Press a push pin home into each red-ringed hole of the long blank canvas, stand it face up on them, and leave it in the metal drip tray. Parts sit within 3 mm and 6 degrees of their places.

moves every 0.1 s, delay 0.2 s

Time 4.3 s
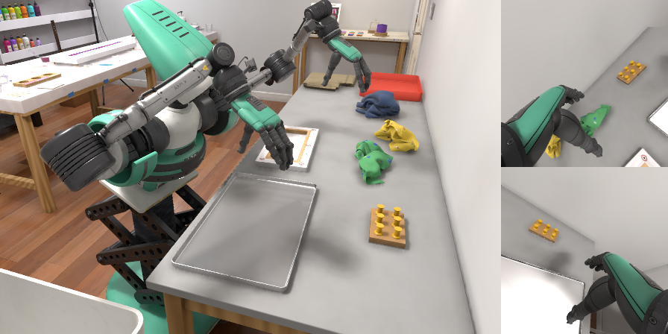C528 R508590437499600500585500448096t515488623i521606624m504606625r487607622l472604602e424573399 L569575522499600500415499552096t515512623i521394624m504394625r487393622l472396602e529578599

hold
Rm500498500
Ri498500500m500481499r500489501l500498501
Ri496500500m500456485r500458494l502476507
Ri495500500m502446462r502437467l506446496
Rm502461457r503452448l507440467
Ri498500500m502484471l505464455
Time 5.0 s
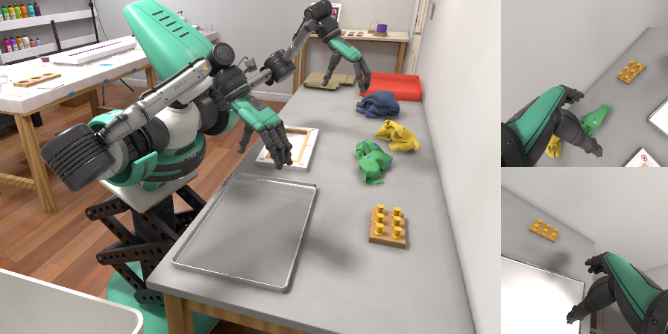C528 R508590437499600500585500448085t515488623i518605624m504570616r487574619l473587608e424573399 L569575522499600500415499552096t515512623i521394624m504394625r487393622l472396602e529578599

Rl501491466
Rm500499494l500501485
Rm500500495r500500498l500501496
R499497500r500500496l500501498 L499497500
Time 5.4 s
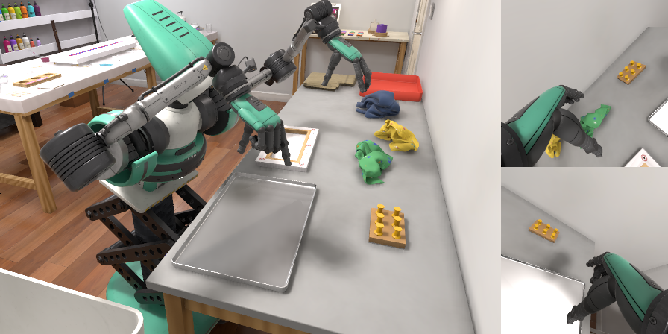C528 R508590437499600500585500448072t515488623i515605624m506543578r490540571l479538563e424573399 L569575522499600500415499552096t515512623i521394624m504394625r487393622l472396602e529578599

R498491501r500501497e505501499 L498490501e503498497
R498483501499500499500r500500498e507498500 L497483502500500499500e504494496
R498477501r500500499e506491502 L498477502e502487496
R498474501e506488503 L498474501e502483494
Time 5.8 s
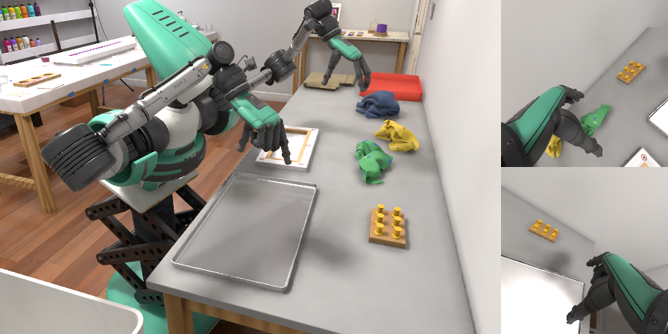C528 R507587437500600500585500448072t515488623i515606624m506543574r490540567l478539560e425572399 L568572523499600500415499553096t515512623i521394624m504394625r487393622l472396602e530577598

R499472501e505485504 L499472500499500500500e501480494
R500475500e502483505 L500475500e499480496
R500480500e499483504 L500480500e497481499
R500482500e499485504 L500482500e498482498
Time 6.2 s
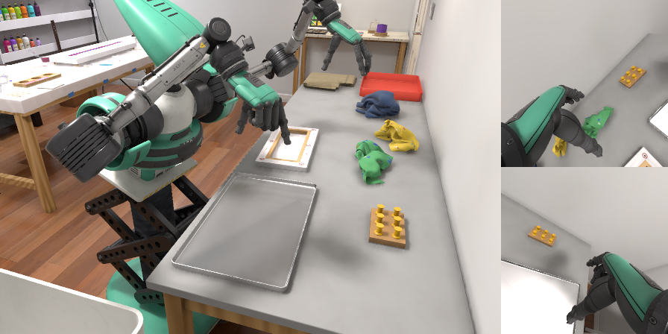C528 R507575437501600499585499448072t515488623i515606624m506543574r490540566l478539560e427566401 L568560523500600499415500553096t515512623i521394624m504394625r487393622l472396602e530569596

R500480499e499484504 L500480500e498481497
R500480499e499484504 L500480500e498481497
R500482500e500485504 L500482500e498482498
R501482500e500486504 L500482499e498482497
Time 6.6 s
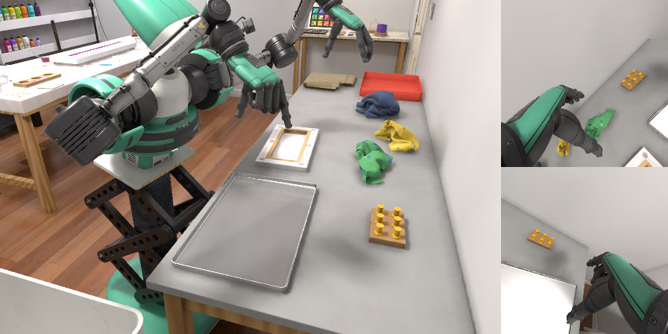C528 R507567437500600499585500448072t515488623i515606624m506543574r490540566l478539560e427559403 L568551523500600499415500553096t515512623i521394624m504394625r487393622l472396602e529561595

R501483500e500487504 L501483499e498484497
R500484500e500488504 L501484500501500500500e499486496
R500481500e501487505 L501482500e499484495
R501480499e502486505 L500480499e498484494
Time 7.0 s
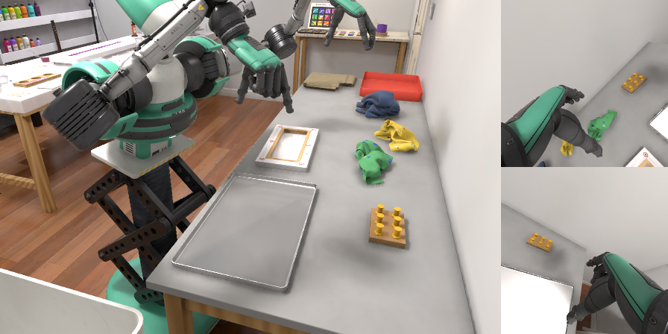C528 R507559437500600500585499448072t515488623i515606624m506543574r490540566l478539560e427553404 L568544523500600499415500553096t515512623i521394624m504394625r487393622l472396602e528554593

R501483499500500501500e503489505 L501483500e499487494
R501489499e502492504 L502489499e499489496
R501495500e503499503 L502495499500500501500e500496496
R501500500e504505502 L501500499e502503495
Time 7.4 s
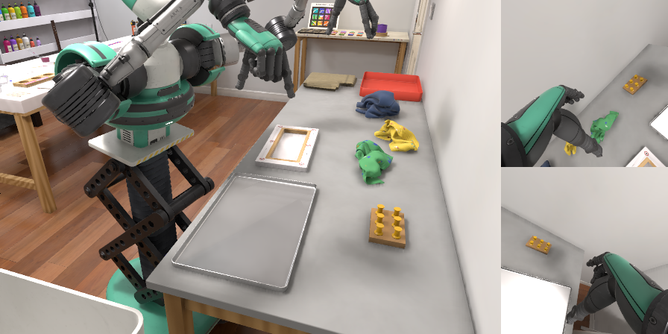C528 R507551437500600500585500448072t515488623i515606624m506543574r490540566l478539560e428548407 L568536523500600500415500553096t515512623i521394624m504394625r487393622l472396602e528548591

hold
hold
R499498500
hold
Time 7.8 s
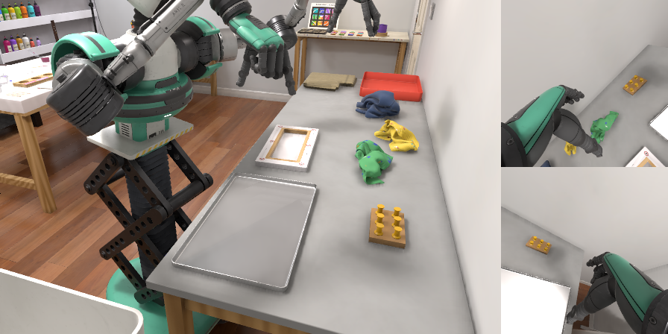C528 R508551437499600500585500448072t515488623i515606624m506543574r490540566l478539560e429549407 L569536522499600500415499553096t515512623i521394624m504394625r487393622l472396602e528548590

B500501504
B501504513
B501507526
B502511538
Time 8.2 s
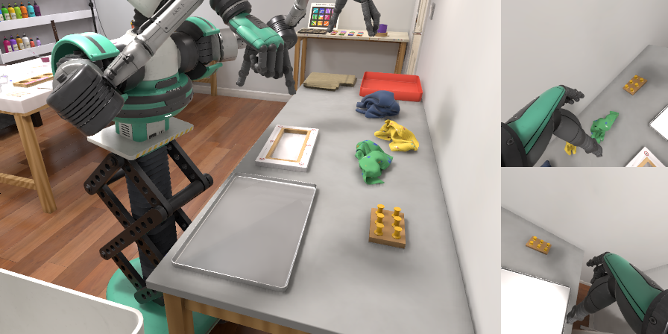C528 R508551437500600500586500449072t515488623i515606624m506543574r490540566l478539560e431549407 L569536523499600500415499552096t515512623i521394624m504394625r487393622l472396602e528548592

B502514550
B503517559
B503519567
B503521572
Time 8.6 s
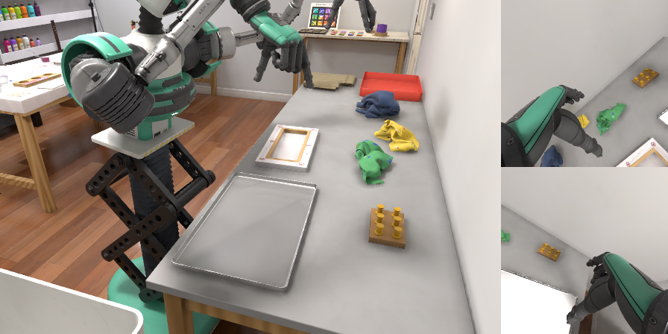C528 R522551453500600500592500460072t515488623i515606624m506543574r490540566l478539560e452549415 L571536546499600500409499541096t515512623i521394624m504394625r487393622l472396602e521548611

B503522576
B503522576
B503521575
B503520571
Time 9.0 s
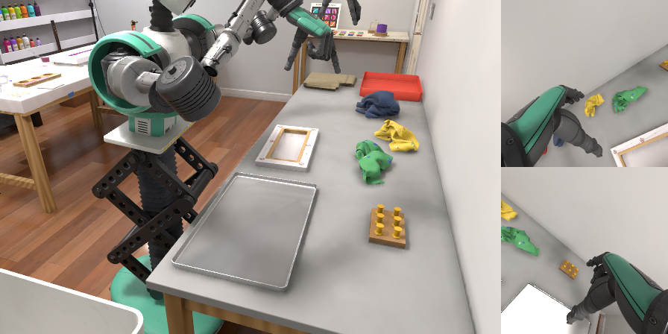C528 R542551484499600500598500481072t515488623i515606624m506543574r490540566l478539560e481549432 L569536586499600500402499520096t515512623i521394624m504394625r487393622l472396602e505548639

B503518565
B503516557
B502513547
B502510536
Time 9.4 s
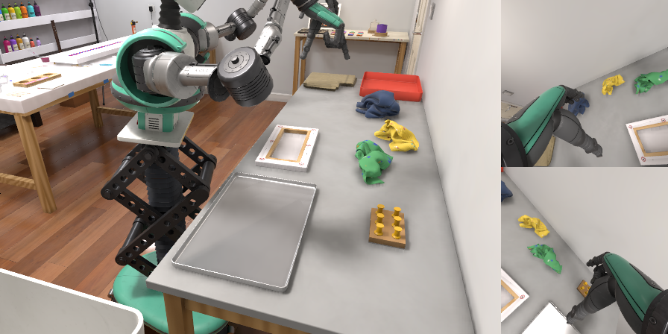C528 R553551517500600499600500501072t515488623i515606624m506543574r490540566l478539560e504549452 L559536622499600499400499500096t515512623i521394624m504394625r487393622l472396602e487548660

B501507523
B501503510
hold
hold
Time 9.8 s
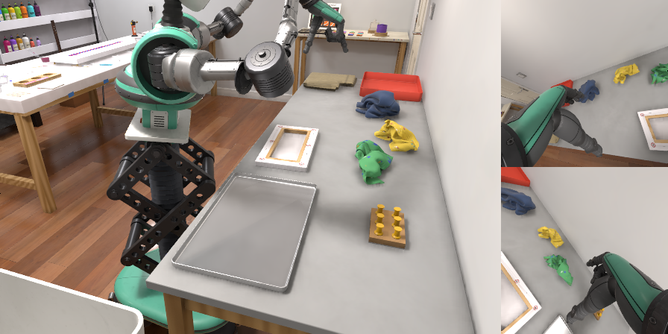C528 R556551533500600499599500511072t515488623i515606624m506543574r490540566l478539560e511549461 L552536638499600499401499490096t515512623i521394624m504394625r487393622l472396602e479548667

hold
hold
hold
R505513488500498500500t500505501i500496501e490501483
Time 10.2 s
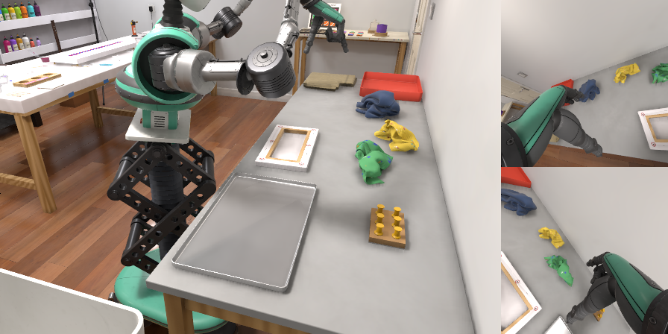C528 R556551532500600500599500510072t515488623i515606624m506543574r490540566l478539560e511549461 L552536637499600500400499490096t515512623i521394624m504394625r487393622l472396602e479548666

R511527474500496500500t500510502i500490502e481509468
R514533466500495500500t500512501i500488501e479516468
R514533467500494500500t500512500i500487500e478518471
R514532469500495500500t500510500i500489500e478518474
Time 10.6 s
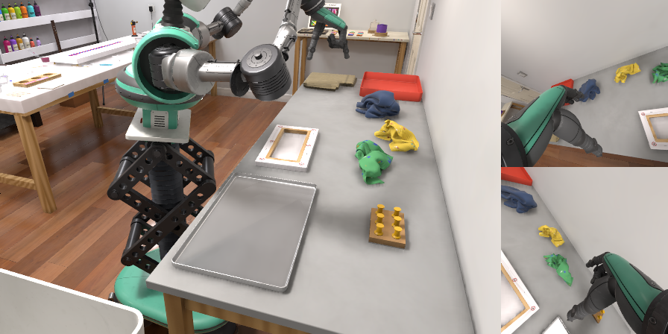C528 R559558526500600499599500514060t515495625i515598626m506543574r490540566l478539560e505553451 L552536638499600499401499490096t515512623i521394624m504394625r487393622l472396602e479548667

R513532470500495500500t500511500i500488500e478518477
R513532470500495500500t500512500i500488500
R514531469500495500500t500510500i500488500
R514532469500495500500t500509500i500493500
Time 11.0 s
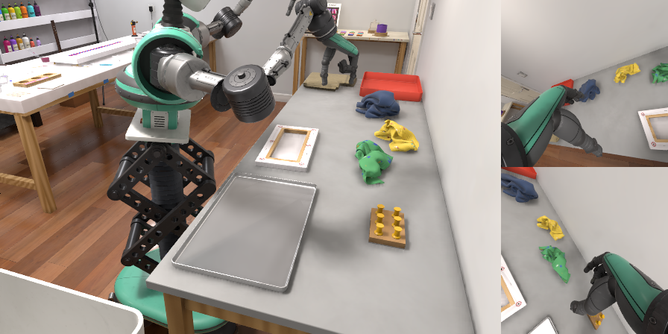C528 R565573512500600499597501522038t515510625i515581626m506543574r490540566l478539560e495560441 L552536638499600499401499490096t515512623i521394624m504394625r487393622l472396602e479548666

R513532469500495499500t500509500i500495500
R513532470500495499500t500503499i500493499r500500499l501500499
R513532470500495500500t502520495i503475493m500500498r500500497l501500498
R514532470500495500500t500501500i500499500m500500501r499500500l501500500
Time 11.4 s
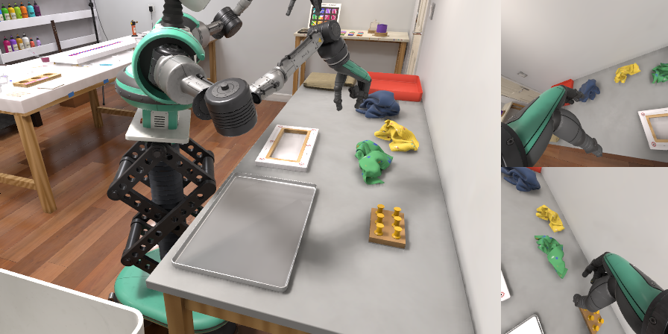C528 R570587499500600499595500530021t515521625i516572625m506543574r490540566l478539560e487563435 L552536637499600499400499490096t515512623i521394624m504394625r487393622l472396602e479548666

R514532469500495500500t501515497i501490497m500500499r500500499l500500499
R513532469500495500500t499493502i498512503m500500501r500500501l500500501
R513531469500495499500r500500501
R514531470500495499500
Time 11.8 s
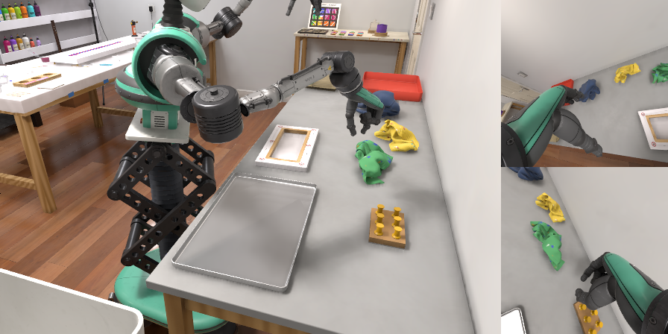C528 R576601486499600499593501537003t516533622i517558623m506543573r490540565l479539559e482565432 L552536637499600499400499490096t515512623i521394624m504394625r487393622l472396602e479548666

R514531470500495500500
R514532470500495500500
R514532470500494499500t500499500
R513532469500494499500
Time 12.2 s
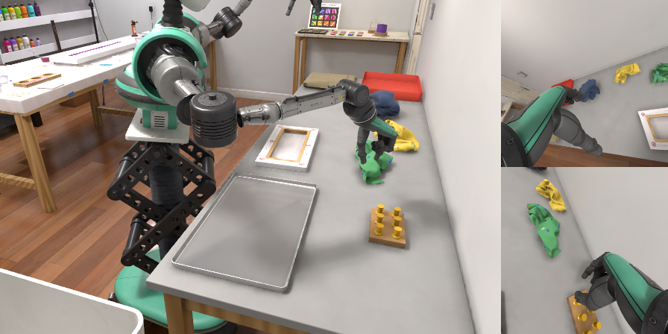C528 R582615472500600500590501544017t515524624i515569625m506543574r490540566l479539560e482569433 L552536637499600499400499490096t515512623i521394624m504394625r487393622l472396602e479548666

R512529471500495500500
R508518482
hold
hold
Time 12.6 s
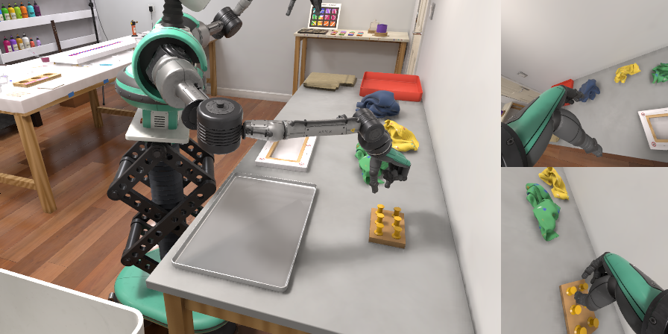C528 R587628460499600500586500551017t515524624i515569625m506543574r490540566l479539560e485573435 L552536637499600499400499490096t515512623i521394624m504394625r487393622l472396602e479548666

hold
hold
hold
R500511501
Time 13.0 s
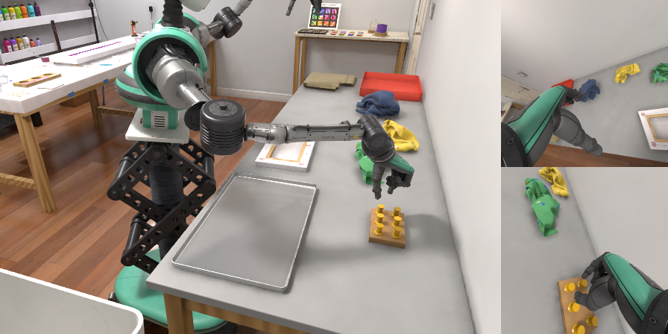C528 R587628460500600500586500551017t515524624i515569625m506543574r490540566l479539560e485573435 L552535638499600499400499490096t515512623i521394624m504394625r487393622l472396602e479548666

R500521502
R500526502e502505503
R500524501
R500518501
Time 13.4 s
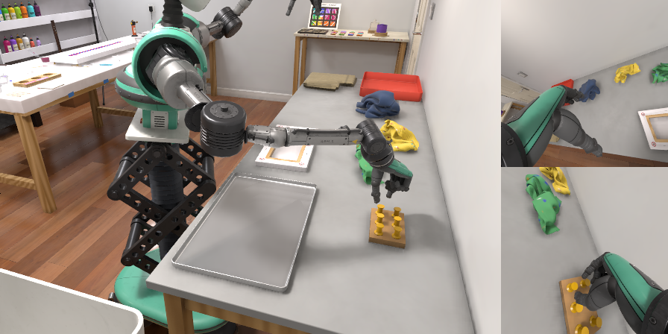C528 R587634460500600500586500551017t515524624i515569625m506543574r490540566l479539560e485575436 L552536637499600499400499490096t515512623i521394624m504394625r487393622l472396602e479548666

R500512501
R500506500
hold
hold
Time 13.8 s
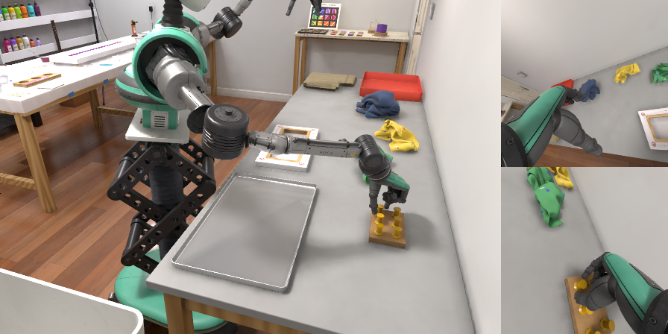C528 R587642461500600500586500551017t515524624i515569625m506543574r490540566l479539560e486577437 L552536637499600499400499490096t515512623i521394624m504394625r487393622l472396602e479548666

hold
hold
hold
R500499500
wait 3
Rt500505500i500495500
R500501500
Rt500505500i500495500
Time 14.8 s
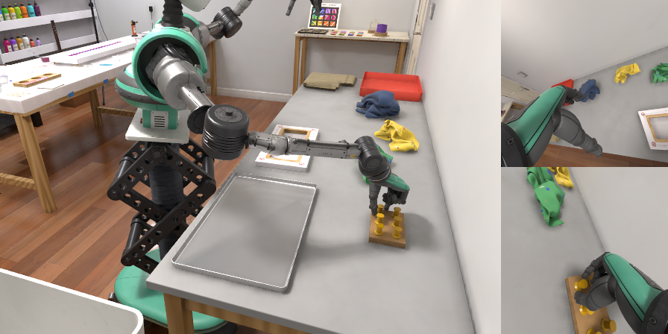C528 R588642460500600500586500551017t515524624i515569625m506543574r490540566l479539560e486577437 L552536637499600499400499490096t515512623i521394624m504394625r487393622l472396602e479548666

Rt500505500i500495500
Rt500504500i500494500
Rt500504500i501494500
Rt500504500i501494500
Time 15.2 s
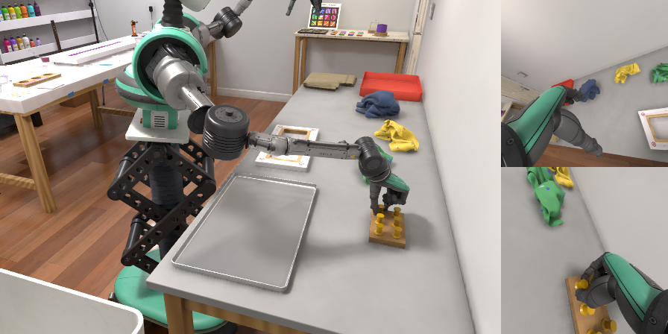C528 R588642460500600500586500551007t515531624i515562626m506543574r490540566l479539560e486577438 L552536637499600499400499490096t515512623i521394624m504394625r487393622l472396602e479548666

Rt500505500i501494500
Rt500504499i500496499
R499499500t501508497i501492496m500500498r500501498l500500498
R499494500t501512496i502488495m500500497r500500497
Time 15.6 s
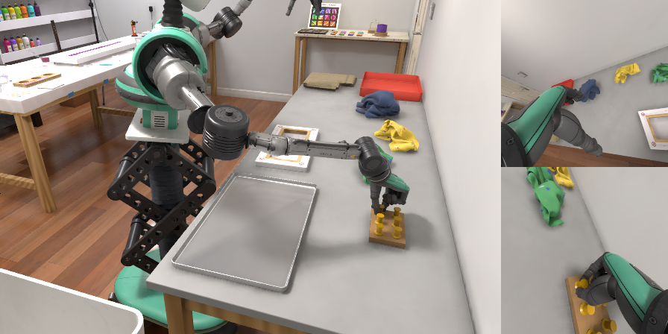C528 R588642461500600500586500551002t515533625i516558627m506543574r490540566l479539560e486577438 L552536637499600499400499490096t515512623i521394624m504394625r487393622l472396602e479548666

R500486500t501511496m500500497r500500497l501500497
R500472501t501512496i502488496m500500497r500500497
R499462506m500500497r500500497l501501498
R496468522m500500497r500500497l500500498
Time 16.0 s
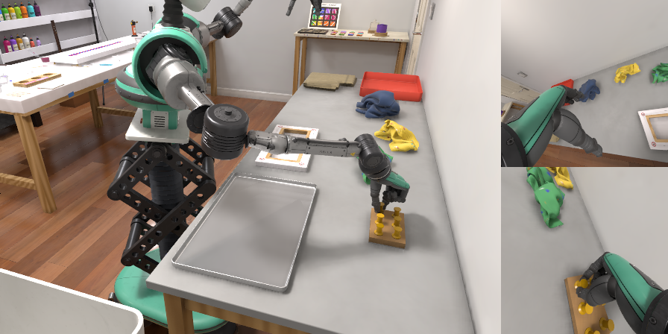C528 R587638460500600500586500551001t515534624i516557625m506543571r490540563l479539557e485575436 L552536637499600499400499490096t515512623i521394624m504394625r487393622l472396602e479548666

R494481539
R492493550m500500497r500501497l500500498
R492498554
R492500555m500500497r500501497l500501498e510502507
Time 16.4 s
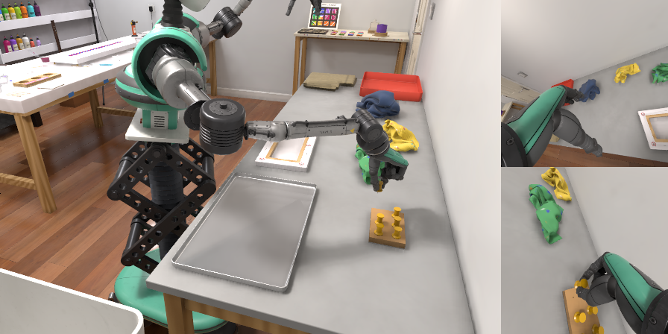C528 R586626472500600500586500551001t515534624i516557626m506544568r490540560l479540554e485573436 L552535637499600499400499490096t515512623i521394624m504394625r487393622l472396602e479548666

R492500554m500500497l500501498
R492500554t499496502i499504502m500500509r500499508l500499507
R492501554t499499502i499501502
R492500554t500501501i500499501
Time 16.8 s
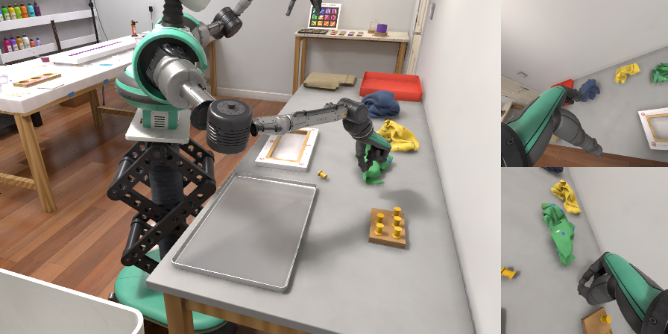C528 R583626495500600500586500551000t516540623i517551624m506544565r490541557l478541552e490575440 L552536637499600499400499490096t515512623i521394624m504394625r487393622l472396602e479548666

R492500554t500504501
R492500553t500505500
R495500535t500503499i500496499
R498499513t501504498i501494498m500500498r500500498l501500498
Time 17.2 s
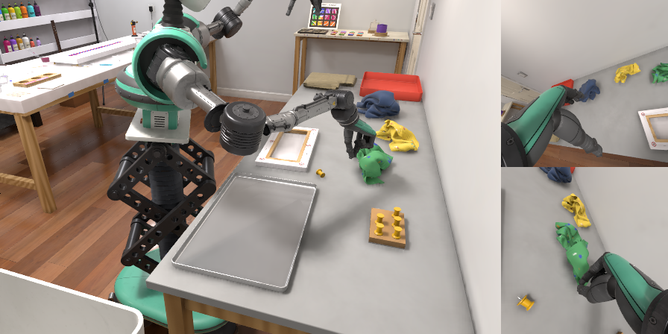C528 R580626519500600500586500551000t515539625i517552626m506544574r490540566l478539560e498579448 L552536637499600500400499490096t515512623i521394624m504394625r487393622l472396602e479548666

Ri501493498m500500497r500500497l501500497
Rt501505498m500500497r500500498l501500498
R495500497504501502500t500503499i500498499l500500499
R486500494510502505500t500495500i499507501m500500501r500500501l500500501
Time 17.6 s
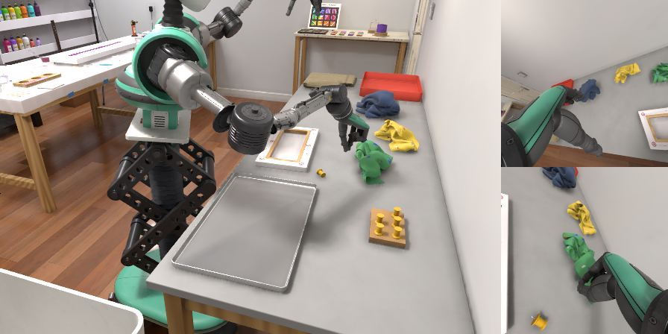C528 R579626525500600500586500551000t515540624i517551626m506544572r490540563l479539558e499580450 L552535637499600499400499490096t515512623i521394624m504394625r487393622l472396602e479548666

R480500492514503507500t500487500i498517500m500500503r500500502l500500502
R479500491515504508500t500486500i498522501
R479500490515504508500i499514499r500500502
R479501490515504508500
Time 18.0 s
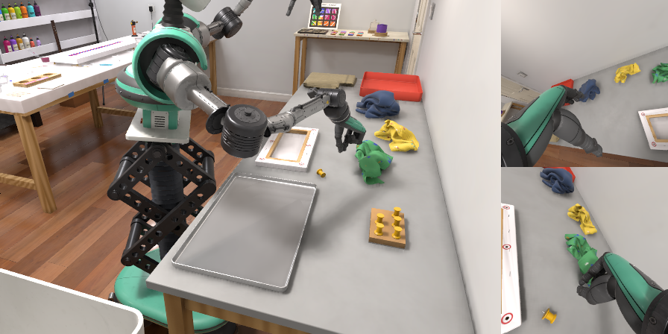C528 R572626523493599515588499548006t515531624i515560627m506544573r490540565l479539559e492580443 L552536638499600499400499490096t515512623i521394624m504394625r487393622l472396602e479548666

R480502491515503508500
R481503492515503508500
R485509493514503507500
R489518495511503506500
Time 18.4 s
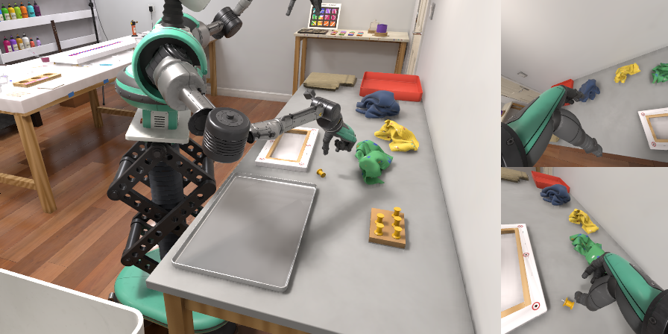C528 R563627520483591537591499543018t515524624i515570626m506544574r490540566l479539559e483578436 L552536637499600499400499490096t515512623i521394624m504394625r487393622l472396602e479548666

R494525497509502505500
R498529498507502504500
R500523499504501502500
R500511500
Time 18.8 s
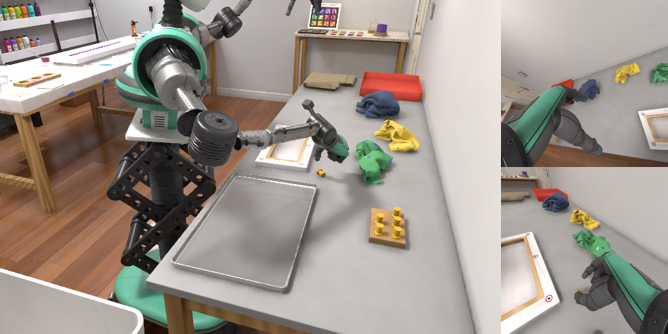C528 R559635519478583552592500539018t515524624i515570626m506544574r490540566l479539559e479581435 L552535637499600499400499490096t515512623i521394624m504394625r487393622l472396602e479548666

hold
R499500500500500500500
hold
hold
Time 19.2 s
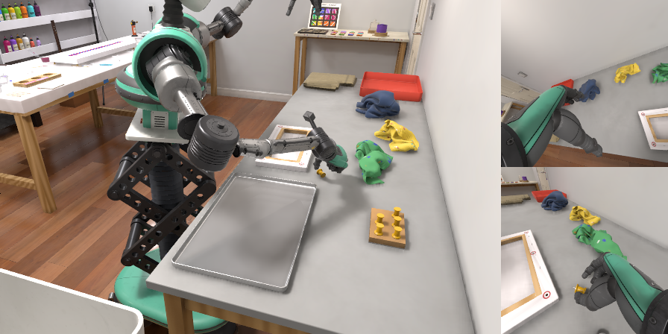C528 R559639519478581554592500538018t515524624i515570626m506544574r490540566l479539559e479582436 L552535637499600499400499490096t515512623i521394624m504394625r487393622l472396602e479548666

R500505500
R500514501
R500518501
R500516501
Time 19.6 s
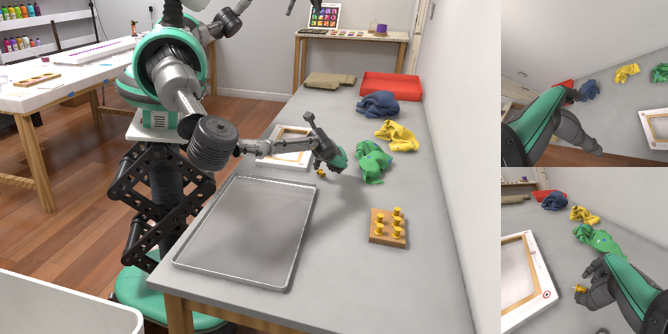C528 R559641519478581554592500538018t515524624i515570626m506544574r490540566l479539559e479584436 L552536637499600499400499490096t515512623i521394624m504394625r487393622l472396602e479548666

R500509500
hold
R500500500
hold
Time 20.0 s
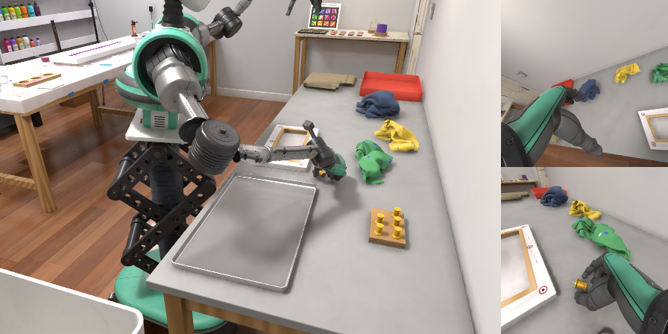C528 R559646519477581554592500538018t515524624i515570626m506544574r490540566l479539559e480586437 L552535637499600499400499490096t515512623i521394624m504394625r487393622l472396602e479548666

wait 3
R500501501
hold
hold
Rt500502500i500498500
Rt500506500i500494500
Ri500494500
Rt499506500i500493500
Rt499505500i500493500
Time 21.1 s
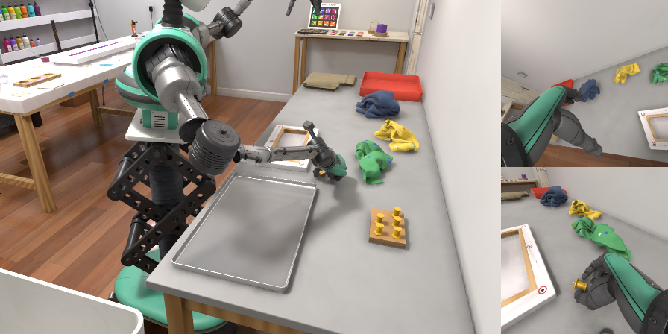C528 R559646519478581554592500538012t516528625i515566626m506544574r490540566l479539559e480586438 L552536637499600499400499490096t515512623i521394624m504394625r487393622l472396602e479548666

Rt499505500i501493500
Rt499505500i501492500
Rt499506499i501493499
Rt499503499i500496499
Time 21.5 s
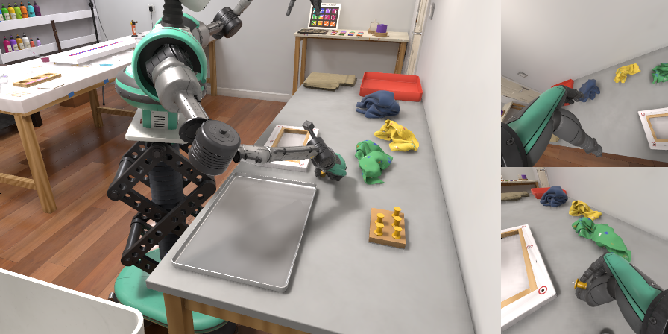C528 R559646519478581554592500538004t516532625i516558627m506544574r490540566l479539559e480586438 L552535637499600499400499490096t515512623i521394624m504394625r487393622l472396602e479548666

Rt499508497i501492497m500500499r500500499l500500499
Rt500514496i502487495m500500497r500500497l500500497
R500500500t501517495i503485494
Rm500500497r500500497l501501497
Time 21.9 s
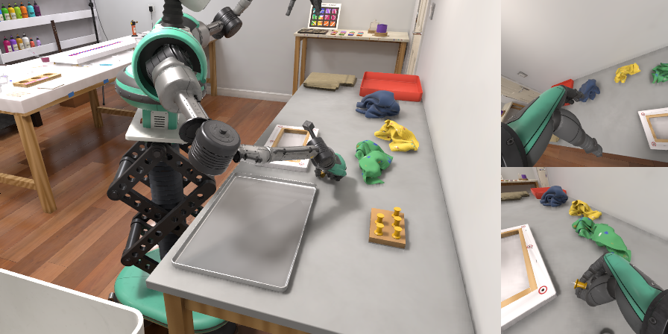C528 R559647519477581554592500538002t516533625i516556626m506544573r490540565l479539558e480586438 L552536637499600499400499490096t515512623i521394624m504394625r487393622l472396602e479548666

Rt500516495m500500497r500500497
Rt500511496i501489496m500500497r500500497l501501498
Rt499507498i500493498m500500497r500500497l500500498
Rt500508498m500500497l500500498
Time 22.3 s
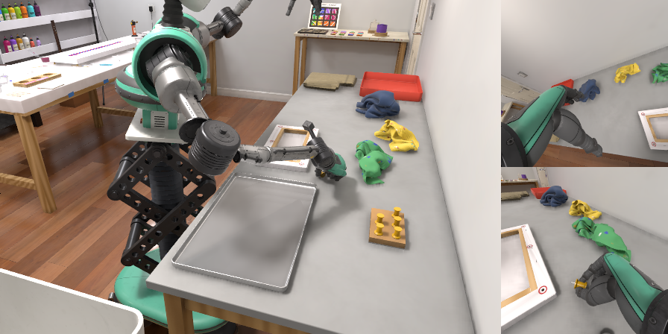C528 R559646519477581554592500538002t516533625i517556626m506544569r491540561l479540555e480586438 L552536637499600499400499490096t515512623i521394624m504394625r487393622l472396602e479548666

Rm500500497r499501498l500501498
R500497500l500501499
R500491500
R500483500r500502500
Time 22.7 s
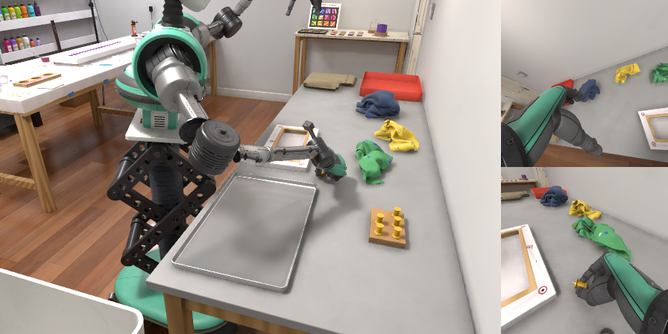C528 R559646519477581554592500538002t516533625i516557626m506544565r490540558l479541552e480586437 L552536637499600499400499490096t515512623i521394624m504394625r487393622l472396602e479548666

R500476500
R500472500e500486494
R499472500
R499479500
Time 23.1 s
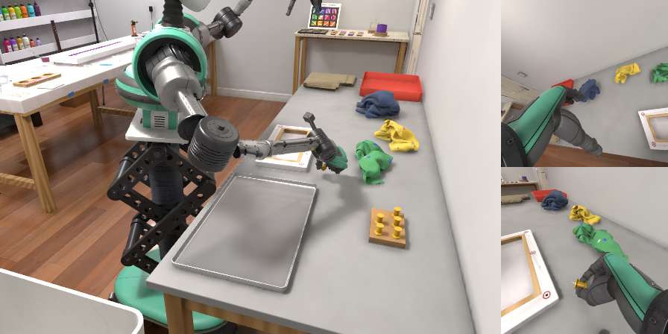C528 R559637519478581554592500538002t516533625i516557626m506544565r490542558l479541552e479582435 L552535637499600499400499490096t515512623i521394624m504394625r487393622l472396602e479548666

R500490500
R500498500
hold
hold
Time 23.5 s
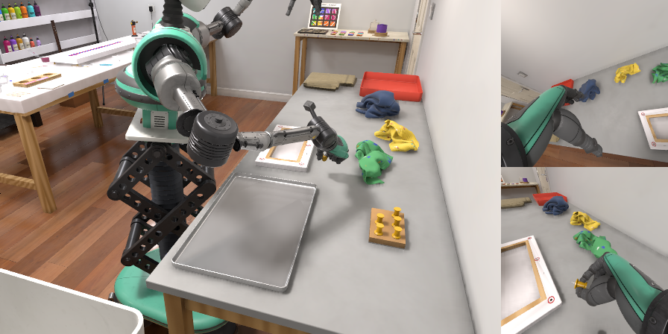C528 R559632519478581554592500538002t516533625i516557626m506544565r490542558l479541552e479579434 L552536637499600499400499490096t515512623i521394624m504394625r487393622l472396602e479548666

R499493501499500500500
R497483502497500499500
R496482504493500496500t501507498m500500501l500500501
R494489505487500494500
R493496507484501493500
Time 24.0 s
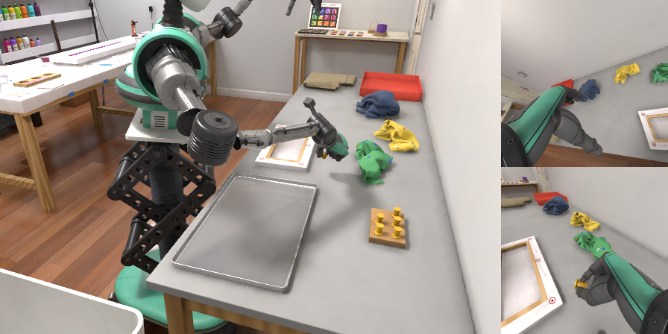C528 R558627520479583551592500538002t516533625i516557626m506544565r490542558l479541552e479577434 L552536637499600499400499490096t515512623i521394624m504394625r487393622l472396602e479548666

R493498507483501493500
R492499508483500493500
R493498508483500492500
R492499508483500492500t501509498i502491497m500500499l500500499
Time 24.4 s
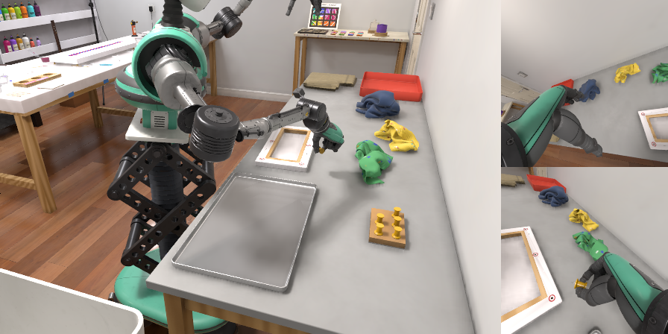C528 R556626522488594531593500537002t516533625i516557626m507544566r490542558l478541553e482576435 L552536637499600499400499490096t515512623i521394624m504394625r487393622l472396602e479548666

R492500508483500492500t501510497i502489496m500501498r500500499
R493500508483501492500t501511497i502488496r500500498l500500498
R493500508483501492500t501510497i501490497m500501498r500501498e517506514
R492499508483500492500t501509497i501492497m500500499
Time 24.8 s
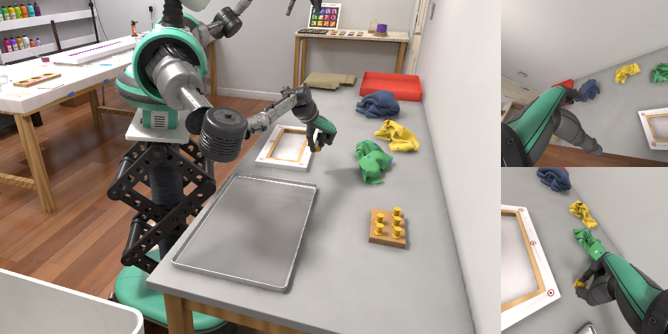C528 R553626524499600506593499537002t516533625i516556626m507545565r490542558l478541552e487579439 L552535637499600499400499490096t515512623i521394624m504394625r487393622l472396602e479548666

R492500508482500493500t501508498m500499500r500500501l501500501
R492501508482501493500t501509498
R492501507483501492500t501510497i502490497r499500500
R492501507483500492500t501509497i501492497l500500499
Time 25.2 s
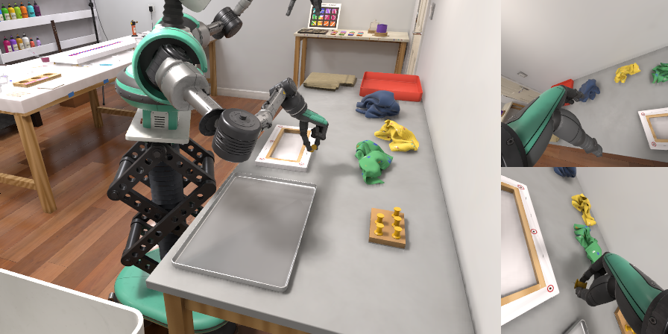C528 R550626527510597480593498537003t516533625i516556626m507545564r490543557l478541552e495583447 L552536637499600499400499490096t515512623i521394624m504394625r487393622l472396602e479548666

R493500508483500493500t501508498i501492498r500500499
R493501508483501493500t501506498i501493498l501500500
R492502508483500492500m500500501r500499501l501500501
R493503507483500492500m500500502r500499502l500499502e515503527
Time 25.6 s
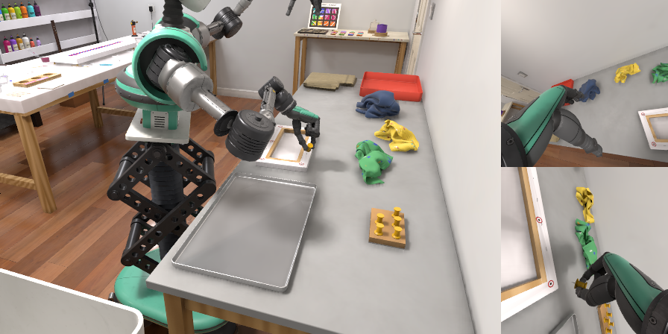C528 R548626529520588457593497537002t516533625i516557626m507544564r490543557l478541551e502587457 L552535637499600500400499490096t515512623i521394624m504394625r487393622l472396602e479548666

R494504506483501493500m500500502
R496510504487501495500t500508498
R496518503493500497500t500507499m500500501
R497517501r500500501
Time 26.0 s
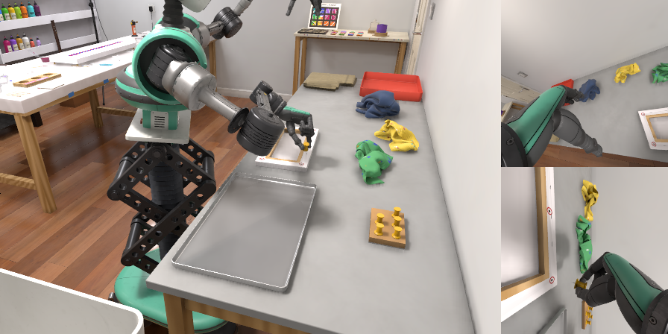C528 R545627531529572437593496537003t516533624i516556626m507544566r490542559l478540553e507588468 L552536637499600499400499490096t515512623i521394624m504394625r487393622l472396602e479548666

R499509500
R500502500
hold
hold
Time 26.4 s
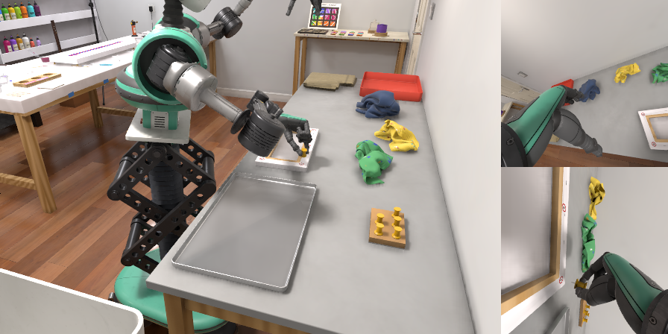C528 R544632532530569434593496537003t516533625i516556626m507544567r490542559l478540553e507590469 L552535637499600499400499490096t515512623i521394624m504394625r487393622l472396602e479548666

R499505501
R497513502
R497514502
R499510502
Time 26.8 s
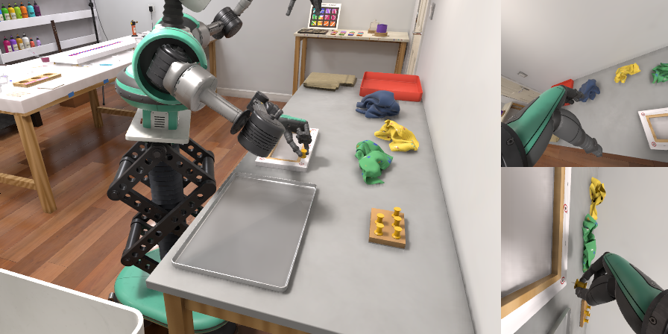C528 R544635532530569434593496537003t516533625i516556626m507544567r490542559l478540553e506592469 L552536637499600499400499490096t515512623i521394624m504394625r487393622l472396602e479548666

R500506501
R500505501
R499504500
R499505500
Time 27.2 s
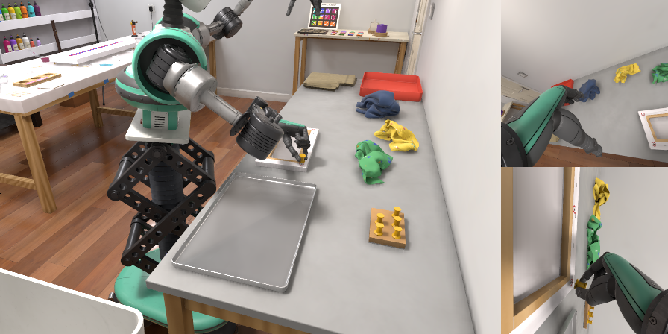C528 R544638533530569434593496537003t516533625i516556626m507544567r490542559l478540553e506593470 L552536637499600499400499490096t515512623i521394624m504394625r487393622l472396602e479548666

R499505501t502508498
R500505501t503509497i501492497m500500499r500500499
R500505501t504510497i502490497r500501498l501501499
R499505501t504511497i502489496m500500498
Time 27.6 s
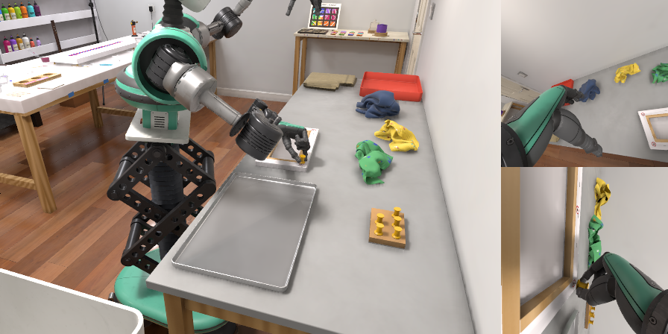C528 R544640533530569434593495537002t514533625i516557626m507544566r490542559l478540553e506594471 L552536637499600499400499490096t515512623i521394624m504394625r487393622l472396602e479548666

R499504500t504512497i502488496m500500497r500501498l500501498
Rt504513496i502487495
Rm500501498r500500498
hold
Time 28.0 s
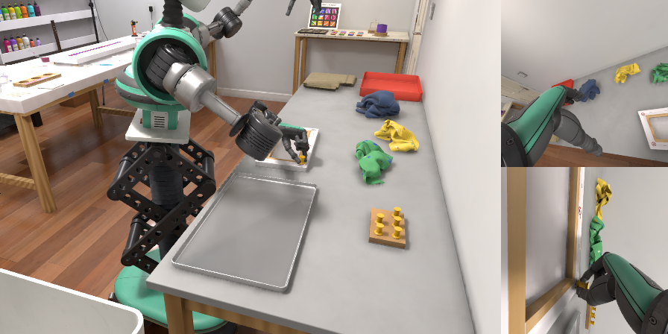C528 R543641533530569434593495537002t514534625i516557626m507544564r490543557l478541551e505594471 L552536637499600499400499490096t515512623i521394624m504394625r487393622l472396602e479548666

hold
R500503500t506521492i504479491m500499501r500500501
R500505500t506530487i506470485
R500506500t506531486i506469484
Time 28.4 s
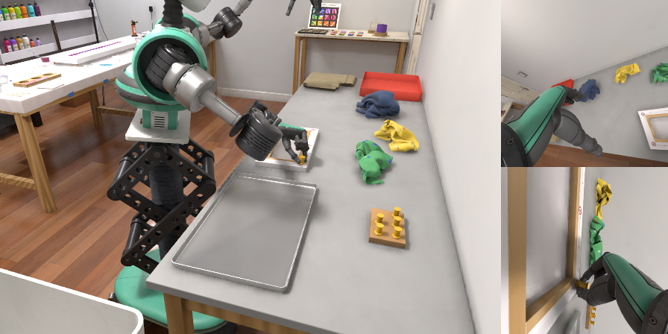C528 R543641533530569434593495537002t515534624i516556626m507545563r490543556l478541551e505594471 L552535637499600499400499490096t515512623i521394624m504394625r487393622l472396602e479548666

R500506499m500500499r500501499e501499501
R500508499t507531486m500501499e500499501
R500510499
R499512498t504530487
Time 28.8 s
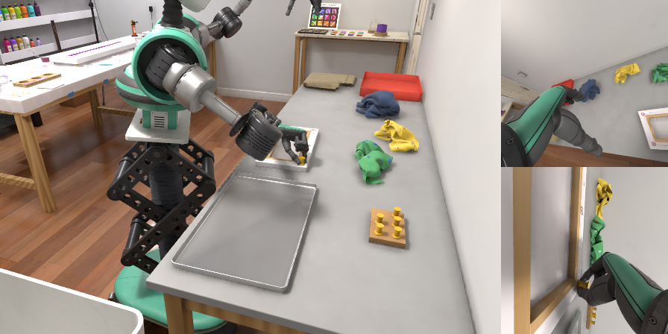C528 R543642534530569434593495537001t514535624i516556626m507545563r490543556l478541551e506594471 L552535637499600499400499490096t515512623i521394624m504394625r487393622l472396602e479548666

R499514498
hold
hold
R500507499t504522492i505477490
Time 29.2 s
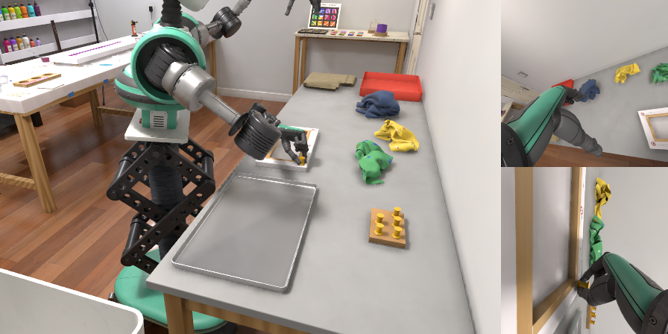C528 R543642534531568434593493537001t513535624i516556626m507545563r490543556l478541551e505594472 L551535637499600499400499490096t515512623i521394624m504394625r487393622l472396602e479548666

R500501500t501507498i501493498
R500500500t500499500i500501500
Rt500499500
Rt500499500i500502500
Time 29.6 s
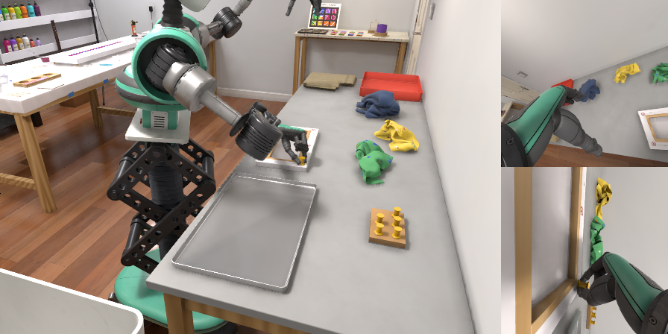C528 R543642534530569434593495537003t513533624i516557626m507545563r490543556l478541551e506594471 L552536637499600499401499490096t515512623i521394624m504394625r487393622l472396602e479548666

Rt500498500i500502500
Rt500494499i499507499m500500502r500499502l500500501
R500500500t501490500i499513499m500498504r500498503l500500503
R498495503t501493500i499514499m500498507r500498506l500499503
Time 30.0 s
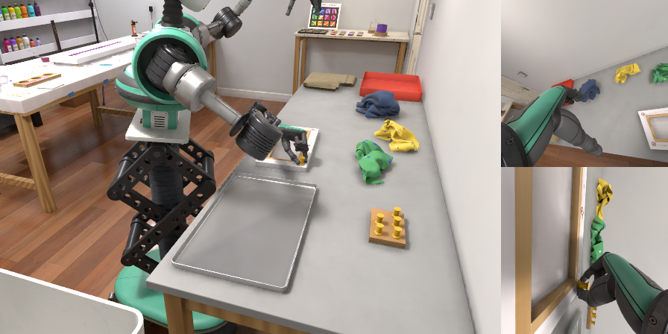C528 R543642534530569434593495537008t513530624i516561626m507545563r490543557l478541551e506594471 L552535637499600499400499490096t515512623i521394624m504394625r487393622l472396602e479548666

R497489506t502496501i500506500m500499504l501498505
R496486508i500499500m499500506r500500504l501499503
R497487507t501500500m499500505r500500502
R498489504505500503500m500499503r500500502l500500502
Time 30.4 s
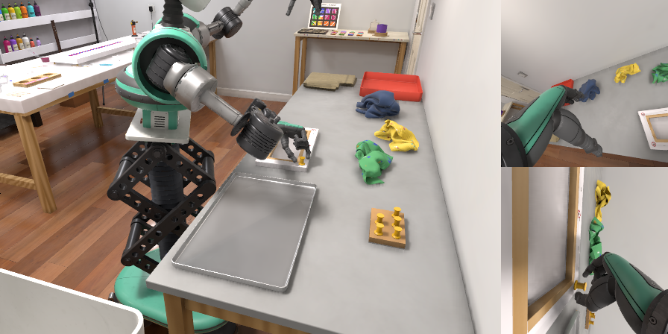C528 R542638536530569434593496537020t514523625i515572625m507543570r490541563l478540556e506594473 L552535637499600499400499490096t515512623i521394624m504394625r487393622l472396602e479548666

R500491499511500505500m500500502r500500502
R501493496515500507500m500501501l500500502
R502494495517500508500r500499501e492493474
R502494494517500508500l501500501
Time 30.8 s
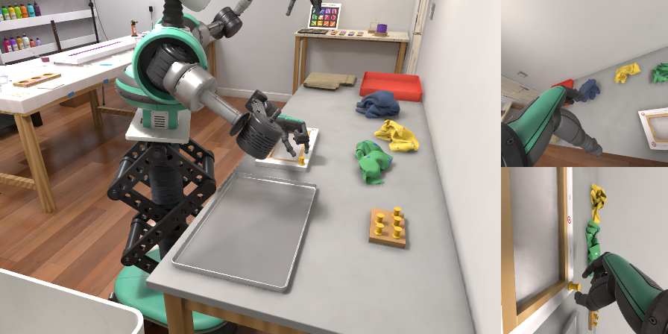C528 R542635537525579444593496537018t515523624i515570625m506543574r490541565l478540558e505593468 L552536638499600499400499490096t515512623i521394624m504394625r487393622l472396602e479548666

R503494493517500508500r500499501
R503494494517500508500l500499501
R502495494517501508500
R502495493517501507500
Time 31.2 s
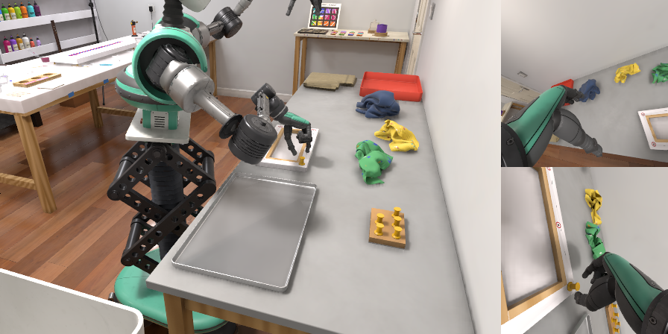C528 R543633535515593467593498536019t515523624i515570625m506543574r490540566l479539560e500590456 L552536637499600499400499490096t515512623i521394624m504394625r487393622l472396602e479548666

R502495493517500507500
R503495493517500508500
R503495494516500508500
R502497496510500505500
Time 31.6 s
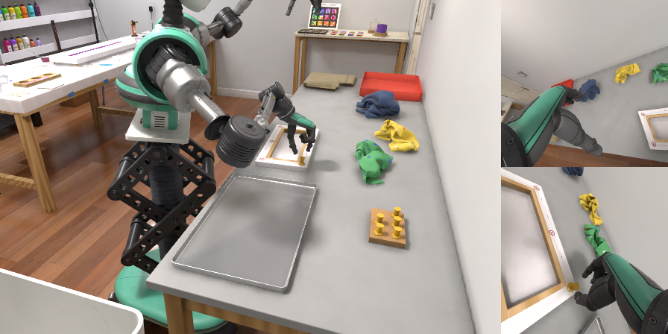C528 R543631533504600491594500535019t515523624i515570625m506544574r490540566l478539560e492586446 L552535637499600499400499490096t515512623i521394624m504394625r487393622l472396602e479548666

hold
hold
hold
R510498480500498500500
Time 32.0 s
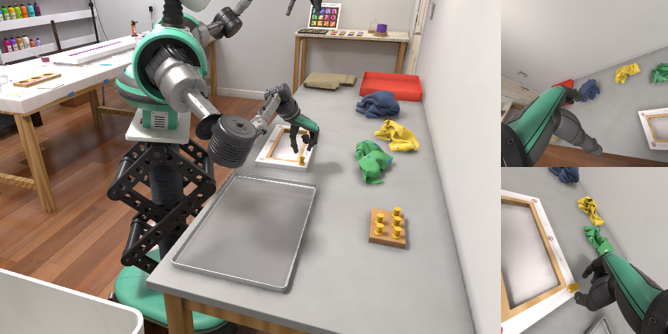C528 R544630532500600500594500535019t515523624i515570625m506544574r490540566l478539560e489584443 L552536637499600499400499490096t515512623i521394624m504394625r487393622l472396602e479548666

R520497459500496500500
R524496450500495500500
R524496451501495500500
R524496451501495499500
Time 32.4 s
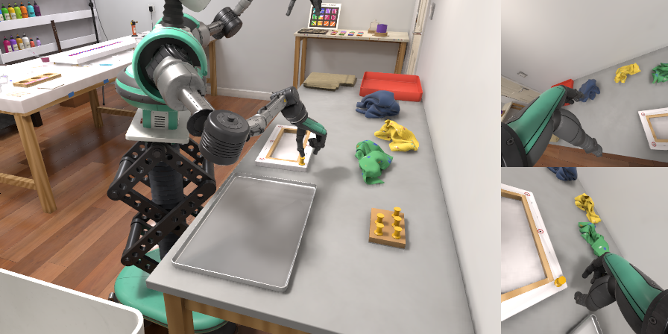C528 R550629519499600500592501540019t515523624i515570625m506544574r490540566l478539560e483578436 L552535637499600499400499490096t515512623i521394624m504394625r487393622l472396602e479548666

R524496452500495499500
R524496452500495500500
R525496452500495500500
R525496451500495500500
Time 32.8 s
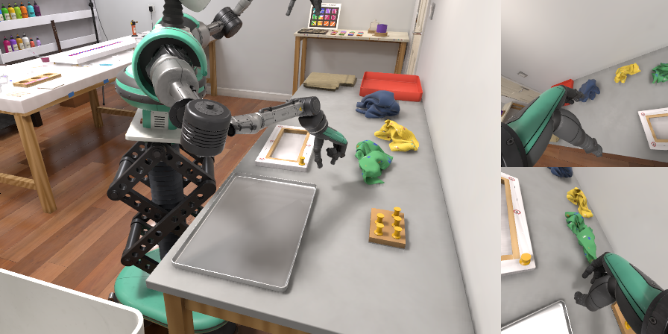C528 R560628498500600500589500547019t515523624i515570625m506544574r490540566l478539560e475570430 L552536638499600499400499490096t515512623i521394624m504394625r487393622l472396602e479548666

R524496451500495500500
R523497452499494500500e502495500
R524497453499494499500
R524499453500495499500
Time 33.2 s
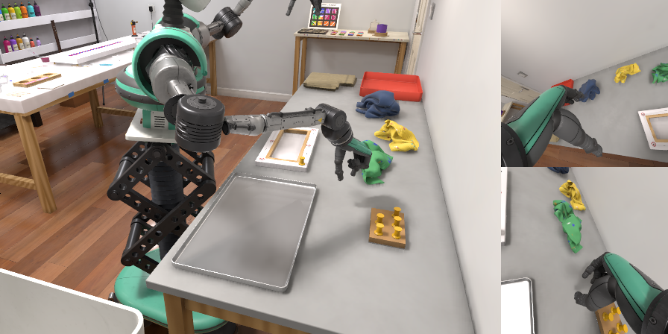C528 R571627477499600500585500553019t515523624i515570625m506544574r490540566l478539560e474567429 L552535637499600499400499490096t515512623i521394624m504394625r487393622l472396602e479548666

R523504453500496500500
R523512454
R521517459
R512513474
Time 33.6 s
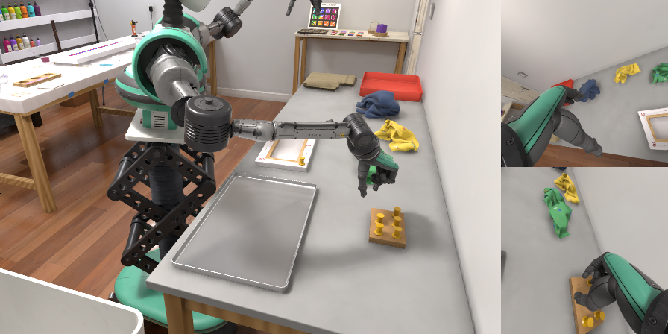C528 R581629456500600501581500558019t515523624i515570625m506544574r490540566l478539560e480571432 L552535637499600499400499490096t515512623i521394624m504394625r487393622l472396602e479548666

hold
R500500499
hold
hold
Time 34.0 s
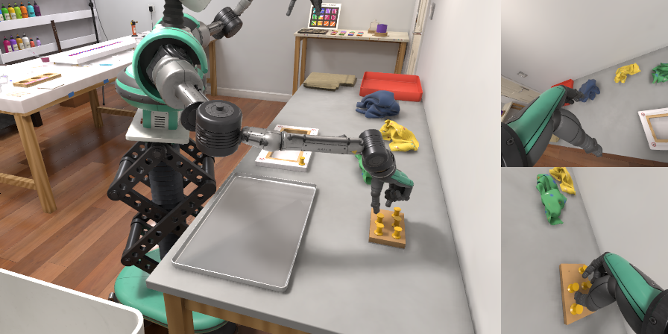C528 R584632450500600501581500558019t515523624i515570625m506544574r490540566l478539560e483573434 L552536637499600499400499490096t515512623i521394624m504394625r487393622l472396602e479548666

R501514500
R501527500
R501525500
R501514500
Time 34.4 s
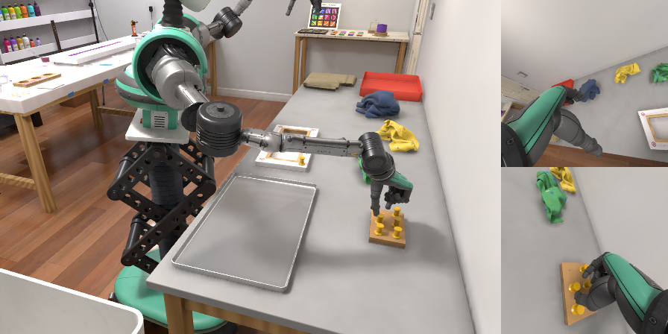C528 R584638450500600500581500558019t515523624i515570625m506544574r490540566l478539560e483575435 L552536637499600499400499490096t515512623i521394624m504394625r487393622l472396602e479548666

R500505500
R499501500
hold
hold
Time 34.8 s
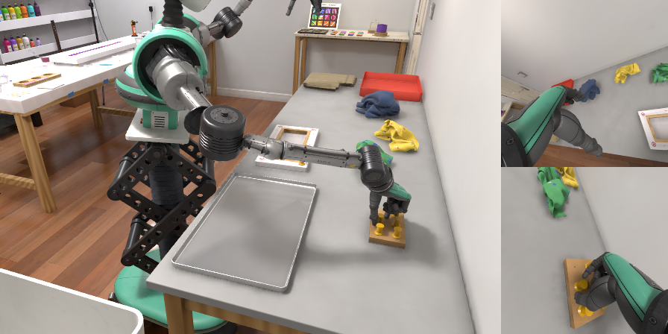C528 R584642450500600500582500558019t515523624i515570625m506544574r490540566l478539560e484577436 L552536637499600499400499490096t515512623i521394624m504394625r487393622l472396602e479548666

R500501500t500503500i500498500
R499501500t500505500i500496500
R499501500
Rt500504500i500496500
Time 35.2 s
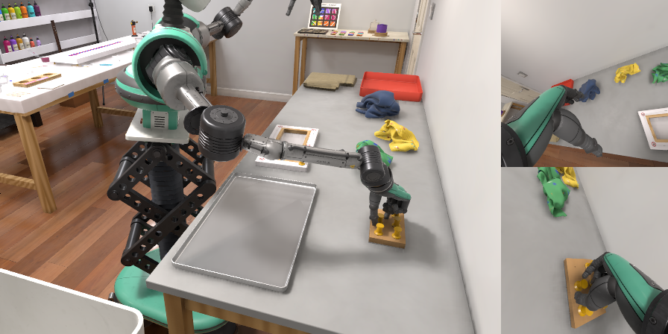C528 R584642450500600500582500558015t515526624i515569625m506544574r490540566l478539560e484577436 L552536637499600499400499490096t515512623i521394624m504394625r487393622l472396602e479548666

Rt500504500i500496500
Rt500504500i500496500
Rt500504500i500496500
Rt500504500i500496500
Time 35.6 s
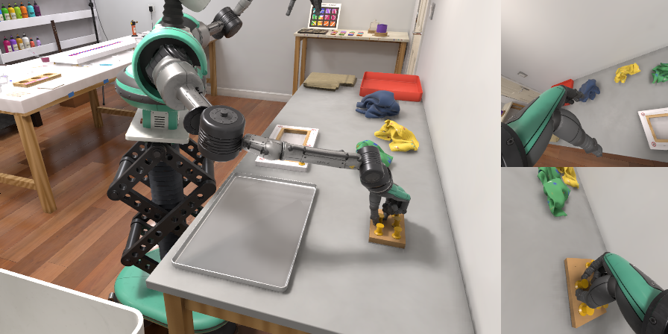C528 R584643450500600500582500558008t515531624i515564625m506544574r490540566l478539560e484577436 L552536637499600499400499490096t515512623i521394624m504394625r487393622l472396602e479548666

Rt500504500i501496500
R500498500t500499500i501495500
R500493500t500499500i500495500
R500486500t500504499i500498499
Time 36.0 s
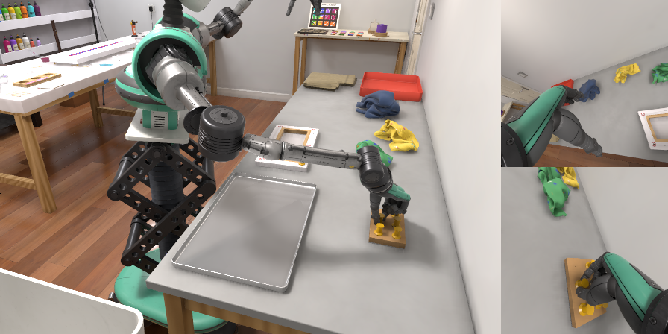C528 R584642450500600500582500558003t515534625i516560626m506544574r490540566l478539560e484577436 L552535637499600499400499490096t515512623i521394624m504394625r487393622l472396602e479548666

R499472501t501511497i501496498m500500498r500501498l501501498
R499462505t501515496i501492497m500500497r500500497
R497466520t501512496i501490496m500500497r500500497l501500497
R495479538i502489496m500500497r500500497l500500497e497490496
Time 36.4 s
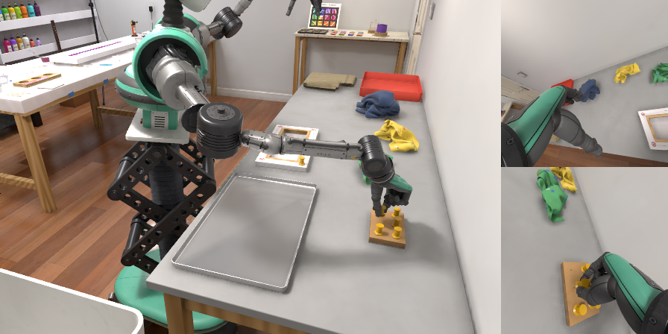C528 R584632451500600500582500558001t515536624i516559625m506544572r490540565l479540558e482573434 L552536637499600499400499490096t515512623i521394624m504394625r487393622l472396602e479548666

R493491548t501510497m500500497r500500497
R493497553m500500497r500500497l500500498
R493501555m500500497r500500497l501501498
R493500555
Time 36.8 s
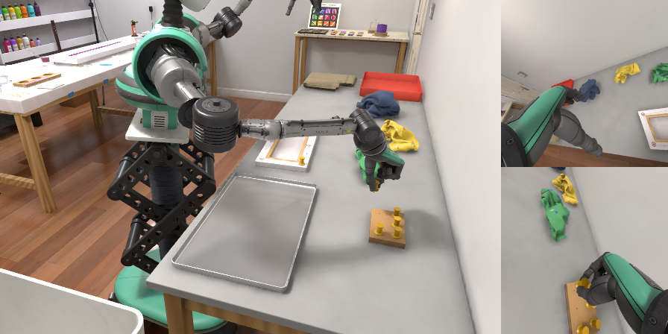C528 R582626469500600500582500558001t515536624i516559625m506544569r491540561l479540555e482571433 L552536637499600499400499490096t515512623i521394624m504394625r487393622l472396602e479548666

R493500554m500500497r500501497l500501498
R493500554
R493500555m500500497r499501498l500500498e516506513
R493500555e518506515
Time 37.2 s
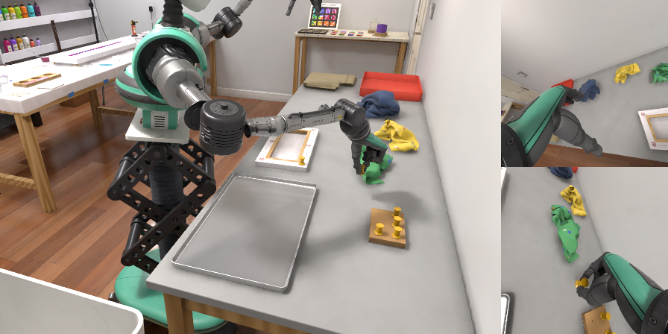C528 R579626493500600500582500558001t515536624i516559625m506544565r491541558l479541553e486574437 L552536637499600499400499490096t515512623i521394624m504394625r487393622l472396602e479548666

R493500554e519508517
R493501554t502511497m500501499r500502499l500501499e520510520
R493500554
R493499554
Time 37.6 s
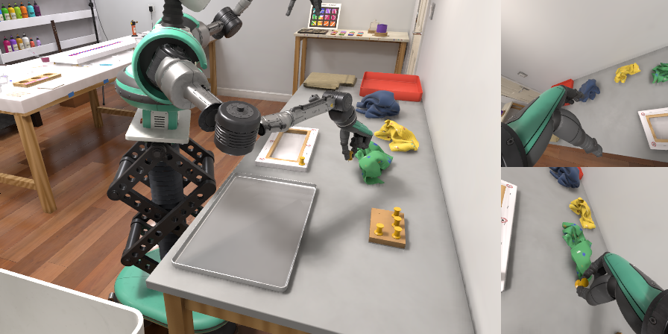C528 R576626517500600500582500558001t515536624i516559625m506545563r490542556l479541551e495577444 L552536637499600499401499490096t515512623i521394624m504394625r487393622l472396602e479548666

R493500554
R493500554
R493500554
R493500554e519504536
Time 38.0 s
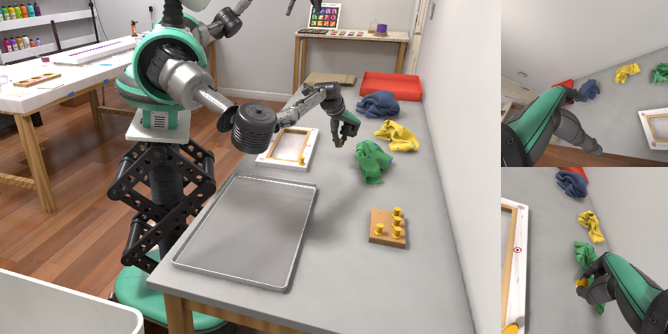C528 R574626540500600500582500558001t515536624i516559625m506545563r490543556l478542551e504582456 L552535637499600500400499490096t515512623i521394624m504394625r487393622l472396602e479548666

R493500555
R493499554
R493500554
R493500554
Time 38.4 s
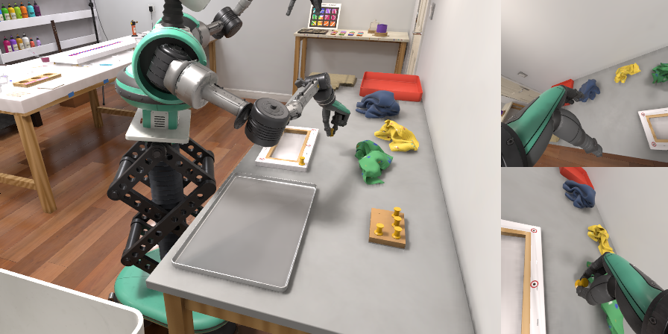C528 R571626564500600500582500558001t515536624i516559625m506545563r490543556l478542551e512584473 L552536637499600500400499490096t515512623i521394624m504394625r487393622l472396602e479548666

R493500554e509498546
R493499554e507496547
R493500554e503496548
R493503553e498497549
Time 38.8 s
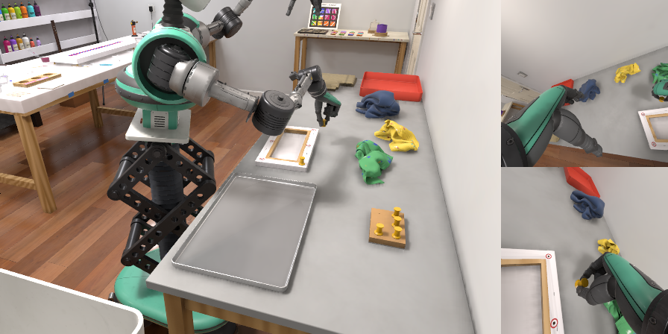C528 R568626587499600500582501558001t515536624i516559625m506545563r490543556l478542551e516583493 L552536637499600500400499490096t515512623i521394624m504394625r487393622l472396602e479548666

R494510545e494499543
R495516534e494498533
R497513518e497498518
hold
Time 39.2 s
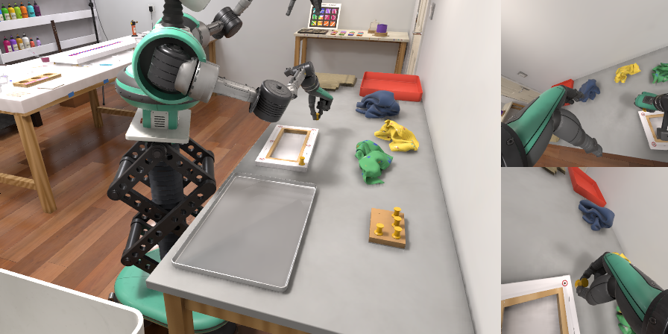C528 R566630607499600500581501558001t515536624i516559625m506545563r490543556l478542551e515582512 L552536638499600499400499490096t515512623i521394624m504394625r487393622l472396602e479548666

R501500500
hold
hold
R496511499500499498500
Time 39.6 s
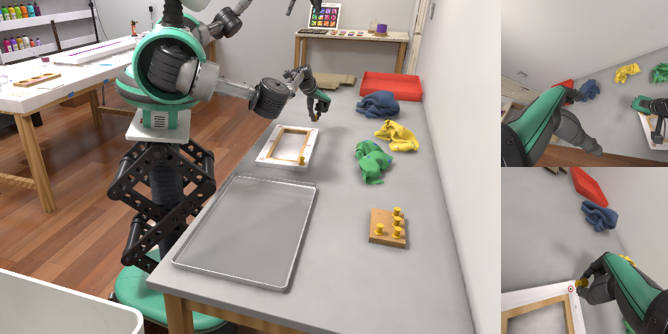C528 R566631608500600500581500558001t515536624i516559625m506545563r490543556l478542551e515582514 L552536637499600499400499490096t515512623i521394624m504394625r487393622l472396602e479548666

R494521498500499496500
R497520498500500497500
R501512499
R502508499
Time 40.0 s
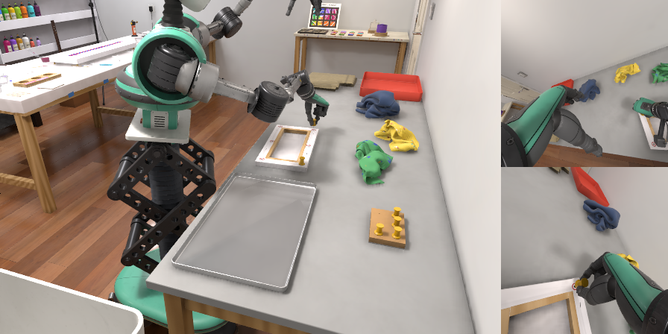C528 R565637608503600500581497558001t515536624i516559625m506545563r490543556l478542551e514585512 L552536637499600499400499490096t515512623i521394624m504394625r487393622l472396602e479548666

R500506500
R500505500
hold
hold
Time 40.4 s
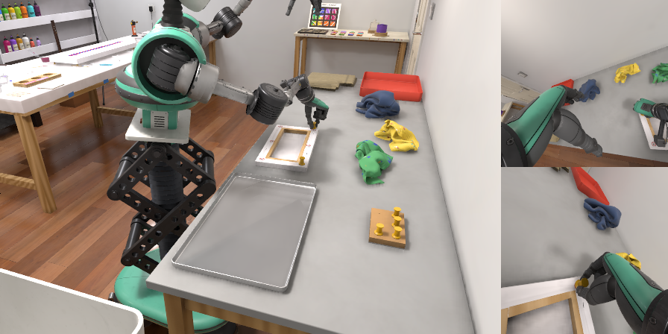C528 R565639608504600500581497558001t515536624i516559625m506545563r490543556l478542551e513586513 L552535637499600499400499490096t515512623i521394624m504394625r487393622l472396602e479548666

R500506499t502514495i501487495e501498500
R500508499t503523491i503478491m500499501r500500501l500500501e502497500
R501511498t504529486i505473487
R501513498i502472486
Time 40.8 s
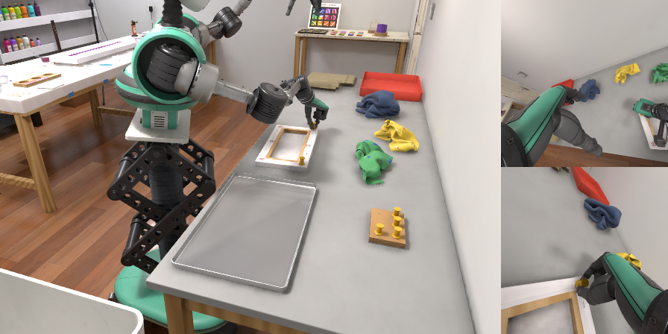C528 R565640608504600500581497559000t515536624i519558625m506545563r490543556l478542551e514585513 L552535637499600499400499490096t515512623i521394624m504394625r487393622l472396602e479548666

R500516497t510527488i499472486m500501499r500500499l500500499
R501519494t513526488i502473486
R502522493t509527488
R502523493
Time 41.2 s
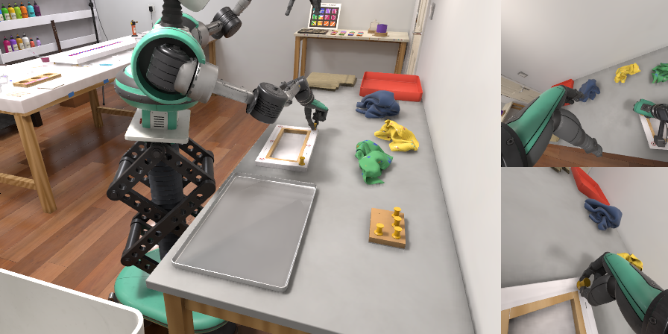C528 R565641608505600502581495559000t510538623i517558625m506545563r490543556l478542551e513586513 L551535637499600499400499490096t515512623i521394624m504394625r487393622l472396602e479548667

hold
hold
hold
R502512496t504514495i502485494
R502502498t500501500i500500501
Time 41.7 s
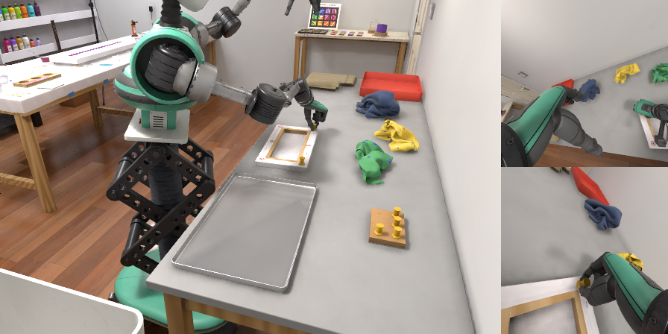C528 R564641608505600502581495559000t510538623i517559625m506545563r490543556l478542551e513586512 L551535637499600500400499490096t515512623i521394624m504394625r487393622l472396602e479548667

R502500499t500499500i500501500
R501500498t501499500i500501500
R500498498t500499499i499502499
R500495499t500498500i499503500
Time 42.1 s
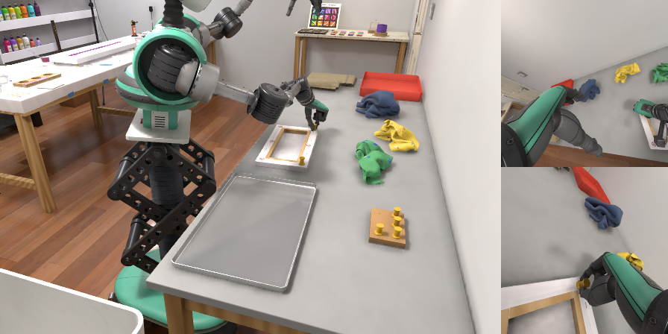C528 R565641608504600500581497558002t510536623i517561625m507545563r490543556l478542551e514586513 L552536638499600499400499490096t515512623i521394624m504394625r487393622l472396602e479548666

R500489500t502489501i499509500m500498503r500500503l501499503
R500484500t504489501i500509500m500499504r500499504l500499503
R500479500500500502500t504492501i500505500m500499507r500498507l501498506e505488499
R500478500500500504500m500499507l500499503
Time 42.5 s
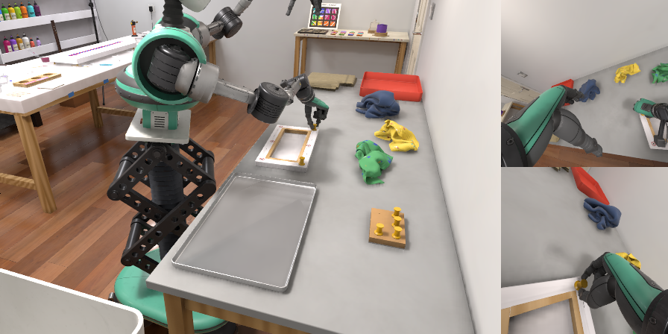C528 R565637608504600500581497558014t512527624i516569625m507544565r490542558l478541553e514584512 L552535637499600499400499490096t515512623i521394624m504394625r487393622l472396602e479548666

R500486500m500500506r499500503l500500503
Rt501499500m500500504r500500502l500500502
Ri499500500r500500502
hold
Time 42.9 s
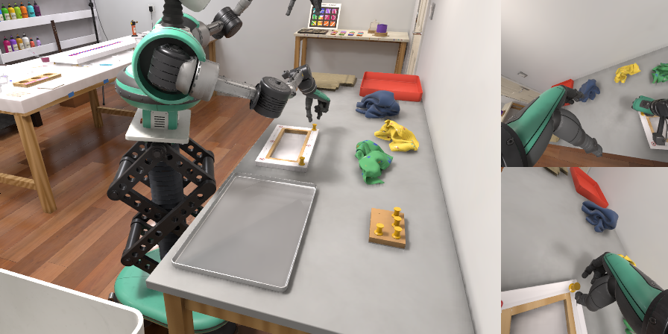C528 R565631608500600500581500558018t514524624i516570625m507543573r490541564l478540558e515581512 L552535637499600499400499490096t515512623i521394624m504394625r487393622l472396602e479548666

R501500496r500500502l501500501
R505499477500502500500
R510498456500503500500
R512498446500504500500l500499501
R512498445500504501500e501500452
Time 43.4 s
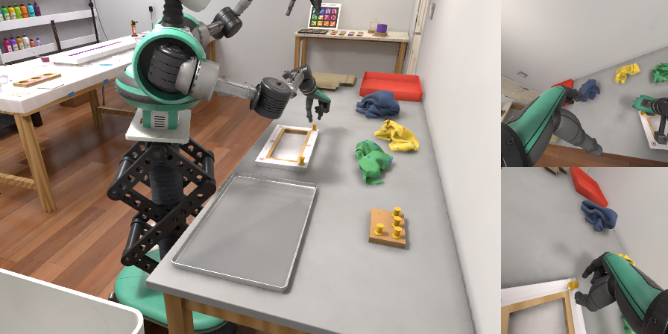C528 R566631602500600500582500557018t515524624i515570625m507543574r490541566l479540559e517582504 L552536638499600499400499490096t515512623i521394624m504394625r487393622l472396602e479548666

R512498446500504501500e499498454
R512498446500504500500e496498455
R511498446500504500500e493498457
R512497446500504501500e491496460
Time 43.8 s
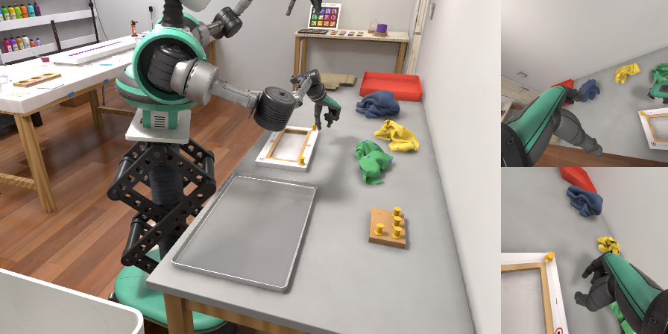C528 R571630578500600501586500552018t515524624i515570625m507543574r490541566l479539560e516582483 L552536637499600499400499490096t515512623i521394624m504394625r487393622l472396602e479548666

R512498446500503501500e489495462
R512498446499503500500
R512498446499504500500
R512498447500504500500
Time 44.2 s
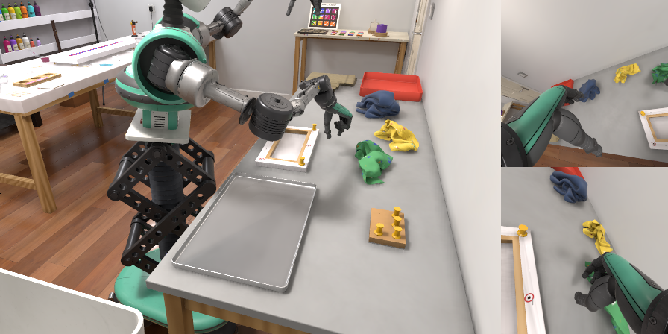C528 R576629555500600501588500547018t515524624i515570625m507543574r490541566l479539560e510580466 L552535637499600499400499490096t515512623i521394624m504394625r487393622l472396602e479548666

R512498447500504501500
R512498446500504501500
R512497446500504500500e484490474
R512497446500504500500e484489476
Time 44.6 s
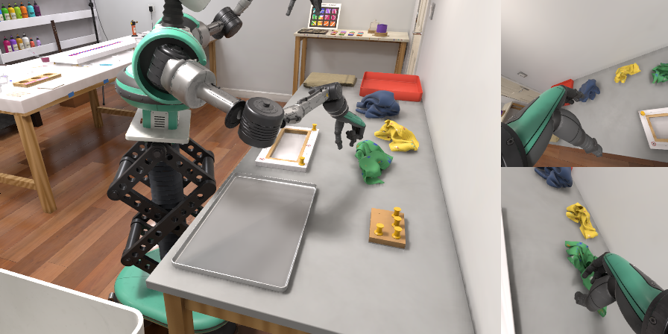C528 R581629531500600500591500542018t515524624i515570625m507543574r490541566l479539560e503578453 L552536637499600499400499490096t515512623i521394624m504394625r487393622l472396602e479548666

R512497446500504500500
R512498446500504500500
R512498446500504500500
R512497446500504500500
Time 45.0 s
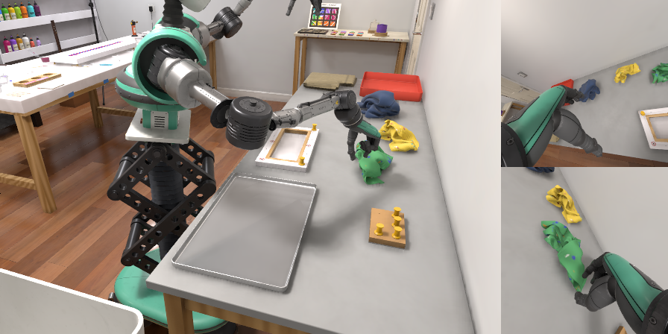C528 R586628508500600501593500536018t515524624i515570625m507543574r490541566l479539560e496574444 L552536637499600499400499490096t515512623i521394624m504394625r487393622l472396602e479548666

R512497446500504500500
R512498446499504500500
R512500446499504500500
R512504447500503500500e496496496
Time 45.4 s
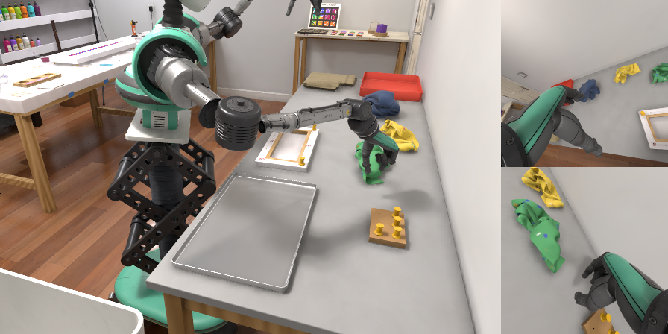C528 R591627484500600501595500531018t515524624i515570625m507543574r490541566l479539560e491572440 L552535637499600499400499490096t515512623i521394624m504394625r487393622l472396602e479548666

R511512449500502500500e499499499
R510517454e502503503
R506513472
R502504490
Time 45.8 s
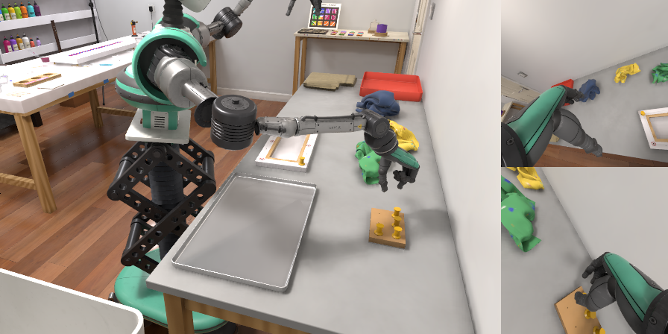C528 R596630462499600500596500527018t515524624i515570625m507543574r490541566l479539560e491572439 L552536637499600499400499490096t515512623i521394624m504394625r487393622l472396602e479548666

hold
R500499501
hold
R500502500
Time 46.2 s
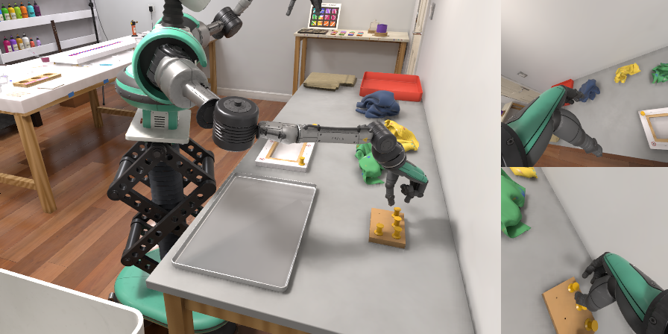C528 R597633457499600500596500527018t515524624i515570625m507543574r490541566l479539560e491573440 L552536637499600499400499490096t515512623i521394624m504394625r487393622l472396602e479548666

R500513501
R501523501
R501521501
R500513500
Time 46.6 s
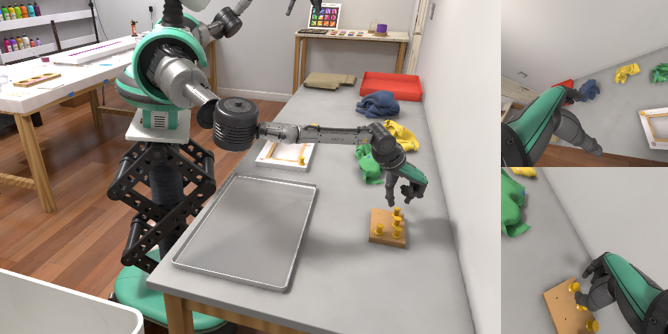C528 R597636457500600500596500527018t515524624i515570625m507543574r490541566l479539560e492575441 L552535637499600499400499490096t515512623i521394624m504394625r487393622l472396602e479548666

R499506500
hold
hold
hold
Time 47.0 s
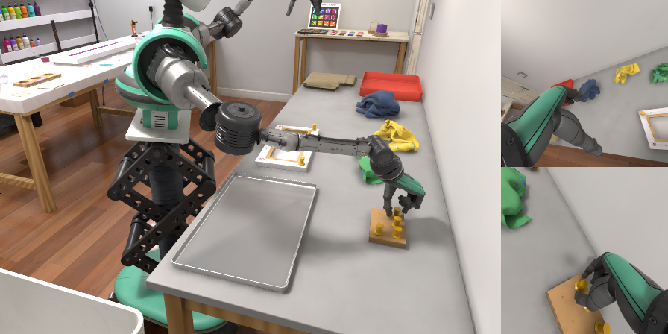C528 R597642457499600500596500527018t515524624i515570625m507543574r490541566l479539560e492576442 L552535637499600499400499490096t515512623i521394624m504394625r487393622l472396602e479548666

R500501500t500502500i500498500
R500503500t500504500i500496500
Ri500496500
Rt500504500i500496500
Rt500503500i500496500
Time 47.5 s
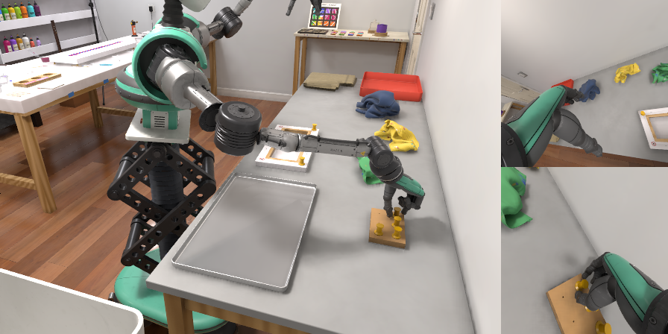C528 R597642457500600500596500527013t515527624i515567625m507543574r490541566l479539560e492576442 L552536637499600499400499490096t515512623i521394624m504394625r487393622l472396602e479548666

Rt500503500i500496500
Rt500503500i500495500
Rt500503500i500495500
Rt500503500i501495500
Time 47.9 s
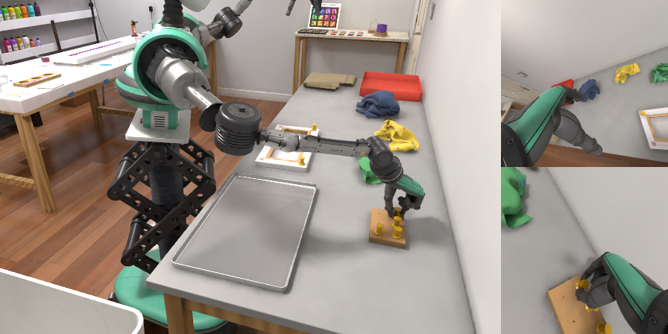C528 R597642457500600500596500527007t515531624i515563625m507543574r490541566l479539560e492576442 L552536637499600499400499490096t515512623i521394624m504394625r487393622l472396602e479548666

R500498500t500504500i501495500
R499493500t500504500i501495500
R499486500t500502499i500497499r500500499
R499473501t501506498i501493497m500500498r500500497l500501498
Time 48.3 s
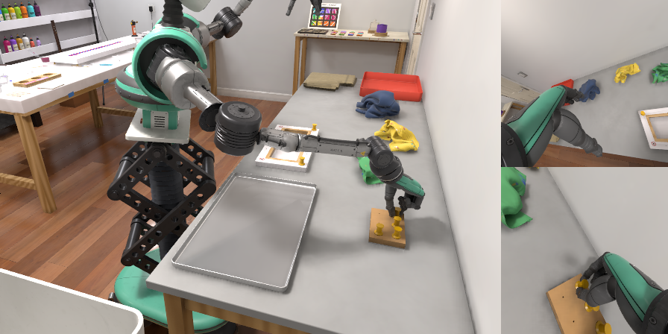C528 R597641457499600500596500527003t515533625i516558626m507543574r490541566l479539560e492576442 L552536637499600499400499490096t515512623i521394624m504394625r487393622l472396602e479548666

R498463505t502511496i502489495m500500497l501500497
R492468519m500500497r500500497l501501497
R486480535t501511497i501490497m500500497r500500497l501501497
R482491545m500500497r500500497
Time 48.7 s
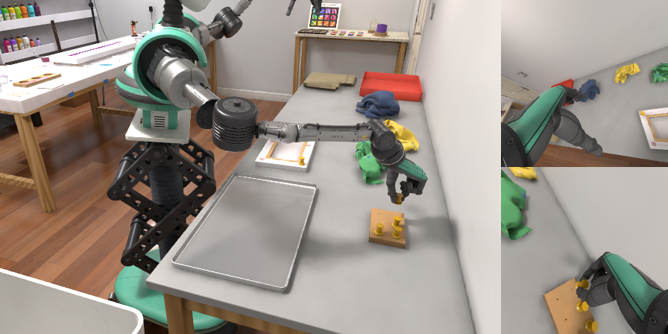C528 R596629461500600500596500527001t515534624i516557625m507543571r490541563l479539557e490572439 L552535637499600499400499490096t515512623i521394624m504394625r487393622l472396602e479548666

R481497548m500500497r500500497l500500498e495496496
R480501550
R481500550m500500497r500501497l500500498
R480501550
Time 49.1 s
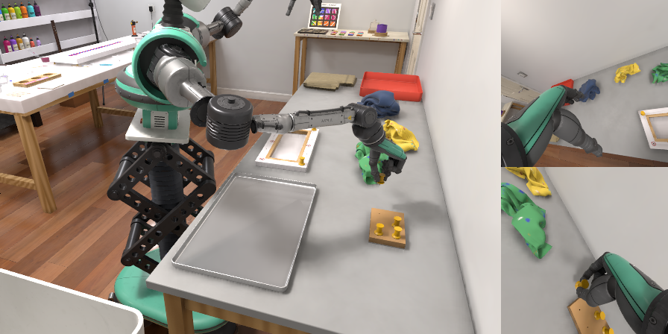C528 R588626481500600500596500527002t515534624i516557625m507544568r490541560l479540554e488570437 L552536637499600499400499490096t515512623i521394624m504394625r487393622l472396602e479548666

R480501550m500500497r500501497l500501498
R481500549
R481500549m500501498r499501498l500501499
R480500549e514505514
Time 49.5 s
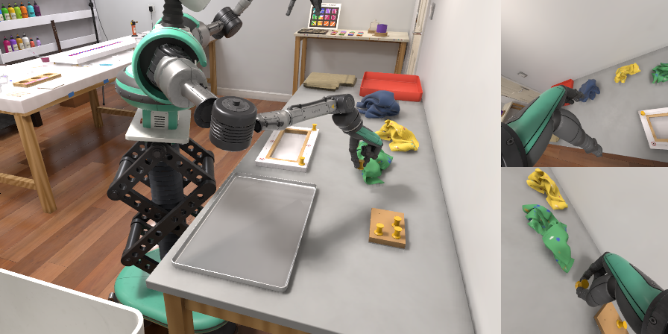C528 R580626503500600500596500527002t515534624i516557625m507544565r490542557l478541552e491573440 L552536637499600499400499490096t515512623i521394624m504394625r487393622l472396602e479548666

R480500550e516505516
R481500550
R480501550
R480500549
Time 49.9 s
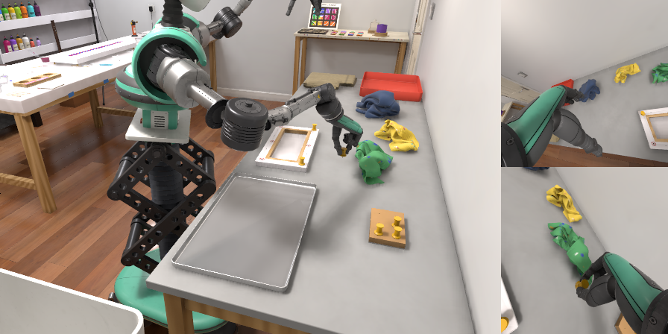C528 R572626524500600500596500527002t515534624i516557625m507545564r490542556l478541551e498576447 L552536637499600499401499490096t515512623i521394624m504394625r487393622l472396602e479548666

R480500549
R481500549e518508531
R481500550e518506534
R481501549e517507537
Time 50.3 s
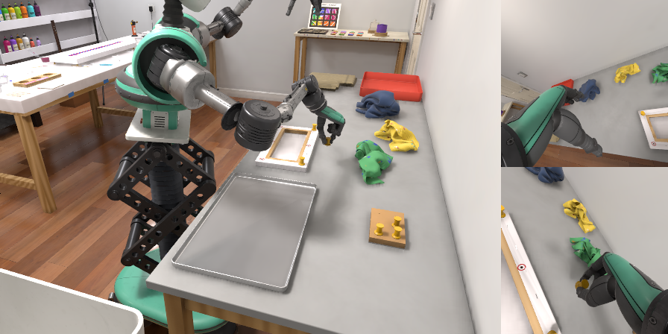C528 R564626545500600500596500527002t515534624i516557625m507545564r490542556l478541551e506581459 L552535637499600500400499490096t515512623i521394624m504394625r487393622l472396602e479548666

R481503548e514508538
R484511541
R487516531
R492513516
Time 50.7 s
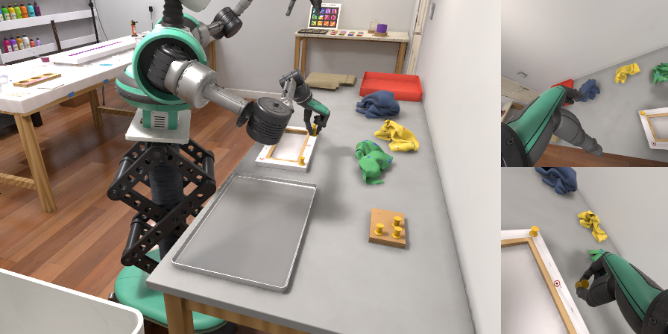C528 R556628566500600500596500527002t515534624i516557625m507545564r490542556l478541551e512584474 L552535638499600499400499490096t515512623i521394624m504394625r487393622l472396602e479548666

R498504505
hold
hold
R498510501500500498500
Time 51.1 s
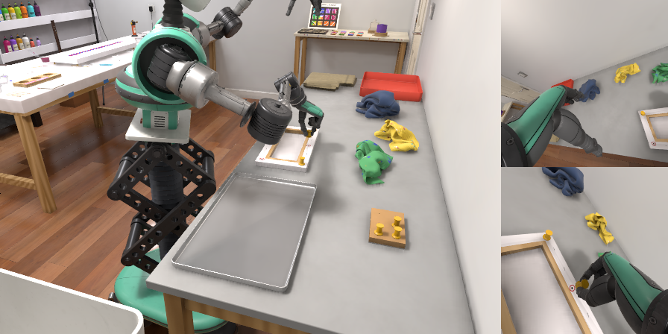C528 R554632570500600500596500527002t515534624i516557625m507545564r490542556l478541551e512586478 L552536637499600499400499490096t515512623i521394624m504394625r487393622l472396602e479548666

R498519502500500496500
R500517500
R502511498
R502508498500500499500
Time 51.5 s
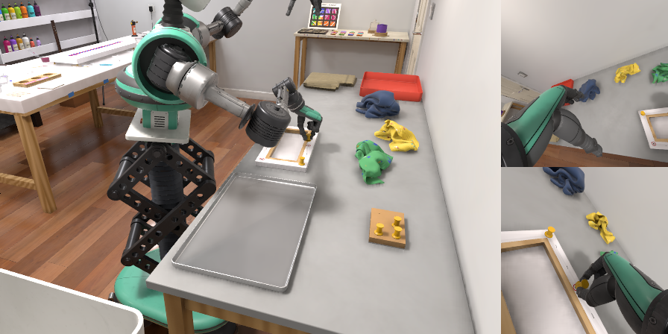C528 R554637570503600500596497527002t515534624i516557625m507545564r490542556l478541551e511589478 L552536638499600499400499490096t515512623i521394624m504394625r487393622l472396602e479548666

R501506500
R500505500
hold
hold
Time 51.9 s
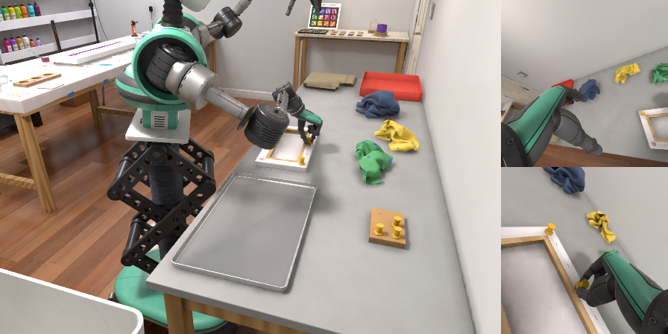C528 R555639570504600500596496527002t515534624i516557625m507545564r490542556l478541551e511590478 L552535637499600499400499490096t515512623i521394624m504394625r487393622l472396602e479548666

hold
R500503499t503514496i503487495r500501500
R500504499t504523491i504478490r500500501
R500505499t504529487i505472485
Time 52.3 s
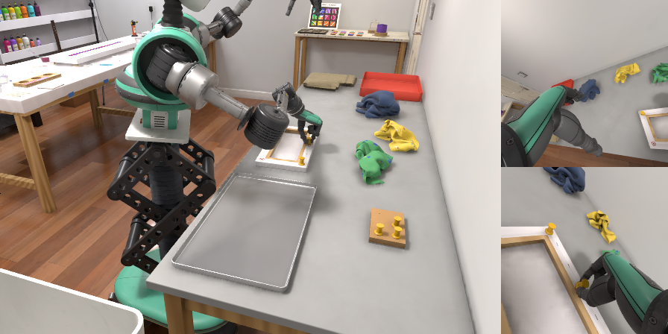C528 R555639570504600500596496527002t515534624i516557625m507545564r490542556l478541551e511590478 L552535637499600499400499490096t515512623i521394624m504394625r487393622l472396602e479548666

R500506499t504529487
R500509499t505529487i504471485r500501499
R499512498m500500499
R499515497i505472485e499502498
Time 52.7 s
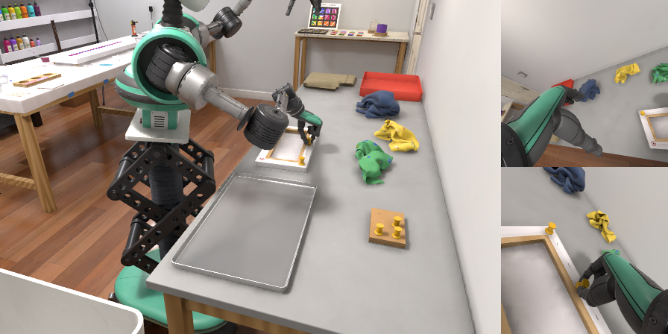C528 R555640570505600501596496527000t514535624i517556625m507545564r490542557l478541551e510590478 L552535637499600499400499490096t515512623i521394624m504394625r487393622l472396602e479548666

R500518496
R500519496
R500522495
Rt505528488i506471485
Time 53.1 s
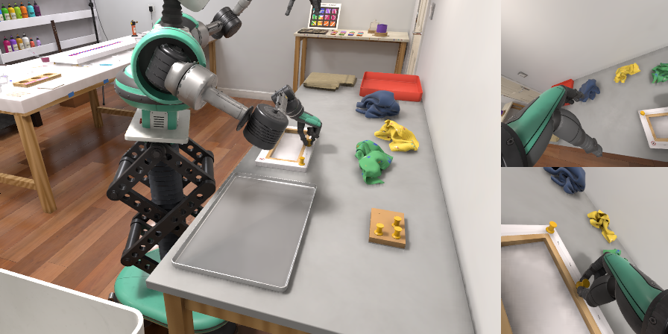C528 R554641570505600501596495527000t514536623i516557625m507545563r490543556l478541551e510590478 L551535637499600499400499490096t515512623i521394624m504394625r487393622l472396602e479548666

hold
hold
R501511497t502514495i503484494
R501502499t500501500i500500501
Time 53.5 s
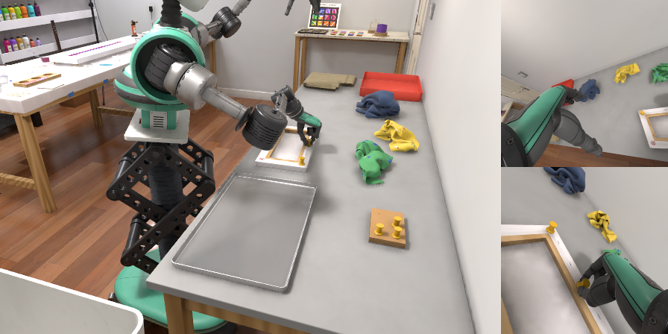C528 R554641570505600502596495527000t514536623i516557625m507545563r490543556l478541551e510590478 L551535637499600499400499490096t515512623i521394624m504394625r487393622l472396602e479548666

R501500500t500499500i500501500
R500500500t500499500i499502500
R500498499t500499499i499502499
R500495499t500499499i499503499
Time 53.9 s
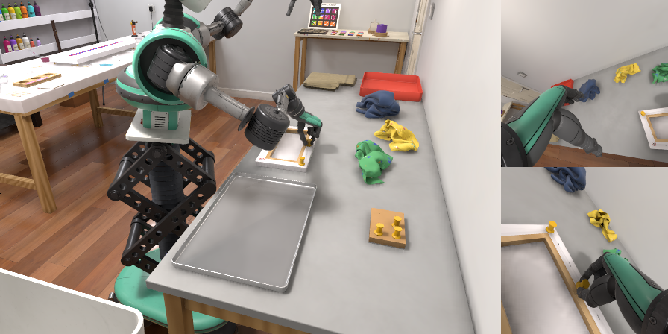C528 R555641570504600500596496527004t514533624i516559626m507545563r490543556l478541551e511590478 L552536638499600499400499490096t515512623i521394624m504394625r487393622l472396602e479548666

R500489500t500492500i499510499m500499504r500498503l500499502
R500483501t501491501r500497504l501498505
R501479500500500502500i500507500m500498505r500498506
R500479500500500504500i500502501m499500506e505488501
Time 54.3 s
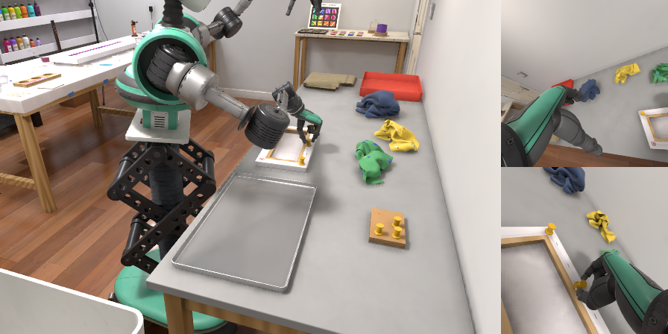C528 R555637570504600500596496527014t514527623i515568625m507544566r490541559l478540554e511589478 L552535637499600499400499490096t515512623i521394624m504394625r487393622l472396602e479548666

R500486500m499500506l500500502
Rm500502504r500500502l500500502
R499500500500500501500m500500502r500500502
Rm500500502r500500502l500500502
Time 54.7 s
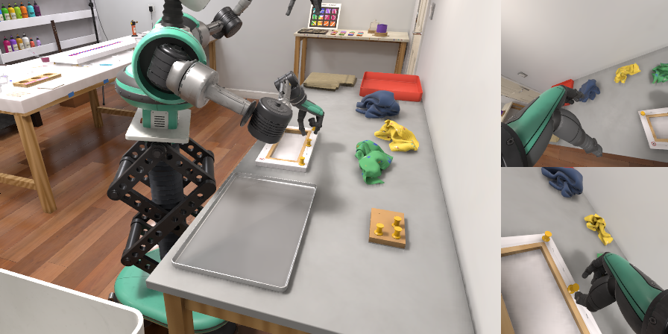C528 R555631570501600500596499527018t515524624i515570626m506543572r490540563l478539557e513585478 L552535637499600499400499490096t515512623i521394624m504394625r487393622l472396602e479548666

R500500500r500500502
R501500496
R504499479500499500500
R508498459500497500500
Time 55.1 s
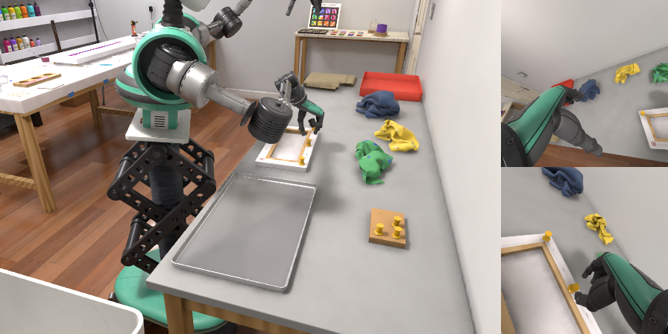C528 R555631570500600500596500527018t515524624i515570626m506543574r490540566l478539559e513585478 L552536638499600499400499490096t515512623i521394624m504394625r487393622l472396602e479548666

R510498449500497500500
R510497448500497500500e483488455
R510497449500497500500e481486458
R511497449500496500500e478486461
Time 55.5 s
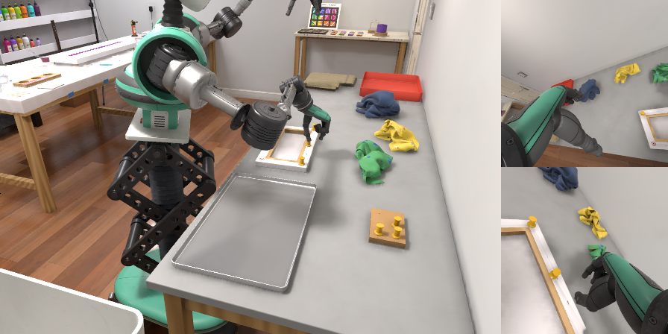C528 R558630550500600500595500531018t515524624i515570626m506543574r490540566l478539559e506582460 L552535637499600499400499490096t515512623i521394624m504394625r487393622l472396602e479548666

R511497449500496500500
R510497449500497500500
R510498449500497501500
R510498449500497501500
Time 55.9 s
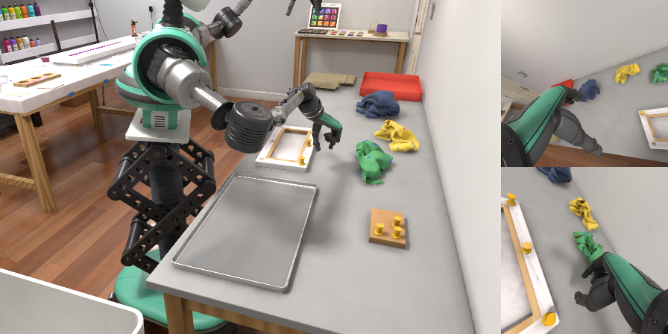C528 R563629528501600500593499536018t515524624i515570626m506543574r490540566l478539559e496577445 L552535637499600499400499490096t515512623i521394624m504394625r487393622l472396602e479548666

R511497449500497500500
R511497450500497500500
R510497449500497500500
R510497449500497500500
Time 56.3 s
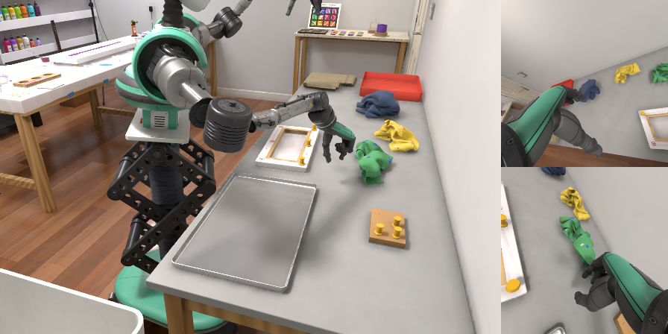C528 R567628506500600500591500540018t515524624i515570626m506543574r490540566l478539559e485571435 L552535637499600499400499490096t515512623i521394624m504394625r487393622l472396602e479548666

R510497449500497500500
R510498450500497500500
R511498449500497500500
R511497449500497500500
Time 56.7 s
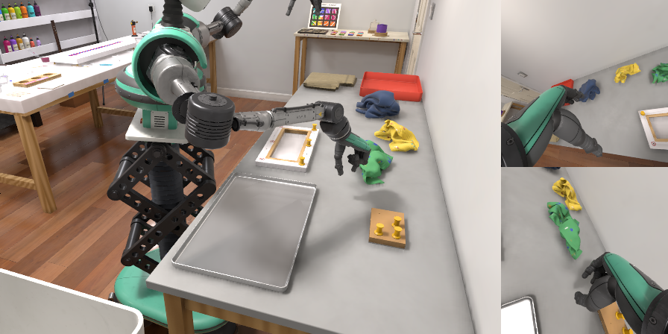C528 R571627484500600501590500544018t515524624i515570626m506543574r490540566l478539559e477567430 L552535637499600499400499490096t515512623i521394624m504394625r487393622l472396602e479548666

R510497449499496500500
R510498450499496500500
R510501450500497500500e501497500
R510504450500498500500
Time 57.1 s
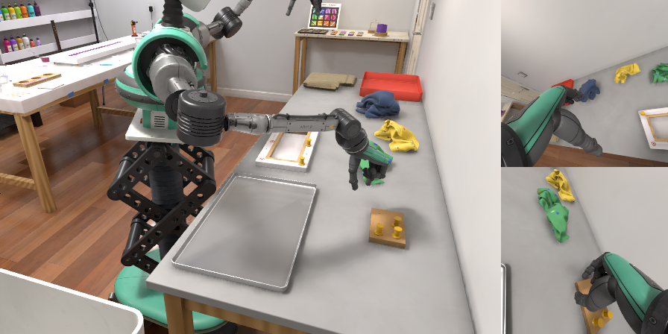C528 R576626462500600500587500549018t515524624i515570626m506543574r490540566l478539559e474565429 L552535637499600499400499490096t515512623i521394624m504394625r487393622l472396602e479548666

R510511451
R509518457499499500500
R505513474
R501505491
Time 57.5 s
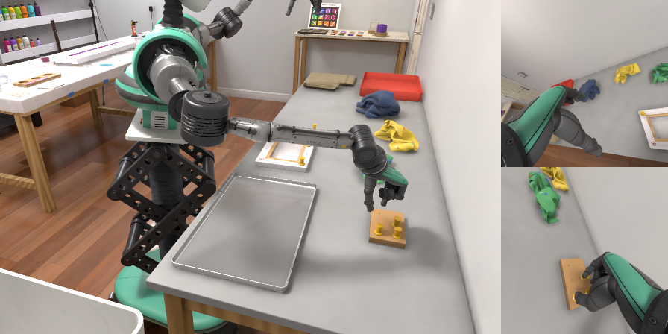C528 R580631442500600501586500551018t515524624i515570626m506543574r490540566l478539559e478567431 L552535637499600499400499490096t515512623i521394624m504394625r487393622l472396602e479548666

hold
hold
hold
R501513500
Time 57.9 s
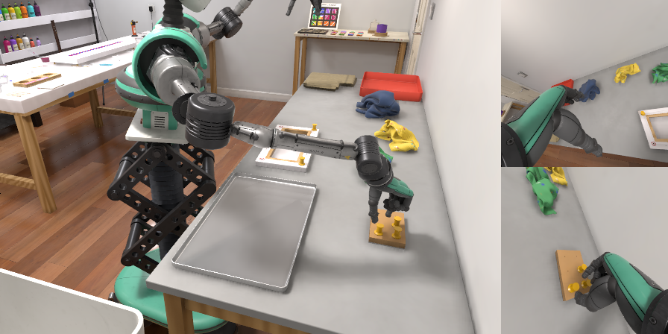C528 R580632439500600500586500551018t515524624i515570626m506543574r490540566l478539559e478568431 L552535637499600499400499490096t515512623i521394624m504394625r487393622l472396602e479548666

R502526500
R502524500
R501514500
R500506500
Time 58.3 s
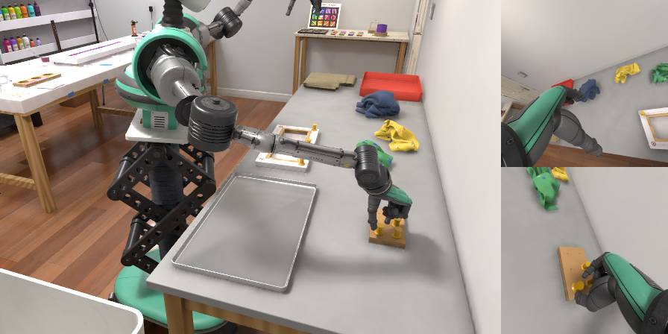C528 R580640439500600500586500551018t515524624i515570626m506543574r490540566l478539559e480570432 L552536637499600499400499490096t515512623i521394624m504394625r487393622l472396602e479548666

hold
hold
hold
R499500500t500502501i500496500
R499501501t500504501i500494500
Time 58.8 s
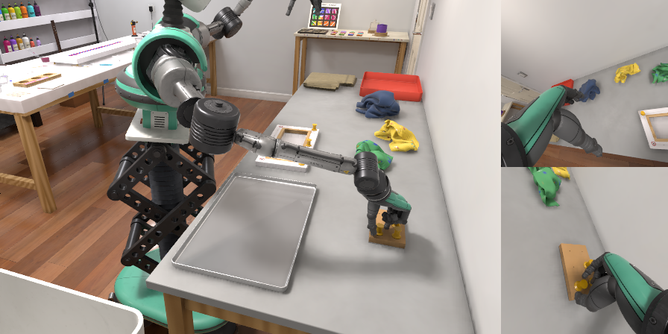C528 R580642439500600500586500551018t515524624i515570626m506543574r490540566l478539559e481571433 L552535637499600499400499490096t515512623i521394624m504394625r487393622l472396602e479548666

R499501501t500504500i500494500
Rt500506500i500494500
Rt500506500i501493500
Rt500505500i501493500
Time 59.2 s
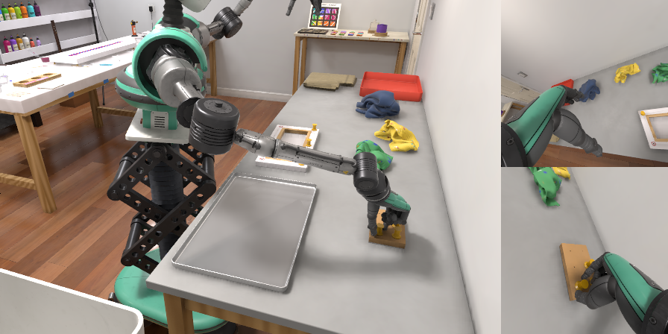C528 R580642439500600500586500551010t515528625i515563626m506543574r490540566l478539559e480571433 L552536637499600499400499490096t515512623i521394624m504394625r487393622l472396602e479548666

Rt500505500i501493500
Rt500505500i501493500
Rt501505498i501495498
R499499500t501509497i501491496m500500498r500500498l501500498
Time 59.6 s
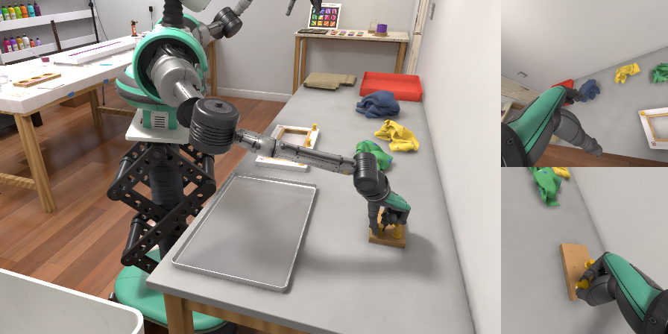C528 R580642439500600500586500551003t515532625i516557627m506543574r490540566l478539559e480571433 L552536637499600499400499490096t515512623i521394624m504394625r487393622l472396602e479548666

R499494500t501513495i502488494m500500497r500500497
R500486500t501512496i502488495m500500497r500500497l501501497
R500472501m500500497r500500497
R498462504m500500497r500500497l501500498
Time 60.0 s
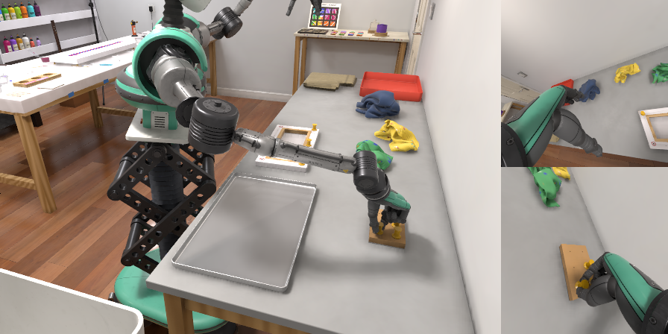C528 R580639440500600500586500551002t515534624i516556625m506543571r490540563l479540557e480570432 L552536637499600499400499490096t515512623i521394624m504394625r487393622l472396602e479548666

R493467520m500500497r500500497l500500498
R489479537
R487491548i502489496m500500497r500501497l500500498
R486497552
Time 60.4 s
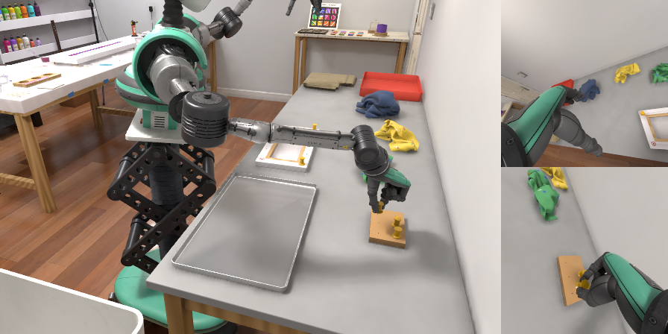C528 R578627448500600500586500551002t515533624i516556625m506544568r490540560l479540554e475565429 L552535637499600499400499490096t515512623i521394624m504394625r487393622l472396602e479548666

R485500553m500500497r500501498l500501498
R485501554501500500500
R485501554t502511497m500501498r499501499e503499501
R485500553m500501498l500501499e507500503
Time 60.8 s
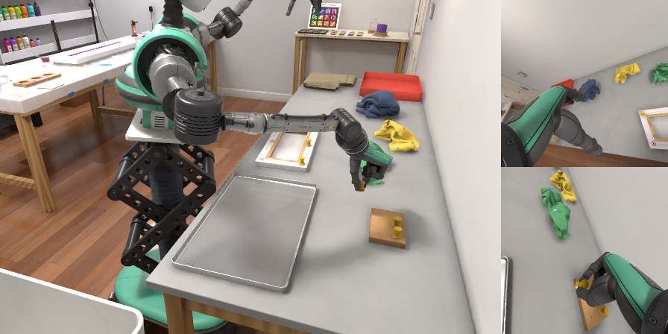C528 R572626470500600500586500551002t515534624i517557625m506544565r490541557l478541552e473565428 L552536637499600499400499490096t515512623i521394624m504394625r487393622l472396602e479548666

R485499553
R484501553r500501499
R485501553
R486500553
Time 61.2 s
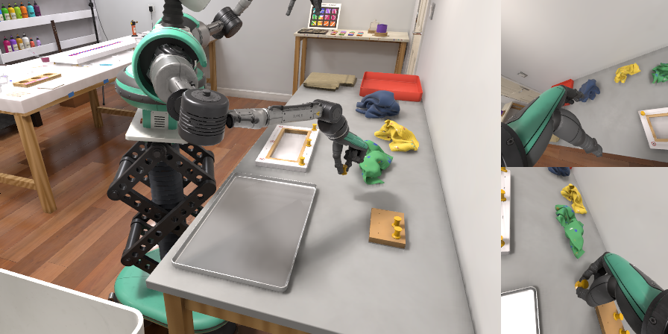C528 R566626493500600500586500551002t515533624i517557625m506545563r490542556l478542551e477566430 L552535637499600499400499490096t515512623i521394624m504394625r487393622l472396602e479548666

R485500553
R485500553
R485500553e526511520
R485500553e527511524
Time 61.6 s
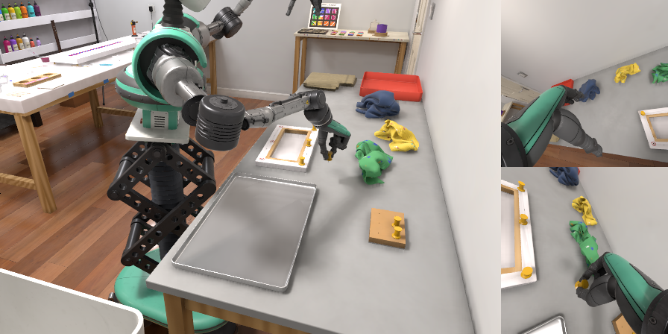C528 R560626516500600500586500551002t515533624i517557625m506545563r490543556l478542551e486571436 L552536637499600500400499490096t515512623i521394624m504394625r487393622l472396602e479548666

R485500553e528513528
R485500553e527514531
R485500553e527514535
R485499553e526512538
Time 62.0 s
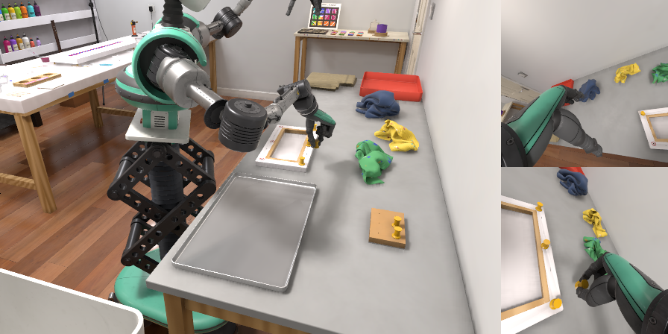C528 R553626539500600500586500551002t515533624i517556625m506545563r490543556l478542551e498577447 L552536637499600500401499490096t515512623i521394624m504394625r487393622l472396602e479548666

R485500553e524512541
R486500553e521510544
R485500553
R485500552
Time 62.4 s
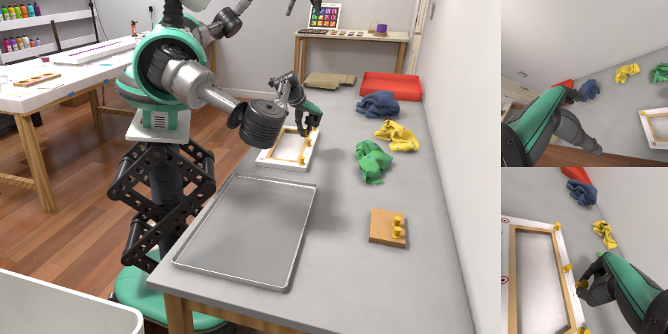C528 R547626563500600500586500551002t515533624i517556625m506545563r490543556l478542551e509582465 L552535637499600500400499490096t515512623i521394624m504394625r487393622l472396602e479548666

R485500552
R485500553e510503551
R485500553e507500552
R485500553
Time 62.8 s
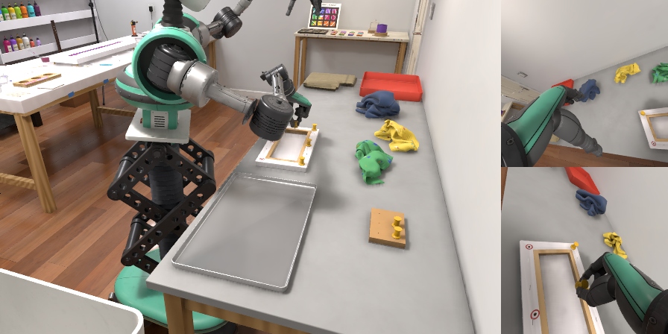C528 R541626585500600500586500551002t515533624i517556625m506545563r490543556l478542551e515585486 L552536637499600500400499490096t515512623i521394624m504394625r487393622l472396602e479548666

R485500553
R486502551e494497550
R487510544e495491542
R491516534t503512496i501489496e495492532
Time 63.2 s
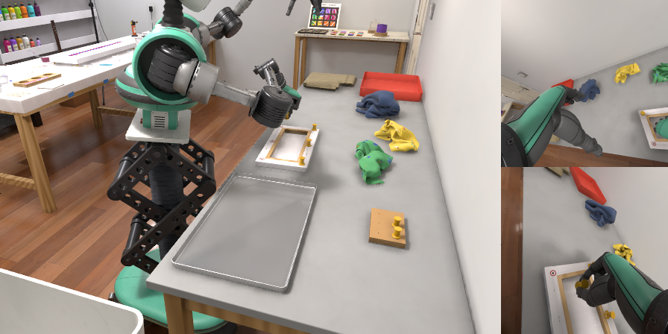C528 R535626608500600500586500551002t515533624i517556625m506545563r490543556l478542551e515584509 L552536637499600500400499490096t515512623i521394624m504394625r487393622l472396602e479548666

R495513518
R499505505
hold
hold
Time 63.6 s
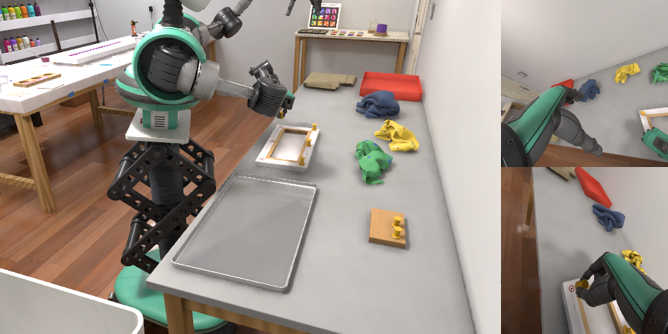C528 R532631618500600500586500551002t516534624i516557625m506545563r490543556l478542551e513583518 L552536638499600499401499490096t515512623i521394624m504394625r487393622l472396602e479548666

hold
Rt501511497
R500506500500500499500
R499518500500500497500
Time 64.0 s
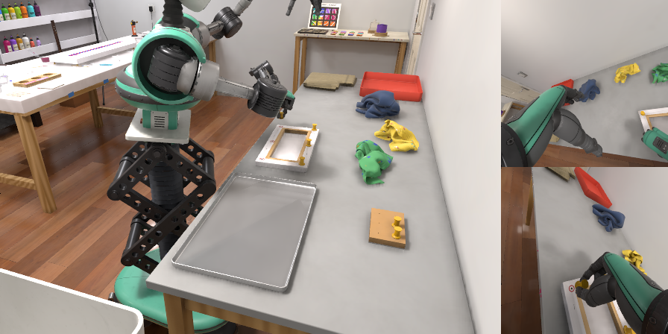C528 R533631618500600500586500551002t516534624i516557625m506545563r490543556l478542551e513583518 L552536637499600499400499490096t515512623i521394624m504394625r487393622l472396602e479548666

R500522500499500497500
R502517499
R503510499
R502508499
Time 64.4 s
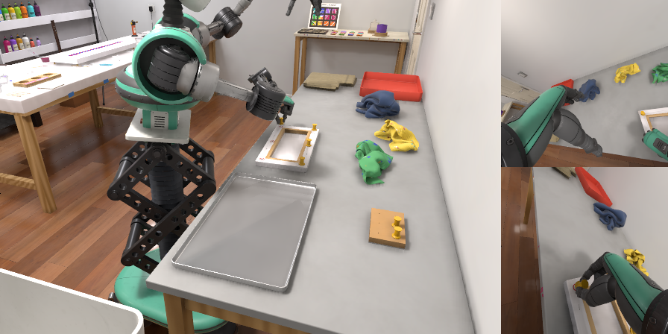C528 R533638618503600500586498551002t516533624i516556625m506545563r490543556l478542551e512586518 L552536637499600499400499490096t515512623i521394624m504394625r487393622l472396602e479548666

R501508499
R501507499500500500500
hold
hold
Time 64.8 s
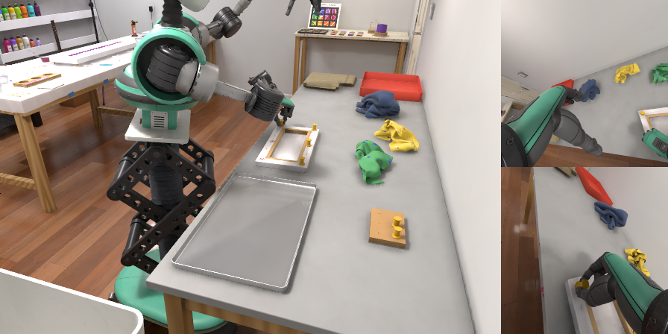C528 R533639618503600500586497551002t516533624i516556625m506545563r490543556l478542551e512586518 L552535637499600500400499490096t515512623i521394624m504394625r487393622l472396602e479548666

hold
R502507499t501519493i503482492m500500501
R502509499t502529488i505473487r500500501
R502512498t503530487i506472486
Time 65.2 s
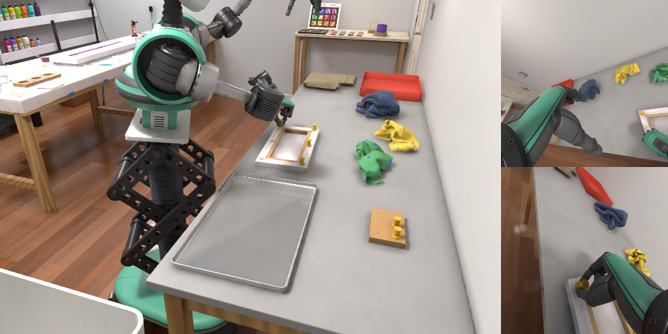C528 R533640618503600500586497551002t516533624i516556625m506545563r490543556l478542551e512586518 L552535637499600500400499490096t515512623i521394624m504394625r487393622l472396602e479548666

R502515497m500500499r500501500
R503518497i506472485
R503520496
R503521496
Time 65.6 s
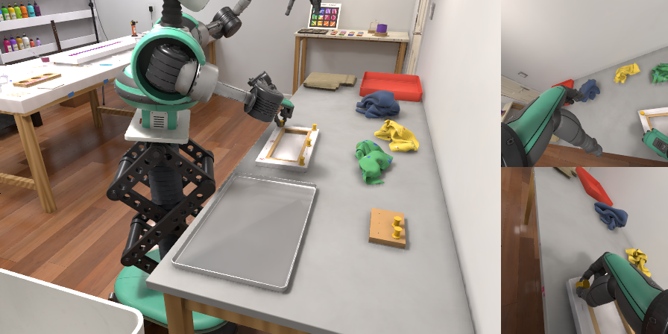C528 R533641618503600501586497551001t515535624i516556625m506545563r490543557l478542551e511587518 L551535637499600500400499490096t515512623i521394624m504394625r487393622l472396602e479548666

R504524495e498505498
R504525495
R503502502500500500500
hold
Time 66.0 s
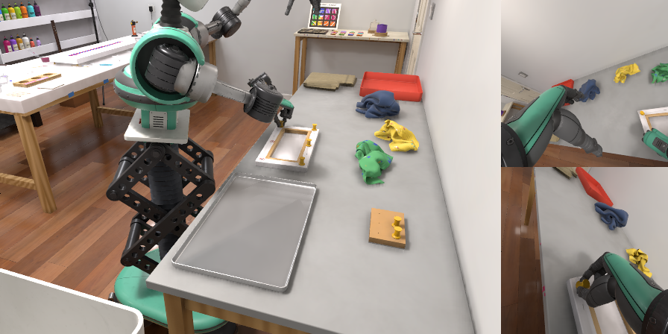C528 R533641618503600502586496552001t515535623i516556625m507545563r490543556l478542551e511587518 L551535637499600500400499490096t515512623i521394624m504394625r487393622l472396602e479548667

hold
R500502499500500500500
hold
Rt502522492i504478490
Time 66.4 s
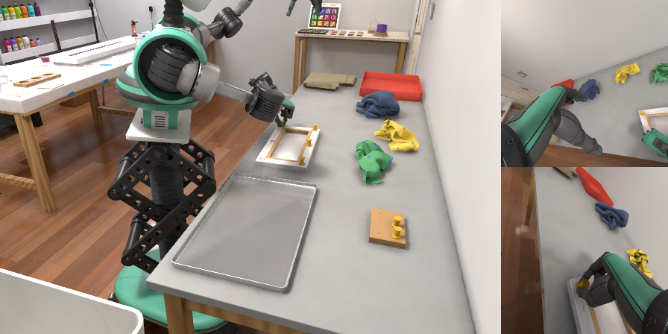C528 R533641618503600502585497552001t515535624i516556625m507545563r490543556l478542551e511587518 L552535637499600499400499490096t515512623i521394624m504394625r487393622l472396602e479548666

R501502498t501508498i502492497
R501502496t500499500i500501500
Rt500499500i499501500
Rt500498500i499501500
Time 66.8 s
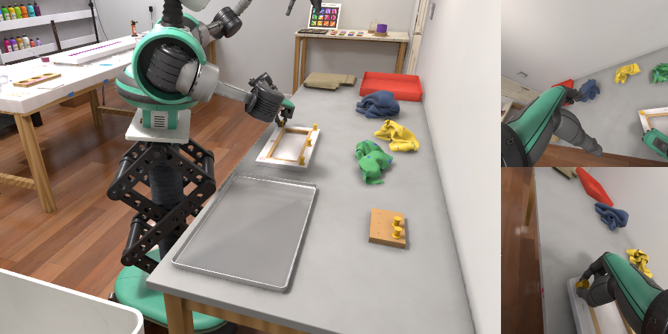C528 R533641618503600502585496552002t515534624i517558625m507545563r490543556l478542551e512587517 L552535637499600499400499490096t515512623i521394624m504394625r487393622l472396602e479548666

R500500498t499497500i499501500
R500497498t499493500i499506499m500500502r500499501l500499501
R501490499t499488500i499512499r500499502l500500503
R500483500t500493501m500499507r500497504l501498505
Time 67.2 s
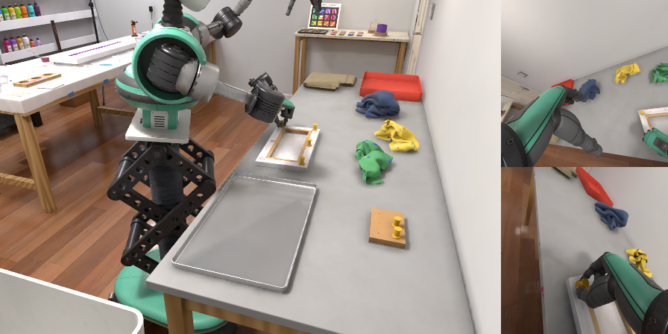C528 R533640617503600501586497552007t515530624i516561625m507545563r490543557l478542551e512587517 L552536638499600499400499490096t515512623i521394624m504394625r487393622l472396602e479548666

R500480500499500502500i500505501m500499504r500497504l500499503
R500481500498500503500m500499507r500499506l501498503
R500488501t500501500i500499500m500500502l501499503
Rm500500502r500501503
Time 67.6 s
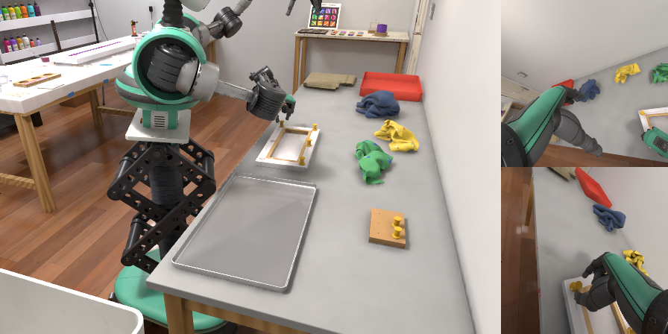C528 R534633617501600500586499552019t515523625i515571626m507543570r490540562l478540556e513584517 L552535637499600499400499490096t515512623i521394624m504394625r487393622l472396602e479548666

R500499500m500500502r500500502l500500502
hold
Rm500500502
hold
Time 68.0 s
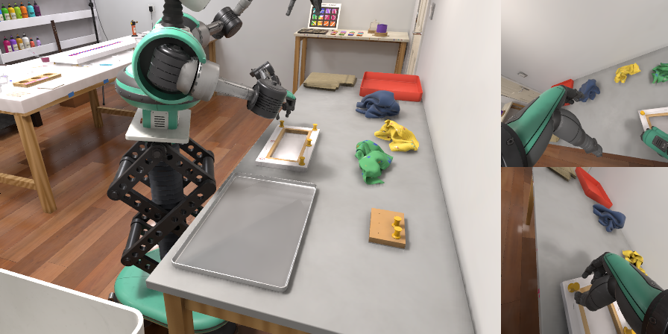C528 R534632617500600500586500552018t515524624i515570625m507543573r490540566l478539559e513583517 L552535637499600499400499490096t515512623i521394624m504394625r487393622l472396602e479548666

R504500489500501500500e504497490
R511499469500502500500e509498471
R517498454500503501500e510499457 L500500499
R518498449500503501500e507500453
R518497449500503500500e504498453
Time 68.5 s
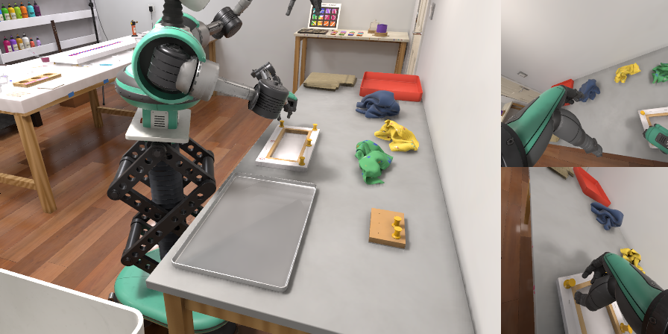C528 R536632609501600500587500550018t515524624i515570625m507543573r490540566l478539559e516583507 L552536638499600499400499490096t515512623i521394624m504394625r487393622l472396602e479548667

R518498450500503500500e501498454
R518498451499503500500e498497455
R518498451499503501500e496496456
R518498451500504501500e493494457
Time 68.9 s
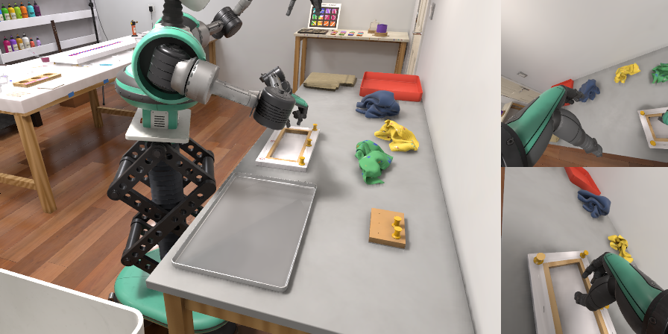C528 R544631587500600500589499546018t515524624i515570625m507543573r490540566l478539559e516582486 L552536637499600499400499490096t515512623i521394624m504394625r487393622l472396602e479548667

R518498450500504500500e490494458
R518498450500503500500e487492459
R517499450499503500500
R518498451500503500500
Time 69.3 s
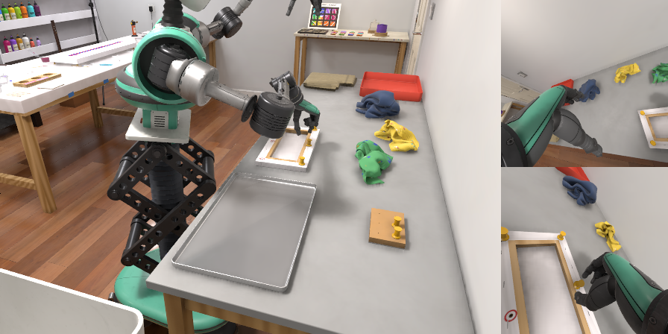C528 R552630566500600500591500541018t515524624i515570625m507543573r490540566l478539559e511579468 L552536637499600499400499490096t515512623i521394624m504394625r487393622l472396602e479548667

R518498451500503500500
R518498451500503501500
R518498451500503501500e482488471
R518498450500504500500e481487473
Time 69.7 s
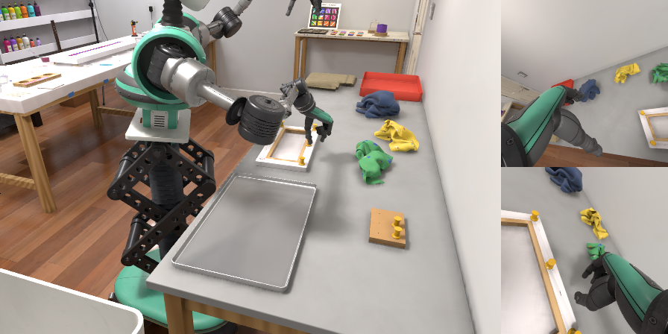C528 R560629544500600500593500537018t515524624i515570625m507543573r490540566l478539559e503576453 L552536637499600499400499490096t515512623i521394624m504394625r487393622l472396602e479548667

R518497450499504500500
R518498450499503500500
R518498451500503500500
R518498451500503500500
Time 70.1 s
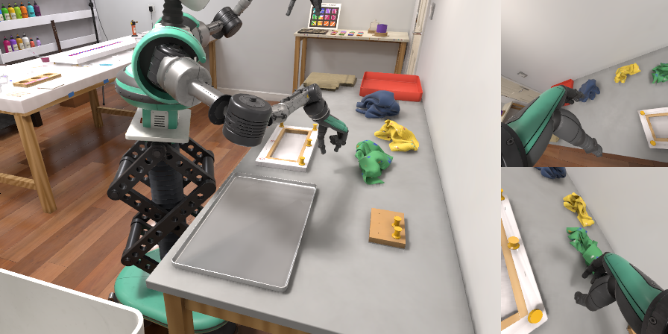C528 R567629523500600500595501532018t515524624i515570625m507543573r490540566l478539559e495571442 L552536637499600499400499490096t515512623i521394624m504394625r487393622l472396602e479548667

R517498450500503500500
R518498450500504500500
R518498451500504500500
R518497451500503499500
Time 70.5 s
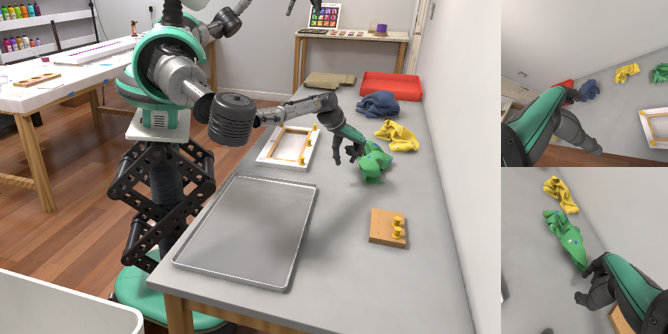C528 R575628501499600500596500528018t515524624i515570625m507543573r490540566l478539559e487569436 L552536637499600499400499490096t515512623i521394624m504394625r487393622l472396602e479548667

R518497450500503499500e492492493
R518498450500503500500
R518498451500503500500
R518499451500503500500
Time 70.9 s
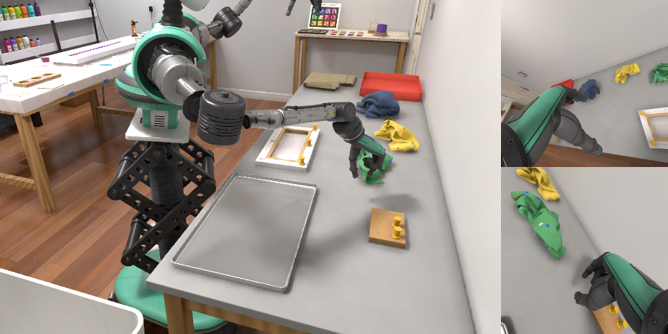C528 R582628479500600500597500523018t515524624i515570625m507543573r490540566l478539559e484566433 L552536637499600499400499490096t515512623i521394624m504394625r487393622l472396602e479548666

R517502451499503500500
R517509452499503500500
R517516454
R513516465500500499500
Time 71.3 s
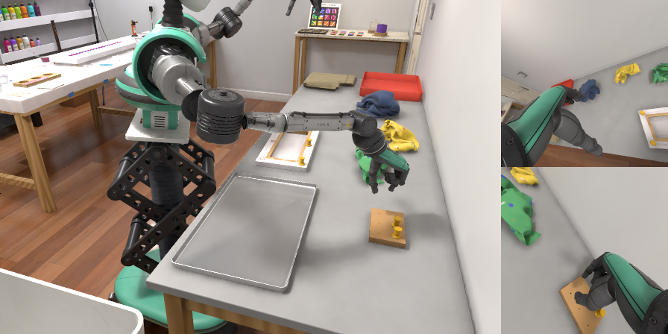C528 R590628458499600500598501519018t515524624i515570625m507543573r490540566l478539559e485567434 L552536637499600499400499490096t515512623i521394624m504394625r487393622l472396602e479548666

R506509483
hold
hold
hold
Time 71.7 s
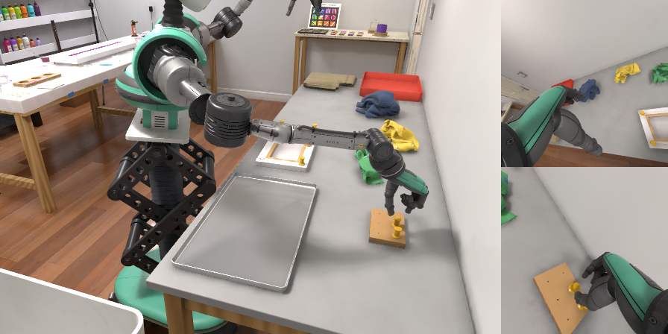C528 R594634446500600500598500519018t515524624i515570625m507543573r490540566l478539559e487569436 L552536637499600500400499490096t515512623i521394624m504394625r487393622l472396602e479548666

hold
R500512501
R500522501
R500521501
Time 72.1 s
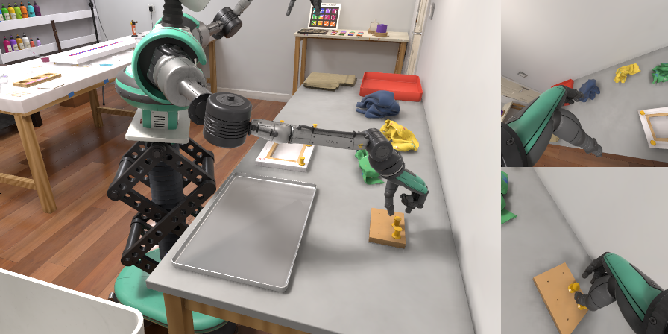C528 R594634446500600500598500519018t515524624i515570625m507543573r490540566l478539559e488570436 L552536637499600499400499490096t515512623i521394624m504394625r487393622l472396602e479548666

R501512499
R500506500
hold
hold
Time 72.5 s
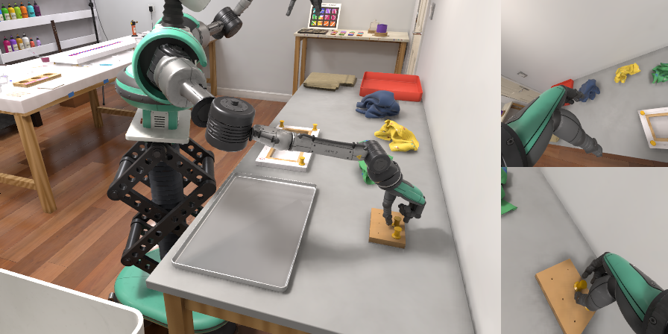C528 R594642447500600500598500519018t515524624i515570625m507543573r490540566l478539559e489572438 L552536637499600499400499490096t515512623i521394624m504394625r487393622l472396602e479548666

hold
R500501500t500505500i500496500
R500502499
Rt500505500i500496500
Rt500505500i500496500
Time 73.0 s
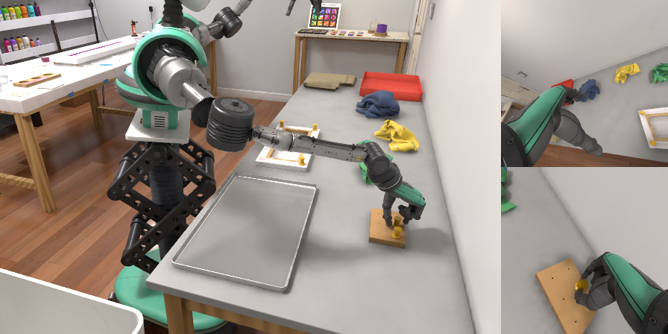C528 R594642447500600500598500519014t515526624i515568625m507543573r490540566l478539559e489573438 L552536637499600499400499490096t515512623i521394624m504394625r487393622l472396602e479548666

Rt500504500i500496500
Rt500504500i500496500
Rt500504500i500495500
Rt500504500i500495500
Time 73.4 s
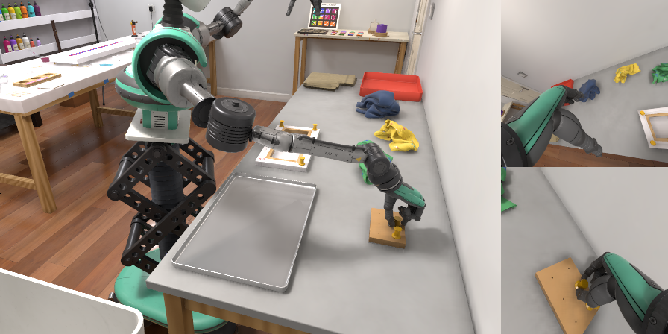C528 R594642446500600500598500519006t515532624i515563625m507543573r490540566l478539559e489573438 L552536637499600499400499490096t515512623i521394624m504394625r487393622l472396602e479548666

Rt500499500i501495500
R500499500t500501500i500498500
R500494500t501506498i501496498r500500499
R500486500t501512496i501493497m500500498r500500497l501501498
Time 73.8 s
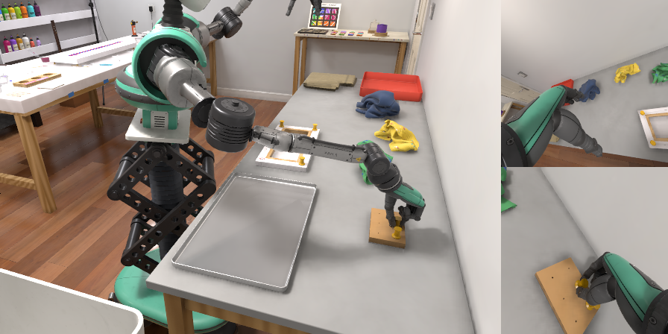C528 R594642446500600500598500519003t515533625i516559626m507543574r490540566l478539559e489573438 L552536637499600499400499490096t515512623i521394624m504394625r487393622l472396602e479548666

R499473501t501514495i502490496m500500497e496487495
R496463504500499500500t501511497m500500497r500500497l501500497
R487468513500494500500i502488496m500500497r500500497l500500498
R478481525500488501500m500500497r500500497l500500498
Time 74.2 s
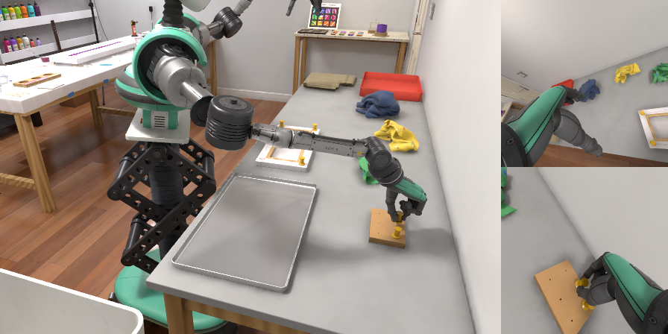C528 R594634447500600500598500519000t515536624i516559625m507543571r490540563l479540557e487568436 L552535637499600499400499490096t515512623i521394624m504394625r487393622l472396602e479548667

R471492533500484501500m500500497r500500497l500500498
R467498537500482500500
R465500539500482500500i501490497m500500497r500501497l500501498
R465501539501482501500
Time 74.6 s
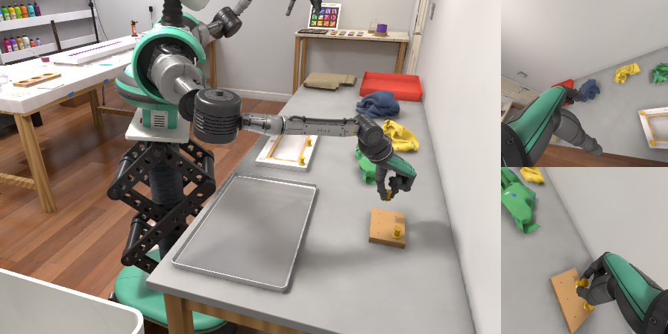C528 R584627458500600499593500536001t515535624i516558625m507544568r490540560l479540554e479565431 L552536637499600499400499490096t515512623i521394624m504394625r487393622l472396602e479548667

R465501540501481501500m500500497l500501498
R465501540501481501500i502489496r500501499l500501498
R465500539500481501500
R465500539500481501500m500501499r499501499
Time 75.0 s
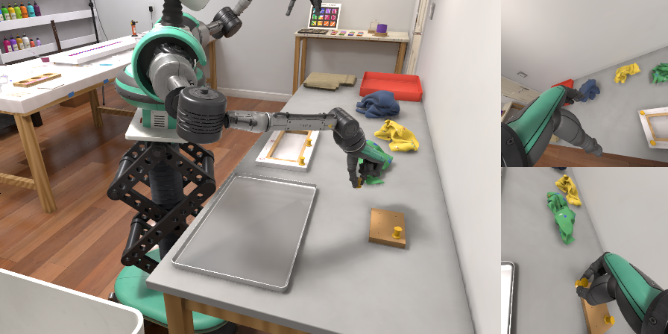C528 R569627475500600499580500560001t515535624i516559625m507544565r490541557l478541552e473563428 L552536637499600499400499490096t515512623i521394624m504394625r487393622l472396602e479548667

R465501539501481500500
R465501539501482500500
R465500539500482501500
R466500539500481501500
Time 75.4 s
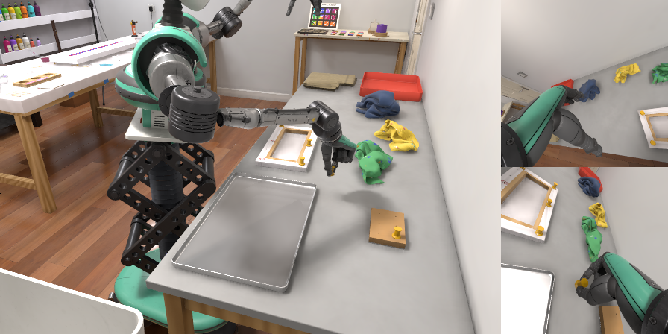C528 R555627491501600500561500580001t515535624i516558625m507545563r490542556l478542551e471563427 L552536637499600499400499490096t515512623i521394624m504394625r487393622l472396602e479548667

R466500539500481501500
R466500539501482501500e510501504
R465500539501482500500e511503505
R466500538500482500500e513507506
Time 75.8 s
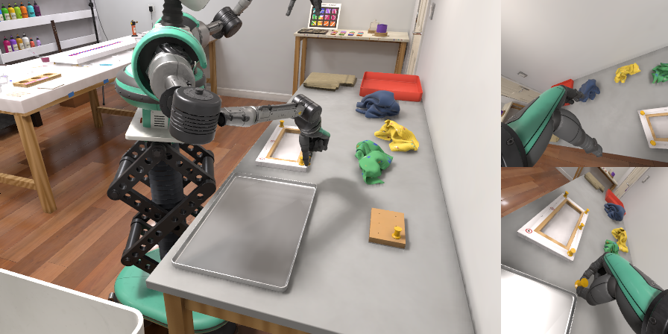C528 R540627508500600499537500593001t515535624i516558625m507545563r490542556l478542551e473564428 L552536637499600499400499490096t515512623i521394624m504394625r487393622l472396602e479548667

R465501538500482501500e517510509
R466500538500482500500e520510512
R466501538500481500500
R467503537500483501500
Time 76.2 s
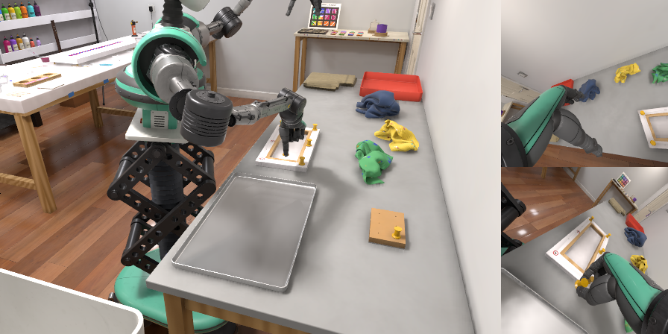C528 R525627525500600500511500599001t515535624i516558625m507545563r490542556l478542551e480567432 L552536637499600499400499490096t515512623i521394624m504394625r487393622l472396602e479548666

R471511532500489501500
R478517524
R488512513
R496504504
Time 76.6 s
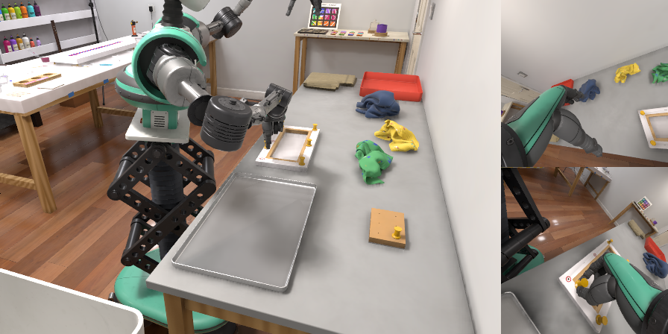C528 R512630540500600499490501599001t515535624i516558625m507545563r490542556l478542551e489574438 L552536637499600499400499490096t515512623i521394624m504394625r487393622l472396602e479548667

hold
R500500500
R500501500
R501509498502500500500
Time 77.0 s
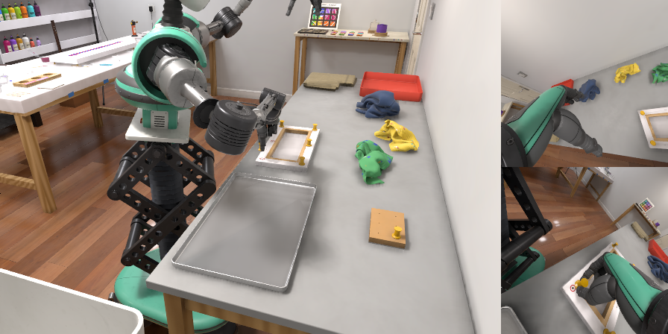C528 R510632542500600500490500600001t515535624i516558625m507545563r490542556l478542551e489574439 L552536637499600499400499490096t515512623i521394624m504394625r487393622l472396602e479548667

R501516497502500501500
R502515499502500501500
R502510502
R501508502
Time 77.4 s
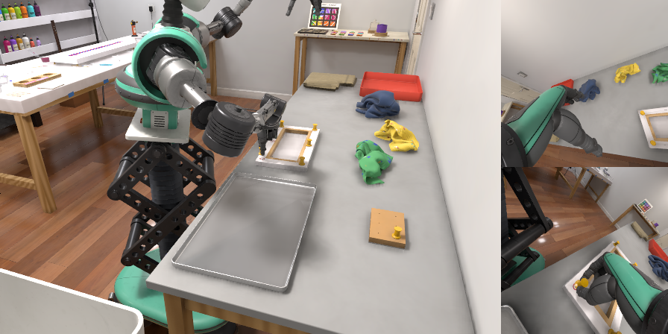C528 R511637542499600502490498599001t515535624i516558625m507545563r490542556l478542551e488576439 L552536637499600499400499490096t515512623i521394624m504394625r487393622l472396602e479548667

R500506500
R500504499
hold
hold
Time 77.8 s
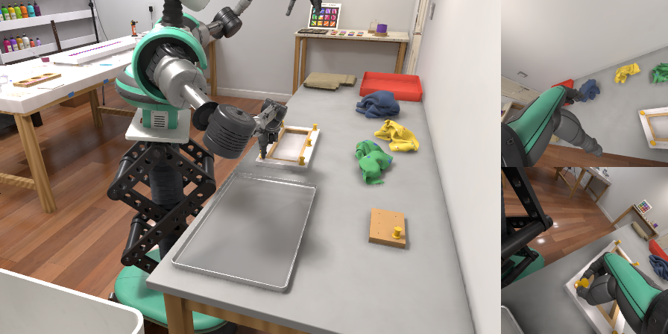C528 R511639542499600503490497599001t515535624i516558625m507545563r490542556l478542551e488577439 L552536637499600499400499490096t515512623i521394624m504394625r487393622l472396602e479548667

hold
R499503500t503519493i503483493r500501500
R499504500t504529487i505474487
R500505499t504530486i505473486
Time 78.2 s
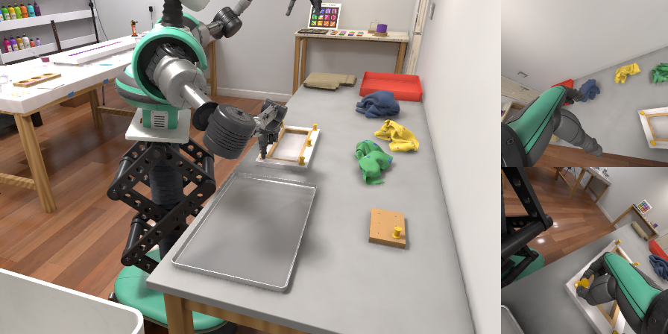C528 R511640542499600503490497599001t515535624i516558625m507545563r490542556l478542551e488577439 L552536637499600499400499490096t515512623i521394624m504394625r487393622l472396602e479548667

R500506499i505473486
R500508499
R500510499
R499512498
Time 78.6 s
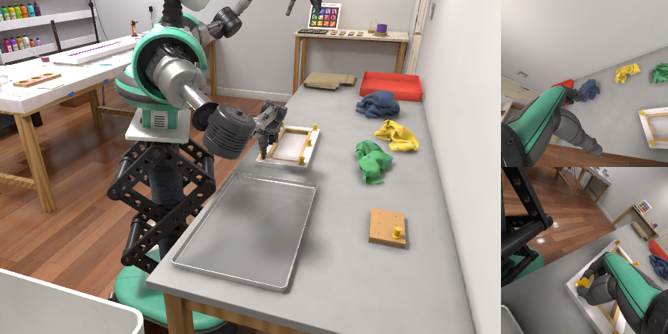C528 R511640542500600503490497599000t515537624i516558625m507545563r490543556l478542551e488577439 L552536637499600499400499490096t515512623i521394624m504394625r487393622l472396602e479548667

R500512498
R500515498
R500517497
R500518497
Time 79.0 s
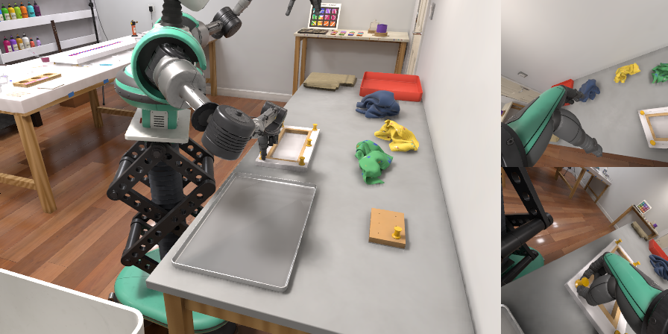C528 R511641542500600503490497599000t515537623i516558625m507545563r490543556l478542551e488578439 L552535637499600499400499490096t515512623i521394624m504394625r487393622l472396602e479548667

hold
R502501500500500500500 L503501500
hold
hold
hold
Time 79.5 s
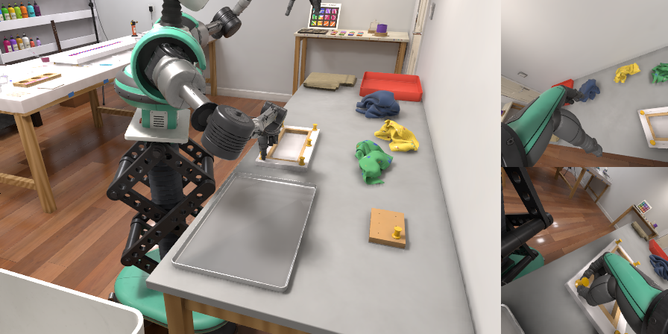C528 R512641542500600503490497599000t515537623i516558625m507545563r490543556l478542551e488578439 L552536637499600499401499490096t515512623i521394624m504394625r487393622l472396602e479548667

hold
R498501500t502518493i503482493
R497500500t500503499i500497499
R497500500t500499500i499501500
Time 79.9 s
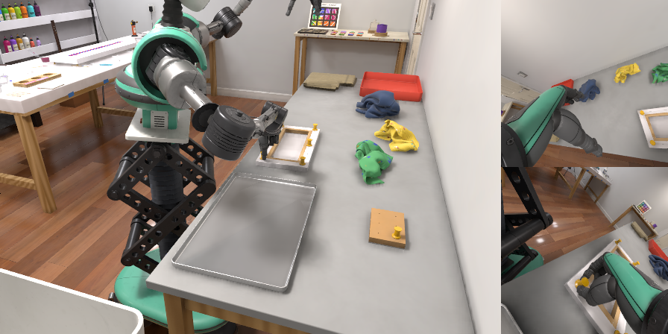C528 R512641542500600503490497599000t515537623i516558625m507545563r490543556l478542551e488578439 L552535637499600499400499490096t515512623i521394624m504394625r487393622l472396602e479548667

Rt501499500i500501500
R498499500t501499500i500502500
R499496500t501498500i500502500
R500489500t501491500i500508500m500500502r500499502l500499502
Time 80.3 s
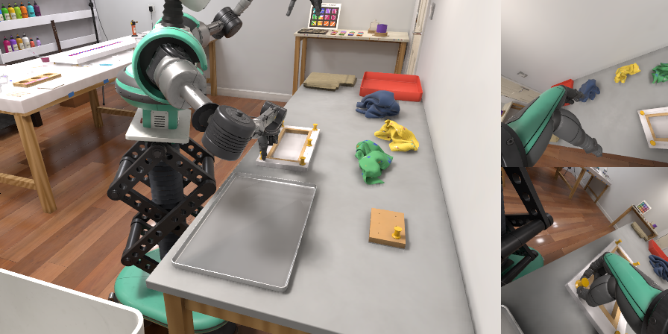C528 R511641542500600503490497599003t514534624i516560625m507545563r490543556l478542551e488578439 L552536637499600499400499490096t515512623i521394624m504394625r487393622l472396602e479548667

R500483501t500490500i499508500m500497504r500497504l501497503
R499479501498500500500m499498507r500498506l501498505
R500478500497500500500m499499507r500500504
R500485500m500501506r500500502
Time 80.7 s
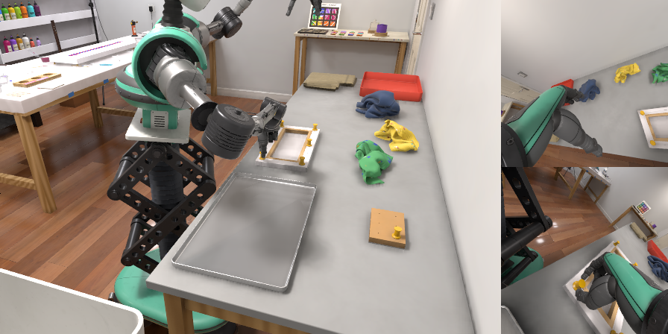C528 R511636542500600503490497599015t515526624i516568625m507543566r490540560l478539554e488576439 L552536637499600499400499490096t515512623i521394624m504394625r487393622l472396602e479548667

R500494500499500500500m500500502r500500502l500500502
Rm500501502r500500502
Rr500500502l500500502
R502500498500501500500r500500502
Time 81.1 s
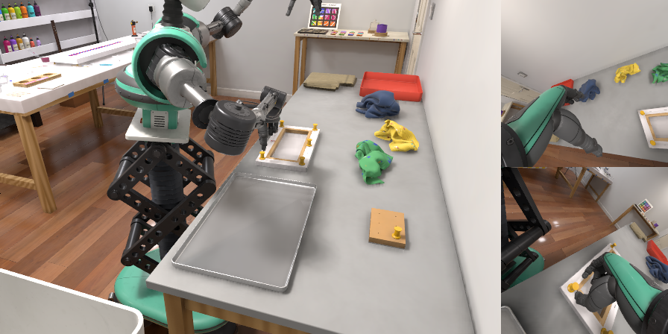C528 R511631542500600500490500600017t515524624i515570625m506542573r490540563l478539557e489575439 L552536637499600499400499490096t515512623i521394624m504394625r487393622l472396602e479548667

R512499485500507500500l501500501
R523498470500514500500l501500501
R528498462500518500500
R529498461500518500500
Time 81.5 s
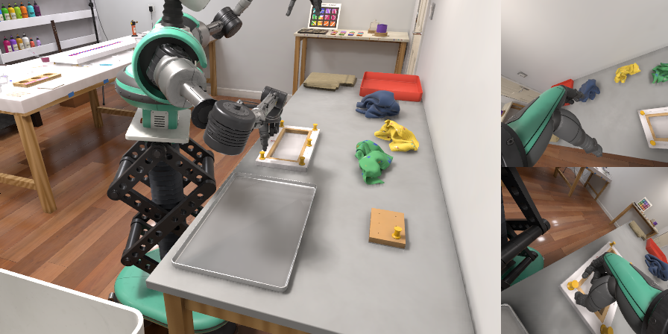C528 R514630538500600500497500600018t515524624i515570625m506543574r490540566l479539559e484572435 L552536638499600499400499490096t515512623i521394624m504394625r487393622l472396602e479548667

R528497462500518500500
R529497463500518500500
R528498463500518500500
R529498462500518500500
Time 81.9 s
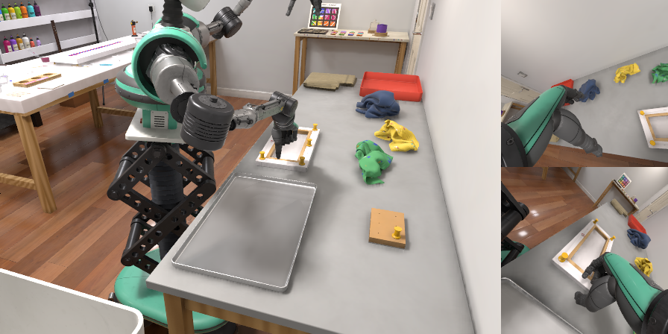C528 R527630521500600500524500597018t515524624i515570625m506543574r490540566l479539559e474566429 L552536637499600499400499490096t515512623i521394624m504394625r487393622l472396602e479548667

R529497462500518500500
R528497462500518500500
R528497463500517499500
R529497463500517499500
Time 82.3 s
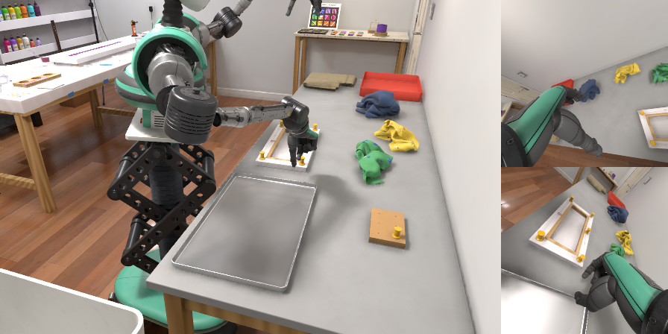C528 R539629505499600501549500587018t515524624i515570625m506543574r490540566l479539559e468562426 L552536637499600499400499490096t515512623i521394624m504394625r487393622l472396602e479548667

R529498462499518500500
R528498462499518500500
R528497463500518499500
R529497463500518499500
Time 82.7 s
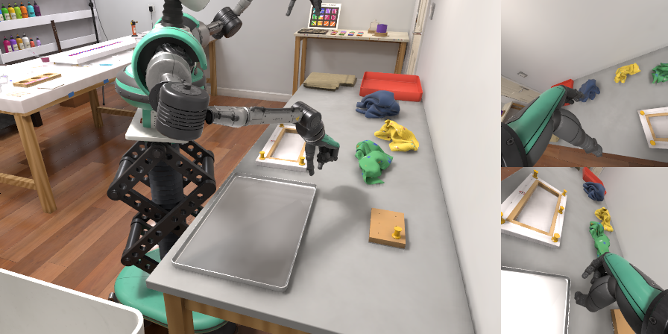C528 R551628488499600500570500571018t515524624i515570625m506543574r490540566l479539559e466560426 L552536637499600499400499490096t515512623i521394624m504394625r487393622l472396602e479548667

R529498462500518500500
R528498462499518500500
R528497463499518499500
R529497463500518499500
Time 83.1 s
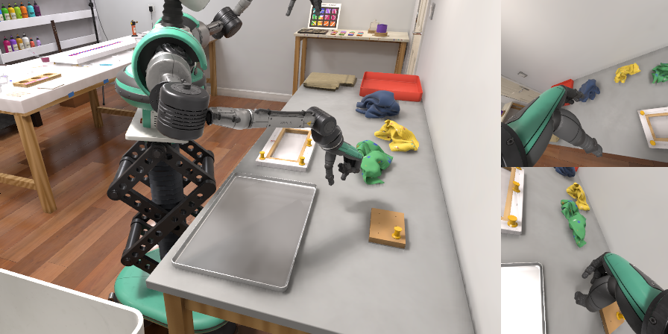C528 R563627472499600501587500550018t515524624i515570625m506543574r490540566l479539559e467561426 L552536637499600499400499490096t515512623i521394624m504394625r487393622l472396602e479548667

R529497462500518500500e512502504
R528498462499517500500
R528500463499515499500
R528506463499513499500
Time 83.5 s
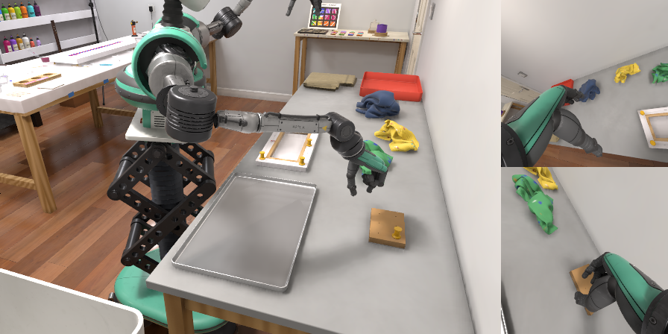C528 R576626455499600501597500525018t515524624i515570625m506543574r490540566l479539559e472563428 L552536637499600499400499490096t515512623i521394624m504394625r487393622l472396602e479548667

R528514463499508499500
R526519467
R516514480
R505506493
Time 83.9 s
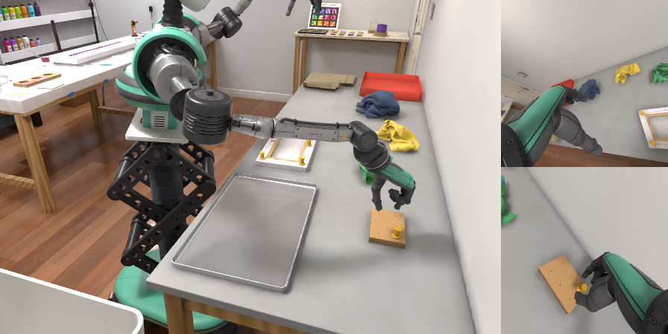C528 R587630439500600500600500510018t515524624i515570625m506543574r490540566l479539559e482567432 L552536637499600499400499490096t515512623i521394624m504394625r487393622l472396602e479548667

hold
hold
R500500500500500500500
R500500500
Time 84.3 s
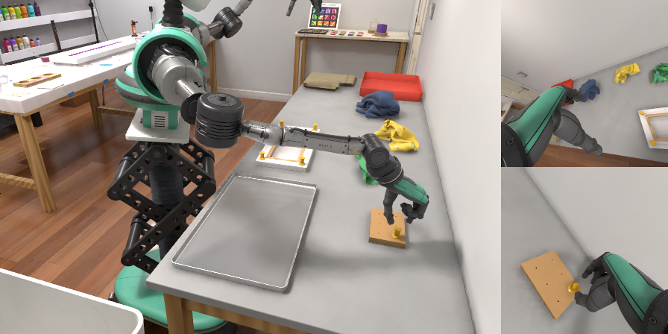C528 R590633436500600500600500510018t515524624i515570625m506543574r490540566l479539559e483568433 L552536637499600499400499490096t515512623i521394624m504394625r487393622l472396602e479548667

R501507500
R501519500
R501523500
R500518499
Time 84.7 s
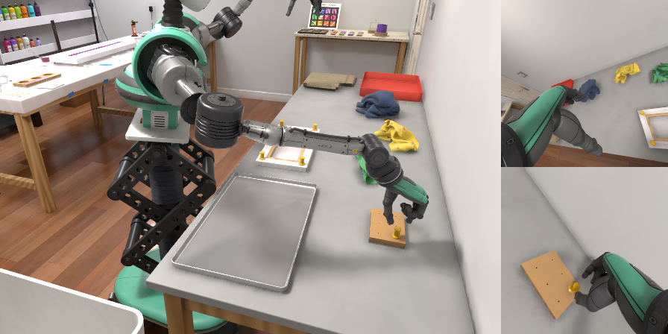C528 R590635436500600500600500510018t515524624i515570625m506543574r490540566l479539559e484570434 L552536637499600499400499490096t515512623i521394624m504394625r487393622l472396602e479548667

R500509500
hold
hold
hold
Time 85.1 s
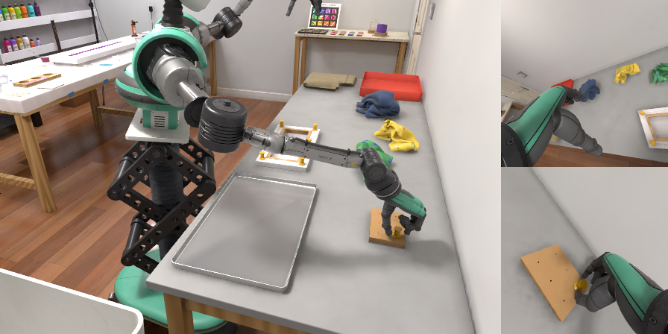C528 R590642436500600500600500510018t515524624i515570625m506543574r490540566l479539559e485571435 L552536637499600499400499490096t515512623i521394624m504394625r487393622l472396602e479548667

R500500500
Rt500501500i500498500
R500501500t500503500i500496500
R499502500i500496500
R499502500t500503501i500496500
Rt500502501i500496500
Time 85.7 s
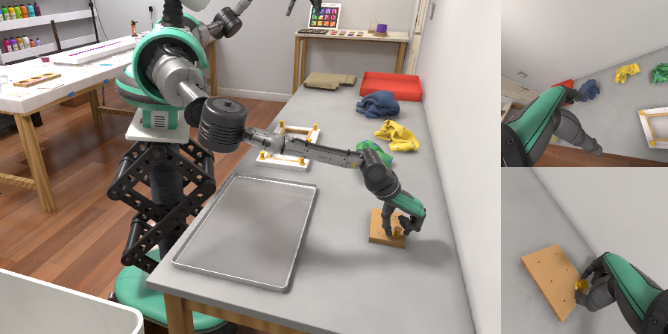C528 R590642436500600500600500510015t515525624i515567625m506543574r490540566l479539559e485572435 L552536637499600499400499490096t515512623i521394624m504394625r487393622l472396602e479548667

Rt500503500i500496500
Rt500505500i500495500
Rt500505500i500495500
Rt500505500i501495500
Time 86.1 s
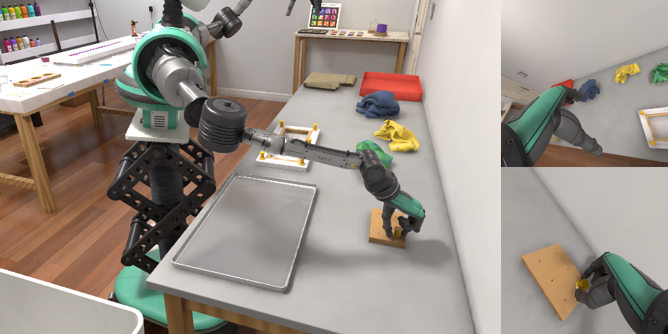C528 R590643436500600500600500510010t515528624i515563625m506543574r490540566l479539559e485572435 L552536637499600499400499490096t515512623i521394624m504394625r487393622l472396602e479548667

Rt500505500i501495500
R500499500t500505500i500499500
R500494500t500504499i500496499
R500486500t500507497i501492497m500500498r500500498l500500498
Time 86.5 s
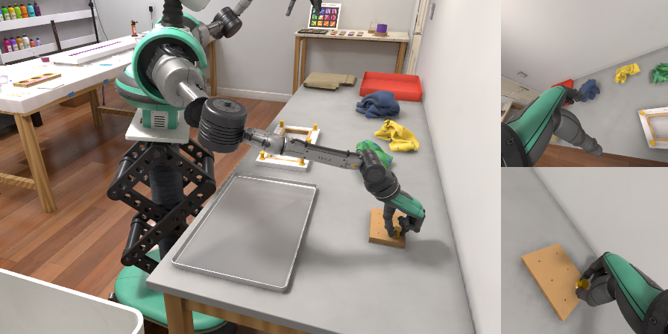C528 R590642436500600500600500510003t515533625i516558626m506543574r490540566l479539559e485572435 L552536637499600499400499490096t515512623i521394624m504394625r487393622l472396602e479548667

R500472500t501511496i502487495m500500497r500500497
R498462504m500500497r500500497l501500497
R491466518t501512496i502489496m500500497r500500497
R483478533500499501500m500500497r500500497l501501497
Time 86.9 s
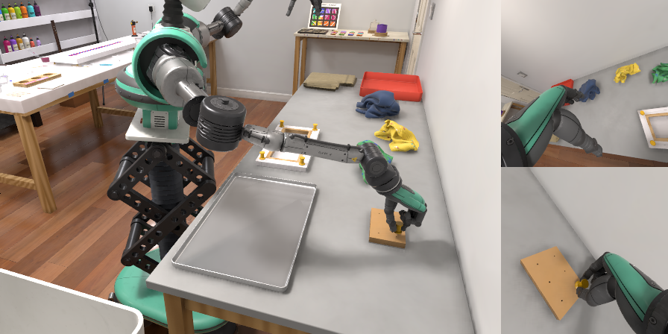C528 R590634436500600500600500510002t515534624i516557625m506544572r490540564l479539558e483568433 L552536637499600499400499490096t515512623i521394624m504394625r487393622l472396602e479548666

R478489543m500500497r500500497
R476496548501499500500e485491492
R475501550501499500500m500500497r500501497l500500498e491492495
R476500550
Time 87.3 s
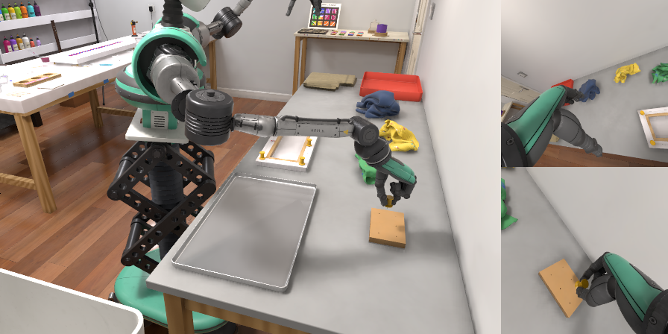C528 R583626451500600500599500511002t515534624i516557625m506544568r490540560l479540554e476564429 L552536637499600499400499490096t515512623i521394624m504394625r487393622l472396602e479548667

R476500550500499501500m500500497r500501498l500501498
R476501550
R476501549500499501500m500501498r500501498l500501499
R476501549501498500500
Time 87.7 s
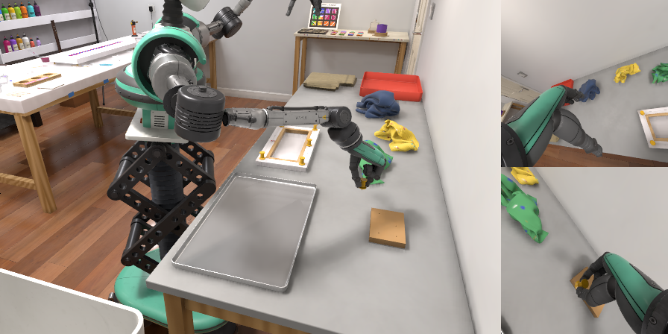C528 R573625472500600499599500512002t515534624i516557625m506544565r490541558l479541552e474563429 L552536637499600499400499490096t515512623i521394624m504394625r487393622l472396602e479548667

R476500550
R476500550500499501500
R476500549500499501500
R476500549
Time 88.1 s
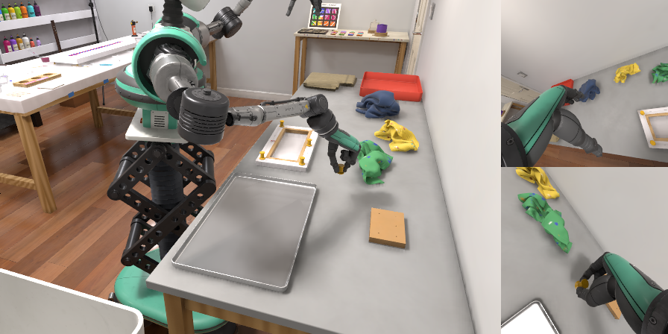C528 R563626494501600500599499513002t515534624i516557625m507545564r490542556l478541551e478566431 L552536637499600499400499490096t515512623i521394624m504394625r487393622l472396602e479548667

R476500549500499500500e523510516
R476500550
R476500549500499500500
R475501549500498501500
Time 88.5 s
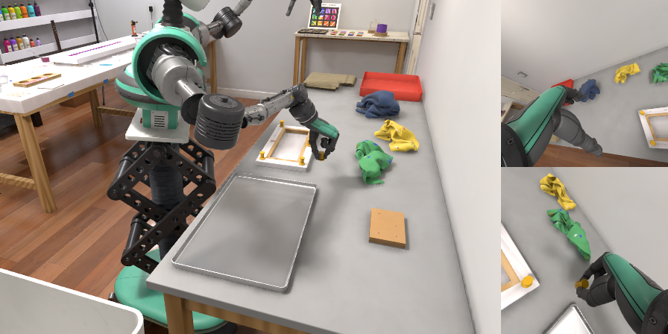C528 R553626515500600500599500515002t515534624i516557625m507545564r490542556l478541551e487571437 L552536637499600500400499490096t515512623i521394624m504394625r487393622l472396602e479548667

R476501549
R476500550e529515536
R476500550500499500500e529513540
R476500549e526513543
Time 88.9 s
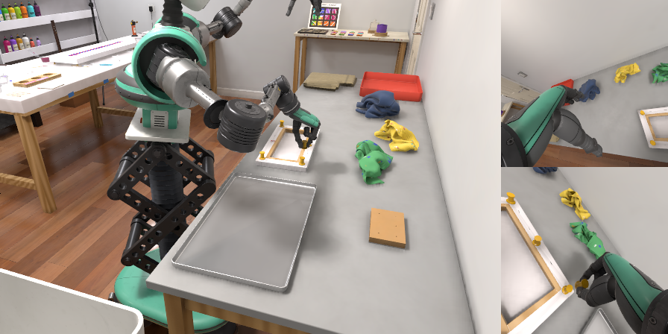C528 R542626536500600500599500516002t515534624i516557625m507545564r490542556l478541551e500578450 L552536637499600500401499490096t515512623i521394624m504394625r487393622l472396602e479548667

R475501549500499500500e523514547
R476500549500499500500e519513550
R476501549500499500500e515512552
R476503548500499500500t502512497m500500499r499501500e511510552
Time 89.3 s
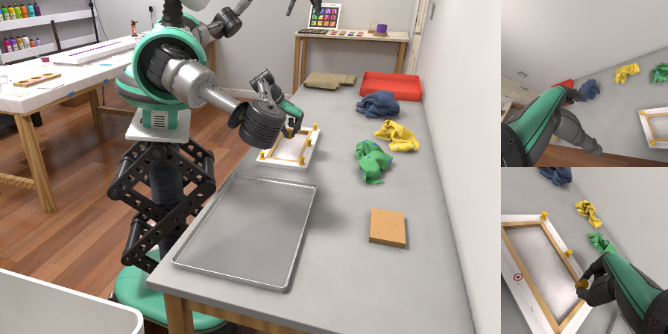C528 R532626558500600500598500517002t515534624i516557625m507545564r490542556l478541551e510584470 L552536637499600499400499490096t515512623i521394624m504394625r487393622l472396602e479548667

R480511541
R485517531
R491512517
R497504506
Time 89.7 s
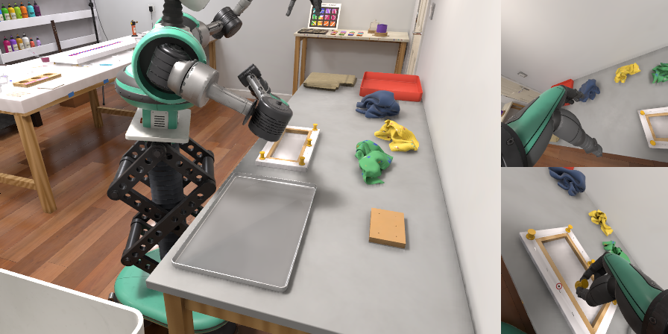C528 R523629577500600500598500518002t515534624i516557625m507545563r490543556l478541551e513589489 L552536638499600499400499490096t515512623i521394624m504394625r487393622l472396602e479548667

R500500500
hold
hold
hold
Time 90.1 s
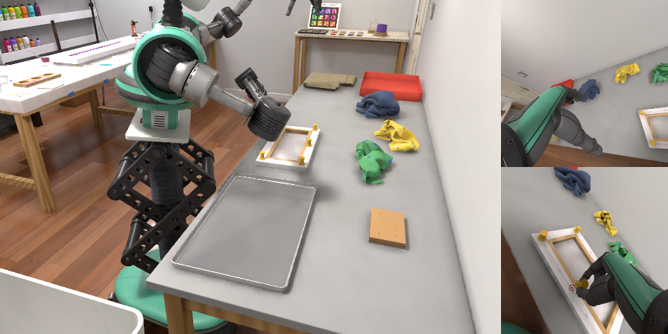C528 R522631580500600500598500518002t516534624i516557625m507545563r490543556l478541551e513589490 L552536637499600499400499490096t515512623i521394624m504394625r487393622l472396602e479548667

R499510501500500499500
R499519502500500498500
R500517501
R502511499
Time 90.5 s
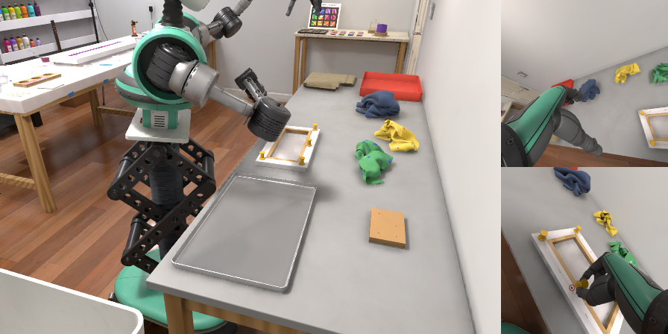C528 R522634580501600500598499518002t516534624i516557625m507545563r490543556l478541551e512591490 L552536637499600499400499490096t515512623i521394624m504394625r487393622l472396602e479548667

R502508498
R500506499
R499504500
hold
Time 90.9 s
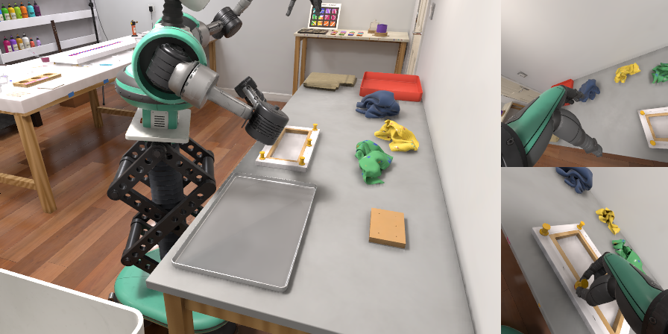C528 R522639580502600500598498518002t516534624i516557625m507545563r490543556l478541551e511592490 L552536637499600499400499490096t515512623i521394624m504394625r487393622l472396602e479548667

hold
R500503500t502515495i502487495
R499504500t503524490i504478490m500500501
R499505500t504530486i505472486
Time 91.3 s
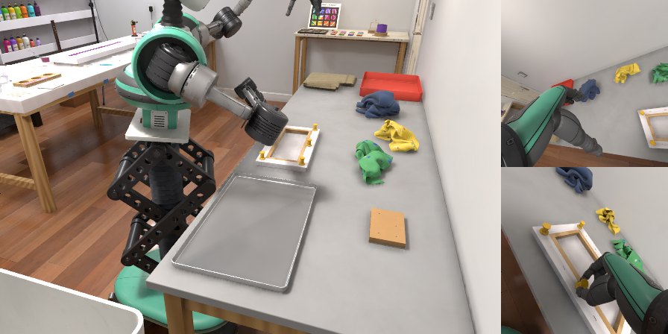C528 R522639580502600500598498518002t515534624i516557625m507545563r490543556l478541551e511593490 L552536637499600499400499490096t515512623i521394624m504394625r487393622l472396602e479548667

R500505499t504530486i506472486
R500506499t504529487m500500499e501499498
R500509499e500499498
R500511498
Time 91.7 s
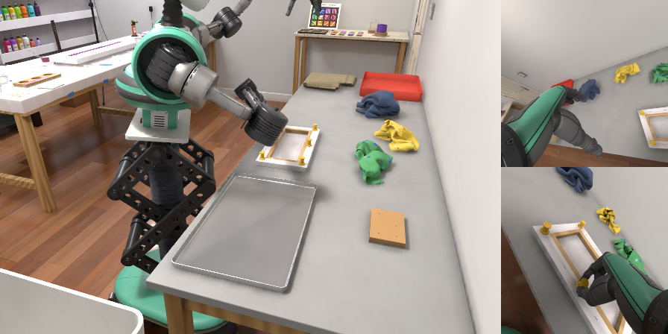C528 R522640580502600500598498518001t515535624i516557625m507545564r490543556l478541551e511592490 L552536637499600499400499490096t515512623i521394624m504394625r487393622l472396602e479548667

R500513498
R500513498
R500515498
R500516498
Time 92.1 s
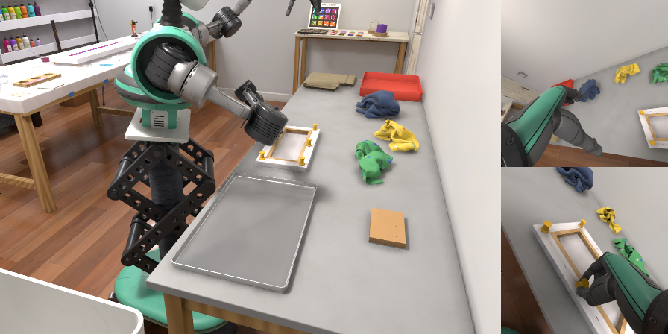C528 R522641580502600501598498518000t515536624i516557625m507545563r490543556l478541551e511592489 L552535637499600500400499490096t515512623i521394624m504394625r487393622l472396602e479548667

hold
hold
R500508499t501515495i503485494
R499502500t500501500i500500501
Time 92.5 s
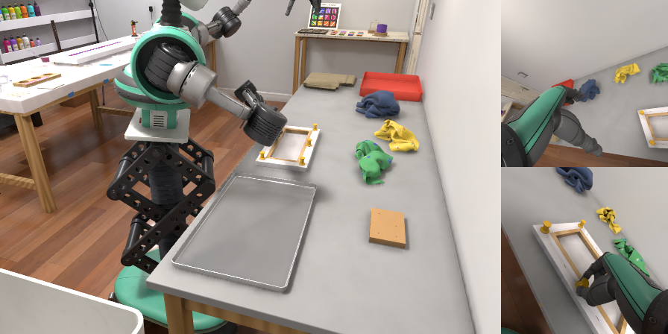C528 R522641580502600502598497518000t516536624i516557625m507545563r490543556l478541551e511593489 L552535637499600500400499490096t515512623i521394624m504394625r487393622l472396602e479548667

R499500501t500499500i500501500
Rt500499500i499501500
R499499500t501499499i500502499
R499496500t501498499i500502499
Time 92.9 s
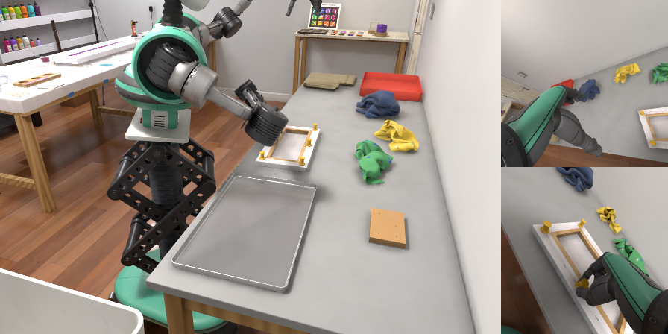C528 R522641580502600500598498518004t515533624i516559626m507545563r490543556l478541551e511593490 L553536637499600499400499490096t515512623i521394624m504394625r487393622l472396602e479548667

R500489500t500492500i499509500m500499504r500499502l500499502
R500482500t499491501i499511500r500498506l500498505
R500474500500500501500i499507500m500499508r500500505e506489501
R500470500r500500502e507487502
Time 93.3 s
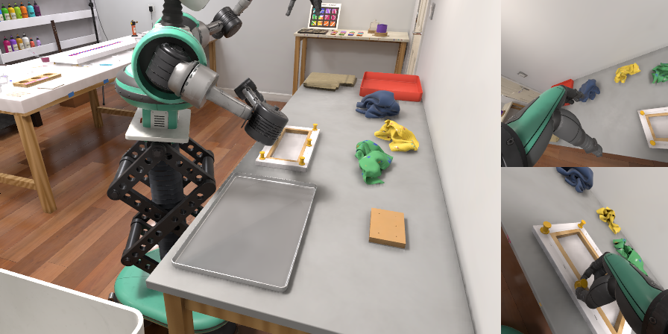C528 R522638580502600500598498518011t516528624i515565625m507544565r490542558l478541553e512592490 L552536637499600499400499490096t515512623i521394624m504394625r487393622l472396602e479548667

R500478500500500501500m500500506r500500502l501500502
Rm500500502
Rm499500502r500500502l501500502
Rr500500502l500500502
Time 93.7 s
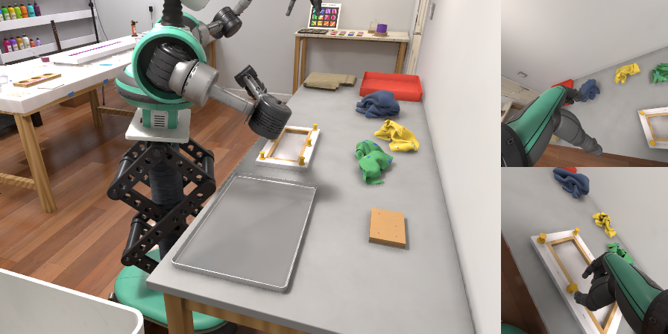C528 R522628580500600500598500518018t515524624i515570625m507543572r490541562l478539557e514588491 L552536637499600499400499490096t515512623i521394624m504394625r487393622l472396602e479548667

Rr500500502
hold
R502491495r500499501
R507475484
R512467472500501500500r500499501
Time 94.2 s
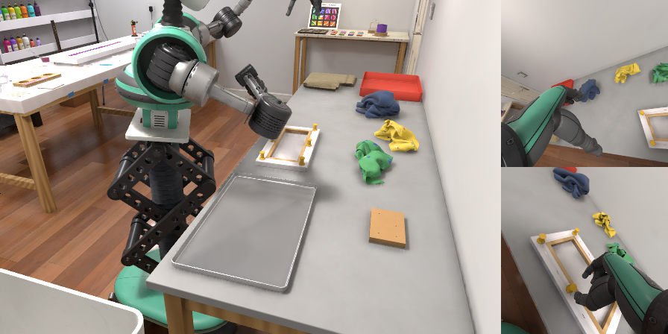C528 R522628580500600500598500518018t515523625i515570625m506543573r490541565l478539559e514588490 L552536637499600499400499490096t515512623i521394624m504394625r487393622l472396602e479548667

R516470461
R518475455500501500500e496484455
R518477453500502500500
R519477454
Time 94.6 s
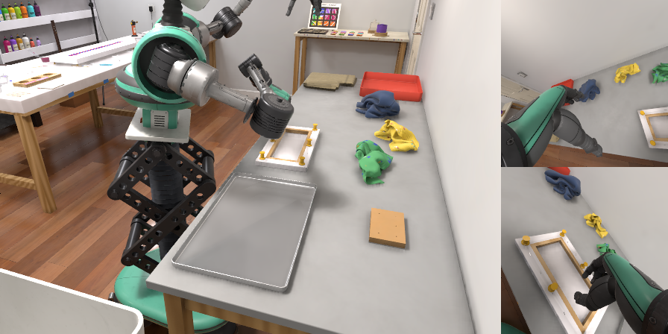C528 R528615567500600500598500517018t515523625i515570625m506543573r490540566l478539559e513582475 L552536637499600499400499490096t515512623i521394624m504394625r487393622l472396602e479548667

R519476455500501501500
R518476454499502501500
R518477454499502500500
R519477454500502500500e475480462
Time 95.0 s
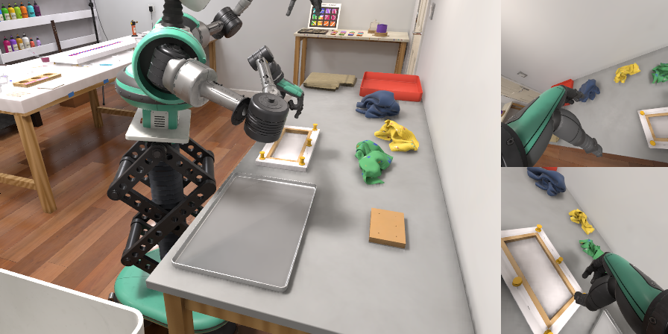C528 R536606547500600501599500515018t515523625i515570625m506543573r490540566l478539559e506575456 L552536637499600499400499490096t515512623i521394624m504394625r487393622l472396602e479548667

R519477454
R519476454500501500500
R519477454500502500500
R519476454
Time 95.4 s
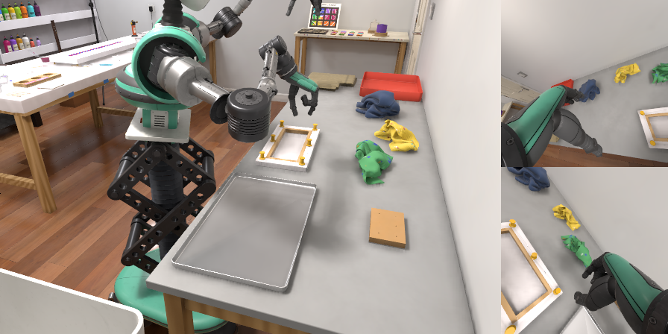C528 R544596526500600500599500513018t515523625i515570625m506543573r490540566l478539559e494567441 L552536637499600499400499490096t515512623i521394624m504394625r487393622l472396602e479548667

R519477454500502500500
R514482464
R507491483
hold
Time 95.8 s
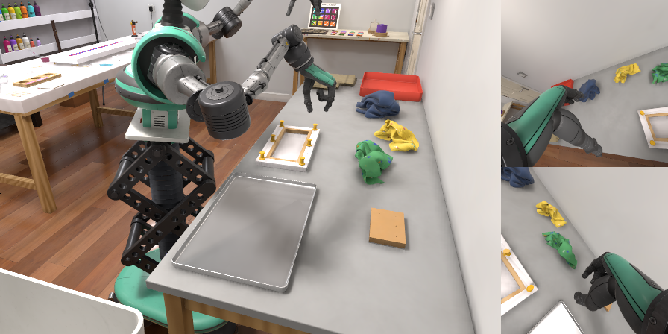C528 R552586507500600501600500510018t515523625i515570625m506543573r490540566l478539559e483562433 L552536637499600499400499490096t515512623i521394624m504394625r487393622l472396602e479548667

hold
hold
R499500500
hold
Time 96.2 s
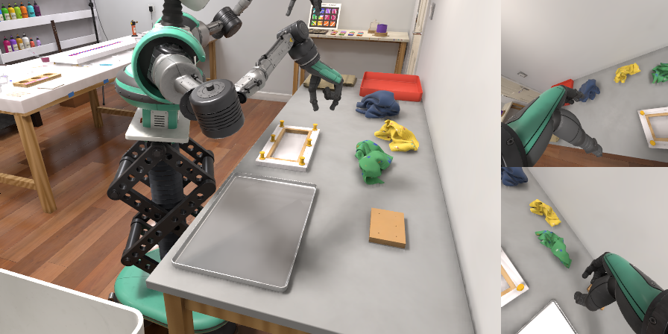C528 R553585505500600500599500510018t515523625i515570625m506543573r490540566l478539559e483562433 L552536637499600499401499490096t515512623i521394624m504394625r487393622l472396602e479548667

R499500499
hold
hold
hold
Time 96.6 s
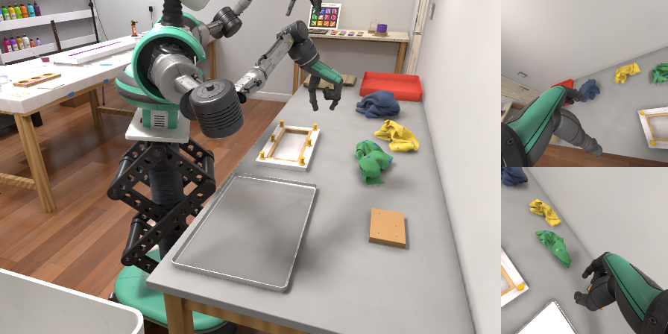C528 R552585504500600500600500510018t515523625i515570625m506543573r490540566l478539559e483562432 L552536637499600499400499490096t515512623i521394624m504394625r487393622l472396602e479548667

B497501498
B488503494
B475507488
B462510482
B451513477
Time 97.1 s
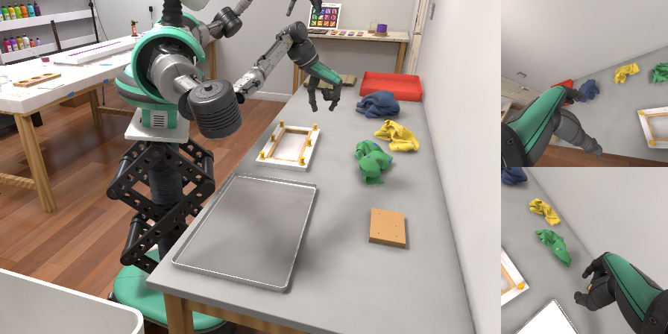C528 R550586503499600500600501509018t515523625i515570625m506543573r490540566l478539559e475562432 L552536636498600499400498491096t515512623i521394624m504394625r487393622l472396602e476548667

B444515474
B441517471
B441517471
B444516472
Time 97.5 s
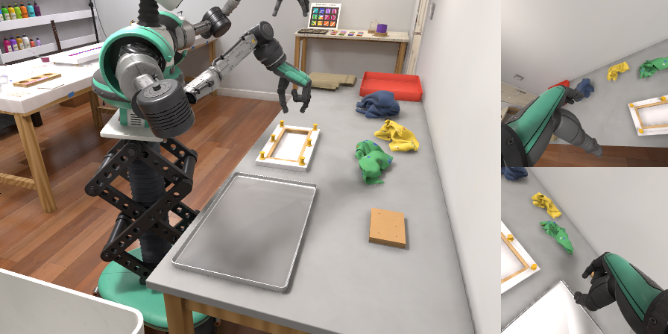C528 R523585499500600500600500502018t515523625i515570625m506543573r490540566l478539559e443562434 L533535632499600500400499498096t515512623i521394624m504394625r487393622l472396602e461548667

B450514475
B458512479
B468509485
B481505491
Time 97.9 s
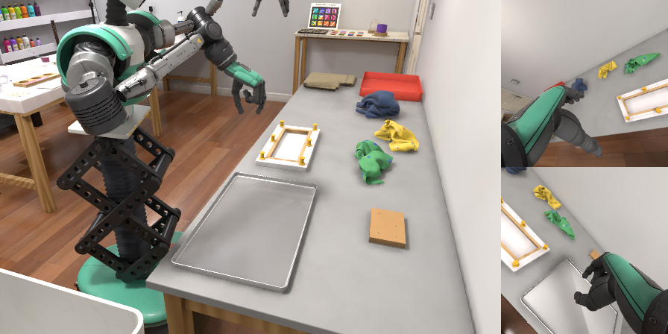C528 R494584497500600500600500494018t515523625i515570625m506543573r490540566l478539559e411562438 L515535628499600500400499506096t515512623i521394624m504394625r487393622l472396602e447548669

hold
hold
hold
hold
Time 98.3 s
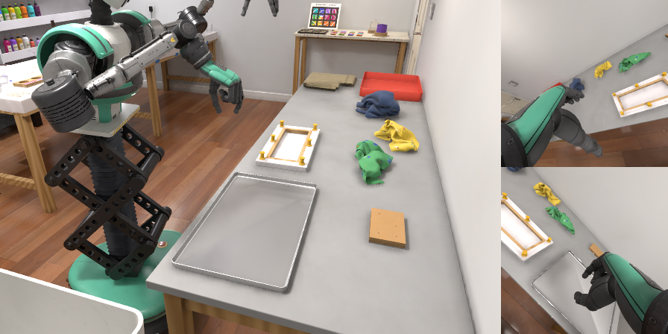C528 R486584497500600500600500491018t515523625i515570625m506543573r490540566l478539559e405562439 L510535628499600500400499509096t515512623i521394624m504394625r487393622l472396602e444548670

hold
hold
hold
hold
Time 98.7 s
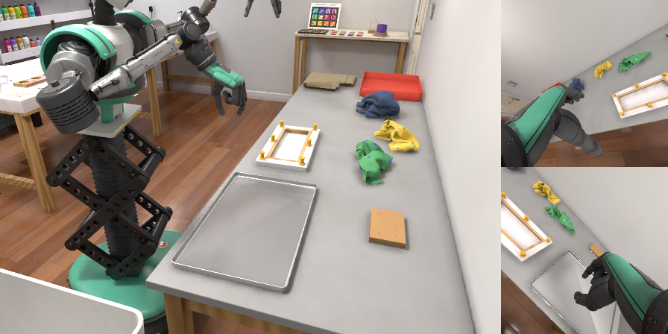C528 R486585497500600500600500491018t515523625i515570625m506543573r490540566l478539559e405562439 L511536627499600500400499509096t515512623i521394624m504394625r487393622l472396602e444548670

hold
hold
L501519490500501499500
L504538480500503498500
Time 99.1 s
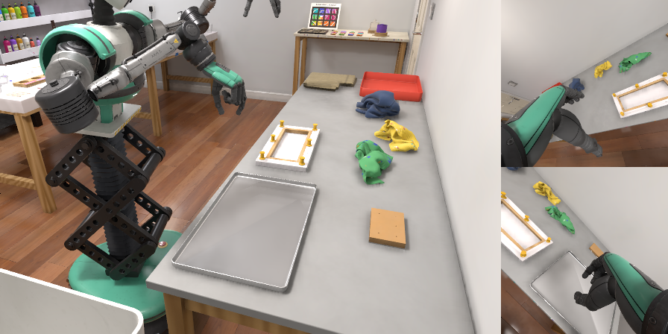C528 R487585497500600500600500491018t515523625i515570625m506543573r490540566l478539559e405562439 L511536627499600500400499509096t515512623i521394624m504394625r487393622l472396602e444548670

L506547476500503498500
L506547476499503499500
L505547476499503499500
L504546475500504498500
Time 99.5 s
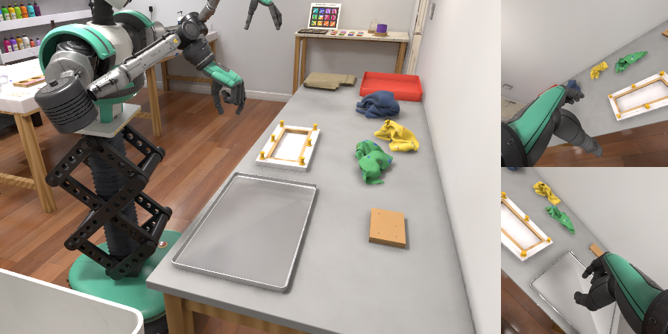C528 R487585497500600500600500491018t515523625i515570625m506543573r490540566l478539559e405562439 L513551619501600500401501512096t515512623i521394624m504394625r487393622l472396602e443557672

L505546475500504498500e497516501
L505546476499503498500e498515500
L505546476499503498500e499516498
L505547476500503498500
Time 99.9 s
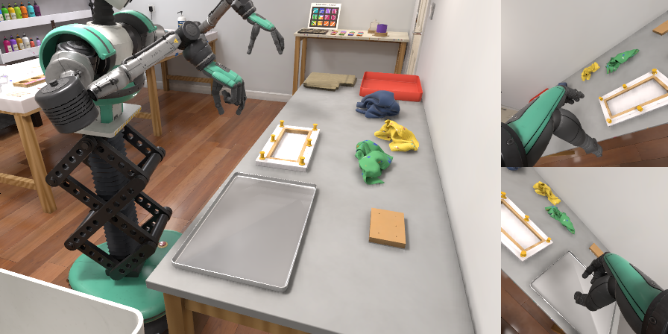C528 R487585497500600500600500491018t515523625i515570625m506543573r490540566l478539559e405562439 L515572609503600499402503517096t515512623i521394624m504394625r487393622l472396602e442564672

L505546476500503498500
L505547476499503498500
L505546476499503498500
L505546476500503498500
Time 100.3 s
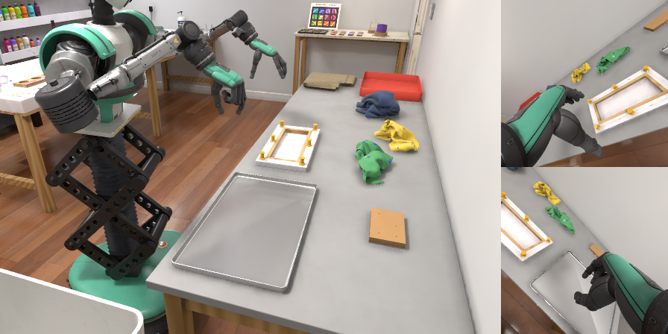C528 R487585497500600500600500491018t515523625i515570625m506543573r490540566l478539559e405562439 L518592598506600499402506521096t515512623i521394624m504394625r487393622l472396602e442573669

L505546476500503498500
L506546476500503498500e504517488
L505546476499503498500
L504543478499503498500
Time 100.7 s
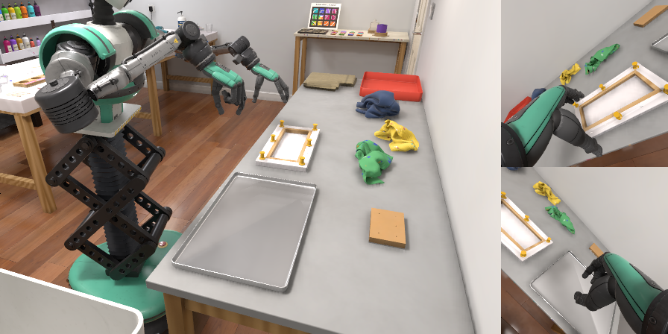C528 R487585497500600500600500491018t515523625i515570625m506543573r490540566l478539559e405562439 L520612588508600498404509525096t515512623i521394624m504394625r487393622l472396602e444581664

L502527487500502499500
L501509496
hold
hold
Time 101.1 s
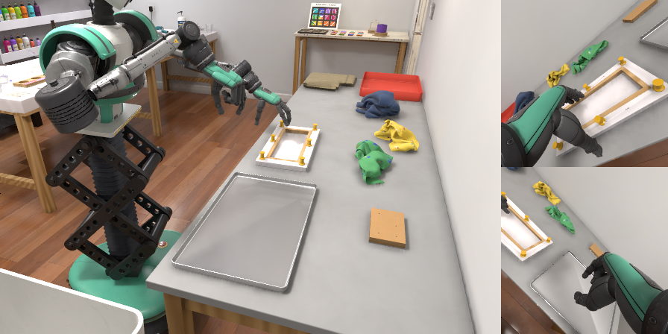C528 R487585497500600500600500491018t515523625i515570625m506543573r490540566l478539559e405562439 L522626580510599497405510529096t515512623i521394624m504394625r487393622l472396602e445586660

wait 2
Rt500499500i500502501m500500502
Rt500492501i501510502m500501510r500499505l501499501
Rt500479502i502520502m499514534r499502525l502497513
Rt500471499i502528499m498544547r498528550l499509538
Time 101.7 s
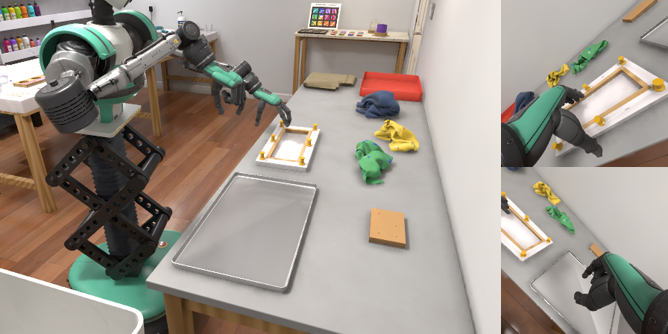C528 R487585497500600500600500491020t515523625i515572626m506543575r490540566l478539559e405562439 L522627580510599497405510529096t515512623i521394624m504394625r487393622l472396602e445586660

Rt500474497i502524497m498557537r498559547l493542546
Ri504513497m499541515r499557526l491562527
Rm500520500l493551504
Rm500510499r500516498l500523495
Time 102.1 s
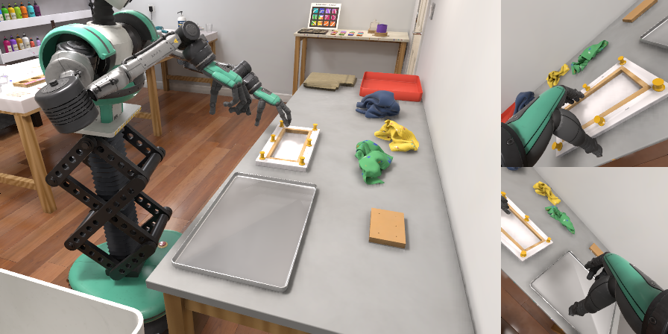C528 R487585497500600500600500491091t515492624i518603625m504592626r488581623l475564608e405562439 L522626580510599497405510529096t515512623i521394624m504394625r487393622l472396602e445586660

Rl501508496
Rl501505497
Li501500500r500508501l500501501
Li502500500m501500500r500538496l502520507
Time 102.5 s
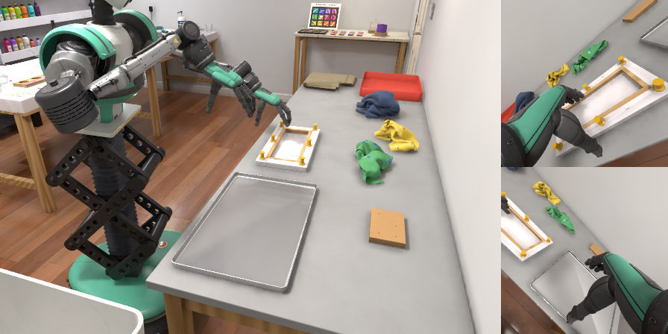C528 R487585497500600500600500491096t515488623i521605624m504606625r488606622l472601604e405562439 L522626580510599497405510529096t515512623i521394624m504394625r487393622l472396602e445586660

Li502500500m502500500r502562471l505552498
Lr502551451l507561471
Lr503523453l505538452
Ll502511465
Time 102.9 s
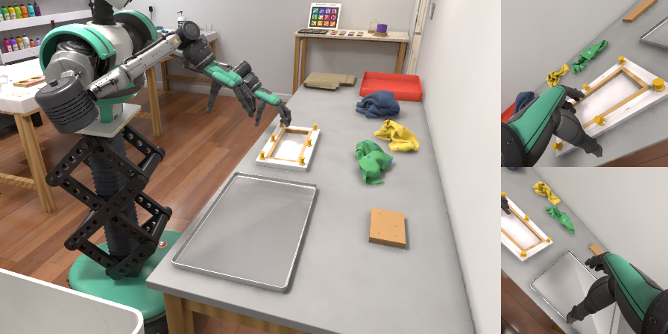C528 R487585497500600500600500491096t515488623i521605624m504606625r488607622l472602603e405562439 L522626580510599497405510529096t515512623i523395624m505394625r488449604l475438606e445586660

Ll500499484
Lr500500498
L500506499t500495501i500508501m500505500r500500499l500500497
L501516498
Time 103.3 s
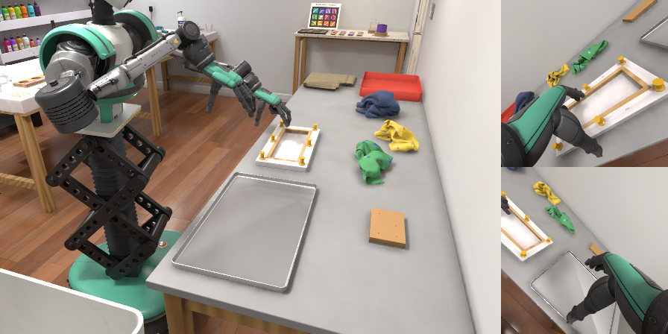C528 R487585497500600500600500491096t515488623i521605624m504606625r488607622l472602603e405562439 L522626580510599497405510529096t515512623i523394624m506394625r490460567l479461561e445586660

L501524497t500496501i501507500m500505500
L502525496t500493500i501505500m500505500
L501523498i500505500m500505500
L500517499t500495500i500506500m500505500
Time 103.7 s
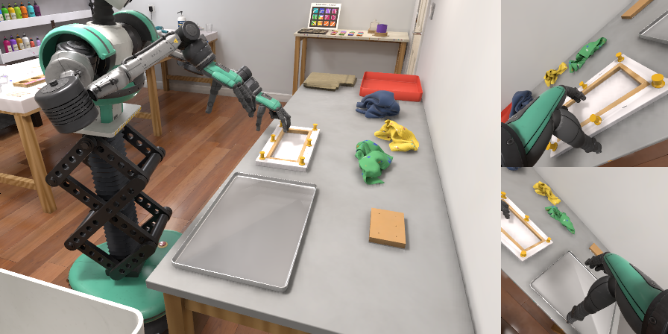C528 R487585497500600500600500491096t515488623i521605624m504606625r488607622l472602603e405562439 L522634579510599497405510529090t515507624i524404625m506399625r490460566l478461560e444589658

L499514500t500494500i500505500m500505500
L500513500t500494500i500506500m501505500
L500511500t500494500i500506500m501505500
Lt500495500i500505500m500505500
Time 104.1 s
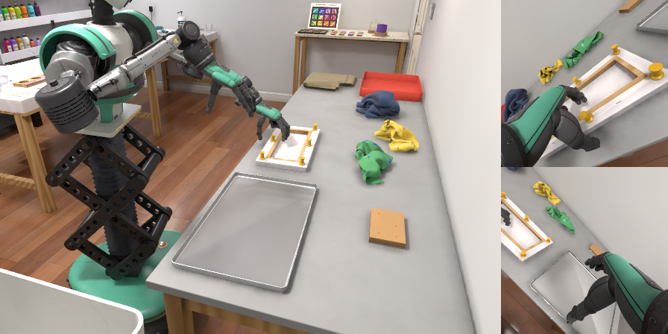C528 R487585497500600500600500491096t515488623i521605624m504606625r488607622l472602603e405562439 L522642579510599497405510529075t515498624i524411625m506406625r490460566l478461560e443592657

Lt500495500i500505500m500505500
Lt500495500i500505500m500505500
Lt500495500i500505500m500505500
Lt500495500i500505500m500505500
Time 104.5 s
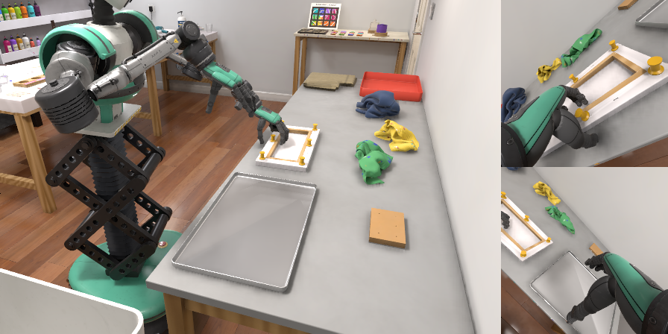C528 R487585497500600500600500491096t515488623i521605624m504606625r488607622l472602603e405562439 L522644579510599497405510529061t515492624i524418625m506413625r490460566l478461560e443593656

Lt500496500i500505500m500505500
Lt500496500i500505500m500505500
Lt500496500i500505500m500505500
Lt500496500i500499500m500505500
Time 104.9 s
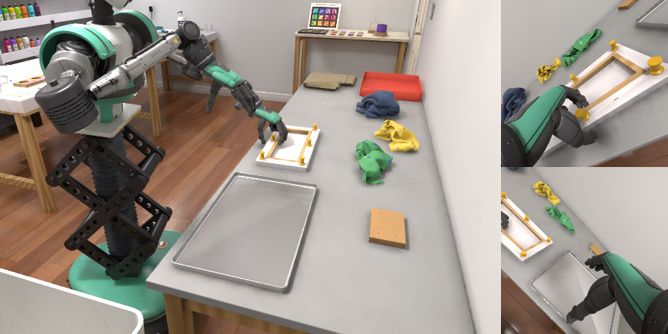C528 R487585497500600500600500491096t515488623i521605624m504606625r488607622l472602603e405562439 L522644579510599497405510529050t515486624i524424625m506419625r490460566l478461560e443593656

Lt500496500i500499500m500505500
Lt500496500m500505500
Lt500496500m500505500
Lt500496500m500500499
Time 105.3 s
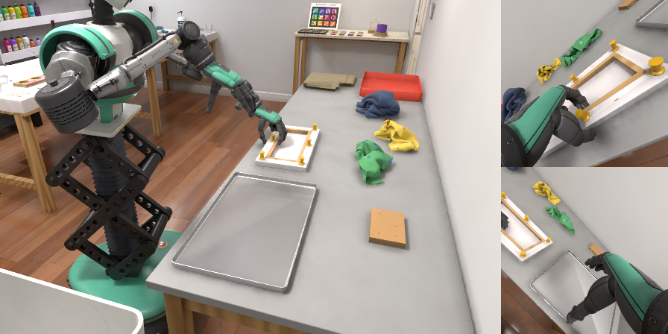C528 R487585497500600500600500491096t515488623i521605624m504606625r488607622l472602603e405562439 L522644579510599497405510529041t515481624i524424625m506425625r490460566l478461560e443593656

Lt500496500
Lt500493499i499504500m500505499r500500499
Lt502478494i499512498m499514497r500500497l501499498
Lt503465487i498519495m499521493
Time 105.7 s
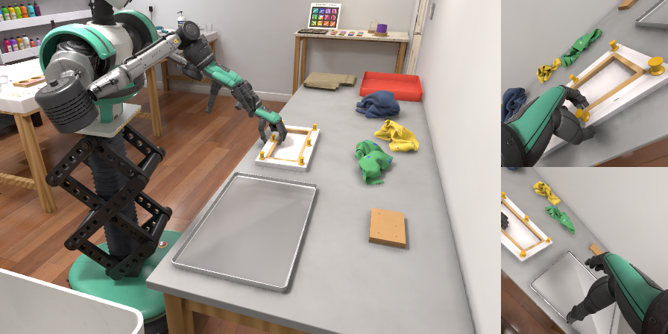C528 R487585497500600500600500491096t515488623i521605624m504606625r488607622l472602603e405562439 L522644579510599497405510529038t515478624i524425625m506426625r490460566l478461560e443593656

Lt504461484i498520494m499522492r500500497l501500497
Lt504460483i498521494m499523491r500500497l500500498
Lr500500497l500500498
Lr500500497l500500498
Lr500500497l501499498
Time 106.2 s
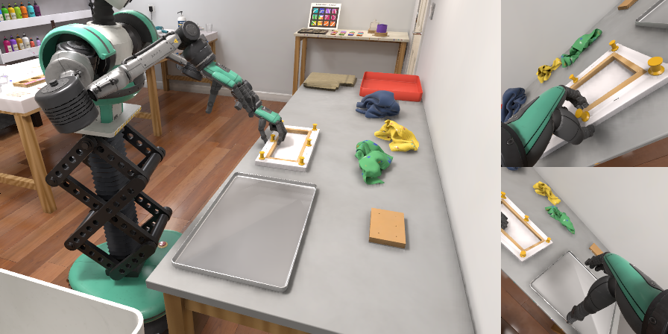C528 R487585497500600500600500491096t515488623i521605624m504606625r488607622l472602603e405562439 L522644579510599497405510529034t515476624i523427625m506427625r490460561l479460556e443593656

hold
Lr500499497l500499498
hold
hold
R502493505502493498500t500505501i500495501m500495500r500495500l500495503 L500486500r499499499l500499498e503492504
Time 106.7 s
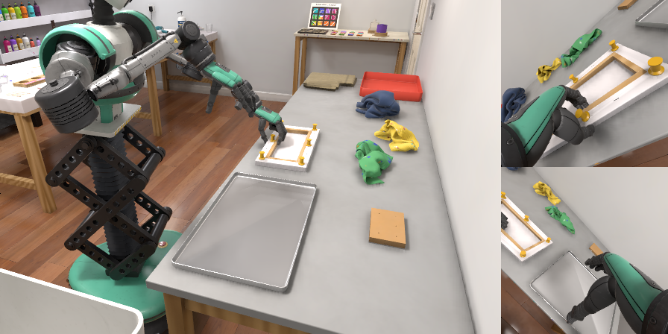C528 R487585497500600500600500491096t515488623i521605624m504606625r488607622l472602603e405562439 L522644579510599497405510529034t515476624i523427625m506427625r491459557l479459552e443593656

R504486510504485497500t500510501i500490501m500489500r500489500l500490505 L500472500
R505482512504482496500t500514501i501486501m500488500r500488500l500489505 L500463499
R505482511504482496500t500513500i501488500m500488500r500488500l500491503 L497464498499501499500r500498499
R505482511505482496500t500511500i500490500m500488500r500489500l500495501 L495467498497504496500
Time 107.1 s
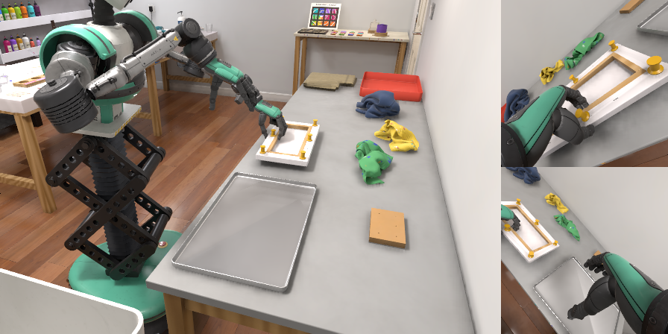C528 R488580500503600505600496509082t515498624i521594626m504596625r488596622l472593608e404561439 L522635579509600497405510529034t515476624i523427625m506427625r490458556l478458551e445589658

R506482511505483496500t500507500i500497500m500497500r500494500l500499500 L492473498494507494500
R505483512505483495500t500502500m500499500r500499500l500499500 L489477497492510492500
R505483512505482495500t500503500i500499500m500499500r500498500l500499500 L487479496490512491500
R505483512505482496500t501514499i500492499m500494499 L485480495489512490500
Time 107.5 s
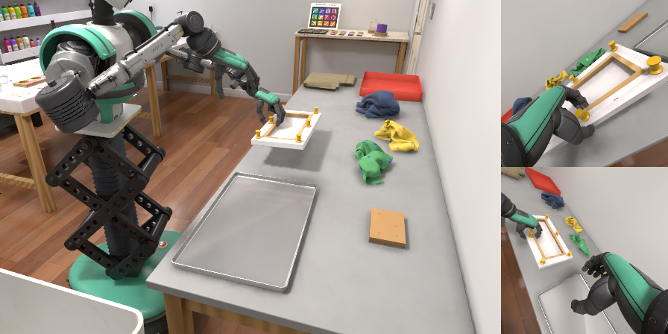C528 R491573505507599513593489534064t515509624i521587626m504588625r488587622l472588609e406561439 L519623577516598489409519536034t515476624i523427625m506427625r490457556l478458551e442586664

R506483511504483496500t500501500i500499500m500498500 L484481495489512490500
R506483511504483496500t500496500i500501500m500499500 L485481495490513490500
R506483511505482496500 L486481495490513491500
R506484511505482496500 L485481495489513491500
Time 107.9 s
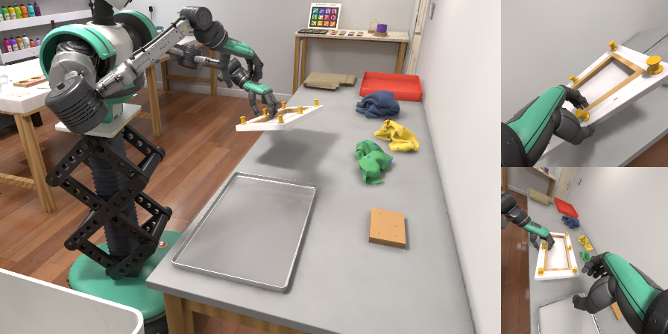C528 R494565510509597521580481556057t515512624i521584626m504584625r488585622l472587609e411563441 L513615575525592470421537548034t515476624i523427625m505427625r490457556l478458550e434584672

R506483512505483496500 L485481495489513490500
R506483512504483496500 L485481495489512490500
R505484511504483496500 L486482495490512491500
R505486510504485497500 L488484495491511492500
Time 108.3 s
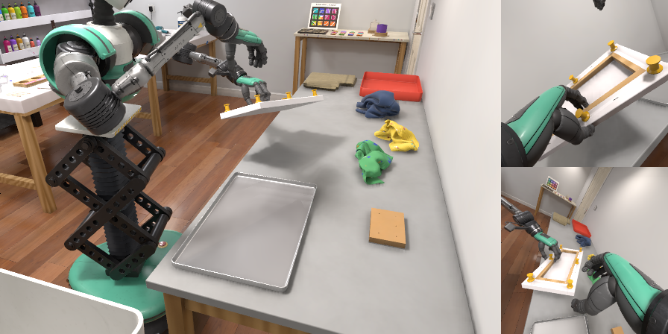C528 R497558516508595530562472573060t515510624i521584625m504584625r488585622l472587609e419565446 L507607572529582451437555554034t515476624i523427625m505428625r490457556l478458550e429579678

R504488508503487497500e516497511 L490486495492510493500
R504489507503488497500 L491487496492508493500
R504488507503488497500 L492486497492508493500
R504487509503488497500 L490486497492509493500
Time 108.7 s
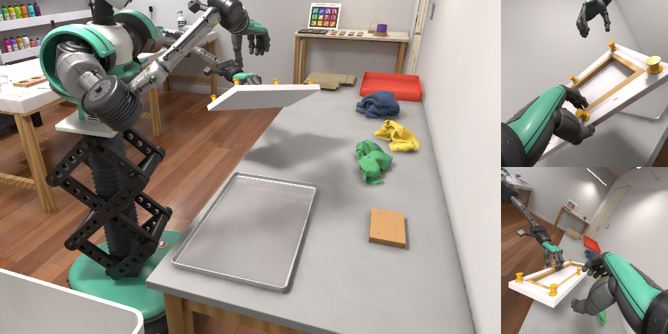C528 R499553520505593536544465583060t515509624i521584625m504584625r488585622l472587609e427564450 L503600569529572438451568555034t515476624i523427625m505428625r490457556l478458550e429569681

R505486510503486497500 L488485496492510492500
R506485510504484497500 L486485495491512492500
R506483511505483496500 L486482494490513491500e506491497
R506483512505483496500 L486482494490513491500e507494496
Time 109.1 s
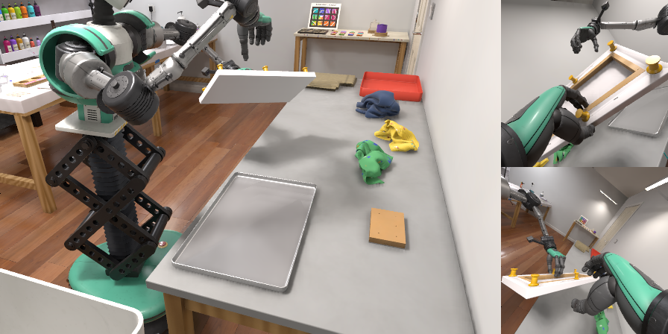C528 R501547524501591542524459588060t515509624i521584625m504584625r488585622l472587609e435563458 L498594567527561425467579552034t516476624i523428625m505428625r490457556l478458550e431560680

R506484512504483496500 L486482494489513491500e508498495
R506484512504483496500 L487482494489513491500
R505487516504484496500 L489484495491511492500
R501497524503488497500 L494491498495506495500t502460483m500522492
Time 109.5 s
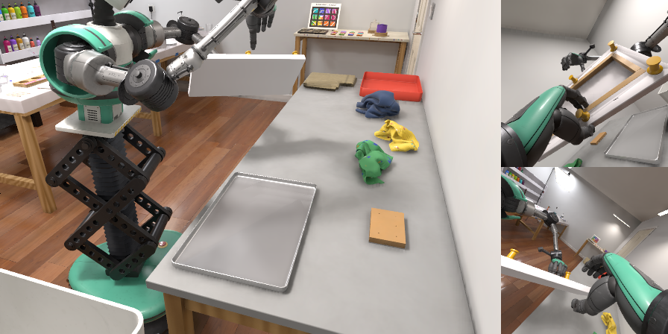C528 R504540529495588548498452588060t515509624i521584625m504584625r488585622l472587609e445558470 L492586564519545413487589544034t516477624i523428625m505428625r490457556l478458550e434558679

R499504526501493498500
R498505515500497499500 L499499500
R499501504
hold
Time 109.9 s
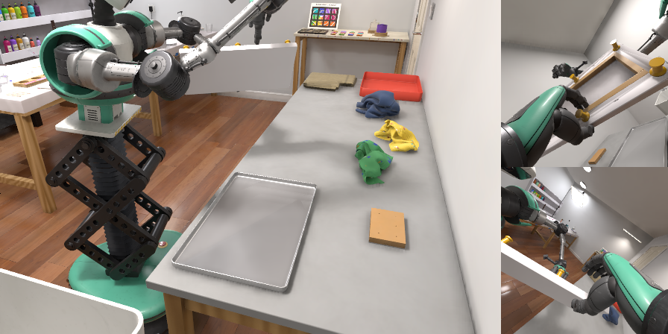C528 R504540538491587549485450586060t515509624i521584625m504584625r488585622l472587609e449557477 L490584564516541410493591540033t513477624i524428625m506428626r490457556l478458550e436558678

hold
hold
L500499501499500500500t506460483i498519494
R499499501 L499499501
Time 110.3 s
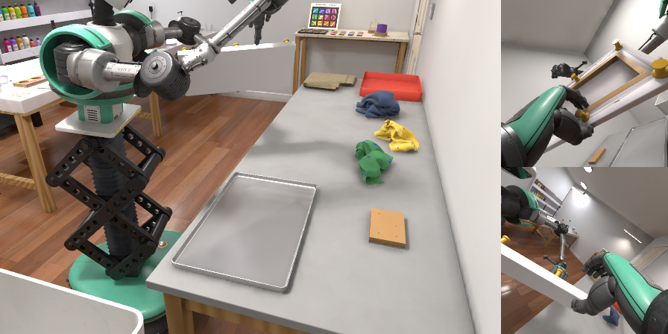C528 R504540538492587549485450586060t515509624i521584625m504584625r488585622l472587609e449557477 L490584563516541410493591540033t513477624i524428625m506428626r490457556l478458550e436558678

hold
hold
R496507505501501499500t500502500i500498500m500498500r500498500l500499500
R492515511501502498500t500505500i500495500m500495500r500495500l500495500e494517489
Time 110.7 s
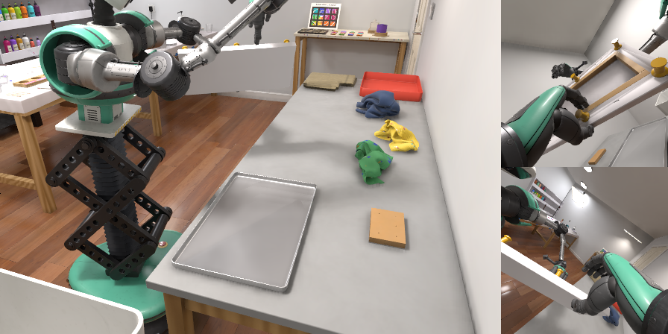C528 R504540538492587549485450586060t515509624i521584625m504584625r488585622l472587609e449557477 L490584564516540410493591540033t513477624i524428625m506428626r490457556l478458550e435558678

R489519513501502498500t500505500i500495500e492519487
R489518512501502498500t500505500i500495500m500495500r500495500l500496500 Lt507460483m499522491
R492516511501501499500t500504500i500495500m500495500r500495500l500495500
R497513509t500504500i500495500m500495500r500495500
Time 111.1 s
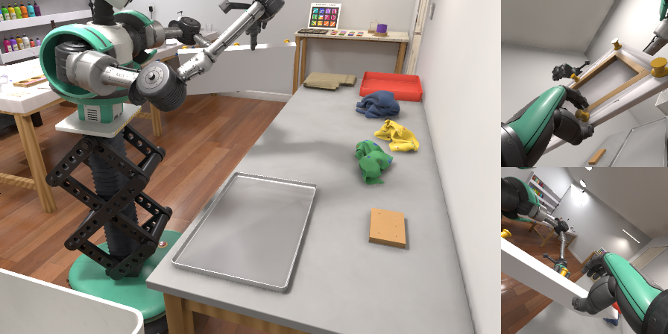C528 R500547543496586550486450585050t515514624i521579625m504579625r488579622l472581609e446564472 L490584563516540410493591540034t514477624i524428625m507428626r490457556l478458550e435558678

R499512508t500504500i500495500m500495500r500495500l500496500
R499511507t500504500i500495500m500495500r500495500l500495500
R499507504t499504500i500495500m500495500r500495500
Rt499504500i500495500m500495500r500495500l500495500 L499498500
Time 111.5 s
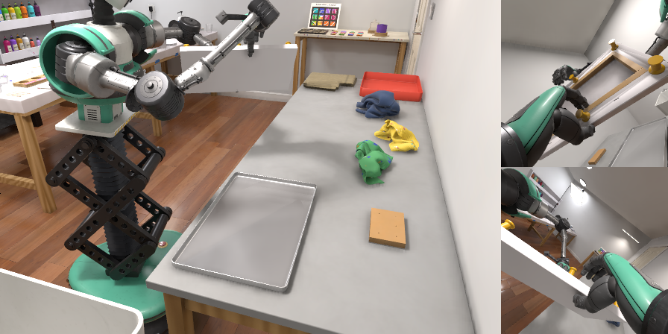C528 R499552547496586551487449585038t516519624i521572625m504572625r488573622l472575609e445568472 L490584564516540410493591540034t516477624i524428625m507428626r490457556l478458550e436558678

Rt500504500i500495500m500495500r500495500l500495500
Rt500504500i500495500m500495500r500495500l500495500
Rt500505500i500495500m500495500r500495500l500495500
Rt500502500i500494500m500495500r500495500l500495500
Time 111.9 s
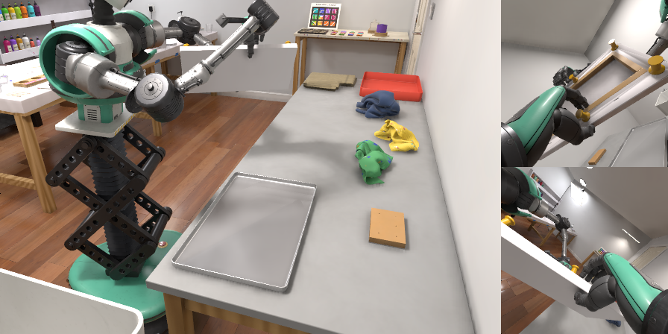C528 R499553547496586551487449585027t515524624i521566626m504566625r488566622l472569609e445569472 L490583564516540410493591540034t516477624i524428625m507428625r490457556l478458550e435558678

Rt500499500i500494500m500495500r500495500l500494500
Ri500494500m500495500r500495500l500494500
Ri500494500m500495500r500495500l500494500
Ri500494500m500495500r500495500l501494500
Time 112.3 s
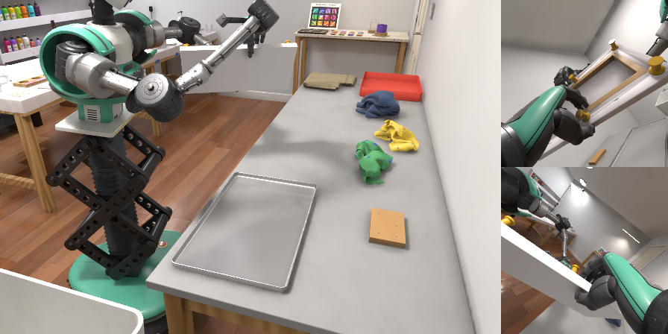C528 R499553547496586551486449585020t515524625i521559626m504560625r488560622l472562609e445569472 L490583564516540410493592540034t516477624i524428625m507429625r490457556l478458550e435558678

Ri500493500m500495500r500495500l501494500
Ri500499499m500494500r500495500l500495500
Rt501513498i499494498m500498499r500493500l500495500
Rt503533490i499485493m501495496
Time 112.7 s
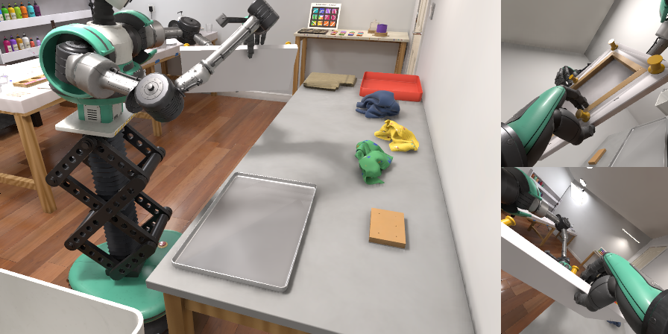C528 R499553547496586551486449585018t515521625i521554626m504554626r488554622l472554609e445569472 L490584563516541410493591540034t516477624i524428625m507429625r490457556l478458550e435558678

Rt505547479i498477488m501491494r501493497
Rt506549475i497474486m501489494r501491495l501497499
Rr501490495
Rr502491496l501497499
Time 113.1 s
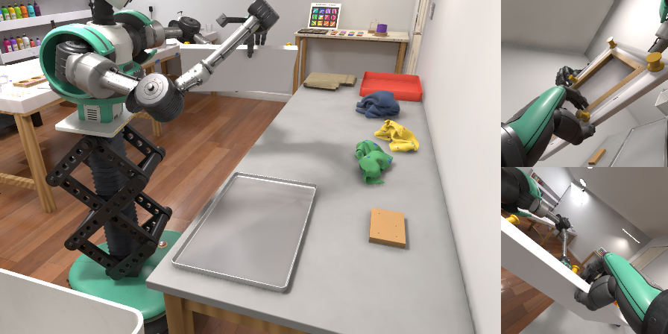C528 R499553547496586551486449585013t516525625i522554626m504554625r487552623l472551610e445569472 L490583564516540410493591540033t516477624i524429625m507429625r490457556l478458550e435558678

Ri497473485m500489494r502491496
Rt504547476i497472485
hold
L500500500t502468489i498514497m499516495
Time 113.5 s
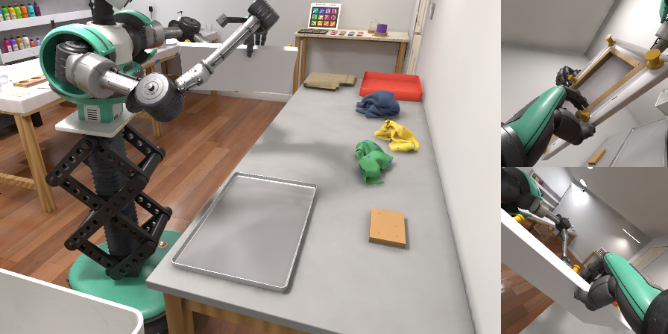C528 R499553547496586551486449585013t516526624i521554626m503553625r487551623l472550609e445569472 L490583564515540410493592540033t516477624i524429625m507429625r490457556l478458550e435558678

Lt500489497i499505499m500506498
Rt503547476r502490495l501499499 Lt500501500i500499500m500499500
Lt500501500
Lt501501500i500498500m500498500
Lt501500500i500497500m500498500
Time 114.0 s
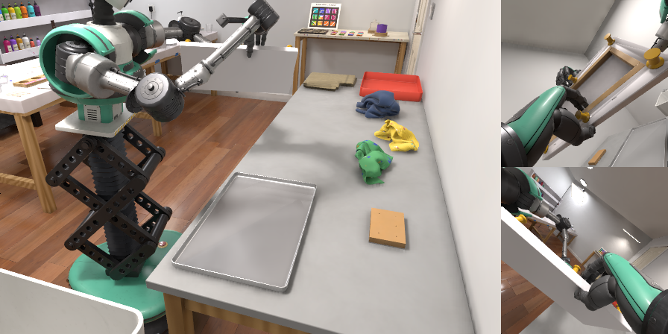C528 R499553547496586551486449585013t516526624i521555626m503553625r486551622l472550609e445569472 L490584564516540410493592540038t516480624i523428625m506428626r490457556l478458550e436558678

Lt501505500i500494500m500495500r500501501l500501501
Lt500510499i500489500m500490499r500501502l501503503
Lt499513499i500487500m500488499r500502506l500501504
Lt499508500i500492500m500492500r500501504l500501503
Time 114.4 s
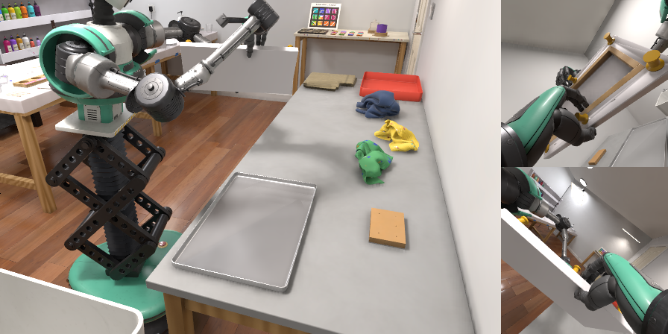C528 R499553547496586551486449585013t517526624i521555626m503553625r486550622l473550609e445569472 L490584564516540410493592540046t516484624i524423625m507423626r490457556l478459551e436558678

Rt501547476i498471484r503491496l499500500 Lt499503500i500498500r500503504l500501505
Lt500499500r500502504l501501504
Lt500499500l501500504
hold
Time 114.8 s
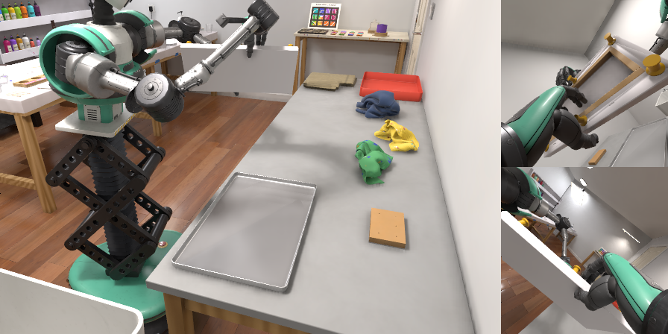C528 R499553547496586551486449585013t516526624i521555626m503553625r487550622l472550609e445569472 L490584564516540410493592540065t515494624i524413625m507414625r490460562l478461557e436558678

L499499501r500499501
Rm502490495r502490495 L498497505r500499501
L497495510r500499501
L497494512
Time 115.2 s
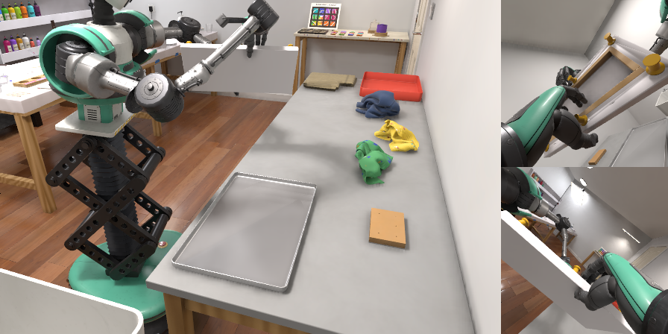C528 R499553547496586551486449585013t516526624i520555626m503553625r487550622l472550609e445569472 L490583564516540410493592540065t515493624i523413625m507413625r490460565l479461559e435558678

R499500498499500500500t500546476i498471484l501499500 L496493514
R499504489495497496500 L495491519
R498509478490493492500 L495488526
R496511473487492491500 L493485533501500500500
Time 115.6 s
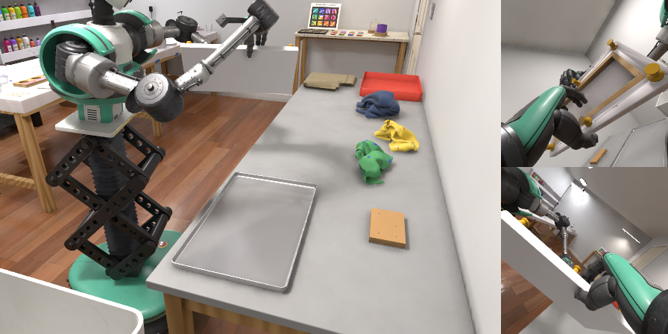C528 R499554546496587549486451586013t516526624i521555626m505553625r486550622l472550609e445568472 L489581570516540410493592540065t515493624i523413625m507413625r490460566l479461560e429557682

R496512472486492491500 L492482538
R496512473485492491500 L491481540
R497512473485492491500 L492483538500501501500
R497512473486492490500e494491489 L495490523
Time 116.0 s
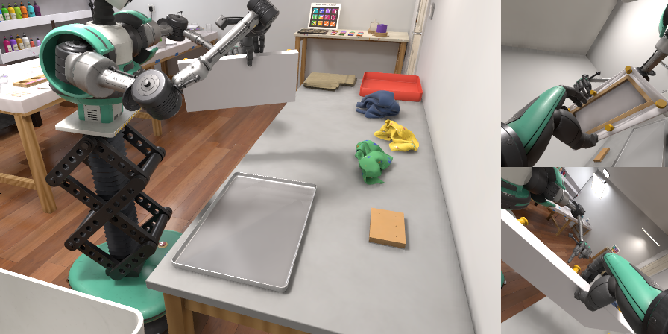C528 R498560534504595532470471591013t516526624i521555626m505553625r486550622l472550609e444565469 L487574585517541410493591540065t515493624i523413625m507413625r490460566l479461560e415556688

R497512473486491490500t499547476m500491495 L499496508
R496513472486492491500 L500499500
R496513472486492491500r503489494e489490484
R496513473486492491500e487487482
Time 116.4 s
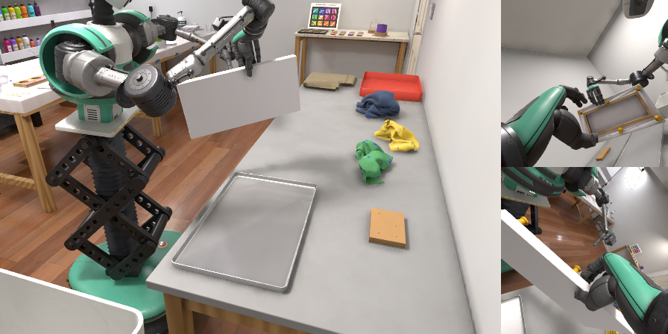C528 R497566522516598512456496590013t516526624i521555626m504553625r486550622l472550609e441562464 L485570593516541410493591540065t515493624i523413625m507413625r490460566l479461560e410557690

R496513474486492491500e485488482
R496513474486492491500e487492485
R496513473486492490500e487497486
R496514473486492490500e486499486
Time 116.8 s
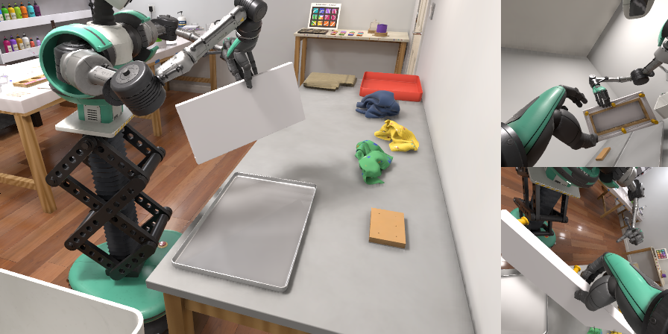C528 R496572510529596494447521582013t516526624i521555626m504553625r486550622l472549609e434558457 L485570593515541410493591540065t515493624i523413625m507413625r490460566l479461560e411557690

R496514472486492491500t498547476
R495514472486492491500
R495514473486492490500
R496514473485492490500
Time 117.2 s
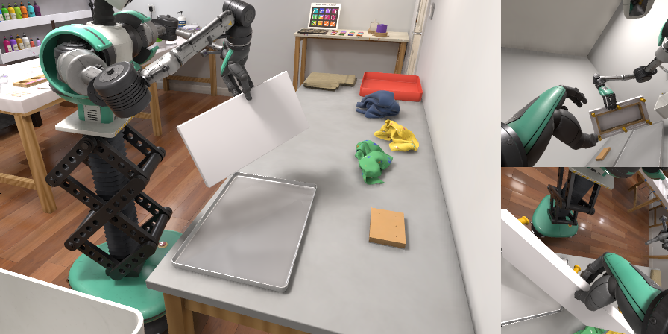C528 R495578497544588480442545568013t516526624i521555626m504553625r486550622l472549609e427558450 L485570593515541410493591540065t515493624i523413625m507413625r490460566l479461560e411557690

R496514473485492491500
R496515473486492491500
R496515473486492490500t497547476m501492496r504488494
R496517476485492490500
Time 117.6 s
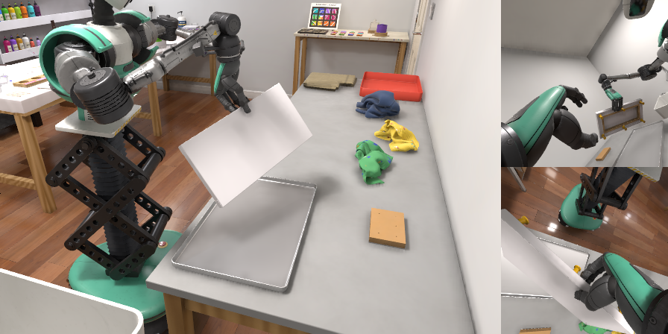C528 R494585485559575469443565549013t516526624i521555626m504553625r486550622l472549609e418560444 L485570593515541410493591540065t515493624i523413625m507413625r490460566l479461560e411557690

R496519479486492490500
R496526482487492491500
R497532484487493491500
R498538489488494492500
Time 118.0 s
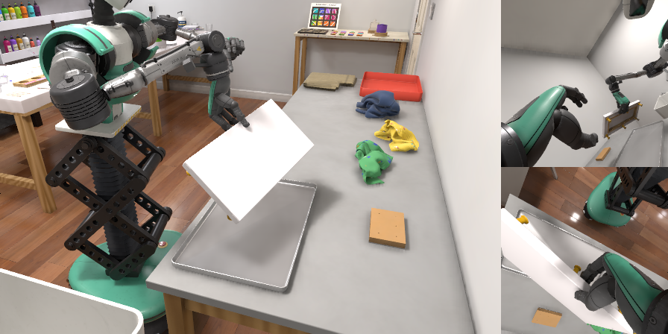C528 R493593474572558463449581528013t515525624i521555626m505553625r486549622l472549609e407561439 L485570593515541410493591540065t515493624i523413625m507413625r490460566l479461560e411557690

R498542495490494493500
R498544499490494493500
R498541500491495493500
R499525501494497496500
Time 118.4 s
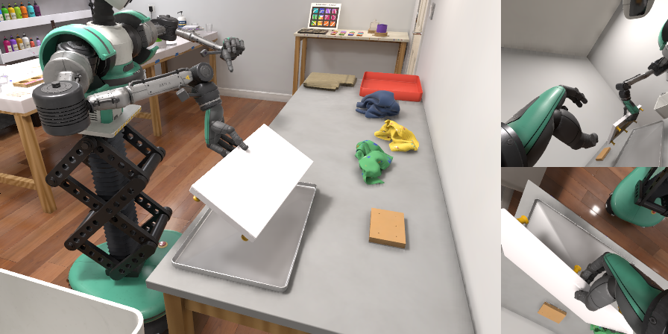C528 R493609470582544462456589509013t515525624i521555626m505553625r486549622l473549609e401565438 L485570593515541410493591540065t515493624i523413625m507413625r490460566l479461560e411557690

R499508501
hold
hold
R498510496499496500500
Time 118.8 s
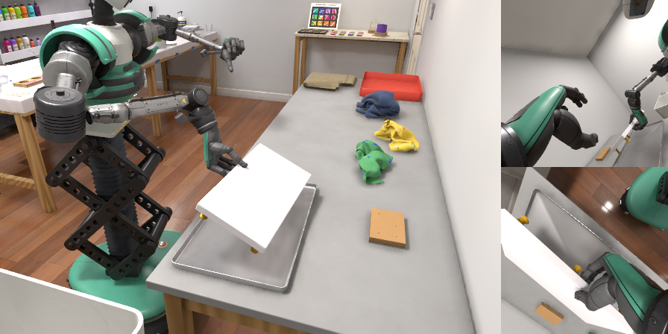C528 R493618470585537463460592501013t515525624i521555626m505553625r486549622l473549609e400567438 L485570593515541410493591540065t515493624i523413625m507413625r490460566l479461560e411557690

R496522492498492500500
R496527494499493500500
R498523498t496547476m499493497r504490494
R499513500
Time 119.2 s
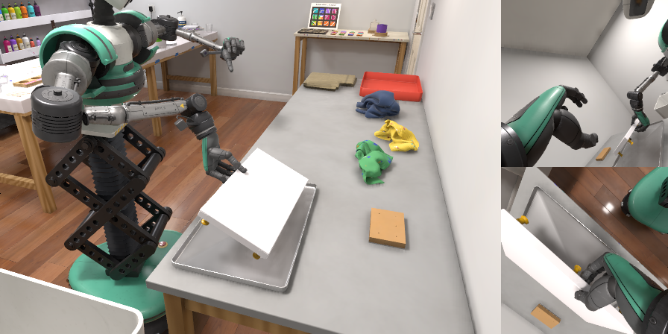C528 R492625469587538468460591497014t515525624i521554626m505553625r486549622l473549609e397567437 L485570593515541410493591540065t515493624i523413625m507413625r490460566l479461560e411557690

R500504501499500500500r504488494
Rr502489494
Rr500492495
R499501500t498537485i498477489m501495498r500495497
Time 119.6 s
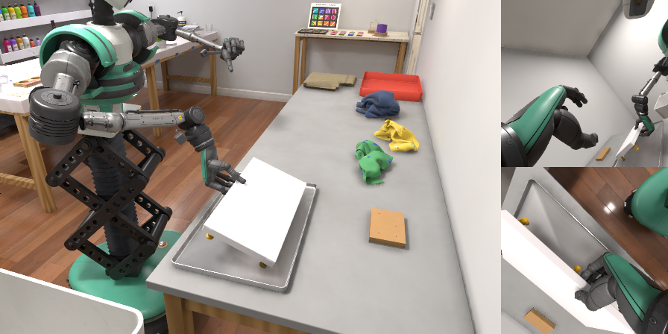C528 R492629469588537469460592497013t515526624i521555626m503553625r490550622l472549609e398568438 L485570593515541410493591540065t515493624i523413625m507413625r490460566l479461560e411557690

R498502500501501502500t498513497i499492497m500498499r501498499
R498504501503503503500t500499500i500501500m500500499r502500500
R498505501504503503500t500499500m500501500r501500500l500501500
R498506501504503504500t500499500i500502500m500502500r501501500l500502500
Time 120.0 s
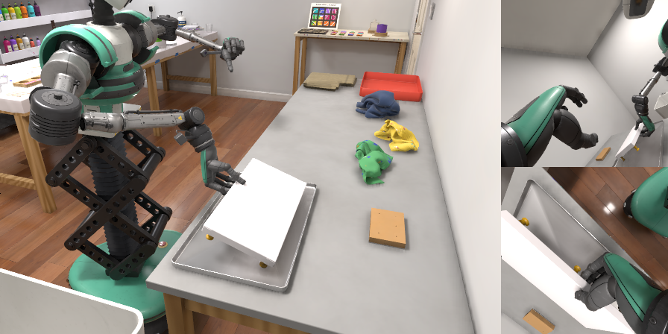C528 R491630469587539469459591499015t515525624i521556626m503554625r489552622l472550609e398568438 L485570593515541410493591540065t515493624i523413625m507413625r490460566l479461560e411557690

R499505500505502505500t500499499i500502500m500503500r501502500l500502500
R500505500506502505500t500498500i500506500m500507500r501506500l500508500
R501505500506502506500t500495499i500512499m500512500r500521501l501517499
R501504500506502508500t500492500i500516499m500513500r499525500l502524499
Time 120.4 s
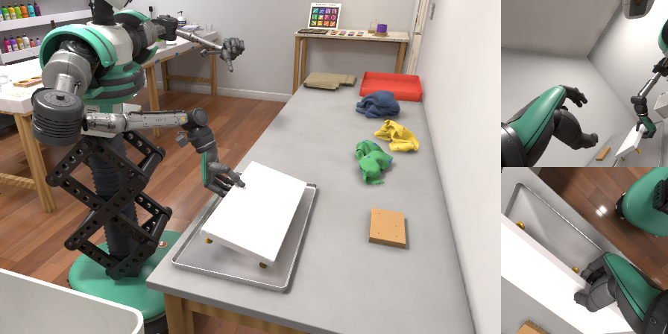C528 R491633469583546469453588506021t515521624i521558626m503557625r490554622l472554609e399569438 L485570593515541410493591540065t515493624i523413625m507413625r490460566l479461560e411557690

R502503499506501508500t500490500i500517499m500514500r499515499l503525498
R502503498505501508500t500495501i500512500m500512500r498506499l503521497
R502503499505501508500t500500501i500507500m501509500r498504499l500506500
R503503499505501508500t500503500l498497501
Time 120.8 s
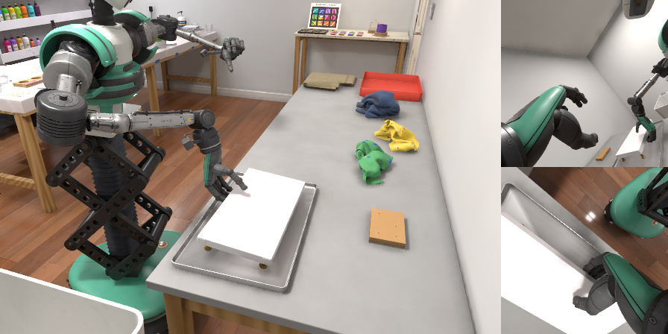C528 R491636469577558471444582515049t515512624i521577625m504575625r489577622l474583608e401569439 L485570593515541410493591540065t515493624i523413625m507413625r490460566l479461560e411557690

R504503498505500508500m500501500l499495501
R504503498505500508500m500498500l499496501
R504502498504501507500i500498500
R504501499503500506500
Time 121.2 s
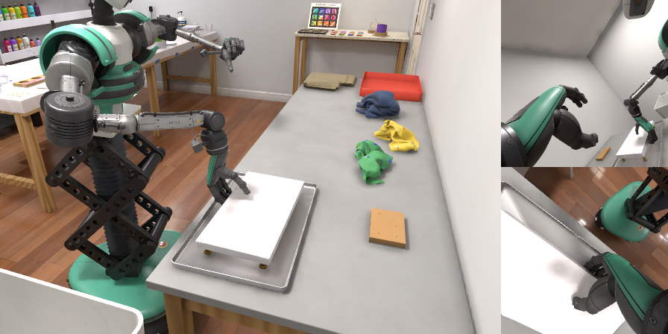C528 R492638468569568475435573521052t515514624i521583625m504581625r488581622l473584608e405570440 L485570593515541410493591540065t515493624i523413625m507413625r490460566l479461560e411557690

R501501499503500506500i500498500r500499500
R499501500502500505500i500498500
R493501502
R488500504
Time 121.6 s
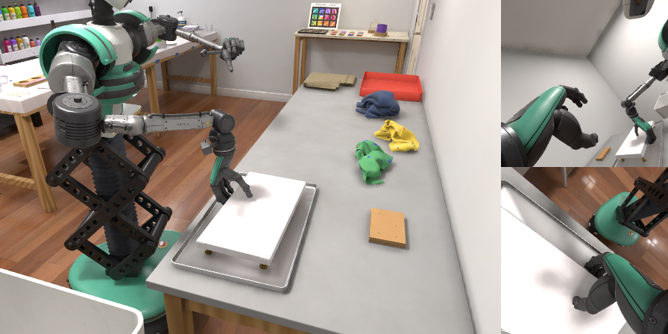C528 R493639468562576479429565525050t515515624i521581625m504579625r488580621l472582609e408571441 L485570593515541410493591540065t515493624i523413625m507413625r490460566l479461560e411557690

R485499504
R485497505
R487490504
R490480504
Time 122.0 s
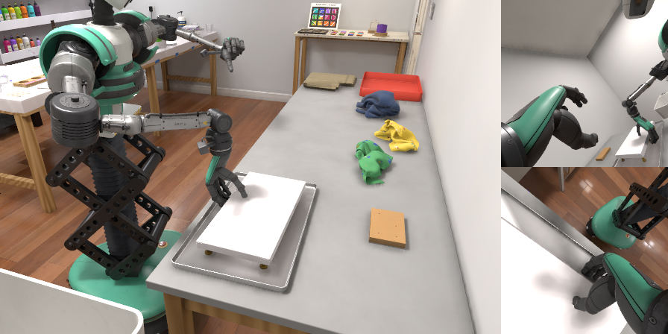C528 R488639470561576479428565525050t515515624i521580625m504579625r488580622l472582609e404570440 L485570593515541410493591540065t515493624i523413625m507413625r490460566l479461560e411557690

R494468502
R497459501
R499452501
R501453500e502487499
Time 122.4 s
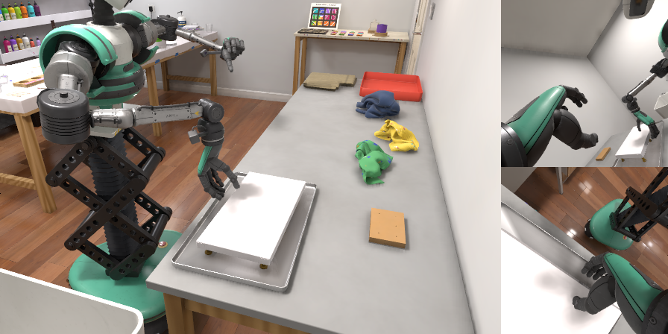C528 R484628471561576479428565525050t515515624i521580625m504579625r488580622l472582609e401566438 L485570593515541410493591540065t515493624i523413625m507413625r490460566l479461560e411557690

R501470500
R501489500
hold
hold
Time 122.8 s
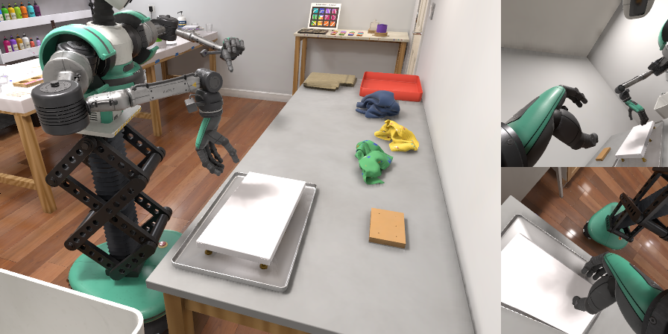C528 R484613471561576479428565525050t515515624i521580625m504579625r488580622l472582609e402563438 L485570593515540410493591540065t515493624i523413625m507413625r490460566l479461560e411557690

hold
hold
hold
hold
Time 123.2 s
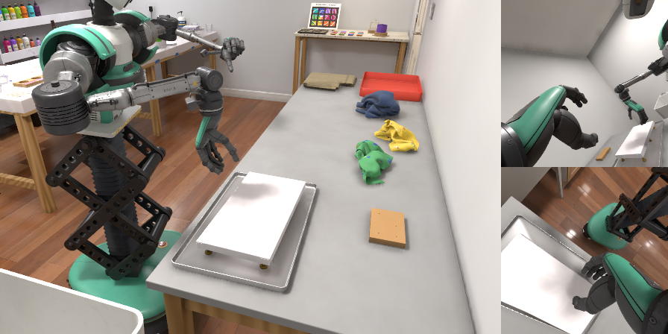C528 R484613471561576479428565525050t515515624i521580625m504579625r488580622l472582609e402563438 L485570593515541410493591540065t515493624i523413625m507413625r490460566l479461560e411557690

hold
hold
hold
hold
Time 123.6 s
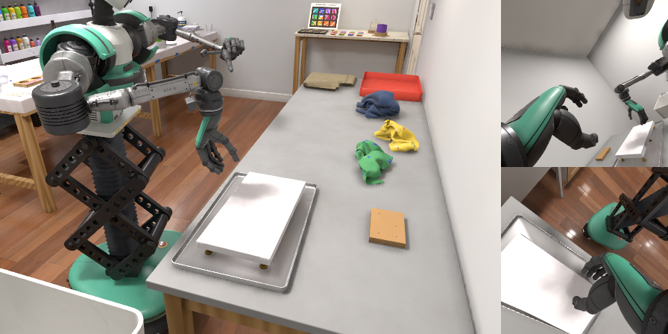C528 R484613471561576479428565525050t515515624i521579625m504579625r488580622l472582609e402563438 L485570593515541410493591540065t515493624i523413625m507413625r490460566l479461560e411557690

done
